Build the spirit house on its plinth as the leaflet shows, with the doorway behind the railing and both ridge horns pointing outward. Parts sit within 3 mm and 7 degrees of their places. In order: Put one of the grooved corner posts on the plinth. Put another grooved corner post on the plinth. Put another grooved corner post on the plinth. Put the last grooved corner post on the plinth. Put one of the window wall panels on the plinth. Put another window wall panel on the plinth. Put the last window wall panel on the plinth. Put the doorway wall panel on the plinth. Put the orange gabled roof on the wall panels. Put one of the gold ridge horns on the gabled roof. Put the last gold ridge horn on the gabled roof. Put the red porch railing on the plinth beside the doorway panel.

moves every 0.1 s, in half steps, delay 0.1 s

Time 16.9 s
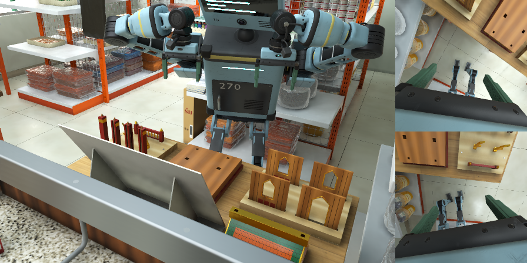C527 R489601555500600499402500518110e425567593 L569600531500600500402500517110e644560539

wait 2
R500502500 L500502500
Re498494501 Le502494499
Re497490503 Le502490499
Re497488503 Le502488499
Re496488502 Le502488499
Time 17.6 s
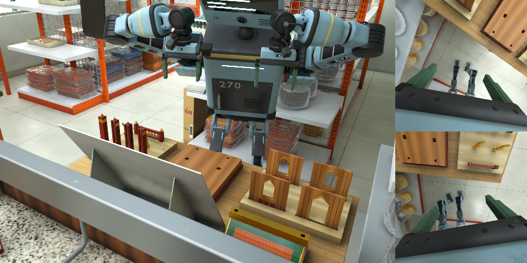C527 R489601555500600499402500518110e425566593 L569600532500600500402500517110e644559539

R500502500e497482503 L499502498e504482498
Re497480503 Le502480499
Re497478503 Le503478501
Re497476503 L500502500e503478501
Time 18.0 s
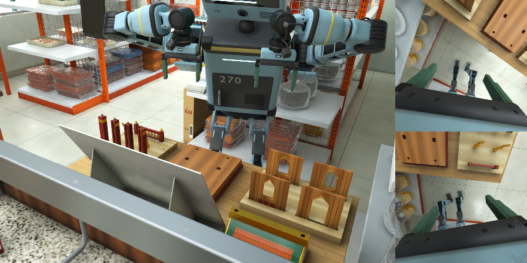C527 R489601555500600499402500518110e424562594 L569600531500600501402500517110e645555539

Re498474505 Le503476501
R500502500e498476505 Le503476501
Re497476503 L500502500e501476502
Re498474505 Le501474502
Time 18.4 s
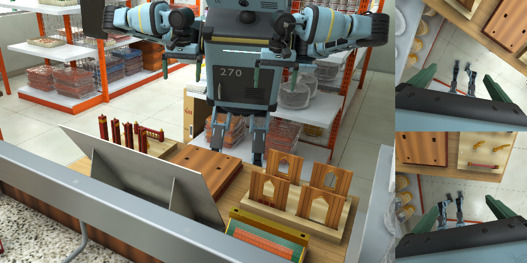C527 R489601555500600500402500518110e423556595 L569600532500600501402500517110e646550539

Re500472506 Le499474503
R499502503e500474506 Le499476503
R499500503e500470506 Le498472505
Re503464507 Le497466508
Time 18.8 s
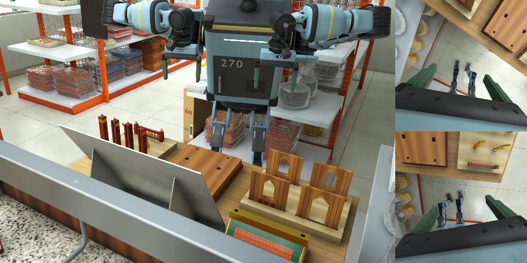C527 R489601555500600500402500518110e423551596 L569600532500600501402499517110e646544539

Re506464508 L501502497e496466510
Re508464508 Le496468512
Re508466508 L500500500e495470513
R500498500e508472508 L500498500e495476513
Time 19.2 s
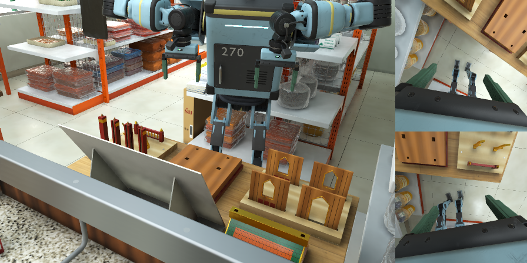C527 R489601555500600500402500518110e425543598 L569600531500600501402499517110e645537542

Re506480508 Le496482510
R500498500 L500498500
R501498502e504490505 Le498490505
Re504488505 L500496500
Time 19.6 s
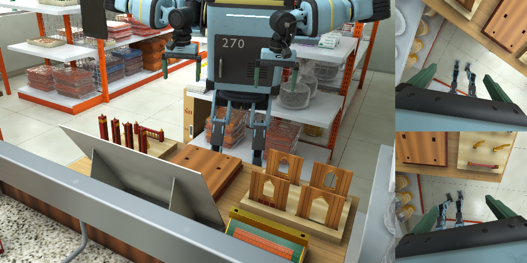C527 R489601555500600500402500518110e426538599 L569600531499600501402499517110e644532544

hold
hold
hold
hold
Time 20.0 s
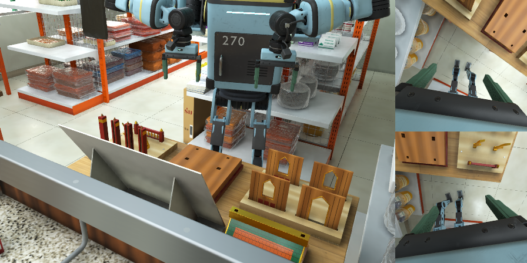C527 R489601555500600500402500518110e427537599 L569600532499600501402499517110e644531545

hold
hold
B506500496
B517499489
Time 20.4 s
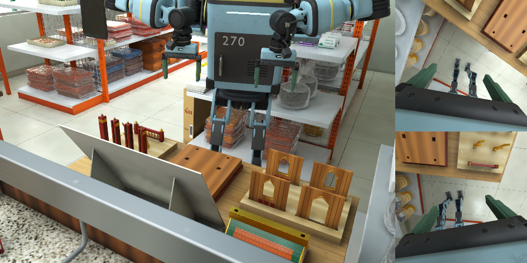C527 R489601555500600500402500518110e426536600 L569600531499600501402499517110e644531545

B530497480
B542496473
B551496467
B558495462
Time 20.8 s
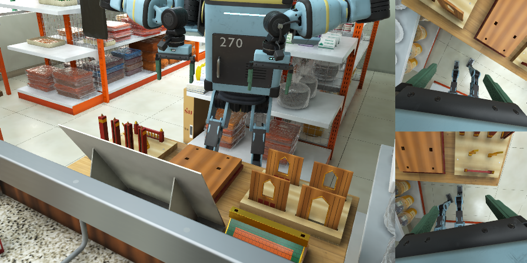C527 R482601548500600499403500524110e421536595 L560599520499600501403499523110e635531529

B561494460
B561494460
L498500501 B558494461
B553495464
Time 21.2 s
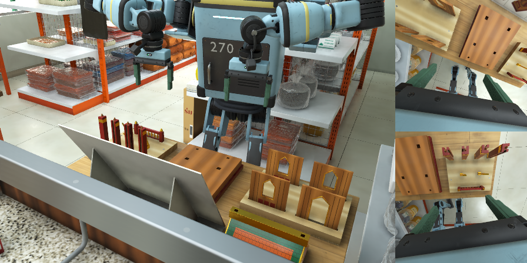C527 R463601532500600499406500535110e409536587 L538600494499600501406499534110e614531495

B545496470
B535497477
B523498485
B510499493
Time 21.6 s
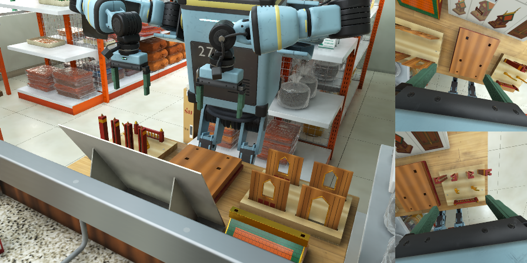C527 R447601521500600500410500544110e399536581 L518600477500600501410499543110e594531470

hold
hold
hold
hold
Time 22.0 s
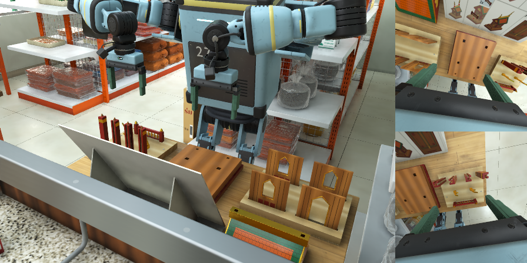C527 R446601521500600499411500545110e398536581 L516599476500600501410499544110e591531467

R497502497
hold
hold
E501500
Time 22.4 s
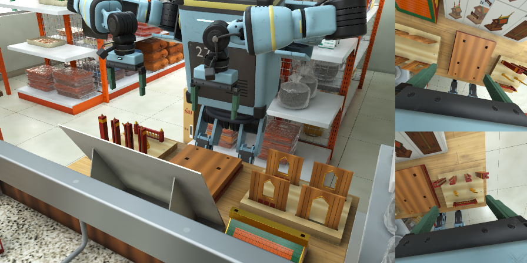C527 R446601520500600499411500545110e398536581 L516600475500600501410499544110e591531467

E514505
E538514
E562523
E570526
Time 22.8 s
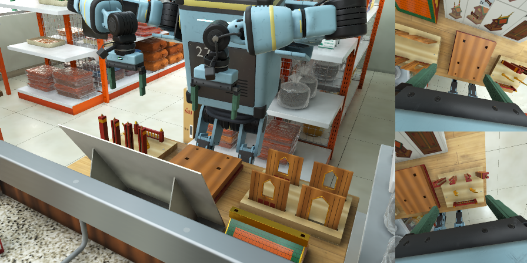C527 R446601520500600499411500545110e398536581 L516600475500600501410499544110e591531467

E556520
hold
hold
hold
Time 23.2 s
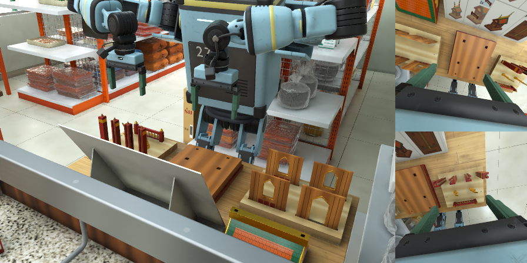C527 R446601520500600499411500545110e398536581 L516600475500600501410499544110e591531467

hold
hold
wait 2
Le500514496
Le501536491
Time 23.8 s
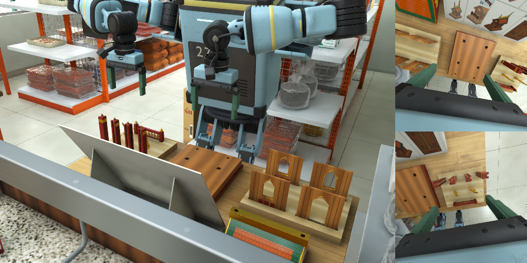C527 R446601520500600499411500545110e398536581 L516599475500600501410499544110e591531467

L500502500e505548490
L500500500e503548490
Le501550491
Le500552494
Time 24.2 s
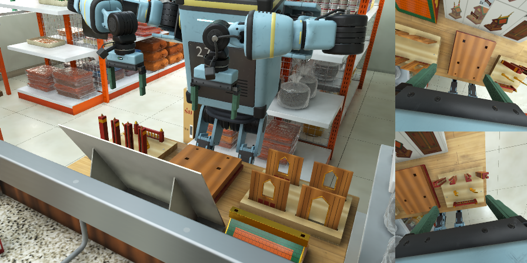C527 R446601520500600500411500545110e398536581 L516600476500600501410499544110e592540465

L500498500500500500500e499546496
Le499528498
hold
hold
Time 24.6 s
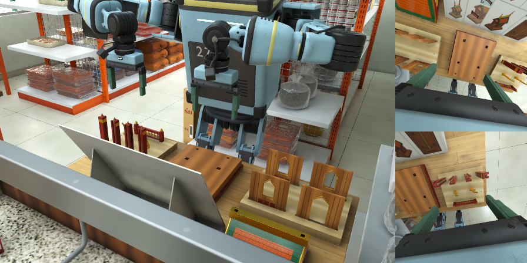C527 R446601520500600499411500545110e398537581 L516600476499600501410499544110e592549464

L500502500
hold
R501502497500500500460 L504500499500496500460
R511508483500502500460 L524504489500484500460
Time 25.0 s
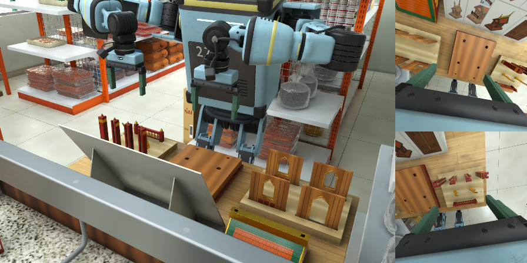C527 R446601520500600499411500545110e398536581 L516600475500600501410499544110e592549464

R524514466500502500460 L547512476500468500460
R537524446500504500460 L573520462500450500460
R545536432500506500465 L593522453500436500460
R541550438 L603524449500430500467
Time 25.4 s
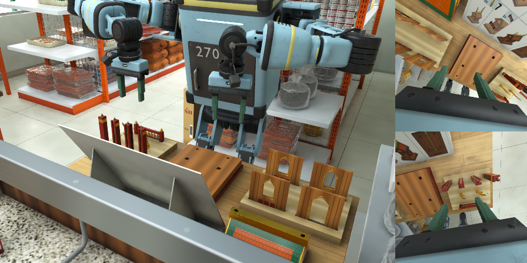C527 R452605511500600500412500547057e401537572 L528603469499600501401499516056e602551465

R532560454498504501500e529522440 L603526451499428498500e599506531
R521562471 L602526452499428498500e590504535
R511558483 L602524452497428499500e585508539
R504546492 L602524452499430498500e577508542
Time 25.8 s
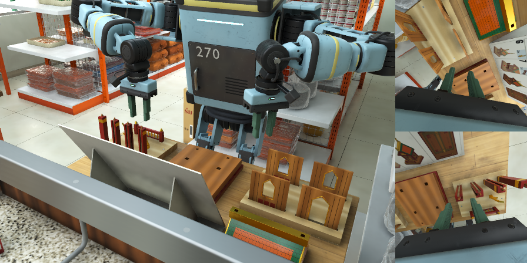C527 R458618502500600499413500549044e407542558 L550608458499600500408500461030e624553472

R501532497500500500500 L600524452500432500500
R502514499 L587520459498440501500
L573518467499450498500
R498500501 L552512474499462498500
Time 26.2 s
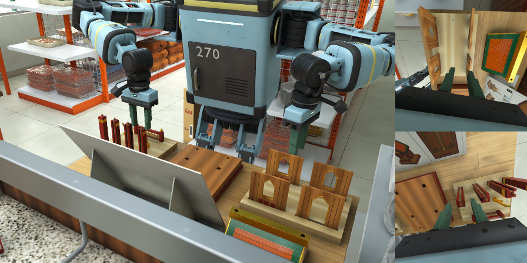C527 R459624501500600499413500549044e408546556 L571613448500600500438500422030e639555481

R497500499 L534508483500476500500
L518504491500488500500
hold
hold
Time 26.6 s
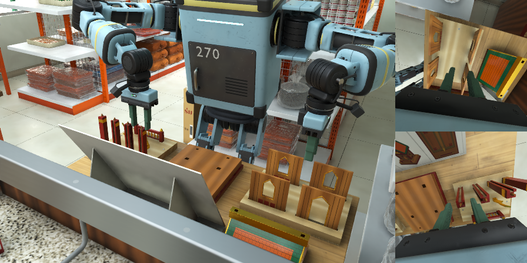C527 R458624501500600499413500550044e408546556 L577615445500600500451500413030e643556484

hold
R500522500
R502546499500502500500
R503556501
R502552499
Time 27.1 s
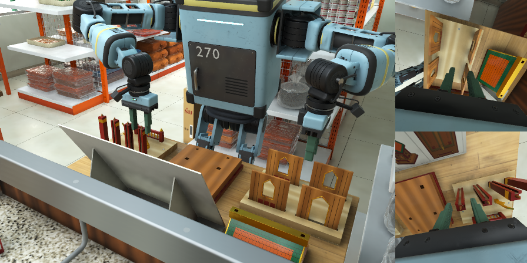C527 R459629501500600499413500550044e409549555 L577615445500600500451500413030e643556484

R500542500
R500532500
R500518500
hold
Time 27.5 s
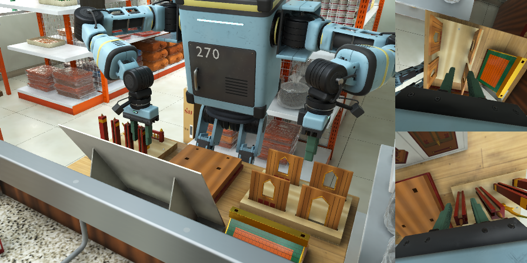C527 R459639501500600499414500550044e410555553 L577615445500600500451500413030e643556484

hold
R500500500500500500460
R500500500500500500460
R500500500500500500465
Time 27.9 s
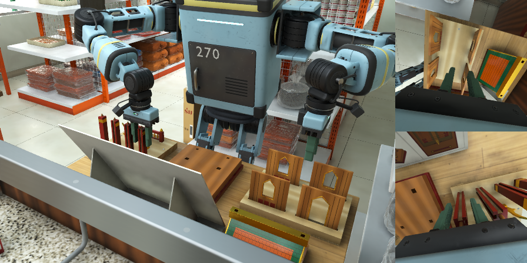C527 R459639501500600499414500550036e410555553 L577615445500600500451500413030e643556484

hold
hold
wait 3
R500478500
R500456500
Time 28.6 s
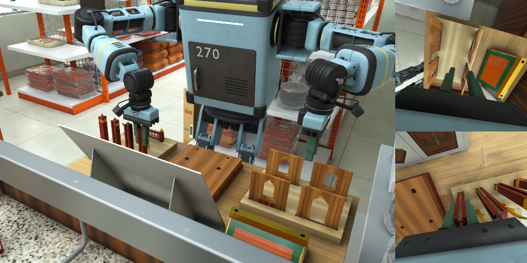C527 R459639501500600499414500550020e410555553 L577615445500600500451500413030e643556484

R506440500e499462503
R518434496
R539444490
R561462486
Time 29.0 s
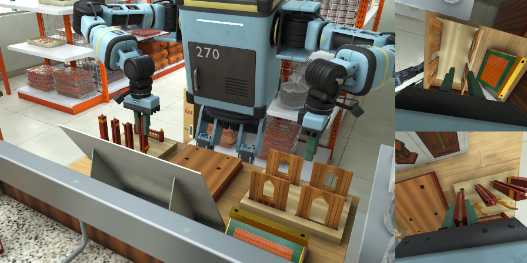C527 R461627501500600499414501550020e410548554 L577615445500600500451500413030e643556484

R586480479
R604492474500498500500
R612498475e577498431
R612500475500498500500e583498437
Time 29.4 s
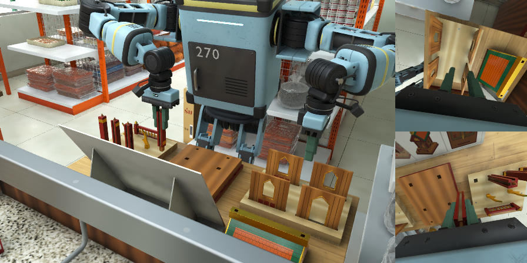C527 R479622497500600500413500550020e420546543 L577615445500600500451500413030e643556484

R610498474
R610498474499498498500
R604500476
R598498476
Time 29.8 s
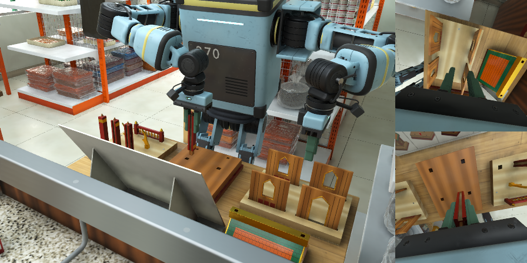C527 R503622491500600500413500549020e439547529 L577615445500600500451500413030e643556484

R578508482498498501500
R555520488
R531526493
R512528498
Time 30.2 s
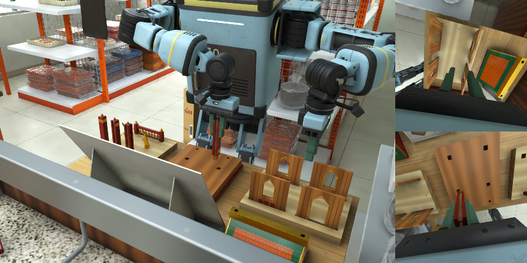C527 R521624487500600500412500548020e455550523 L577615445500600500451500413030e643556484

R502518499
R500506500
hold
hold
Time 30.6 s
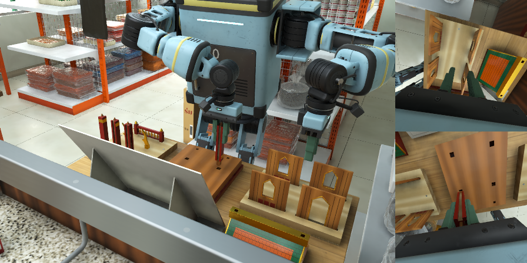C527 R523628487500600499412500548020e457553523 L577615445500600500451500413030e643556484

hold
R500500500
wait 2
R502508499
R502516499
R499518498
R499514498
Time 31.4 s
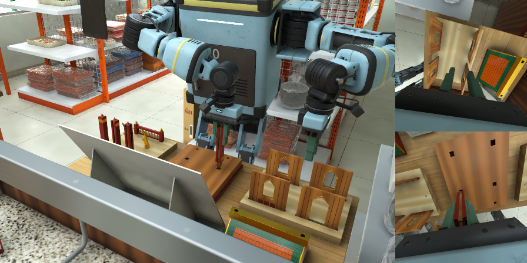C527 R523629487500600500412500548020e458554523 L577615445500600500451500413030e643556484

R500516500
R501522502
R500524500
R500520500
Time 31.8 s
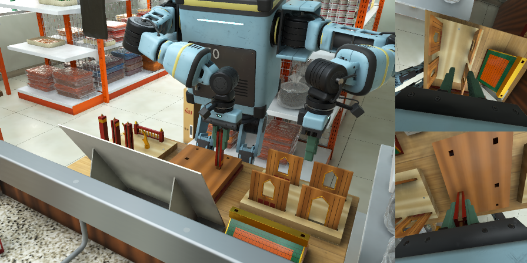C527 R523633487500600500412500548020e458556523 L577615445500600500451500413030e643556484

R500512500
hold
hold
R500504500500500500524
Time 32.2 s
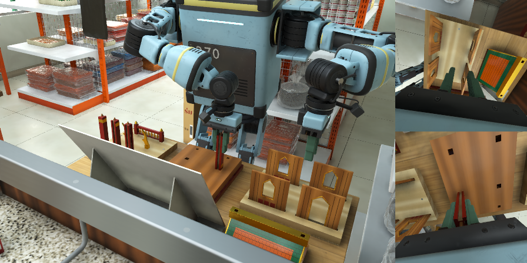C527 R523636487500600499412500548020e459558523 L577615445500600500451500413030e643556484

hold
hold
hold
hold
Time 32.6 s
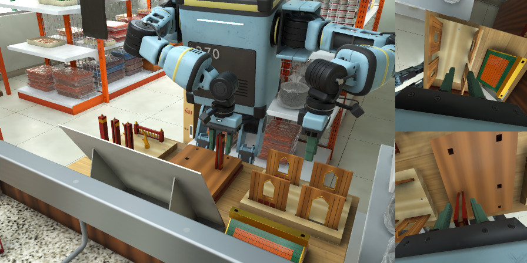C527 R523636487500600499412500548044e459558523 L577615445500600500451500413030e643556484

hold
R500472500
R500440500
R497420499
R496414501e489444504
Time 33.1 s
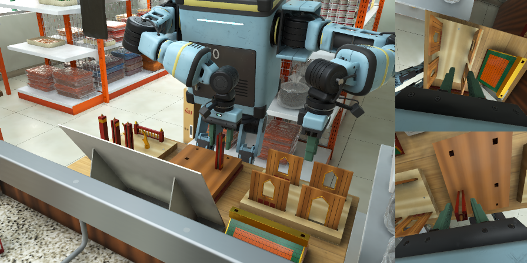C527 R523630486500600499412500548044e458554523 L577615445500600500451500413030e643556484

R482420504
R461438510
R430466519
R405492527502502499500
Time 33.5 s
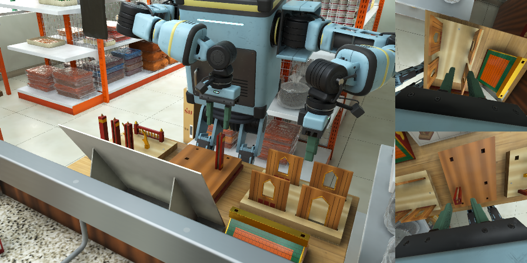C527 R519613488500600499412500548044e452544525 L578615445500600500451500413030e643556484

R390506532
R383510535
R383510535
R383512535e412498569
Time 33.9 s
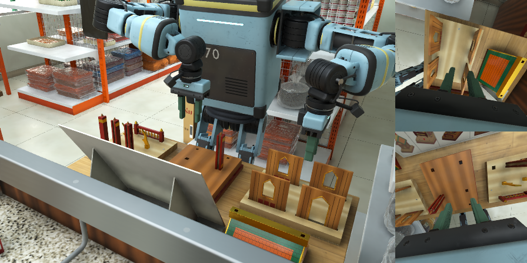C527 R495613494500600499412501548044e431543535 L577615445500600500451500413030e643556484

R380512534501502502500e417498576
R380510534e424502582
R385510534500502500500e433506583
R392512531e443506581
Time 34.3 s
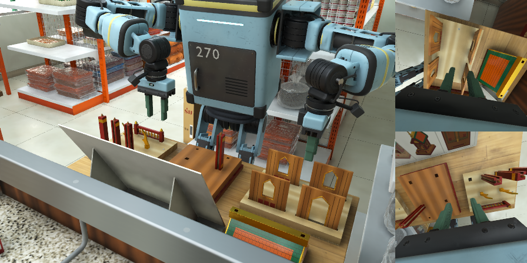C527 R469615502500600499413500549044e412543552 L577615445500600500451500413030e643556484

R409520525
R432524519
R460532513
R482532504
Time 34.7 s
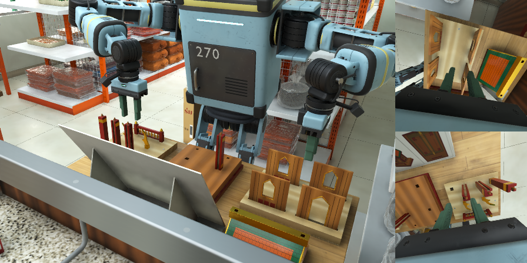C527 R448619508500600499413501550044e402546567 L577615445500600500451500413030e643556484

R496520501
R500506500
hold
R500502500
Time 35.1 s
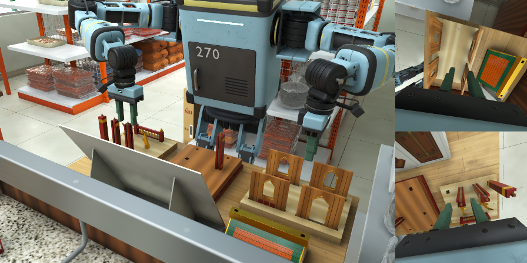C527 R446624508500600499413500550044e401548568 L577615445500600500451500413030e643556484

hold
hold
hold
R500522500
R500546500500502500500
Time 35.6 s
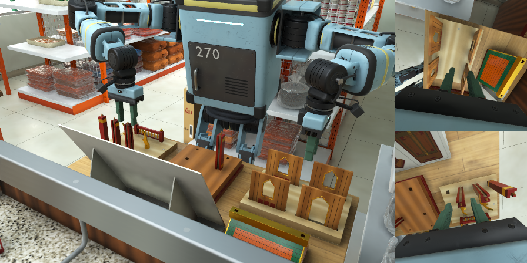C527 R446624508500600499413500550044e401548568 L577615445500600500451500413030e643556484

R500556500
R499552498
R500544500
R501532502e504510492
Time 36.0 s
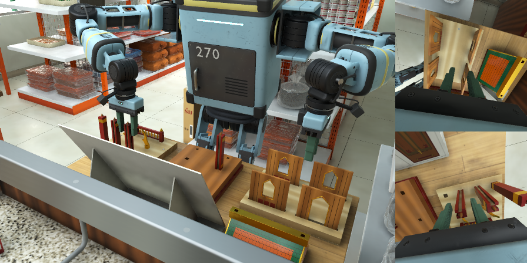C527 R446635508500600499414500550044e402554566 L577615445500600500451500413030e643556484

R500518500
hold
hold
R500500500500500500460
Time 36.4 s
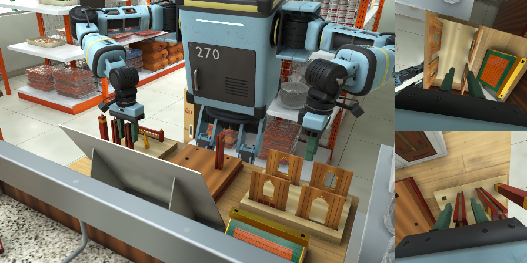C527 R446640508500600499414500550044e402555565 L577615445500600500451500413030e643556484

R500500500500500500460
R500500500500500500460
R501500502500500500472
hold
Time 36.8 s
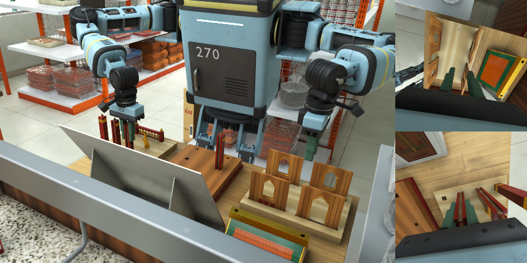C527 R446640508500600499414500550020e402555565 L577615445500600500451500413030e643556484

R500500500
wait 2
R500480500
R502456499
R506440498
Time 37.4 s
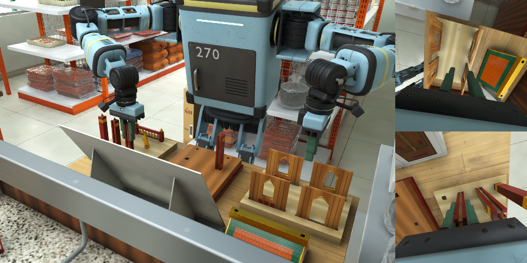C527 R446638508500600499414500550020e402555565 L577615445500600500451500413030e643556484

R516436496
R536444493
R559460491
R585478488502498499500e537484444
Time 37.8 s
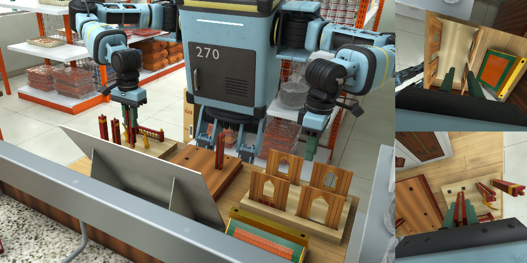C527 R450625508500600499414500550020e402549565 L577615445500600500451500413030e643556484

R603492483e550490428
R608496481500498500500e558496425
R610498485e562502426
R605496484499498498500e565502433
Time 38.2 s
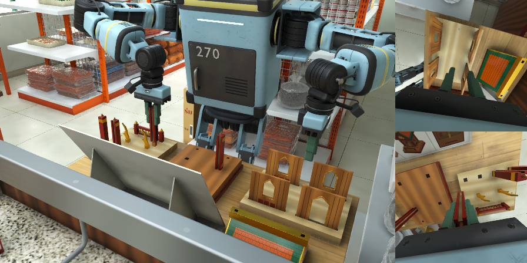C527 R471622504500600500413500549020e413546550 L577615445500600500451500413030e643556484

R595500486499498498500e564504442
R574508487
R554520491500498500500
R530526495
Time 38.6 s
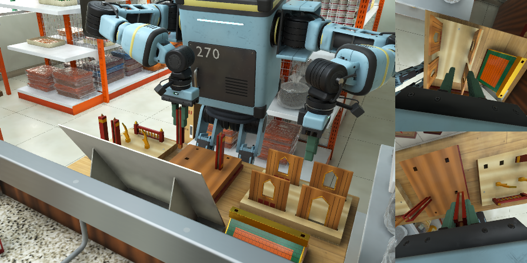C527 R492622501500600500412500548020e427547537 L577615445500600500451500413030e643556484

R513528500
R503518501
R500506500
L500500500
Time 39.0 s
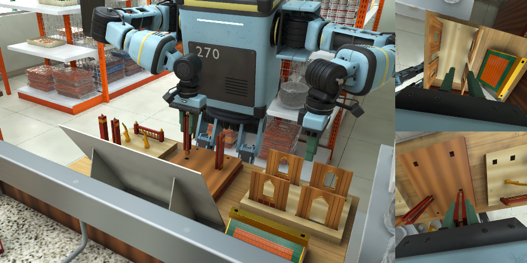C527 R496627501500600500412500548020e430551534 L577615445500600500451500413030e643556484

hold
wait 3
R499508498
R499518496
R499518498
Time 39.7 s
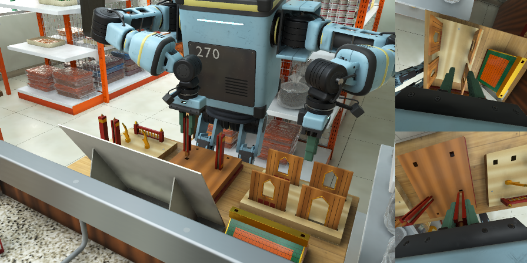C527 R496629500500600500412500548020e430551534 L577615445500600500451500413030e643556484

R500514500
R500516500
R500520500
R500524500
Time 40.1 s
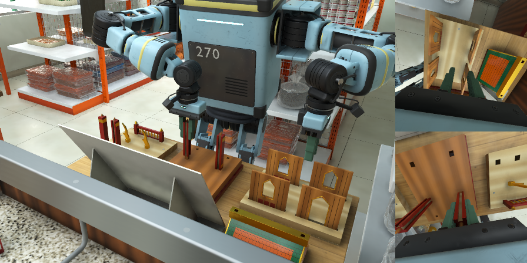C527 R496633500500600500412500548020e431554534 L577615445500600500451500413030e643556484

R500522500
R500512500
hold
hold
R500502500500500500524
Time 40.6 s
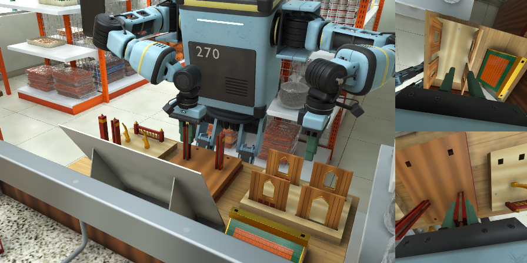C527 R496636500500600500412500548020e431556534 L577615445500600500451500413030e643556484

hold
R500502500
hold
hold
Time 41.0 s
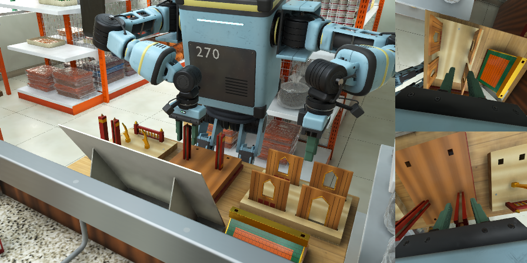C527 R496636500500600500412500548044e431556534 L577615445500600500451500413030e643556484

hold
R500472500
R500442500
R497420499
R496414501500500500500
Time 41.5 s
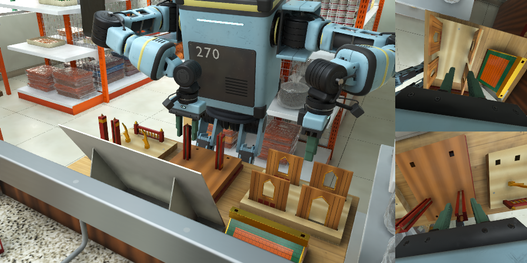C527 R496630500500600500412500548044e430553534 L577615445500600500451500413030e643556484

R482422504e481450518
R463440509
R433466514
R408490521500502500500
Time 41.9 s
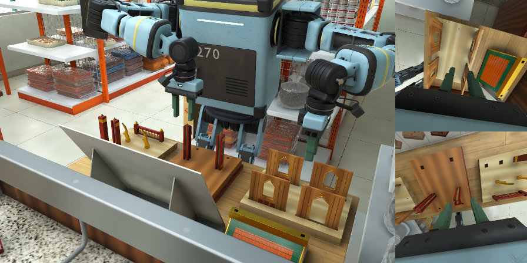C527 R492613501500600499412500548044e426543538 L577615445500600500451500413030e643556484

R393508527
R385512528e428504582
R383514529e435504588
R381512529501502502500e442508592
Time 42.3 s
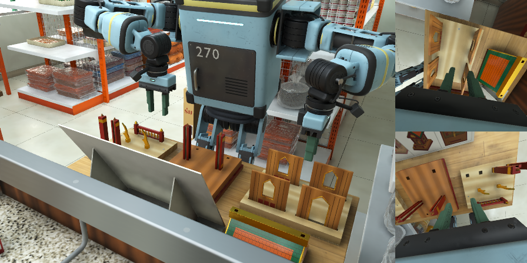C527 R469613507500600499413501548044e410543554 L577615445500600500451500413030e643556484

R385512530e452512588
R391516528e460512583
R410522523500502500500e473514565
R433526516
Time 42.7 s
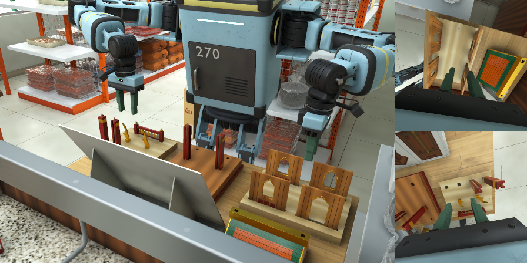C527 R443617513500600499413500549044e399545574 L577615445500600500451500413030e643556484

R460530508
R484532504
R494522502
hold
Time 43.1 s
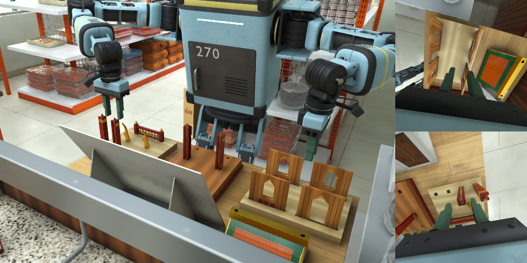C527 R433623515500600499413500550044e396549581 L577615445500600500451500413030e643556484

hold
R502500499
hold
hold
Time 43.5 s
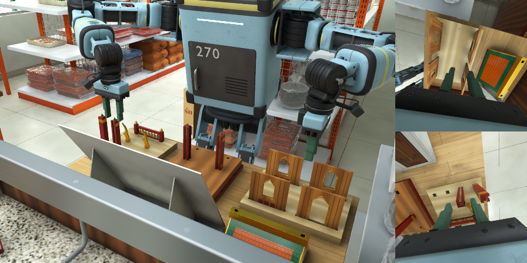C527 R433624516500600499413500550044e396549581 L577615445500600500451500413030e643556484

hold
R500522500
R500546500
R500556500
R500552500
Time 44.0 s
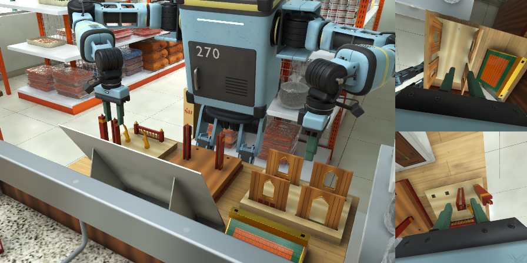C527 R433629516500600499413500550044e396552580 L577615445500600500451500413030e643556484

R500544500
R502534499500500500500
R500518500
R500504500
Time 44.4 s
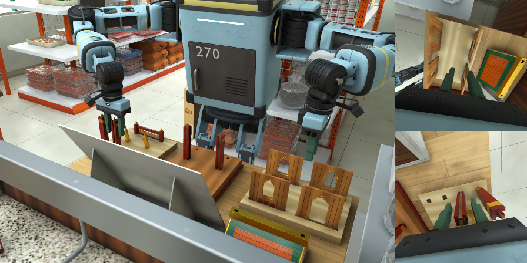C527 R434639515500600499413500550044e397556578 L577615445500600500451500413030e643556484

hold
R500500500500500500460
R500500500500500500460
R500500500500500500460
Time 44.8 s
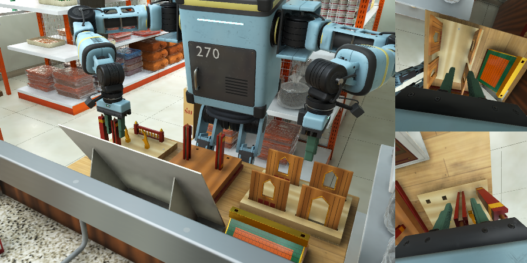C527 R434639515500600499413500550040e397557578 L577615445500600500451500413030e643556484

hold
hold
hold
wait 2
R500478500e498482501
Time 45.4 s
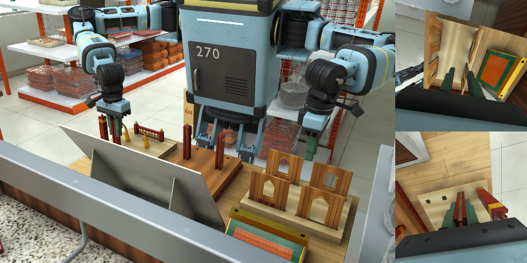C527 R434639515500600499413500550020e397557578 L577615445500600500451500413030e643556484

R502456499
R507440495500504500500
R515432488500510500500
R533444475502520499500
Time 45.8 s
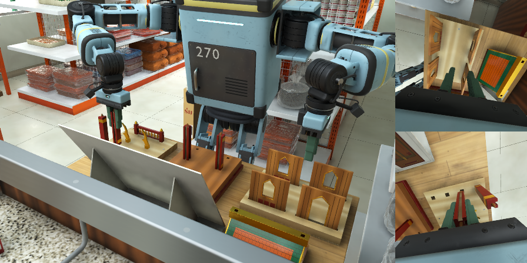C527 R435629515500600499415500552020e397552579 L577615445500600500451500413030e643556484

R553464459502530499500
R571482444500542500500e537488420
R587494436500552500500e549492407
R594498431500554500500
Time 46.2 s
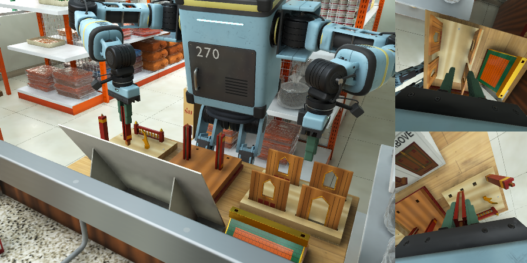C527 R448622505500600500432500573020e401548567 L577615445500600500451500413030e643556484

R592500432500554500500
R592498432498556501500
R594498431498556501500
R594498431498556501500e583502424
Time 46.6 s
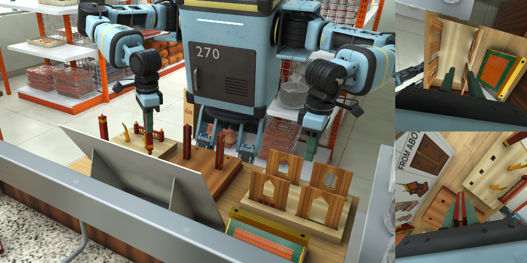C527 R469622490499600500468499595020e416549547 L577615445500600500451500413030e643556484

R594498431497556499500e588502431
R592498432497556499500e593506440
R591496430498554501500
R586498434498552501500
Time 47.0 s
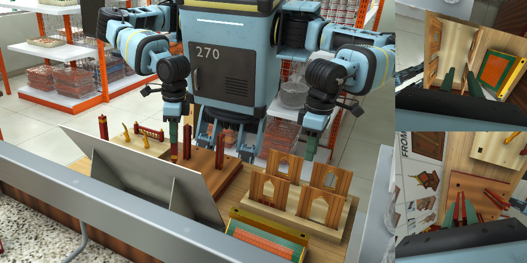C527 R490621474500600500511500599020e436550531 L577615445500600500451500413030e643556484

R580502440497548499500
R565508450497538499500
R548518463498528501500
R524528478498516501500
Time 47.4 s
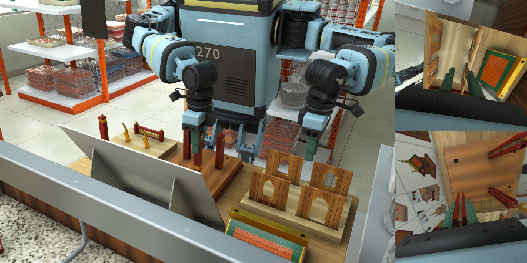C527 R506623462500600501543499590020e458554523 L577615445500600500451500413030e643556484

R507530491498508501500
R501520497
hold
hold
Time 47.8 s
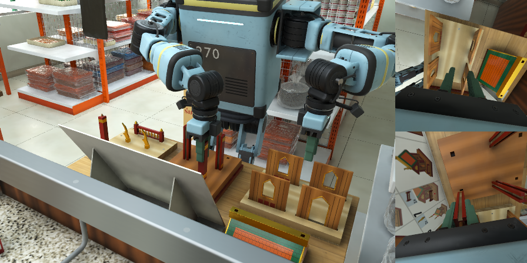C527 R509627460500600500548500588020e464558522 L577615445500600500451500413030e643556484

hold
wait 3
R499510503
R500518504
R501518502
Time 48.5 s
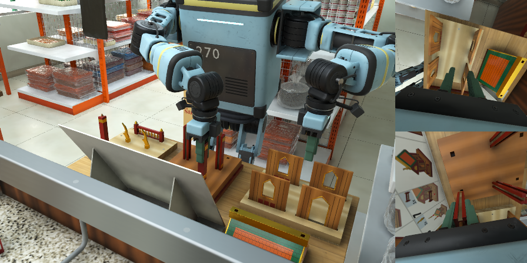C527 R508629461500600500548500588020e464558522 L577615445500600500451500413030e643556484

R500514500
R500516500
R500520500
R500524500
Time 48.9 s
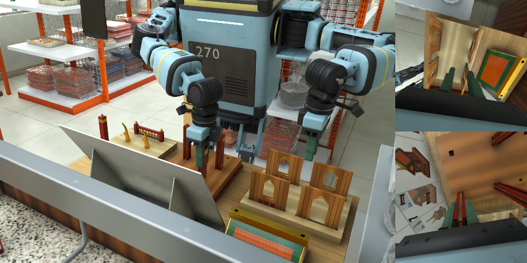C527 R509633461500600500548500588020e464560522 L577615445500600500451500413030e643556484

R500522500
R500512500
hold
hold
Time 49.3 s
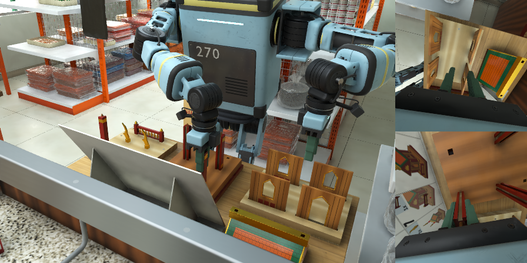C527 R509636461500600500548500588020e465563522 L577615445500600500451500413030e643556484

R500504500500500500524
hold
hold
hold
hold
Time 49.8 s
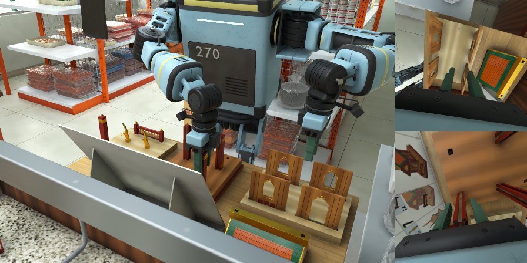C527 R509637461500600500548500588044e465563522 L577615445500600500451500413030e643556484

hold
hold
R500474500
R500446500
R498426501
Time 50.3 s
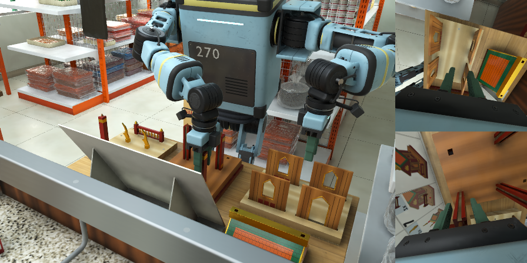C527 R509634461500600500548500588044e464562522 L577615445500600500451500413030e643556484

R499420503502498499500
R488420507502494499500
R475432518500488500500
R452456533500476500500
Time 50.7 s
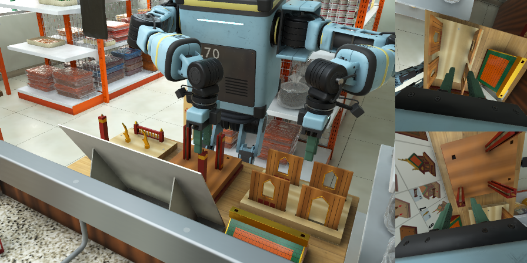C527 R508617462500600500546500589044e461552522 L577615445500600500451500413030e643556484

R433478548502466499500
R417494558502458499500
R409502566502454499500
R405504567502452499500e399488557
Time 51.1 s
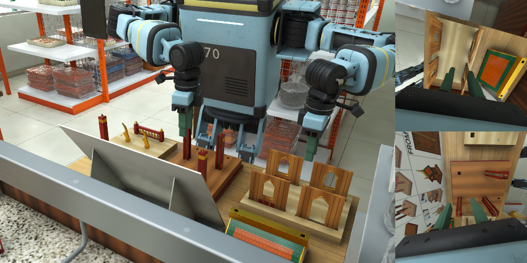C527 R494611471500600499523501597044e442546528 L577615445500600500451500413030e643556484

R404504568502452499500
R404504570503452501500
R404504570501452502500
R404506568500452500500
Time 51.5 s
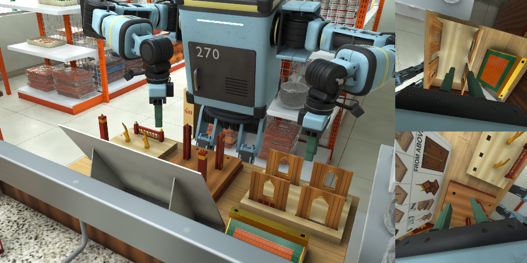C527 R473611486500600500487500599044e421545542 L577615445500600500451500413030e643556484

R405506567502452499500
R405504567503450501500
R407504566503452501500e447500592
R405504567502452499500e453500598
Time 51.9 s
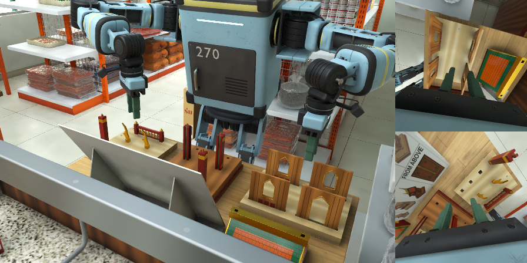C527 R451612501500600499451501587044e405546562 L577615445500600500451500413030e643556484

R405504567500452500500e460504600
R410508563500456500500
R421512557503460501500
R441528543501468502500
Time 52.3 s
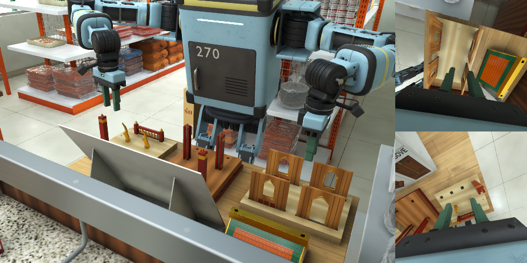C527 R431614516500600499424501565044e395547584 L577615445500600500451500413030e643556484

R461544527500478500500
R480544514
R491534505501496502500
R498518501
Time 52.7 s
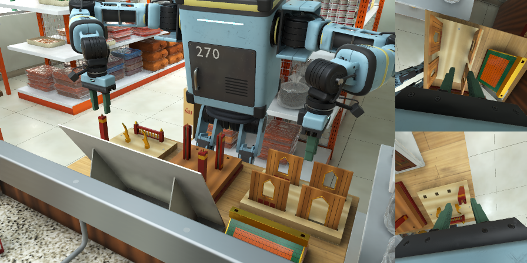C527 R421621523500600499414500550044e393551593 L577615445500600500451500413030e643556484

R500506500500500500500
R500502500
hold
hold
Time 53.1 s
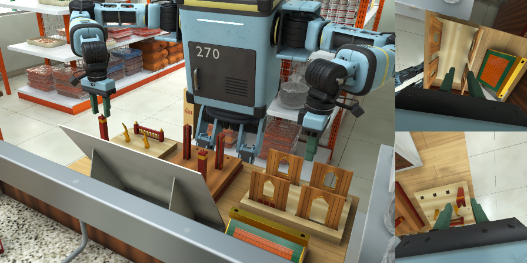C527 R421624523500600499413500550044e393552593 L577615445500600500451500413030e643556484

hold
R502522499
R500546500
R500556500
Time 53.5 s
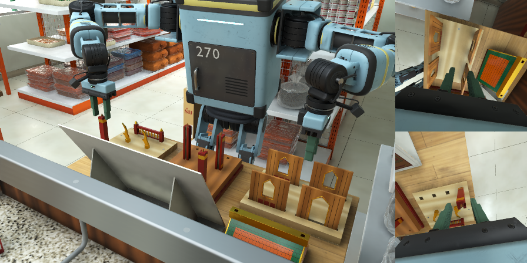C527 R421627523500600499413500550044e393553593 L577615445500600500451500413030e643556484

R501552502500502500500e502514489
R501544502e502510489
R500532500
R500518500
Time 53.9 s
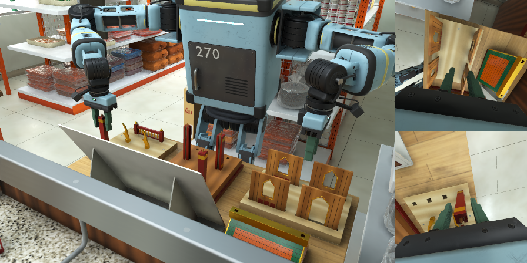C527 R421638523500600500414500551044e394556590 L577615445500600500451500413030e643556484

hold
hold
R500500500500500500460
R500500500500500500460
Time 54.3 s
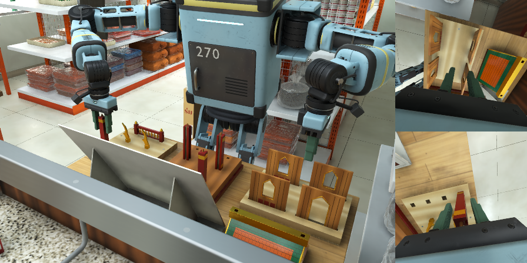C527 R421639523500600499414500551042e394557590 L577615445500600500451500413030e643556484

R500500500500500500465
hold
hold
hold
R500478500
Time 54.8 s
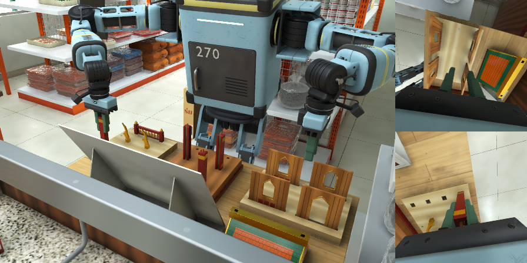C527 R421639523500600499414500551020e394557590 L577615445500600500451500413030e643556484

R502456499
R504440494500504500500
R513436489500510500500
R531444476500522500500
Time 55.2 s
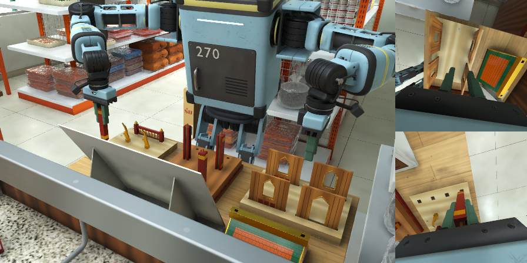C527 R421629522500600499415500553020e394555591 L577615445500600500451500413030e643556484

R549462460502534499500
R567480445502548499500e519486420
R582492433500560500500e530488403
R589498429500566500500
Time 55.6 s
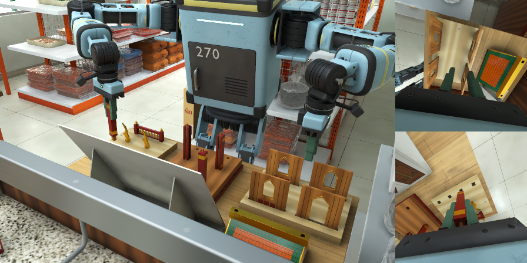C527 R434622512500600500435500576020e396551581 L577615445500600500451500413030e643556484

R589498431500564500500
R591500430498566501500
R589498429498566501500
R589498429500566500500e566500414
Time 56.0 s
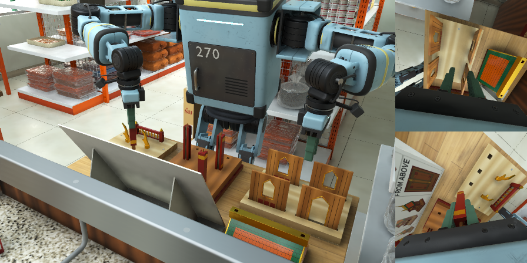C527 R454622496499600500480500598020e406551559 L577615445500600500451500413030e643556484

R589498431498564501500e573498420
R584498433498562501500e574502430
R578500439497556499500e571506439
R561510452497546499500
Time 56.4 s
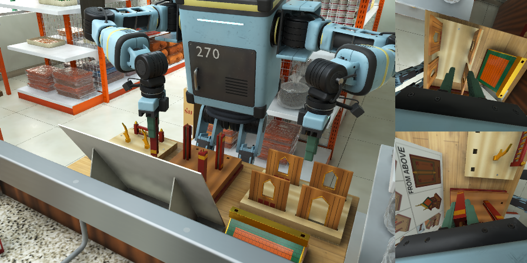C527 R473621481500600501527499596020e422552540 L577615445500600500451500413030e643556484

R544520464498534501500
R524524478498518501500
R510528492500508500500
R501518497
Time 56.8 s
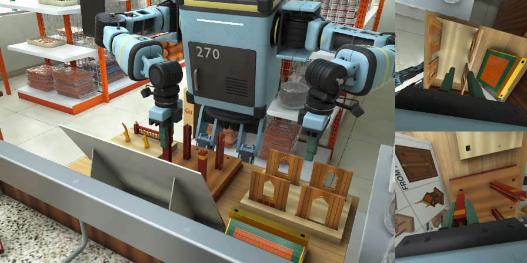C527 R482626475500600500547500588020e433555533 L577615445500600500451500413030e643556484

R500508500
hold
hold
hold
hold
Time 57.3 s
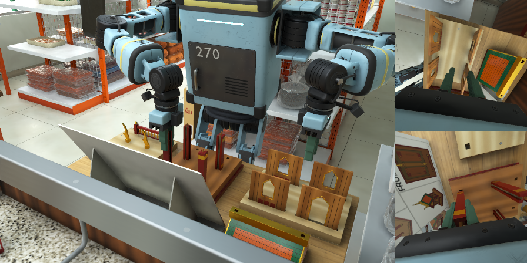C527 R482628475500600500548500588020e434556532 L577615445500600500451500413030e643556484

hold
R500508500
R500518500
R500518500
R500514500
R500516500
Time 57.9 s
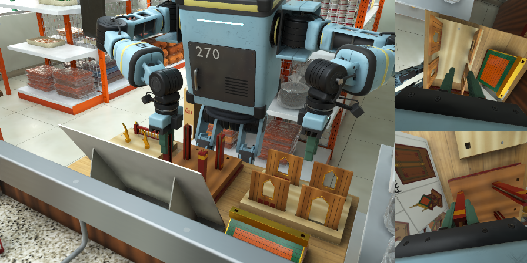C527 R482630475500600501548500588020e434558532 L577615445500600500451500413030e643556484

R502522499
R500524500
R500520500
R500512500
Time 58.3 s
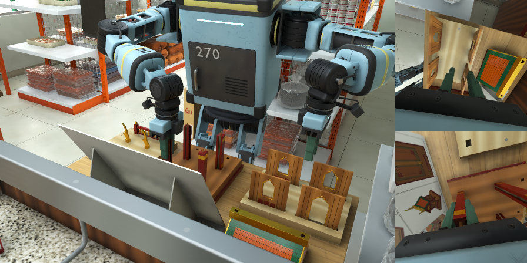C527 R482635475500600500548500588020e434560532 L577615445500600500451500413030e643556484

hold
hold
hold
R500504500500500500524
hold
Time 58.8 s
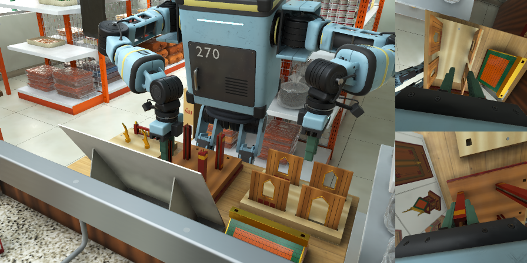C527 R482636475500600500548500588020e435561532 L577615445500600500451500413030e643556484

R500504500
hold
hold
hold
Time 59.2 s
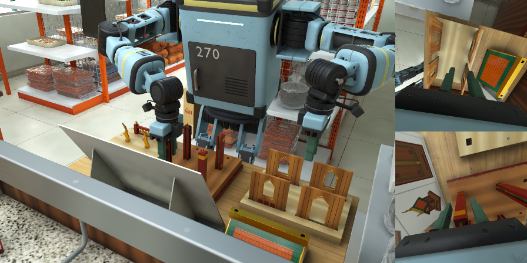C527 R482636475500600500548500588044e435561532 L577615445500600500451500413030e643556484

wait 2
R500472500 L477510502
R500442500 L451520505
R497422499 L427530510e450506463
R497414503500500500486 L414536510e437508457
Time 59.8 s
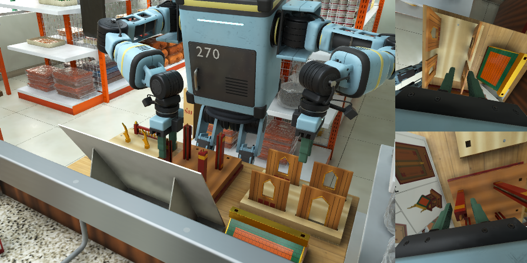C527 R482630475500600500548500588044e434558532 L572617446500600500451500413030e640557482

R491422516 L426540508
R482438532 L445546508
R468462557 L470540505
R453484579 L488532502
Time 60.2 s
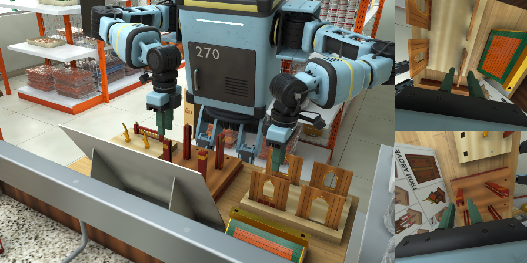C527 R480613478500600500548500588030e429548535 L556626448500600501451501413030e628560474

R443500598501502497500e422488572 L496518501
R438506604 L498506501
R439508606 L500500500
R440510608
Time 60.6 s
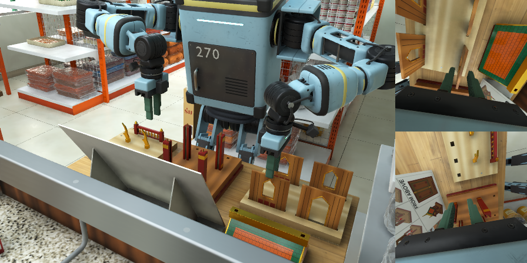C527 R468612498500600499548501588030e412545551 L555630448500600500451500413030e626562473

R439510606
R440508603
R445508593e461502602
R453508581502502499500
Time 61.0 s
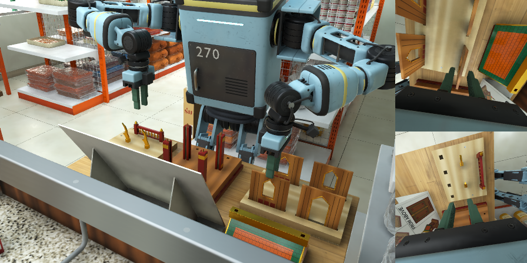C527 R455614521500600499548501588030e399547574 L555630448500600500451500413030e626562473

R468504557
R480504537
R490502519
hold
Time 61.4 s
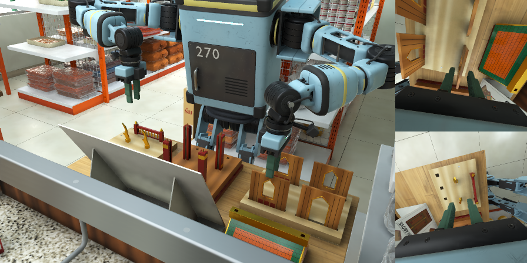C527 R447615535501600499549500587030e394548590 L555630448500600500451500413030e626562473

hold
L497520499
L497542499
L498552501
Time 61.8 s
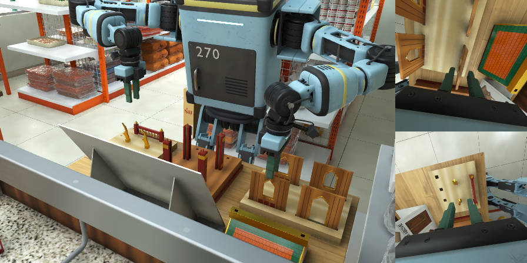C527 R446615535500600500549500587030e394548591 L555632448500600500451500413030e626562473

L497548499
L500540500
L500530500
L500516500
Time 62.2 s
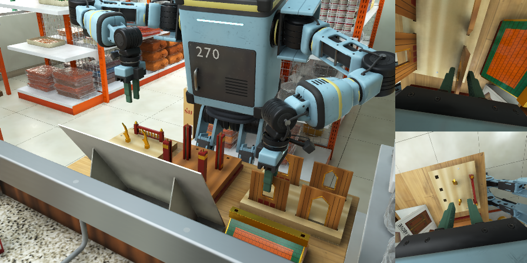C527 R446615535500600500549500587030e394548591 L554643448500600501451501413030e624567473

hold
hold
L500500500500500500470
hold
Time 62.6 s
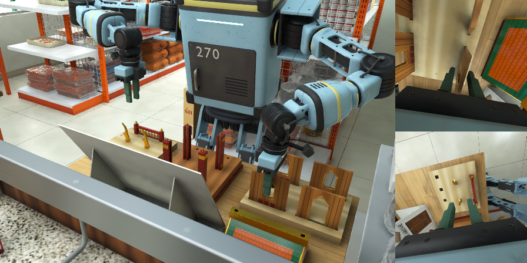C527 R446615535500600500549500587030e394548591 L554645448500600500451500413030e624568473

hold
hold
hold
hold
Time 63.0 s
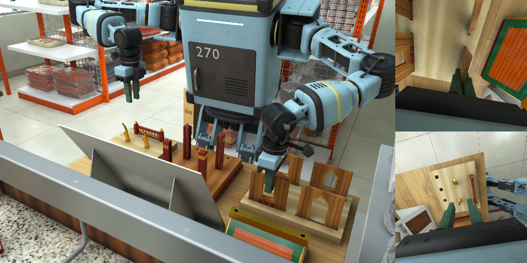C527 R446615535500600500549500587030e394548591 L554645448500600500451500413005e624568473

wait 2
L500478500e502484499
L500454500
L498430501500502500500
L495416504502504499500
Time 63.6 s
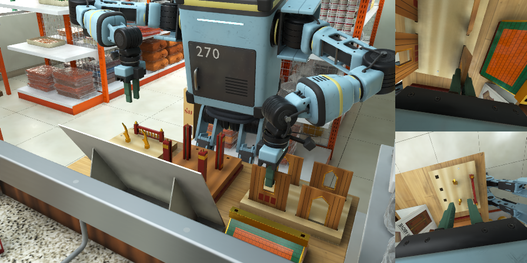C527 R446615535500600500549500587030e394548591 L554638448500600501451500413005e624565473

L486400507502508499500
L473394514500516500500e491458493
L460398524500526500500e478458487
L448404532502534499500e463462482
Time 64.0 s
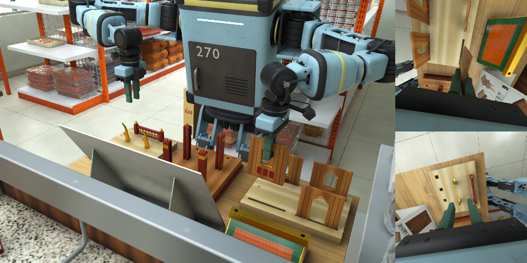C527 R446615535500600500549500587030e394548591 L550616450500600500442500418005e624557472

L432420542502544499500e447470479
L420434549500552500500e432472478
L409452555500558500500e421476478
L406468558503562501500e411484480
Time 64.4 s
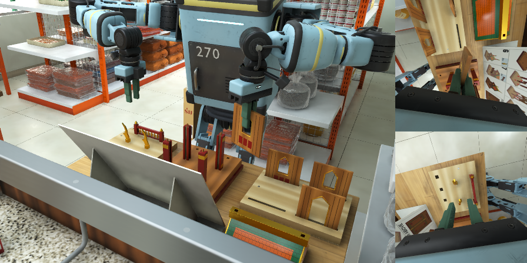C527 R446615535500600500549500587030e394548591 L535599460500600500417500444005e613550468

L403480560503564501500e406490484
L403488560501564502500e403492491
L401492562501566502500e399494497
L403492560500566500500e397494504
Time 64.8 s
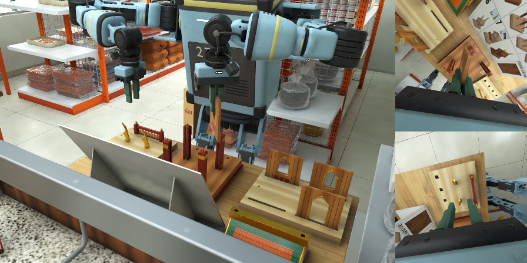C527 R446615535500600500549500587030e394548591 L513595473500600501400500490005e592547464

L408496558500562500500e399498510
L415494553501556502500e412498516
L432506542501544502500e429504516
L452518531501532502500e449508512
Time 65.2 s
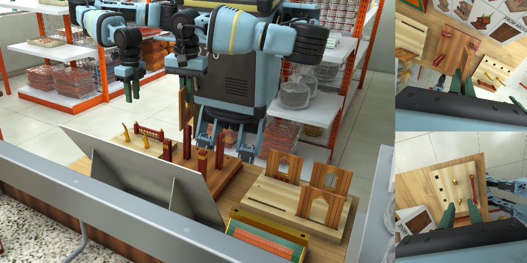C527 R446615535500600500549500587030e394548591 L494594486501600501406500535005e570546466

L472528517500520500500
L489526506500508500500
L498518501
hold
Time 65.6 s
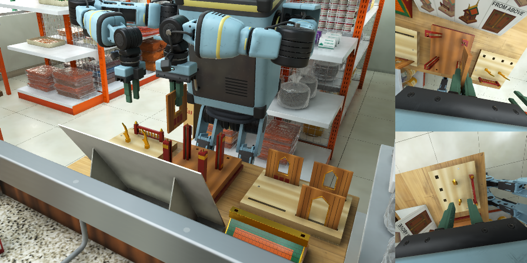C527 R446615535500600500549500587030e394548591 L489599489501600501412500547005e562549468

hold
hold
L500500500
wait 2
L501512502498502501500
L503522501497502503500
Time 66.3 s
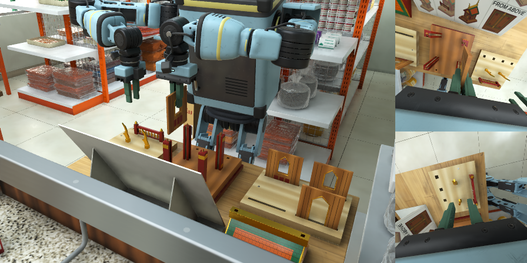C527 R446615535500600500549500587030e394548591 L489600489500600501412500547005e563549468

L502522499
L500516500498500501500
L500516500
L500516500
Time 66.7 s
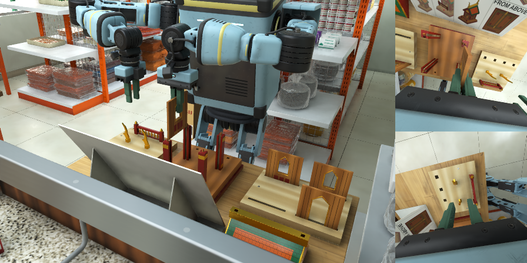C527 R446615535500600500549500587030e394548591 L489605489499600500412499547005e563552468

hold
L500502500
hold
hold
L500522500
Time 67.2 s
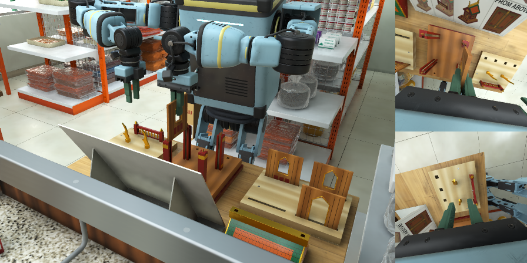C527 R446615535500600500549500587030e394548591 L489606489499600500412499547005e563553468

L500546500
L500564500
L500570500
L500574500e498534505
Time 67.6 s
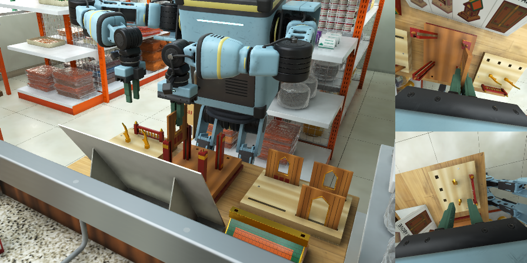C527 R446615535500600500549500587030e394548591 L489617489499600500412500547005e563558468

L500572500
L500562500
L500552500
L500534500
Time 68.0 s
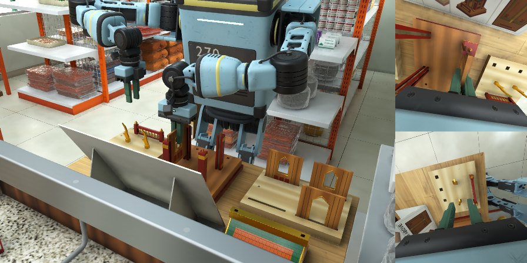C527 R446615535500600500549500587030e394548591 L489632489499600500412499547005e563566469

L500522500
L500510500
hold
hold
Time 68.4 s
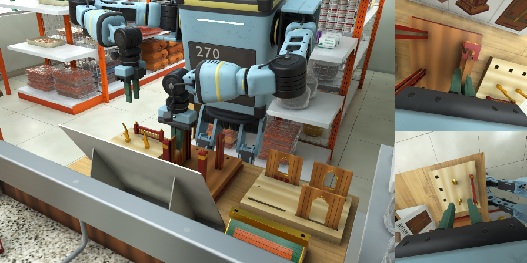C527 R446615535500600500549500587030e394548591 L489636489499600500412499547005e563569470

L501504502500500500525
hold
hold
hold
hold
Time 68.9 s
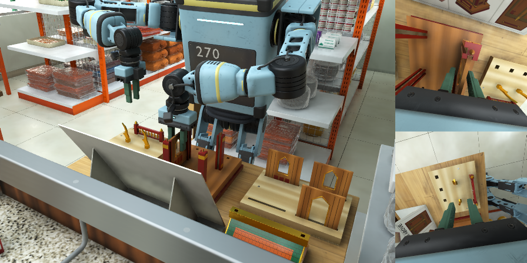C527 R446615535500600500549500587030e394548591 L489636489499600500412499547030e563569470

hold
L499474498
L500446500
L502422499e502454493
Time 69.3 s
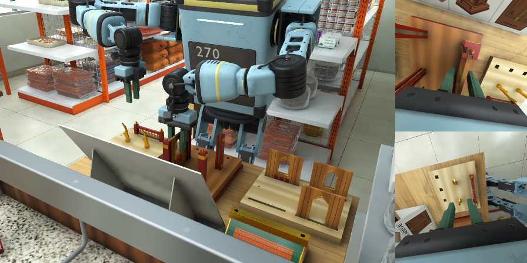C527 R446615535500600500549500587030e394548591 L489634489499600500412499547030e563568469

L506414500500502500500e505448492
L520418497500512500500
L541434495501524497500
L567458492501538497500
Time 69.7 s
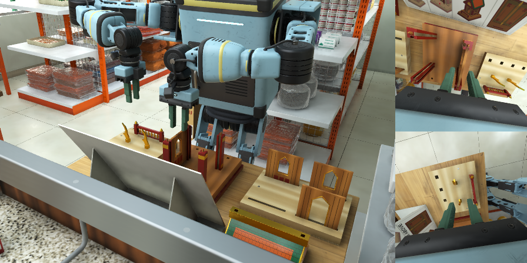C527 R446615535500600500549500587030e394548591 L491617489499600499414499551030e565558467

L589484488500548500500
L605502484500556500500
L613512484501562497500e613500494
L614516485501564497500e617500504
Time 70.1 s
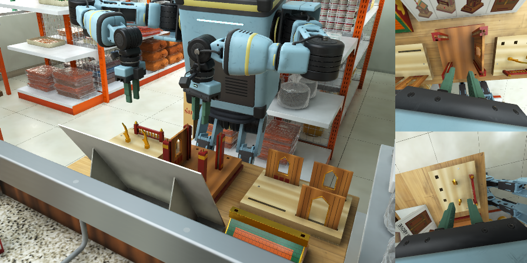C527 R446615535500600500549500587030e394548591 L510611487498600499437499577030e584555464

L614516485501564497500e620504513
L616518485501562497500e622504523
L616518485501562497500
L616516485499564498500
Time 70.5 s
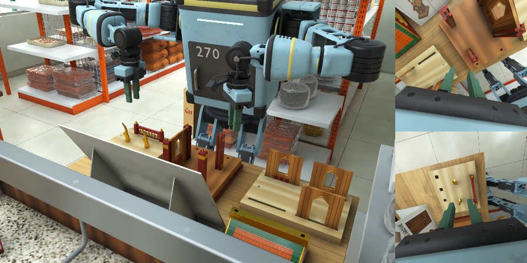C527 R446615535500600500549500587030e394548591 L535615483499600500480499598030e611556467

L614514485499562498500
L608518487501560497500
L598524487501554497500
L575538489501542497500
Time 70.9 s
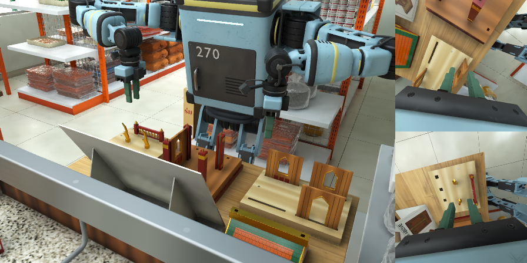C527 R446615535500600500549500587030e394548591 L560618480499600501527500596030e637557479

L549548495502528499500
L526546497500514500500
L509534497
L502518499499502498500
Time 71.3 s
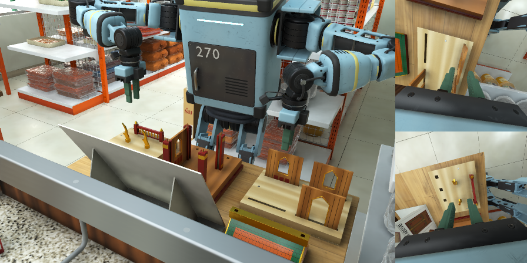C527 R446615535500600500549500587030e394548591 L572628479499600501548499587030e647559488

L500508500
hold
hold
hold
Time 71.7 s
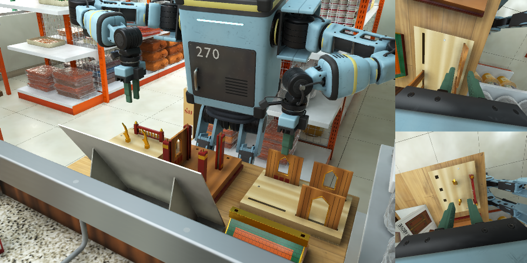C527 R446615535500600500549500587030e394548591 L572630478500600501549499587030e647560488

L498520501
L498542501
L499550503e491510493
L499548503e491508493
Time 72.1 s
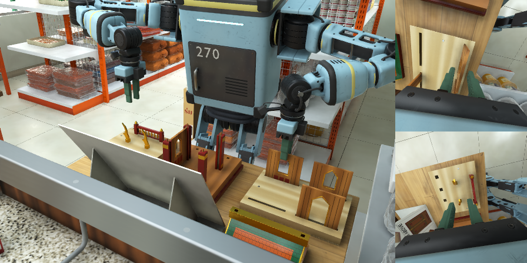C527 R446615535500600500549500587030e394548591 L572636479500600501549499587030e646561487

L498538501
L500530500
L500516500
L500504500
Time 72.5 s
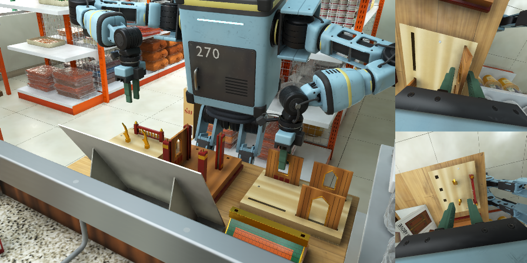C527 R446615535500600500549500587030e394548591 L571644479500600501549499587030e644563486

hold
L500498500498500501470
L500500500
hold
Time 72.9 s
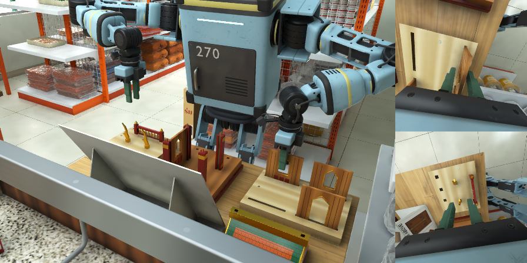C527 R446615535500600500549500587030e394548591 L571644479500600500549500587020e644564486

hold
hold
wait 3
L500476500
L497450499
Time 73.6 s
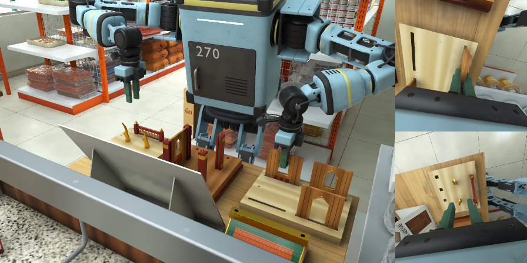C527 R446615535500600500549500587030e394548591 L571644479500600501549500587005e644564486

L493422498
L483404495502498499500
L461398487
L436404477e451470454
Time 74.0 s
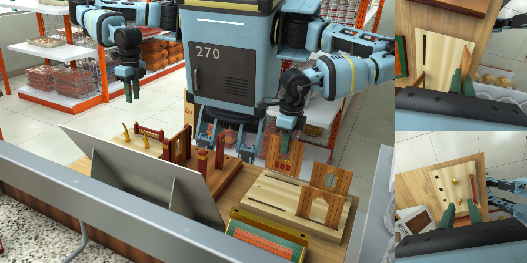C527 R446615535500600500549500587030e394548591 L570628478500600500549500587005e645559486

L413420468500500500500e423470441
L397438464e404476437
L389452466501498502500e394478443
L387458472
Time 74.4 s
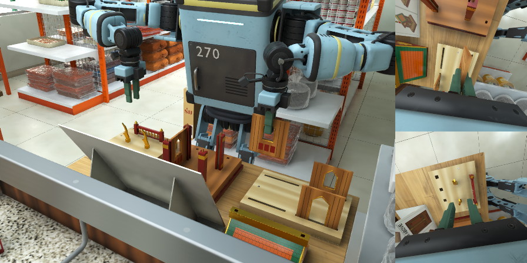C527 R446615535500600500549500587030e394548591 L552610472500600501549499587005e629553474

L383456479
L383456488
L383458496498498501500
L384460503e386474491
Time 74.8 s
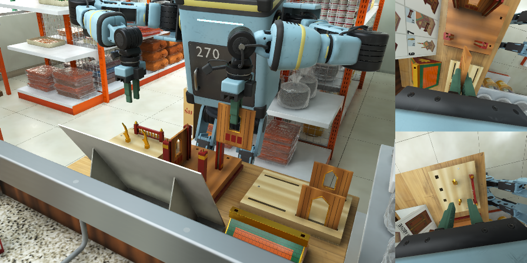C527 R446615535500600500549500587030e394548591 L527601467500600501548499588005e604549466

L390464509e392472502
L402472511e405482508
L424496507e428496507
R500502500 L448524504
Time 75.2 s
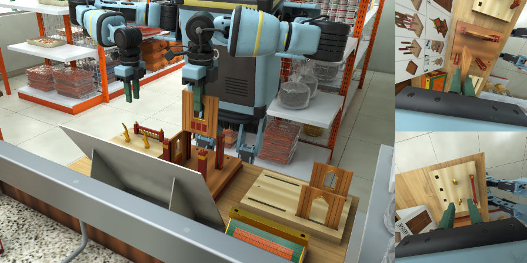C527 R446615535500600500549500587030e394548591 L502592468500600500547500588005e579544465

L473534502
L489532500
L498524501
hold
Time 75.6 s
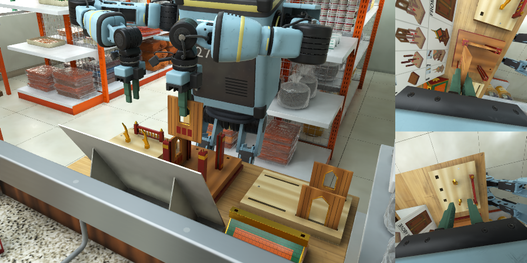C527 R446615535500600500549500587030e394548591 L495599469500600500547500588005e572547466

hold
hold
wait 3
L502512499
L503522501
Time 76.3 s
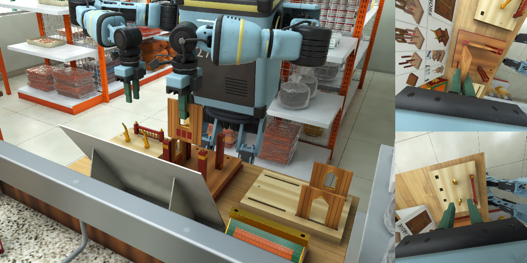C527 R446615535500600500549500587030e394548591 L495600469500600500547500588005e572547466

L501522502
L500516500
L500516500
L500514500500498500500
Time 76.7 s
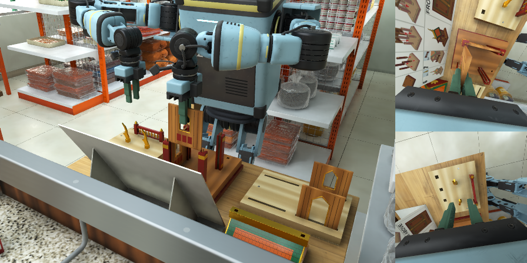C527 R446615535500600500549500587030e394548591 L495604469500600500547500588005e572550466

L500508500
L500502500500500500500
hold
hold
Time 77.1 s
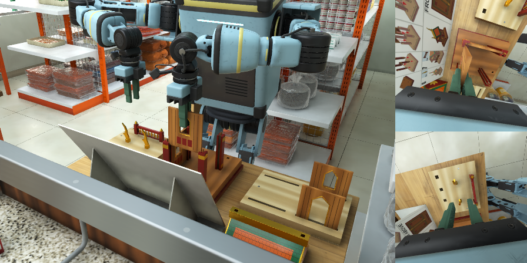C527 R446615535500600500549500587030e394548591 L495606469500600500547500589005e572551466

L500524500
L500548500
L500564500e496526501
L498568501
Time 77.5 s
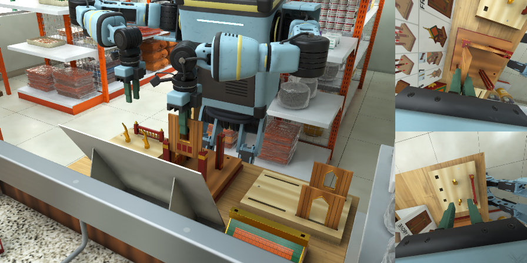C527 R446615535500600500549500587030e394548591 L495613469500600501547500589005e572554466

L498572501
L498574501
L500562500
L500550500
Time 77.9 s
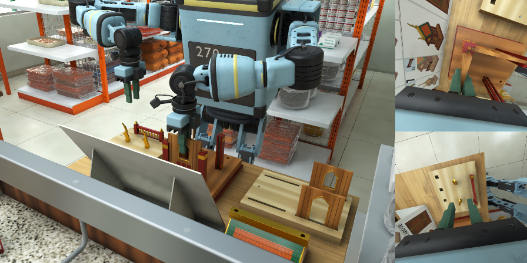C527 R446615535500600500549500587030e394548591 L495629469500600501546499589005e571561466

L500534500
L500522500
L500510500
hold
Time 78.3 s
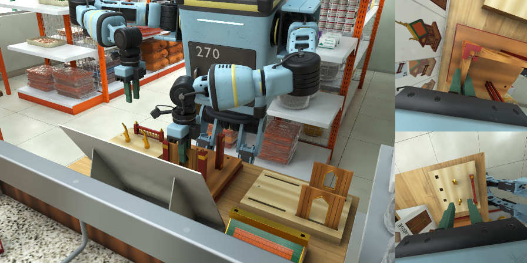C527 R446615535500600500549500587030e394548591 L495635469500600500546500589005e570566467

hold
L500506500500500500500
L500506500500500500525
hold
hold
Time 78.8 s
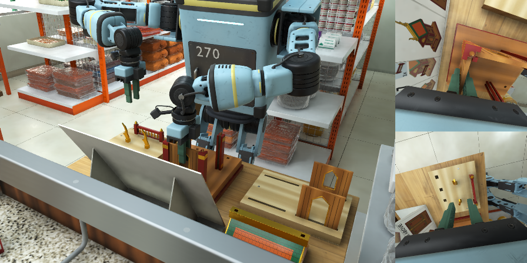C527 R446615535500600500549500587030e394548591 L495636469500600500546500589016e570566467

hold
hold
hold
hold
L500472500
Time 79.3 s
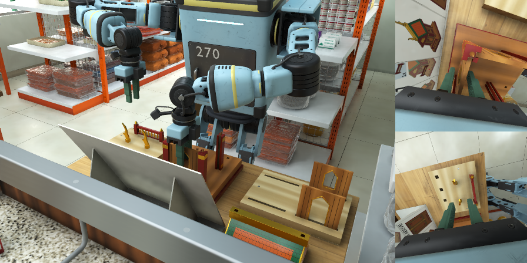C527 R446615535500600500549500587030e394548591 L495636469500600500546500589030e570566467

L500442500e504464494
L502418499e508450493
L511408500e514450493
L527418498e531458493
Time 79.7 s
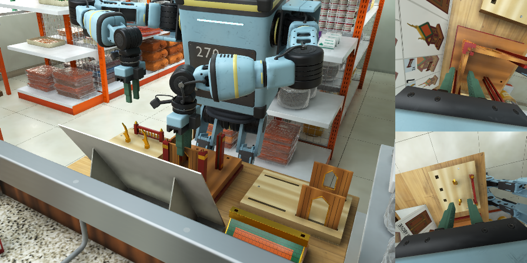C527 R446615535500600500549500587030e394548591 L495625469500600500547500589030e571560466

L550438496e550468492
L578468492e578482492
L603492491e602496494
L616508491500502500500e616504502
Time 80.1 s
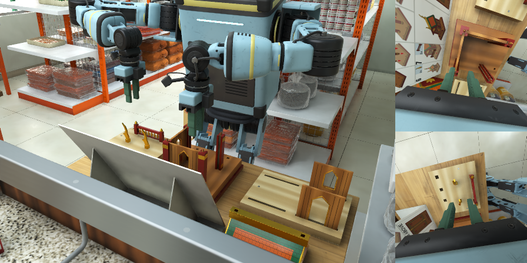C527 R446615535500600500549500587030e394548591 L506611468500600500546500589030e583552464

L621516492e621506510
L621516492e621506521
L622518491e618508531
L620518490502502499500e618506542
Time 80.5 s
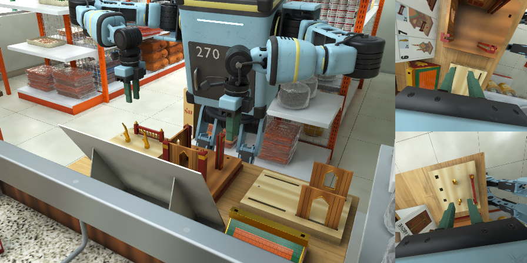C527 R446615535500600500549500587030e394548591 L532614466499600500547501588030e609554467

L622520491e613506552
L622518491
L623518493
L623516493
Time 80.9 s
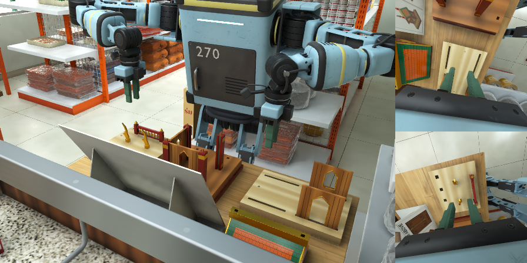C527 R446615535500600500549500587030e394548591 L559618464499600500548500588030e635555478

L622516491
L619516492
L612518492500502500500
L593524493
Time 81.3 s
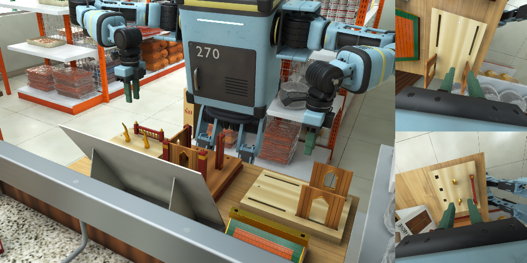C527 R446615535500600500549500587030e394548591 L586621462499600500548501588030e655556496

L571528495
L540532498501500497500
L516532498
L504520499
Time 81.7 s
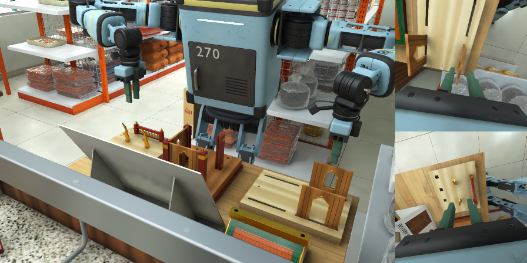C527 R446615535500600500549500587030e394548591 L601627461498600500549500587030e662555507

L500506500
L500502500
hold
hold
hold
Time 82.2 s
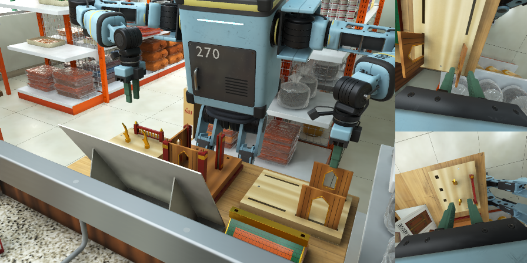C527 R446615535500600500549500587030e394548591 L602630461499600500549500587030e661556507

L498522501
L496542500
L496550500
L497550499
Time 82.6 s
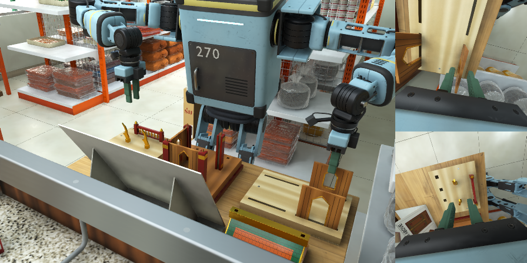C527 R446615535500600500549500587030e394548591 L601636461499600501549500587030e661556505

L500542500
L500528500
L500514500
L500504500
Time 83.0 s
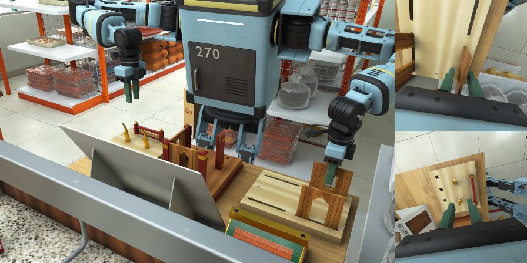C527 R446615535500600500549500587030e394548591 L601644461499600501549500587030e659558502

hold
L500500500500500500470
hold
hold
hold
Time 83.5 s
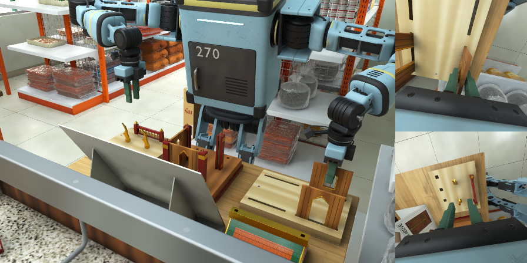C527 R446615535500600500549500587030e394548591 L601644461499600501549500587009e659558502

hold
hold
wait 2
L500478500
L500454500
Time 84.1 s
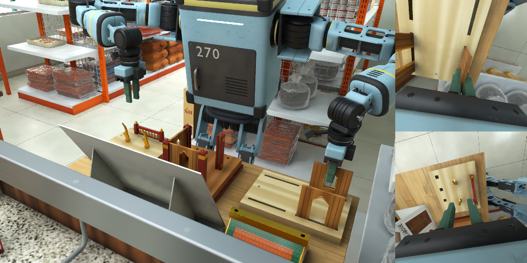C527 R446615535500600500549500587030e394548591 L601644461499600501549500587005e659558502

L496430500500502500500
L486414503500508500500
L463406505500518500500
L441410509500528500500
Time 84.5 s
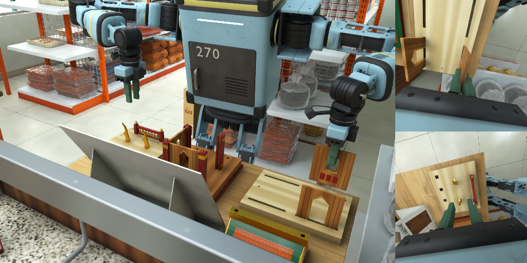C527 R446615535500600500549500587030e394548591 L599627461499600500553501585005e661556505

L419424511502540499500
L401442515502550499500e451490431
L393458516501554502500
L389464516501556502500
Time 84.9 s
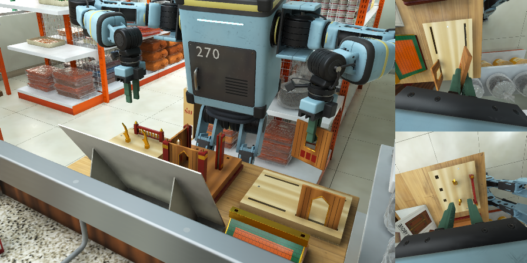C527 R446615535500600500549500587030e394548591 L580612464499600500578500563005e654554495

L387470518500556500500
L385470519500558500500
L387468516501558502500e402480436
L387468518501558502500e396476445
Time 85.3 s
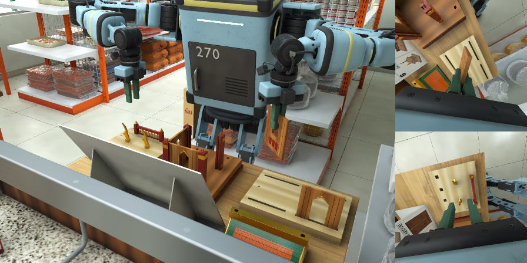C527 R446615535500600500549500587030e394548591 L556605469500600501597500523005e635552478

L387468518501556502500e393480454
L390470520501556502500e390482462
L396472517501552502500
L407476515500546500500
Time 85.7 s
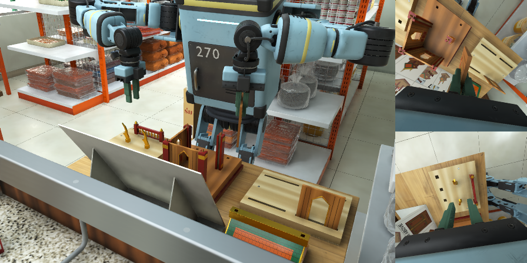C527 R446615535500600500549500587030e394548591 L531598473500600502598501480005e611547467

L426486513498538501500
L446504509499528503500
L470520505501516502500
L487524500500508500500
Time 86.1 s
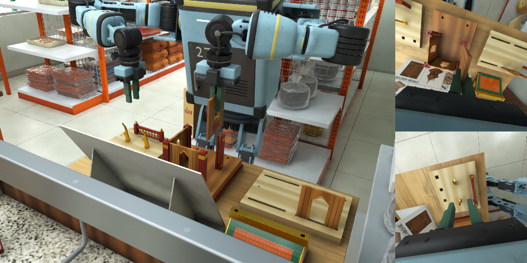C527 R446615535500600500549500587030e394548591 L516597475499600501589501455005e594546464

L496518500
L498508501
hold
hold
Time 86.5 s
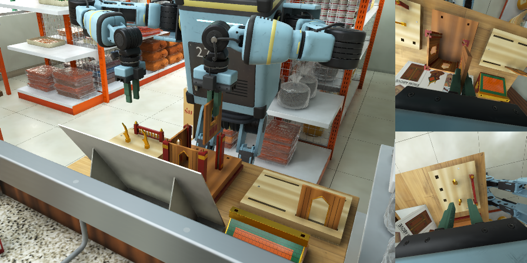C527 R446615535500600500549500587030e394548591 L515600475499600501588501453005e592548464

hold
L502500499
hold
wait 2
L500510500
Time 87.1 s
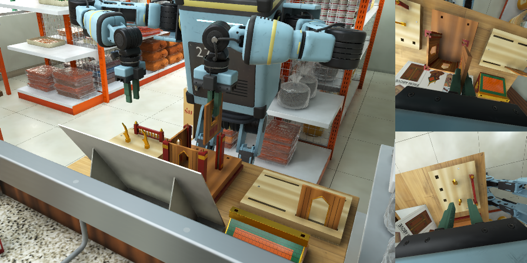C527 R446615535500600500549500587030e394548591 L515600475499600501588501453005e592548464

L503522501
L504522500
L502516499
L500514500
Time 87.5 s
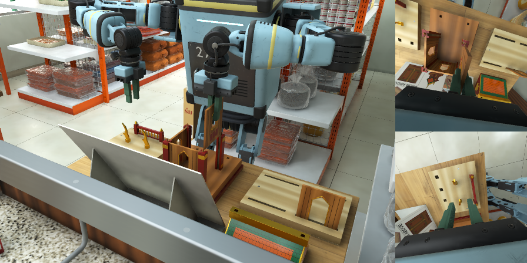C527 R446615535500600500549500587030e394548591 L516604475499600501588501453005e592550464

L500514500e501500502
L500510500
hold
hold
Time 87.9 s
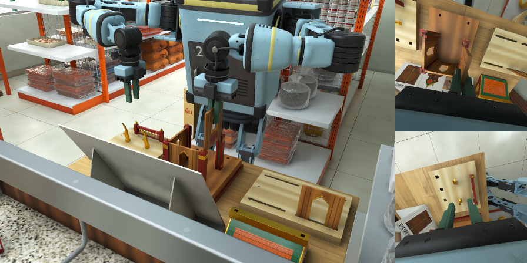C527 R446615535500600500549500587030e394548591 L516606475499600501588501453005e592550464

hold
L500522500
L500546500
L500564500
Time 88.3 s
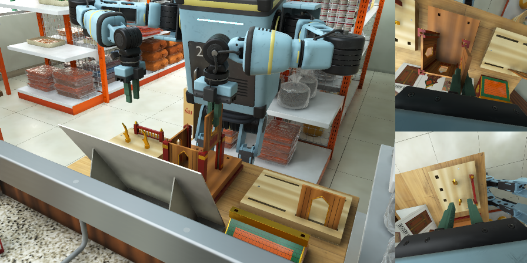C527 R446615535500600500549500587030e394548591 L516610475500600501588501453005e592551464

L498570501
L499574503
L501572502e496532501
L500562500e496524501
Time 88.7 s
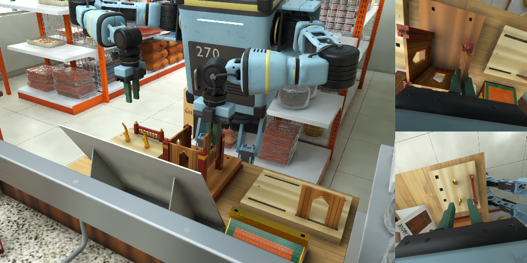C527 R446615535500600500549500587030e394548591 L516625476499600502588501453005e592560464

L500550500
L500534500
L500522500
L500510500
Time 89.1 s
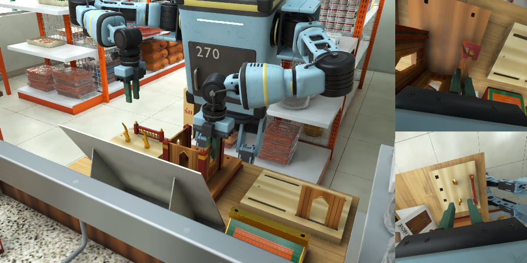C527 R446615535500600500549500587030e394548591 L516635476499600502588501453005e591565465

hold
hold
L501504502500500500525
hold
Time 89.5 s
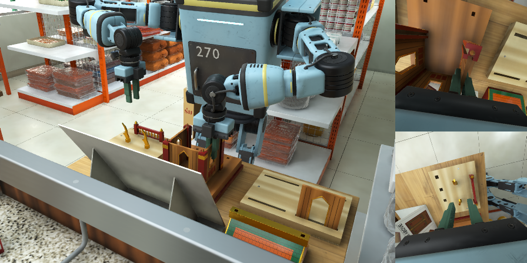C527 R446615535500600500549500587030e394548591 L516635476499600501588501453007e591565465

hold
hold
hold
hold
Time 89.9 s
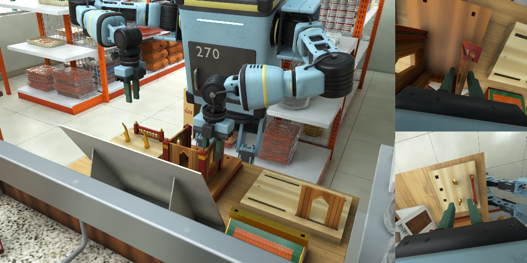C527 R446615535500600500549500587030e394548591 L516636476499600501588501453030e591565465

L499472498
L499442498
L502420499500498500500
L509418497502494499500
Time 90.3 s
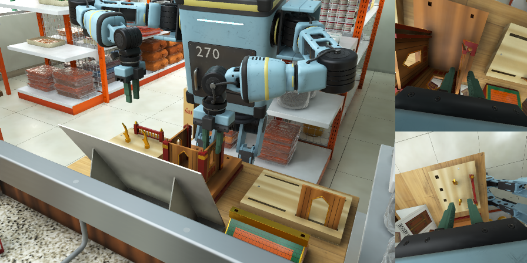C527 R446615535500600500549500587030e394548591 L516627476499600501589501454030e591562465

L524430485502484499500
L545456471500472500500e548472503
L572484454500456500500e574484509
L592504442500444500500e589500516
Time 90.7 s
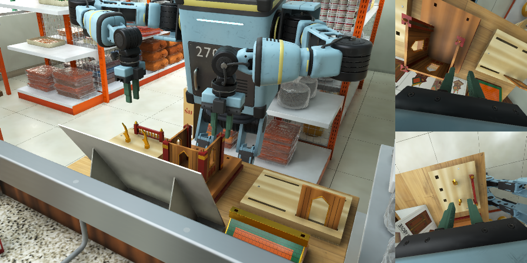C527 R446615535500600500549500587030e394548591 L523614471499600501595502469030e598555465

L602514435500436500500e596506524
L605516433500434500500e592504530
L605516433501434497500
L603516434501434497500
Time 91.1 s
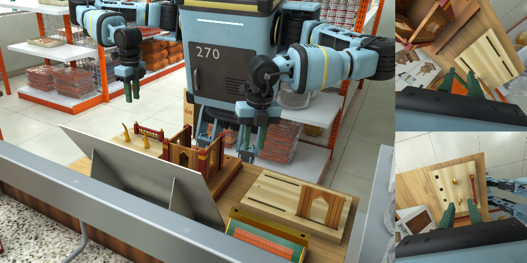C527 R446615535500600500549500587030e394548591 L545617456498600501598501518030e619555470

L603516434500434500500
L603516434498436501500
L602516435499436498500
L597516440499438498500e538498527
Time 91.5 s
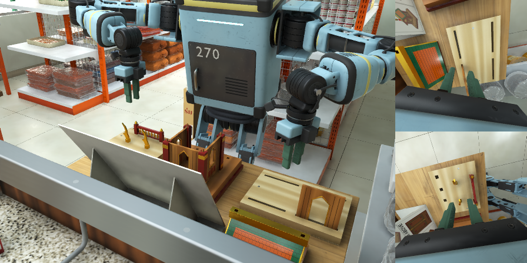C527 R446615535500600500549500587030e394548591 L568621441498600500577501563030e634557478

L580522451500450500500e527498520
L560526461500462500500
L535534479499478498500
L515532490497490499500
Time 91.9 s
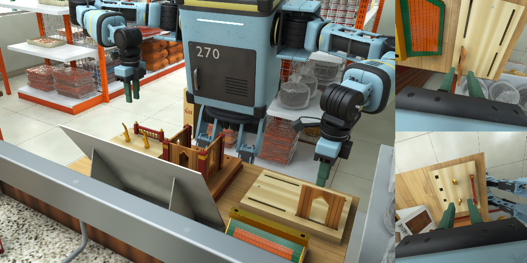C527 R446615535500600500549500587030e394548591 L584626431498600501551500586030e640557482

L503522497
hold
hold
hold
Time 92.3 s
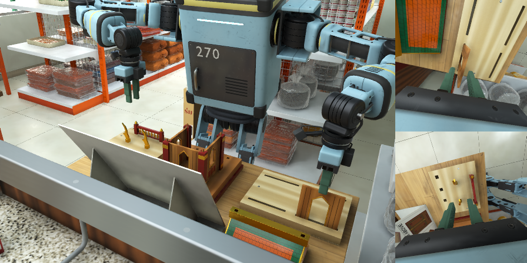C527 R446615535500600500549500587030e394548591 L585630431499600500549501587030e640559482

hold
L500522500
L498544501
L496552501
L497548499500502500500
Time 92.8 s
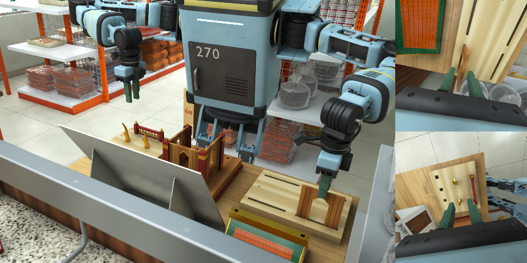C527 R446615535500600500549500587030e394548591 L584635431499600500549501587030e639560482

L499540498
L500530500
L500516500
hold
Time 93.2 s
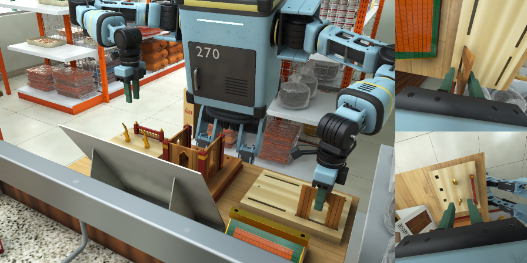C527 R446615535500600500549500587030e394548591 L584644431499600500549500587030e638564480

hold
L500500500500500500470
hold
hold
hold
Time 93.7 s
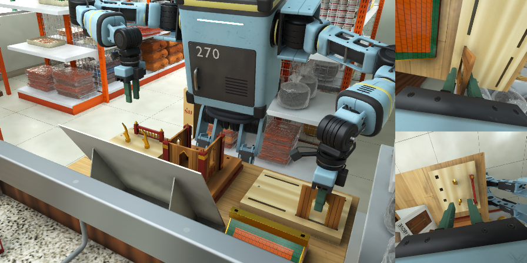C527 R446615535500600500549500587030e394548591 L584644430499600500549501587016e637564480

hold
hold
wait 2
L498478501
L498452501
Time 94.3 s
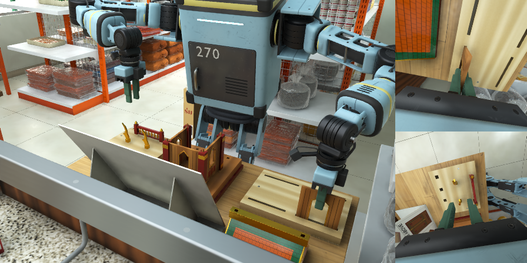C527 R446615535500600500549500587030e394548591 L584644431499600500549500587005e637564480

L496428501e510470505
L491412505
L477400513
L460402525
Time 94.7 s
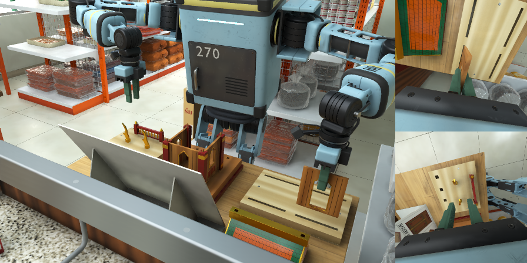C527 R446615535500600500549500587030e394548591 L582627431499600500550501587005e640558482

L439414536500498500500
L421430544
L409450553e457480471
L402466558e447482466
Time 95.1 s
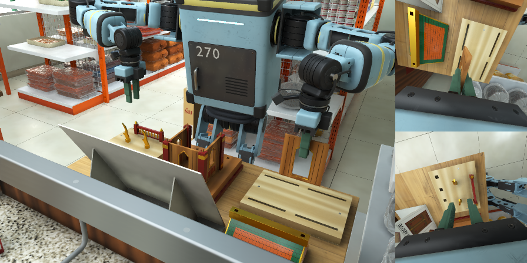C527 R446615535500600500549500587030e394548591 L568609440499600499549501587005e637554479

L401474562502498499500e443486466
L403478566e437490468
L406478569e434488471
L410480574e430486473
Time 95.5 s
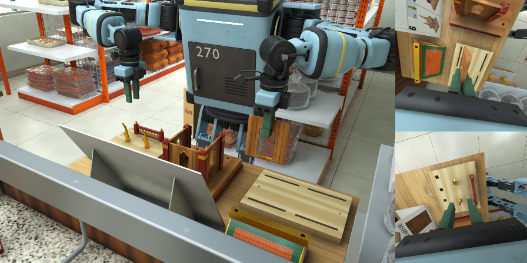C527 R446615535500600500549500587030e394548591 L547603454500600500548500588005e624551472

L412480580e426486474
L415478583501498502500e424486479
L419476588e422482484
L424478588
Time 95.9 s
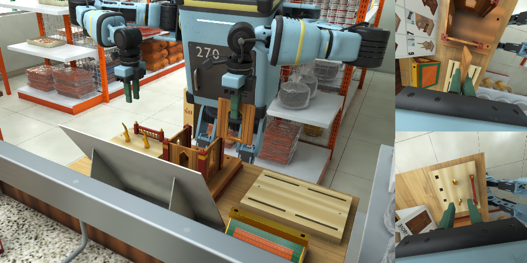C527 R446615535500600500549500587030e394548591 L528599472499600500547500588005e607547466

L429480586
L435484577
L448496562
L464508546
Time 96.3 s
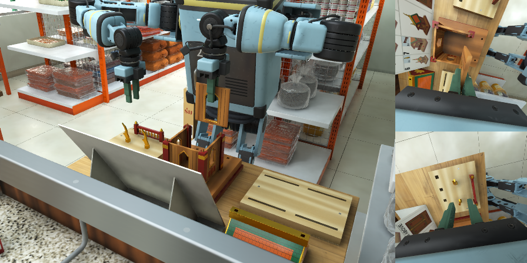C527 R446615535500600500549500587030e394548591 L513595490500600500547500588005e588544465

L480520527e471502502
L492528512
L497520503
hold
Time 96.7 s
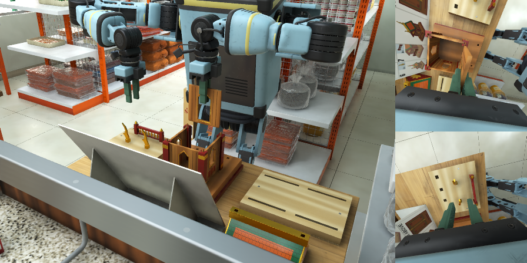C527 R446615535500600500549500587030e394548591 L509599496500600501547499588005e580545465

L499500498500498500500
hold
L502500499500500500500
hold
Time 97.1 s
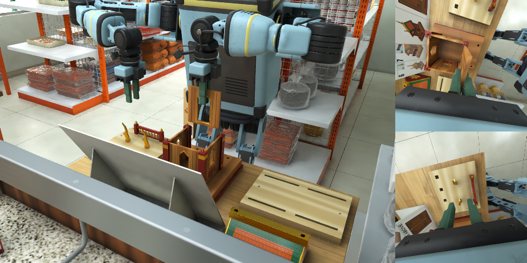C527 R446615535500600500549500587030e394548591 L509600495500600501546499589005e580545465

L500500500
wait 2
L500512500
L503522501
L503522501
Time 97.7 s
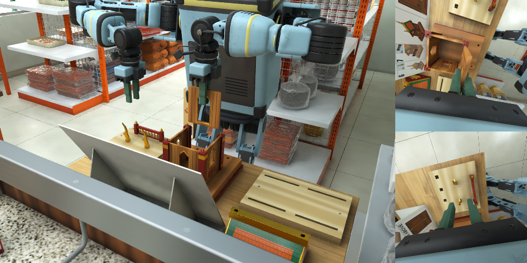C527 R446615535500600500549500587030e394548591 L509601495499600501547499588005e580546465

L502516499
L500514500
L500514500
L500510500
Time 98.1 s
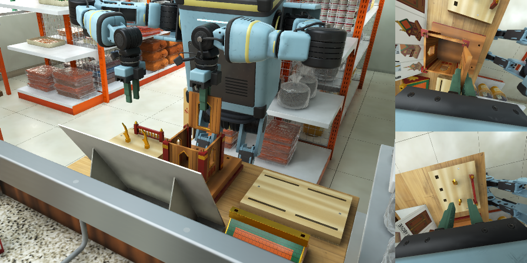C527 R446615535500600500549500587030e394548591 L510605496500600501547499588005e581548465

hold
hold
hold
L500522500
L500548500
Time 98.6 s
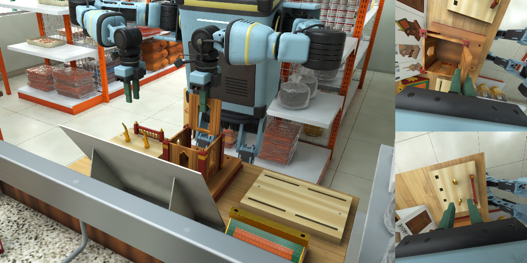C527 R446615535500600500549500587030e394548591 L510606496499600501547499588005e581549465

L500564500
L500570500
L501572502e494534502
L499572503
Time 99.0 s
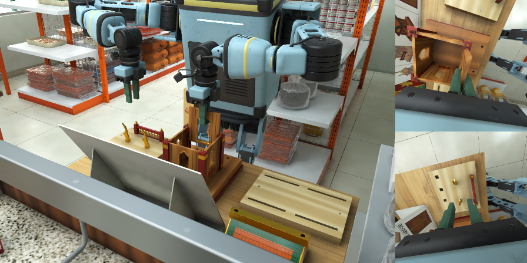C527 R446615535500600500549500587030e394548591 L510619496500600501547499588005e580557465

L498562501
L500550500
L500534500
L502522499
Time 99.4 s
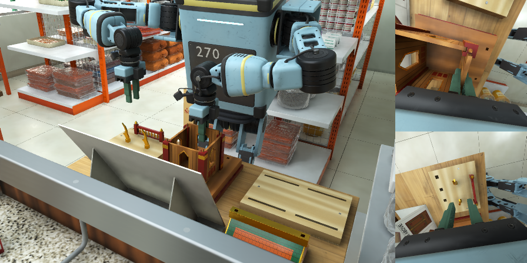C527 R446615535500600500549500587030e394548591 L509633496499600501547499588005e579564465

L500510500
L500504500
hold
hold
L500504500500500500525
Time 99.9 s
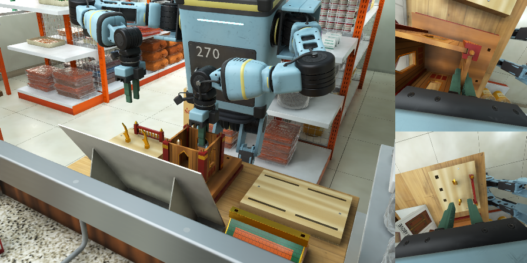C527 R446615535500600500549500587030e394548591 L509635496499600501547499588005e579565465

hold
L500502500
hold
hold
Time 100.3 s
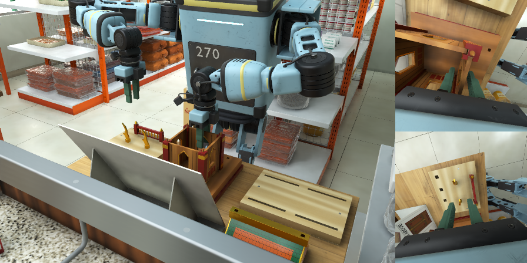C527 R446615535500600500549500587030e394548591 L509636496499600501547499588030e579566465

hold
L500474500
L499446498
L501426497
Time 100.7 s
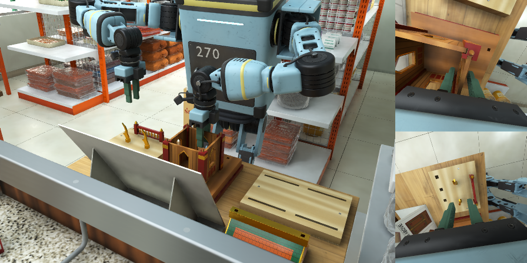C527 R446615535500600500549500587030e394548591 L509634496499600501547499588030e579564465

L502418495500500500518e507450495
L507428478e516452496
L517450460
L528472432
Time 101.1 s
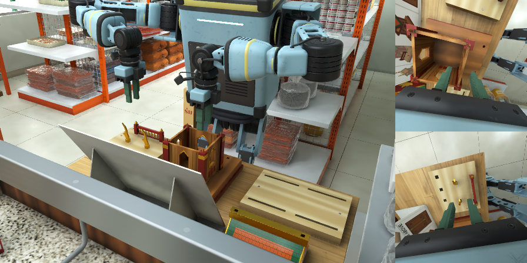C527 R446615535500600500549500587030e394548591 L510618494499600501547500588048e582555464

L537492410500502500500
L541504397
L543508392
L543508392499500498500
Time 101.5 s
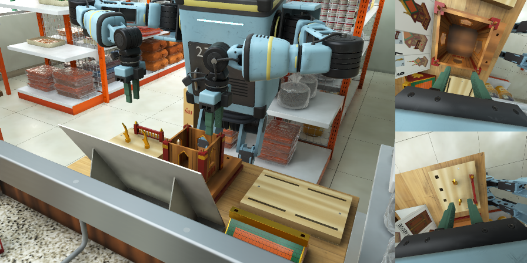C527 R446615535500600500549500587030e394548591 L517614475499600501548500588048e594553464

L543508392e536498504
L544508394e529498504
L543508392500502500500e520502503
L543508392
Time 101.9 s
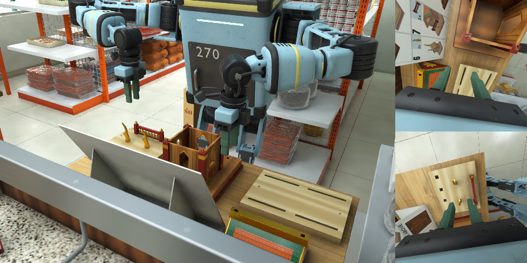C527 R446615535500600500549500587030e394548591 L527616451499600501548500588048e602554465

L542508395
L542508395
L542510395
L538512401
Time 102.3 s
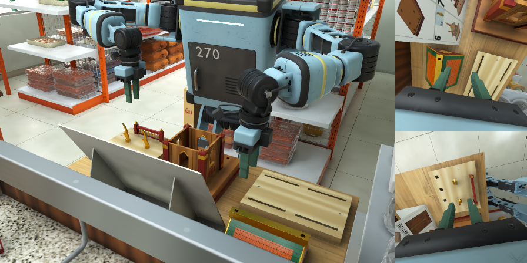C527 R446615535500600500549500587030e394548591 L536618427499600501548499588048e603556465

L535516410498502501500
L526532433
L516546456
L506546476
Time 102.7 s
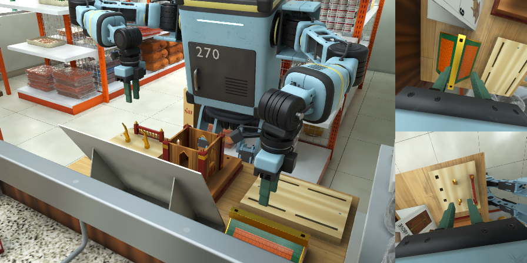C527 R446615535500600500549500587030e394548591 L544622407499600501549500587048e595559464

L500536489e484510502
L499520498
L498506501
hold
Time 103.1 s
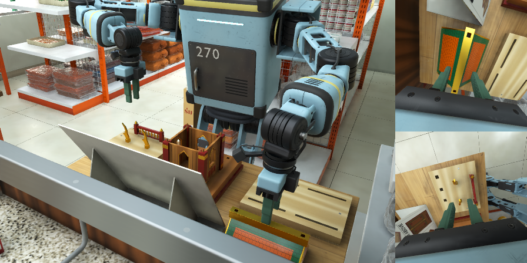C527 R446615535500600500549500587030e394548591 L545629404499600500549501587048e591562465

hold
hold
L497526499
L497550497
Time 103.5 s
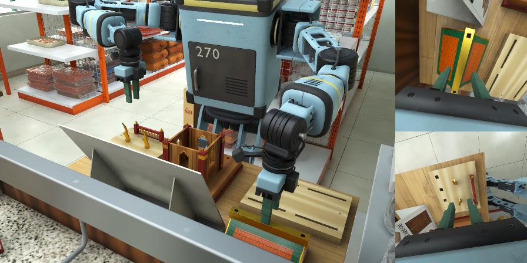C527 R446615535500600500549500587030e394548591 L545630404499600500549501587048e591562465

L497552499
L497538499
L498522501
hold
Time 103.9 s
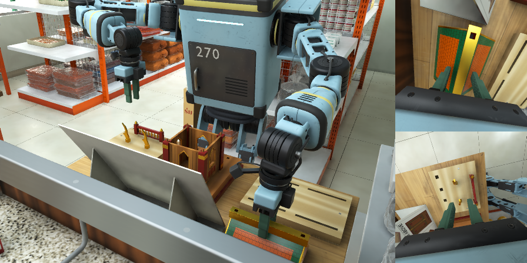C527 R446615535500600500549500587030e394548591 L544641404499600500549500587048e588568465

hold
L500500500500500500460
L502502499500500500460
L500500500500500500460
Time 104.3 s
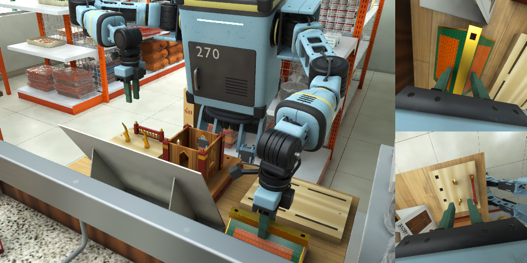C527 R446615535500600500549500587030e394548591 L544641404499600500549501587037e588568465

L500500500500500500470
hold
hold
hold
hold
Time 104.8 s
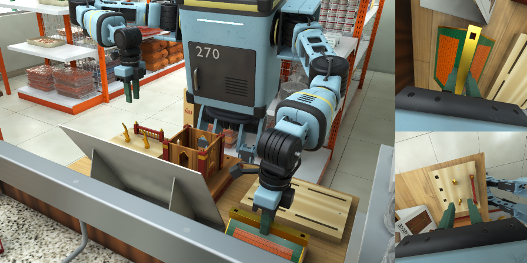C527 R446615535500600500549500587030e394548591 L544640404499600500549501587020e588568465

L500476500
L500446500
L500408500500498500500
L501388508500496500500e526442497
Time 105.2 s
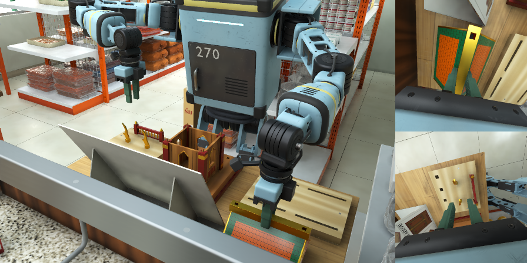C527 R446615535500600500549500587030e394548591 L544633404499600500549500587020e590565465

L500382517498492501500e533438498
L502386527500488500500e539442502
L502396546500480500500e549450505
L504404563500472500500e557456509
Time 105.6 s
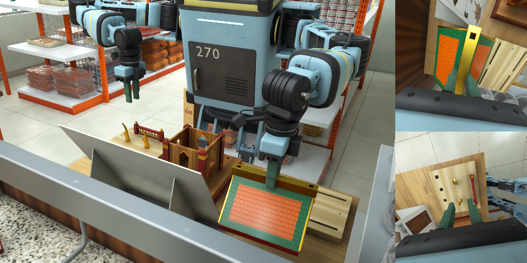C527 R446615535500600500549500587030e394548591 L544608409499600500542501591020e597553465

L507416581500466500500e561462514
L508434595500460500500e562470518
L507452604501454502500e560478518
L507468611503450501500e556488520
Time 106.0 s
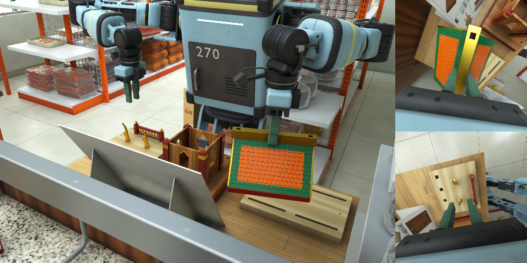C527 R446615535500600500549500587030e394548591 L546591427499600498515502599020e610544467

L504482614502450499500e545492517
L497488612500450500500e531490514
L476496601502450499500e503490503
L448496585503450501500e469488490
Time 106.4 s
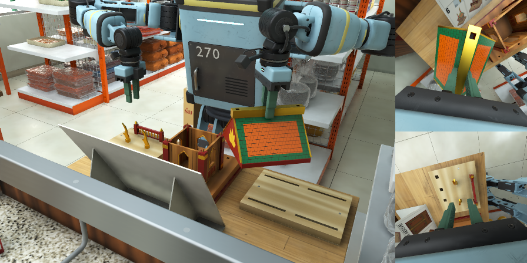C527 R446615535500600500549500587030e394548591 L547588452500600499477501597020e620542471

L419496570503450501500e437482481
L401496560500448500500e413480477
L396496558500450500500e401480481
L396494558501450502500e398478489
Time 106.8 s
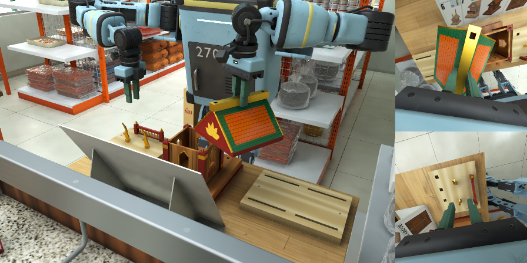C527 R446615535500600500549500587030e394548591 L529587467501600500441501581020e608538468

L399496555501452502500e400480495
L407498549501456502500e404484501
L425506540501464502500e425492504
L447514530501474502500e446498505
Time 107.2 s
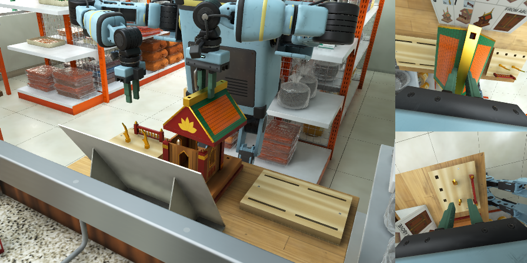C527 R446615535500600500549500587030e394548591 L508587479500600500417500555020e586534466

L472526517500486500500
L488528507500494500500
L496518501
hold
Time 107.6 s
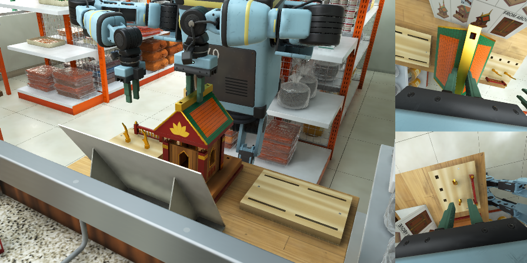C527 R446615535500600500549500587030e394548591 L502593482500600501412500547020e578535467

L500498500
hold
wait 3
L501508502
L503516501500498500500
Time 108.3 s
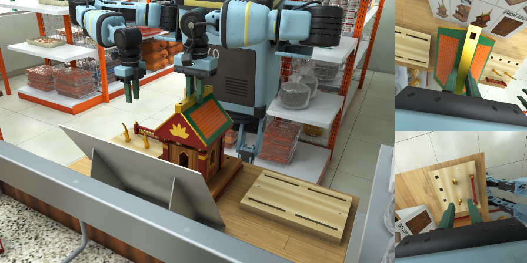C527 R446615535500600500549500587030e394548591 L502593482500600501412500547020e578536467

L502518499
L500514500
L501514502
L500516500
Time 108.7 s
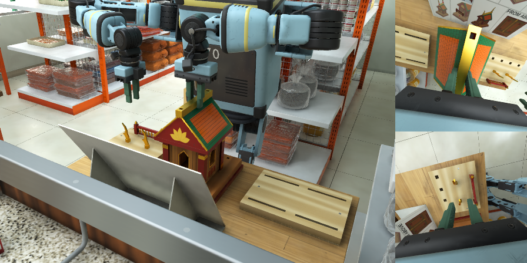C527 R446615535500600500549500587030e394548591 L502597482500600501411500546020e578538466

L500510500
hold
hold
L500500500
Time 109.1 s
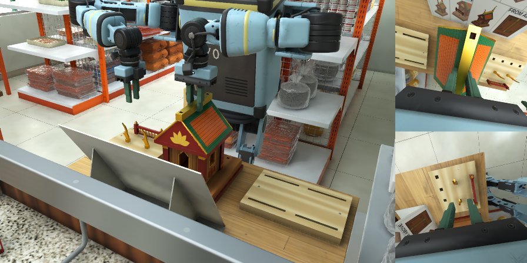C527 R446615535500600500549500587030e394548591 L502599482500600501411499546020e578539466

L500502500500500500525
hold
hold
hold
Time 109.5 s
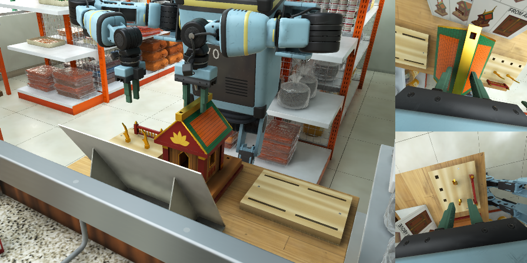C527 R446615535500600500549500587030e394548591 L502600482500600501411499546045e578540466

hold
hold
R514512486 L500476500
R529526470 L502452499
R540544458501502502500 L505446492
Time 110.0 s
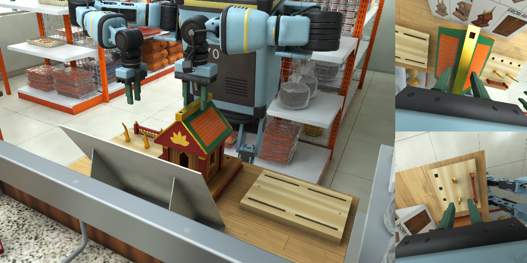C527 R448617533500600500549500587030e394548589 L502596482500600501411499546045e578539466

R545556454 L515454484
R535562463 L528474466e534484500
R523560476 L543496450
R510546488e509518478 L559514435
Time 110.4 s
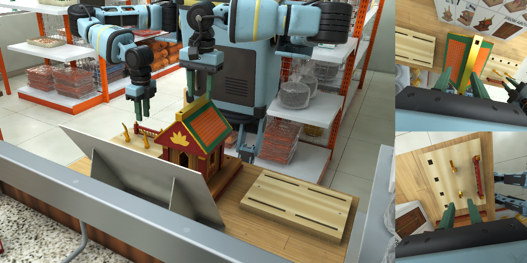C527 R457629525500600501550500587030e399554573 L507588476500600501411499546045e582534467

R502532495 L570522423
R501516497 L574526417499500498500
R500506500 L572526418
L571526420e560516506
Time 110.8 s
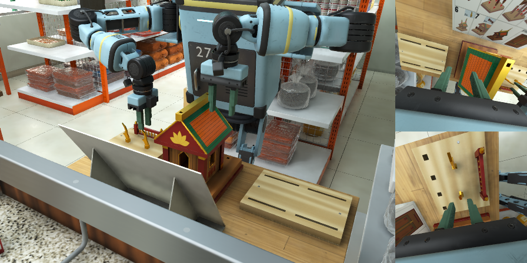C527 R458635523500600500550500587030e400557569 L522593459500600501411500546045e597539466

L570526423e552514508
L562520430e543516507
R500500500 L551518443e530512506
L536516459e520508503
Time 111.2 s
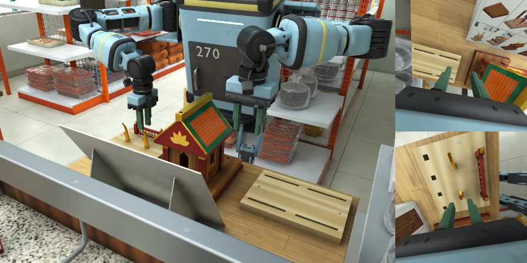C527 R458635523500600500550500587030e400557570 L536598443500600500411500546045e608542467

L522506473
L512504487
hold
hold
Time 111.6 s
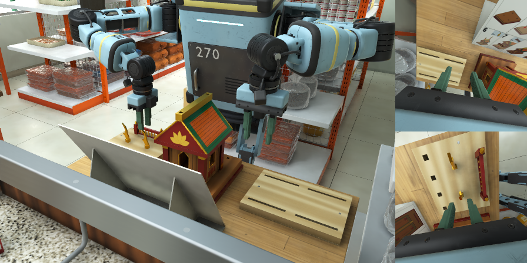C527 R457635523500600500550500587030e400558570 L540600438500600500411500546045e611544468

hold
R500524500
R503548501500502500500
R503556501
R500552500
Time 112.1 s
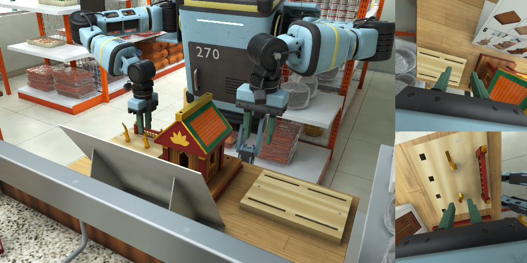C527 R458641524500600500551500586030e401561569 L540600438500600500411500546045e611544468

R500546500
R500534500
R500518500
hold
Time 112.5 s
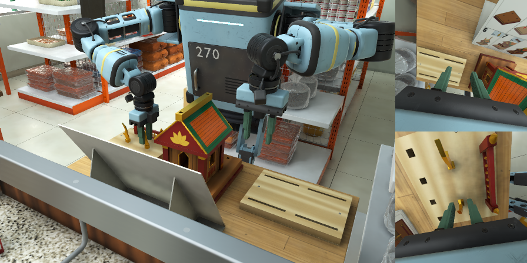C527 R458651524500600500551500586030e402566568 L540600438500600500411500546045e611544468

hold
R500500500500500500470
hold
hold
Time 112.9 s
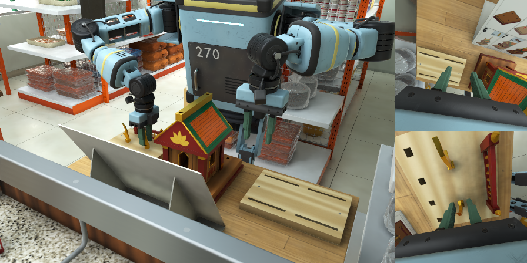C527 R458651524500600500551500586020e402567568 L540600438500600500411500546045e611544468

hold
hold
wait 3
R500478500
R499450498e495468504
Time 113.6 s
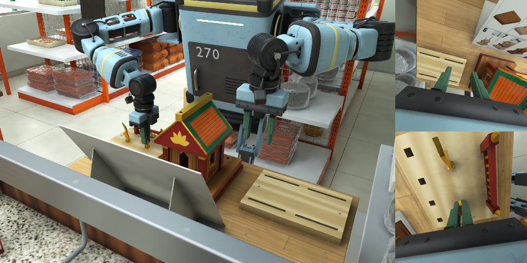C527 R458651524500600500551500586005e402567568 L540600438500600500411500546045e611544468

R500424496500498500500e493452505
R504406492500494500500e494446502
R509394484500488500500e500442496
R514390474500482500500
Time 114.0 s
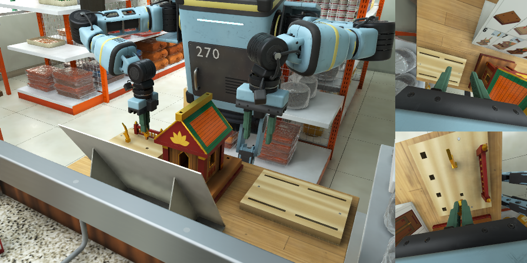C527 R458636523500600500549500587005e400558569 L540600438500600500411500546045e611544468

R520392463500472500500
R527400452502464499500
R533406439502458499500 L500500500
R538414430500450500500
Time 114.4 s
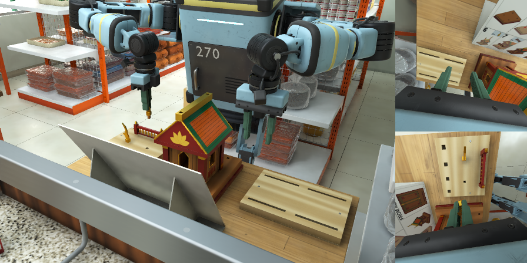C527 R462612515500600500530500595005e404546564 L540600438500600500411500546045e611544468

R542424423498444501500
R546432417498438501500e559466433
R548442412500434500500e567472433
R551448407500432500500
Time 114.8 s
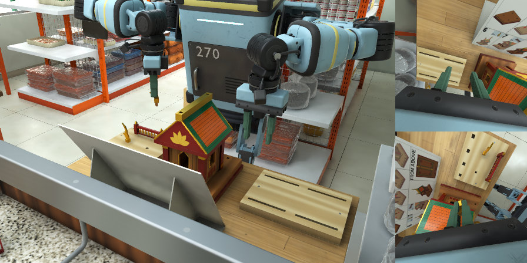C527 R472594499500600500488500599005e414538550 L540600438500600500411500546045e611544468

R552450406498432501500
R551456408498430501500
R548458412498434501500
R543462420498440501500
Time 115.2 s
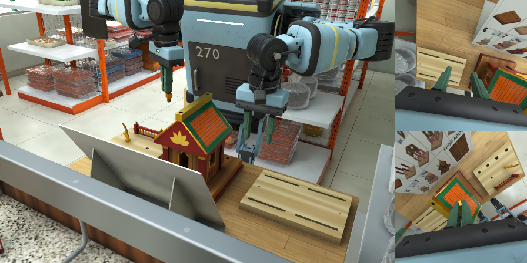C527 R483583478500600501440500580005e432535536 L540600438500600500411500546045e611544468

R535478434498452501500
R526494450498464501500
R512514470498478501500
R503526486498490501500
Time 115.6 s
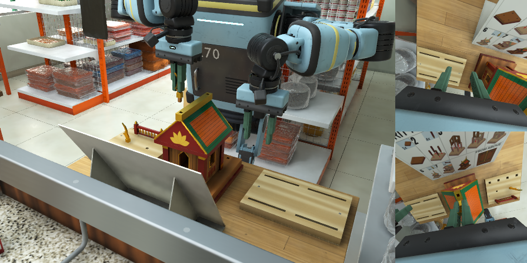C527 R492578464500600501414500552005e450534527 L540600438500600500411500546045e611544468

R500520496
hold
R500502500
hold
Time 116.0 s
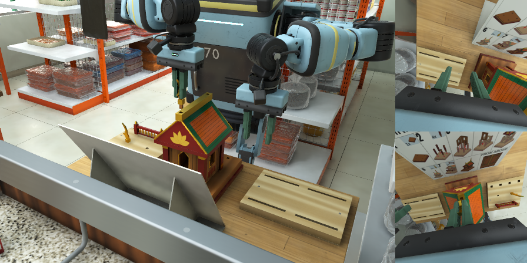C527 R492581462500600500412500548005e451536526 L540600438500600500411500546045e611544468

hold
hold
hold
R501506502500498500500
R499514503
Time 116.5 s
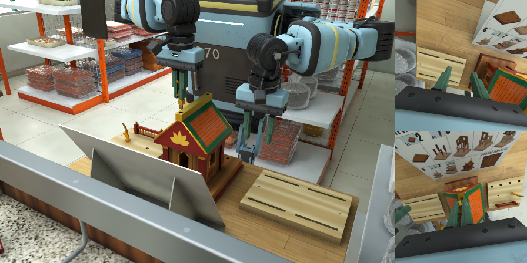C527 R492582462500600500412500548005e451536526 L540600438500600500411500546045e611544468

R498514501
R498512501
R500512500
R500512500
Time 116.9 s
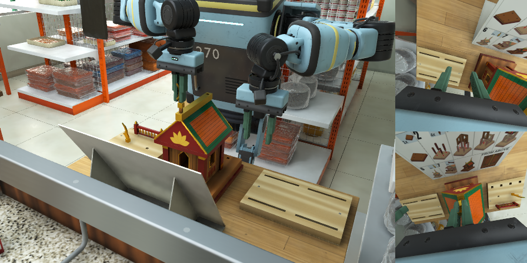C527 R492584462500600500412500547005e450538526 L540600438500600500411500546045e611544468

R500508500
hold
hold
hold
R500508500
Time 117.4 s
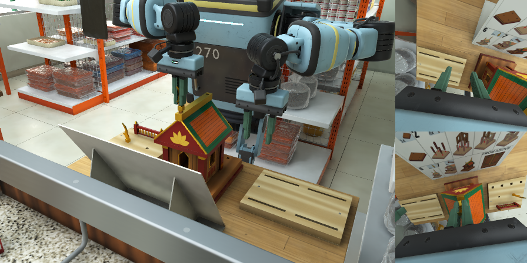C527 R492586462500600500412500547005e450539526 L540600438500600500411500546045e611544468

R500514500
R500512500
hold
hold
R500506500500500500525
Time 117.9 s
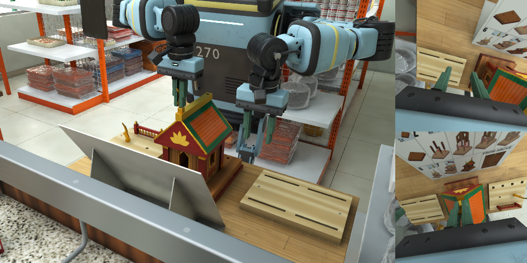C527 R492587462500600500412500547005e450539526 L540600438500600500411500546045e611544468

hold
hold
R500498500
hold
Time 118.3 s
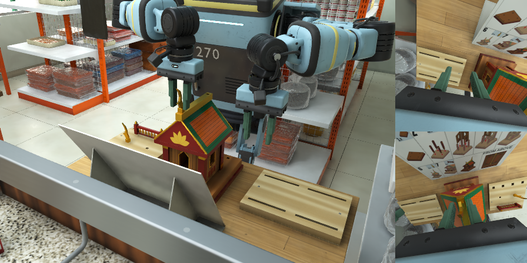C527 R492589462500600500412500547030e449540526 L540600438500600500411500546045e611544468

R500498500
hold
hold
hold
R500472500
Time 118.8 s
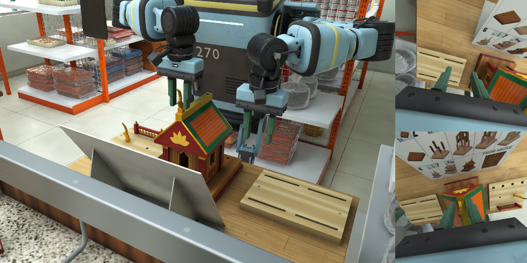C527 R492588462500600500412500547030e449540526 L540600438500600500411500546045e611544468

R500444500
R500426500
R497422503500502500500
R490432514500510500500
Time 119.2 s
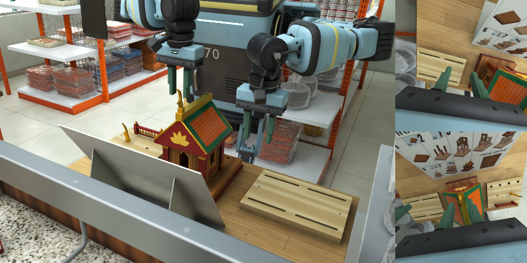C527 R492578462500600500412500547030e451535527 L540600438500600500411500546045e611544468

R479458529500518500500
R462492548500530500500
R448522566502542499500e411498542
R440540580502550499500
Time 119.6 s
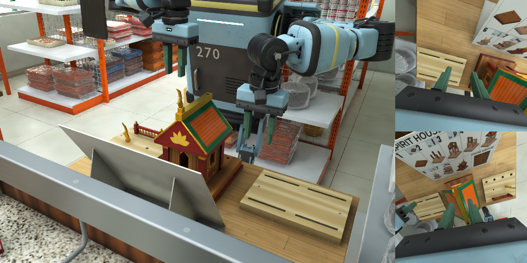C527 R488568469500600499419500559030e444529531 L540600438500600500411500546045e611544468

R437546588500554500500
R435550590502556499500
R433550591502558499500
R433552589502558499500
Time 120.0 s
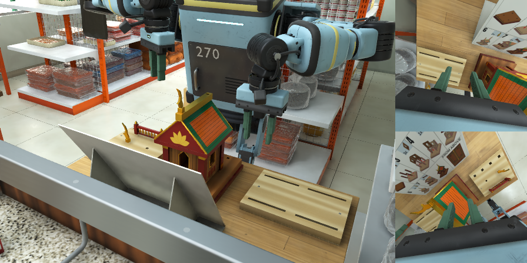C527 R474577487500600499449501586030e422531544 L540600438500600500411500546045e611544468

R433552589502556499500
R433550591502556499500e433518591
R435550590502556499500e441518594
R438554587500554500500
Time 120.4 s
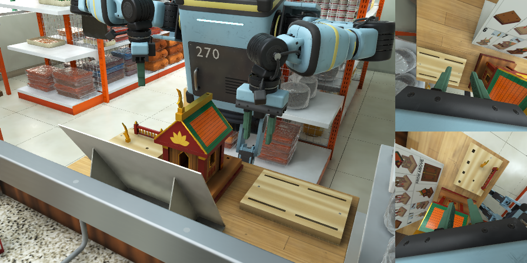C527 R459589507500600499491500600030e406536563 L540600438500600500411500546045e611544468

R439564582500552500500
R444574574502546499500
R452586567502542499500
R463598554501534502500
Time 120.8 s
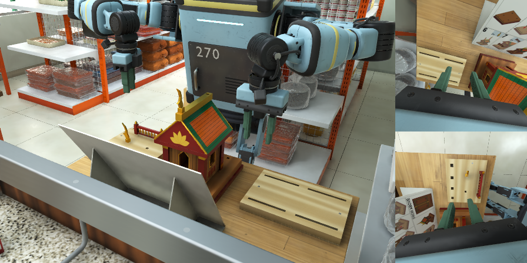C527 R445603525500600499530501595030e396544584 L540600438500600500411500546045e611544468

R472602538501524502500e491540540
R482598526500514500500e497534520
R490586514500508500500
R496564506500504500500
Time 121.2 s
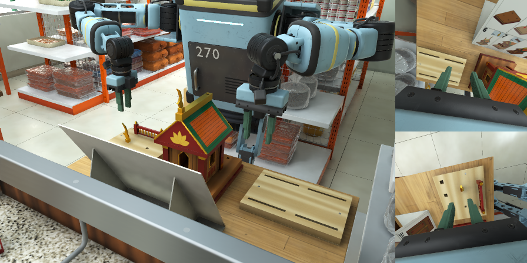C527 R438625534500600500548500588030e393553594 L540600438500600500411500546045e611544468

R498540501
R500520500
R500508500
hold
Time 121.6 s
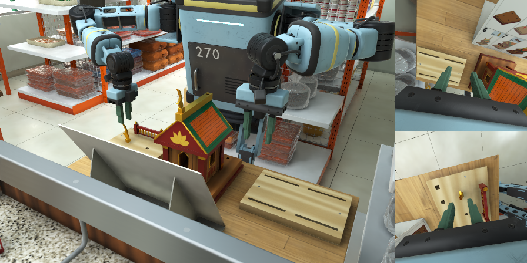C527 R438635535500600500550500587030e393558593 L540600438500600500411500546045e611544468

hold
hold
R501524502
R501548502500502500500
R500556500
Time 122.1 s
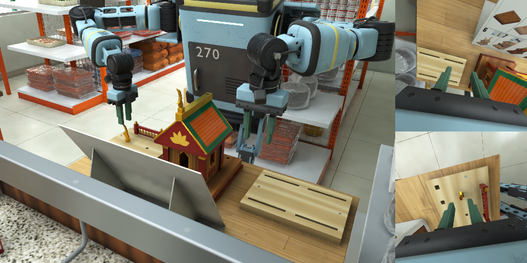C527 R438638535500600500550500587030e393559593 L540600438500600500411500546045e611544468

R500554500
R501546502
R500534500e503508490
R500518500
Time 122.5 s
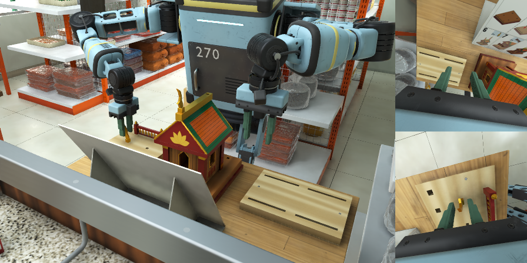C527 R438649535500600500551500586030e394564591 L540600438500600500411500546045e611544468

hold
hold
R500498500500500500470
hold
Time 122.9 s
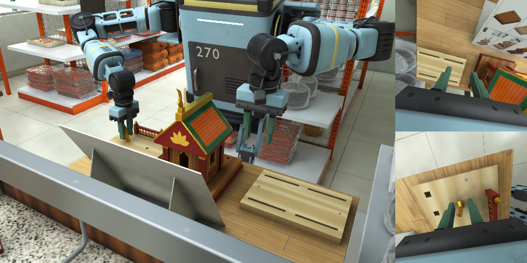C527 R438652535500600500551500586030e394564590 L540600438500600500411500546045e611544468

hold
hold
hold
hold
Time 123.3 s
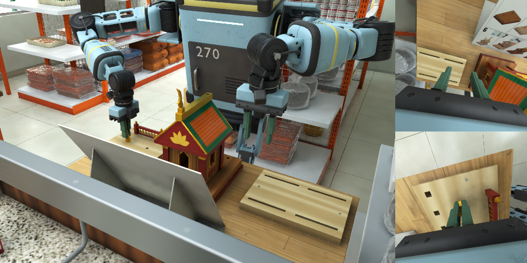C527 R438652535499600500551500586005e394564590 L540600438500600500411500546045e611544468

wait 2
R502478499
R501450497
R507422495500504500500
R516402492500510500500
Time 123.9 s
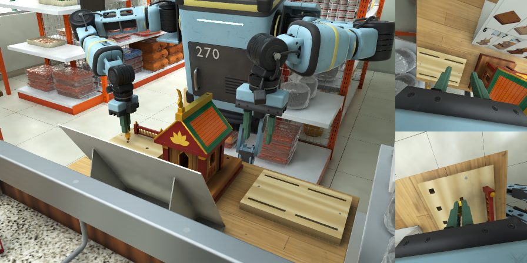C527 R438644535500600500551500586005e394562591 L540600438500600500411500546045e611544468

R534396483502520499500e501456478
R552400474502532499500e508456452
R570412465503542501500e516462428
R582422461500548500500e527464413
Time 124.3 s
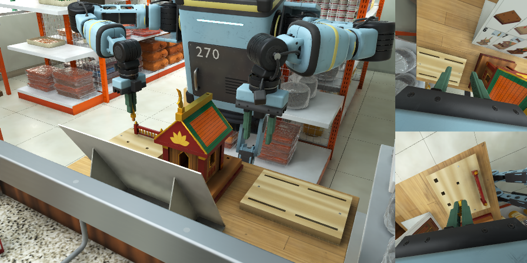C527 R447622530500600500567500575005e394554587 L540600438500600500411500546045e611544468

R589434458500552500500e537464403
R592436455500556500500e547462402
R592436455502556499500e556460404
R592436455500556500500e562456413
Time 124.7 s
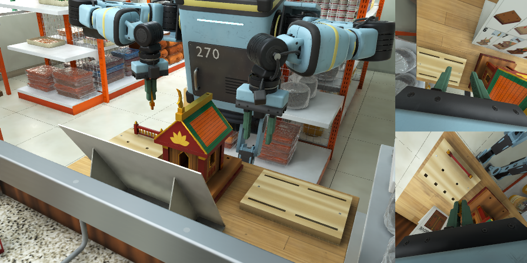C527 R467606521499600500591500542005e402545566 L540600438500600500411500546045e611544468

R592438455500556500500e566456420
R592436455499554498500e572452429
R592438455499554498500
R590436456498554501500
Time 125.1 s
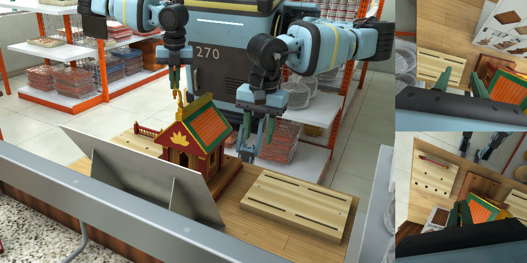C527 R488592511500600501600500501005e417535548 L540600438500600500411500546045e611544468

R585440460498552501500
R580448462500548500500
R567462467499540498500
R550482475497532499500
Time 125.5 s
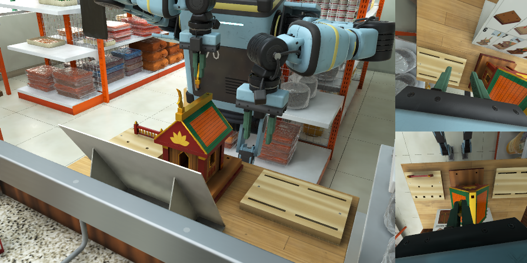C527 R507579503500600501593500464005e435525537 L540600438500600500411500546045e611544468

R529506485500520500500
R512522493500508500500
R503518497
R500508500
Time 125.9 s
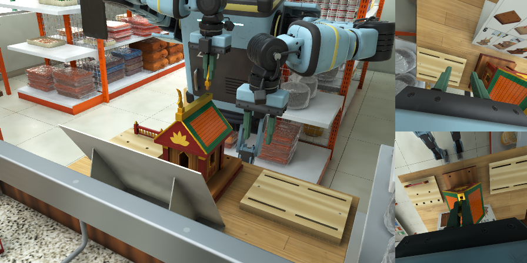C527 R513581500500600500588500452005e443524534 L540600438500600500411500546045e611544468

hold
hold
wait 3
R501506502
R501512502
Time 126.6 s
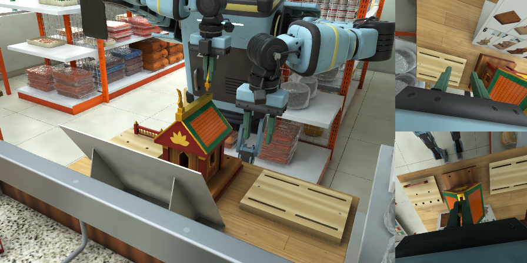C527 R512582500500600500588500453005e443525533 L540600438500600500411500546045e611544468

R501514502
R500512500
R500512500
R500512500
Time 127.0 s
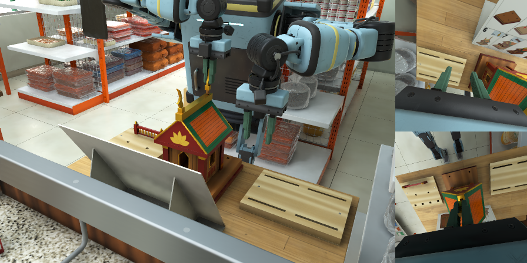C527 R512584500500600500588500453005e443526533 L540600438500600500411500546045e611544468

R500508500
hold
hold
R500508500
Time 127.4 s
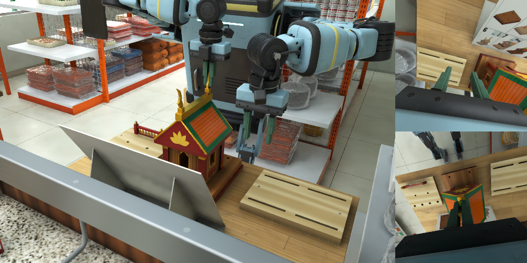C527 R513586500500600500588500453005e442527533 L540600438500600500411500546045e611544468

R500514500
R500512500
hold
hold
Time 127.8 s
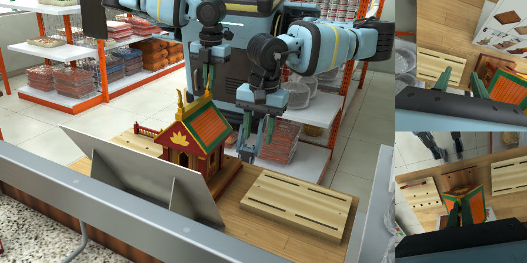C527 R513588500500600500588500453005e442527532 L540600438500600500411500546045e611544468

R500502500500500500525
hold
hold
hold
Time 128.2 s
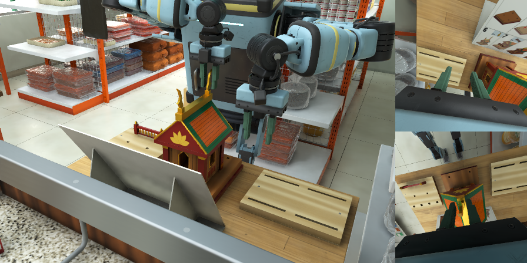C527 R513588500500600500588500452030e442528532 L540600438500600500411500546045e611544468

hold
hold
R499474498
R499446498
R500424500
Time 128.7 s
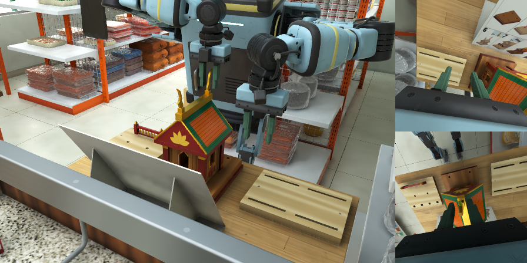C527 R513586500500600500588500453030e442527533 L540600438500600500411500546045e611544468

R498416501500498500506
R487424499498494501500
R474444499494490502500
R453478500491482503500
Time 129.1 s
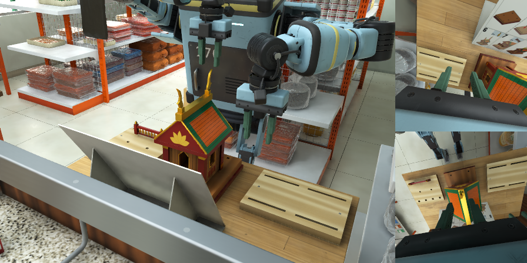C527 R511569500500600499589499455036e443519536 L540600438500600500411500546045e611544468

R434510501488474507500
R418540503481466507500
R408560506479460506500e410534550
R408568511477458502500
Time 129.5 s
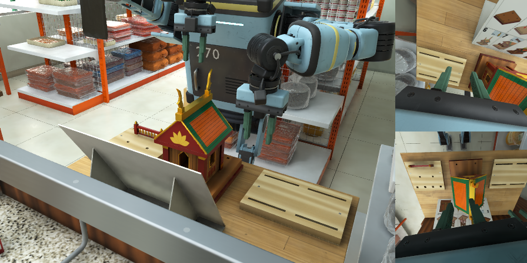C527 R498570500497599488596499472036e431521542 L540600438500600500411500546045e611544468

R412568516477456500500
R417572524476456498500
R420572532473456497500
R427572540475456495500
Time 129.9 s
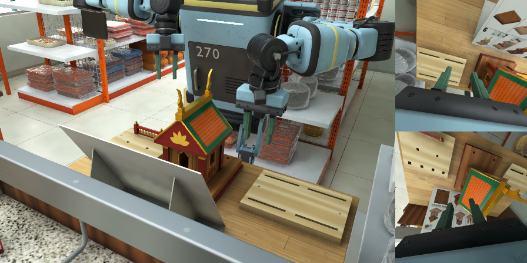C527 R478585503504595470600498506036e409533559 L540600438500600500411500546045e611544468

R433572548476456494500
R438572557476454492500e450566657
R446570563475456490500e469554665
R455562564477460489500
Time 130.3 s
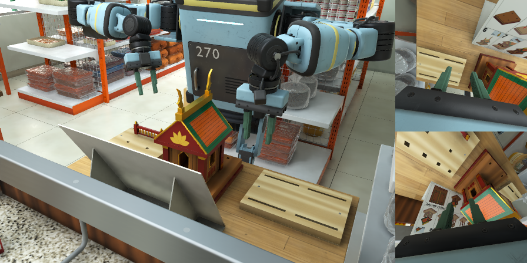C527 R462601514521588456592498540036e394550590 L540600438500600500411500546045e611544468

R461556561481464490500
R469552561486466490500
R475548558486470490500
R477542558488472490500
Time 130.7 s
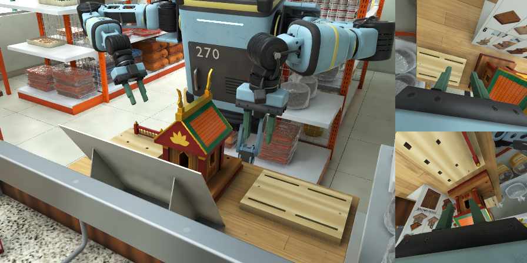C527 R454614528541578453577499564036e394557619 L540600438500600500411500546045e611544468

R479544559490472489500
R482548560490472489500
R482548560490472489500
R485554552492476490500
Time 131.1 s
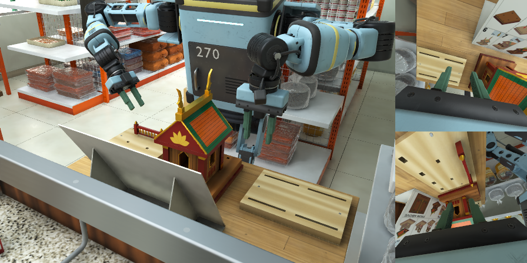C527 R449625541556570456562499579036e398558634 L540600438500600500411500546045e611544468

R489564540495482493500
R494558524497488497500
R497544510
R499526503500498500500
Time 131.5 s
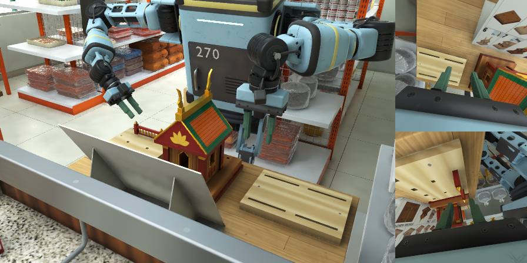C527 R446637550566565462550500587036e398560634 L540600438500600500411500546045e611544468

R501510502
hold
R500500500
hold
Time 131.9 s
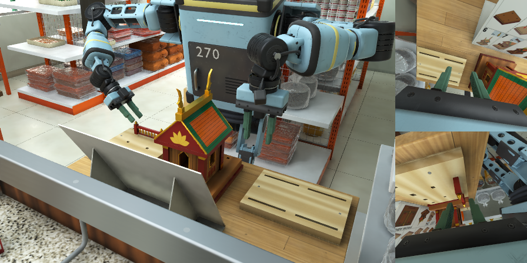C527 R446641550566565462549500587036e398561633 L540600438500600500411500546045e611544468

hold
R502518499
R502536499
R502542499
R500540500
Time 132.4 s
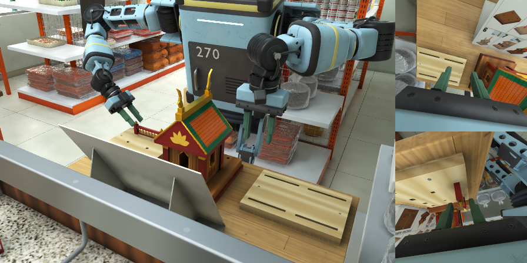C527 R447646550567564462549500587036e397562630 L540600438500600500411500546045e611544468

R500534500
R500524500
R500514500
hold
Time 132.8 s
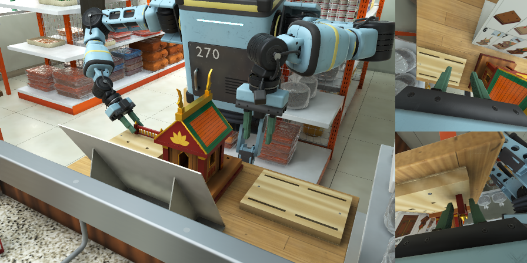C527 R447652550567564462549500587036e396565626 L540600438500600500411500546045e611544468

hold
R500498500500500500464
hold
R500500500
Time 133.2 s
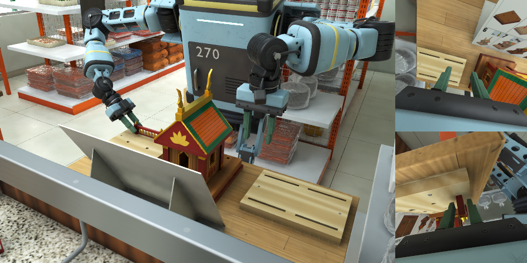C527 R447652550567564462549500587021e396565626 L540600438500600500411500546045e611544468

hold
hold
hold
R500480500
R502456499
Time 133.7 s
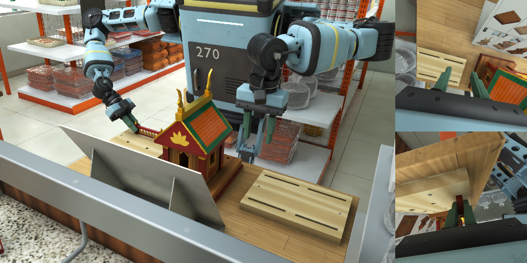C527 R447652550567564462549500587013e396565626 L540600438500600500411500546045e611544468

R509438495
R521436488
R544450475
R565468461e487502460
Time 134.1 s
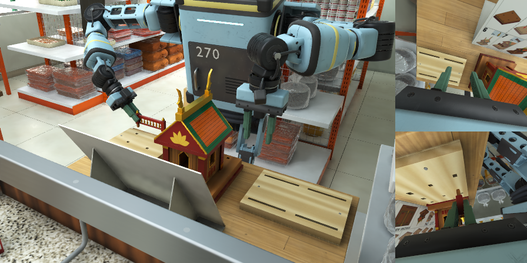C527 R450639548566565462550500587013e397561631 L540600438500600500411500546045e611544468

R584484450
R595494446
R596498449499498498500
R589496452
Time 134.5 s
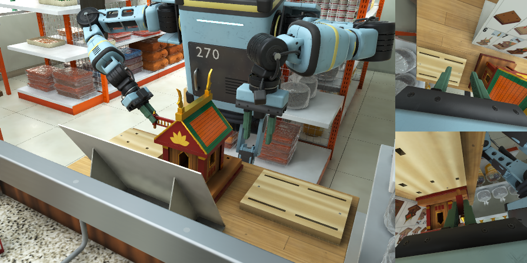C527 R469636537567565463549500587013e394564616 L540600438500600500411500546045e611544468

R587498453e505530400
R589500452500500500500e517550408
R590500449
R589500448500500500500
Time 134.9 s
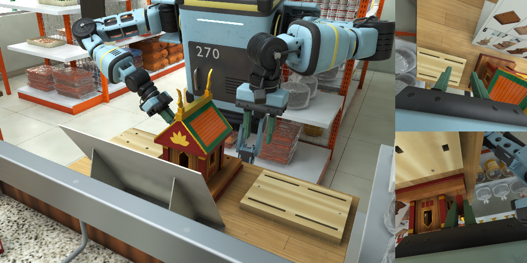C527 R489636526567565463548500588013e395571594 L540600438500600500411500546045e611543468

R579504454
R561514464e535546440
R540524476
R521528488
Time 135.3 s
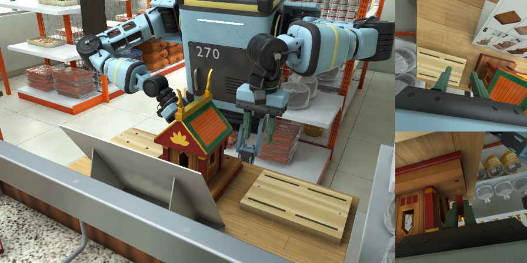C527 R505638517567565463548500588013e403583577 L540600438500600500411500546045e611544468

R509524495
R502514499
R500506500
hold
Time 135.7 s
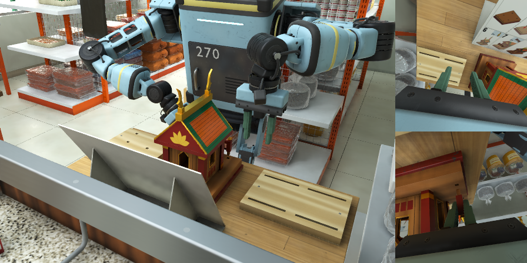C527 R507642516567564463548500588013e406588574 L540600438500600500411500546045e611544468

hold
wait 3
R498508501500498500500
R499516503
R499520503
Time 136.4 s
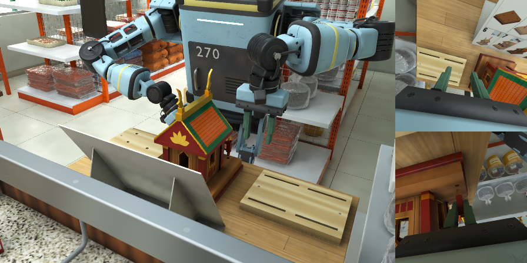C527 R507643516567565464548500588013e406588574 L540600438500600500411500546045e611544468

R500518500
R500510500
hold
hold
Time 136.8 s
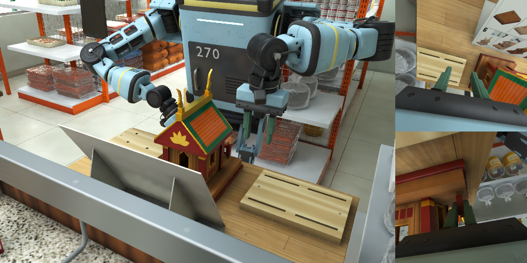C527 R507646516567564463548500588013e406590575 L540600438500600500411500546045e611544468

R498510501500498500500
R498520501
R501516502
hold
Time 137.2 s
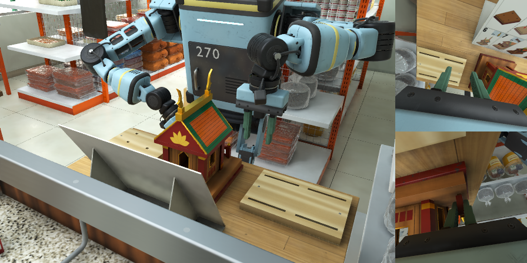C527 R507648516568564464547500588013e407590575 L540600438500600500411500546045e611544468

hold
R499502503500500500519
hold
hold
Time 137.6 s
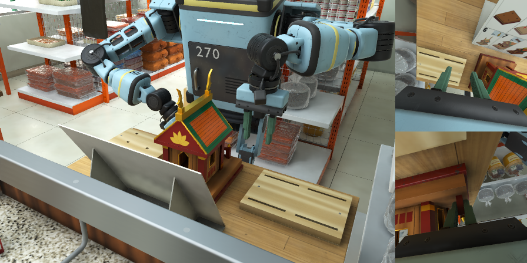C527 R507649516568564463547501588021e407591575 L540600438500600500411500546045e611544468

hold
R491490503
R474476512
R461460521
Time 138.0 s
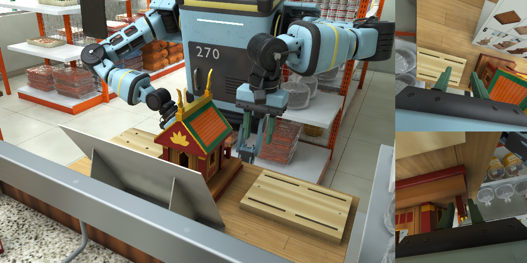C527 R506648516568564463547501588032e406590576 L540600438500600500411500546045e611544468

R454450526e464440530
R456442525e465432532
R459436522
R466442517
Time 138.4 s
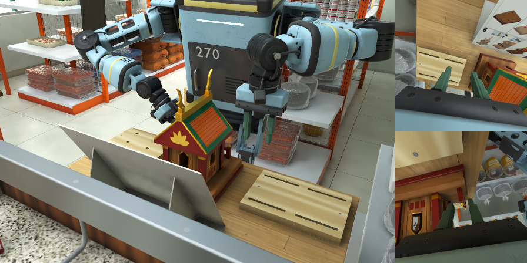C527 R496638522567564463547501588032e399578583 L540600438500600500411500546045e611544468

R477458513
R488474507
hold
hold
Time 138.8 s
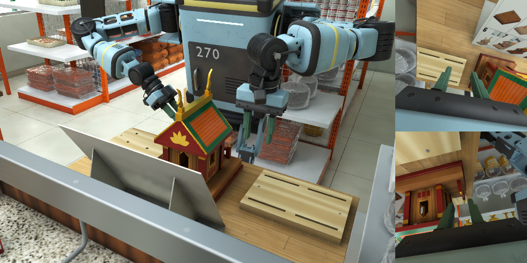C527 R491628525568564463547501588032e395569589 L540600438500600500411500546045e611544468

hold
hold
hold
hold
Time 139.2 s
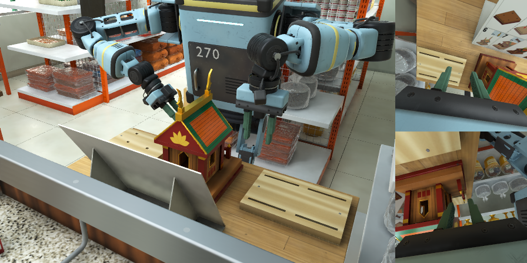C527 R491628525568564464547501588032e395569589 L540600438500600500411500546045e611544468

hold
hold
hold
hold
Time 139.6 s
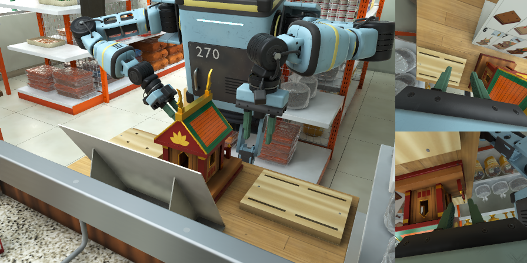C527 R491628524568564464547501588032e395569589 L540600438500600500411500546045e611544468

done
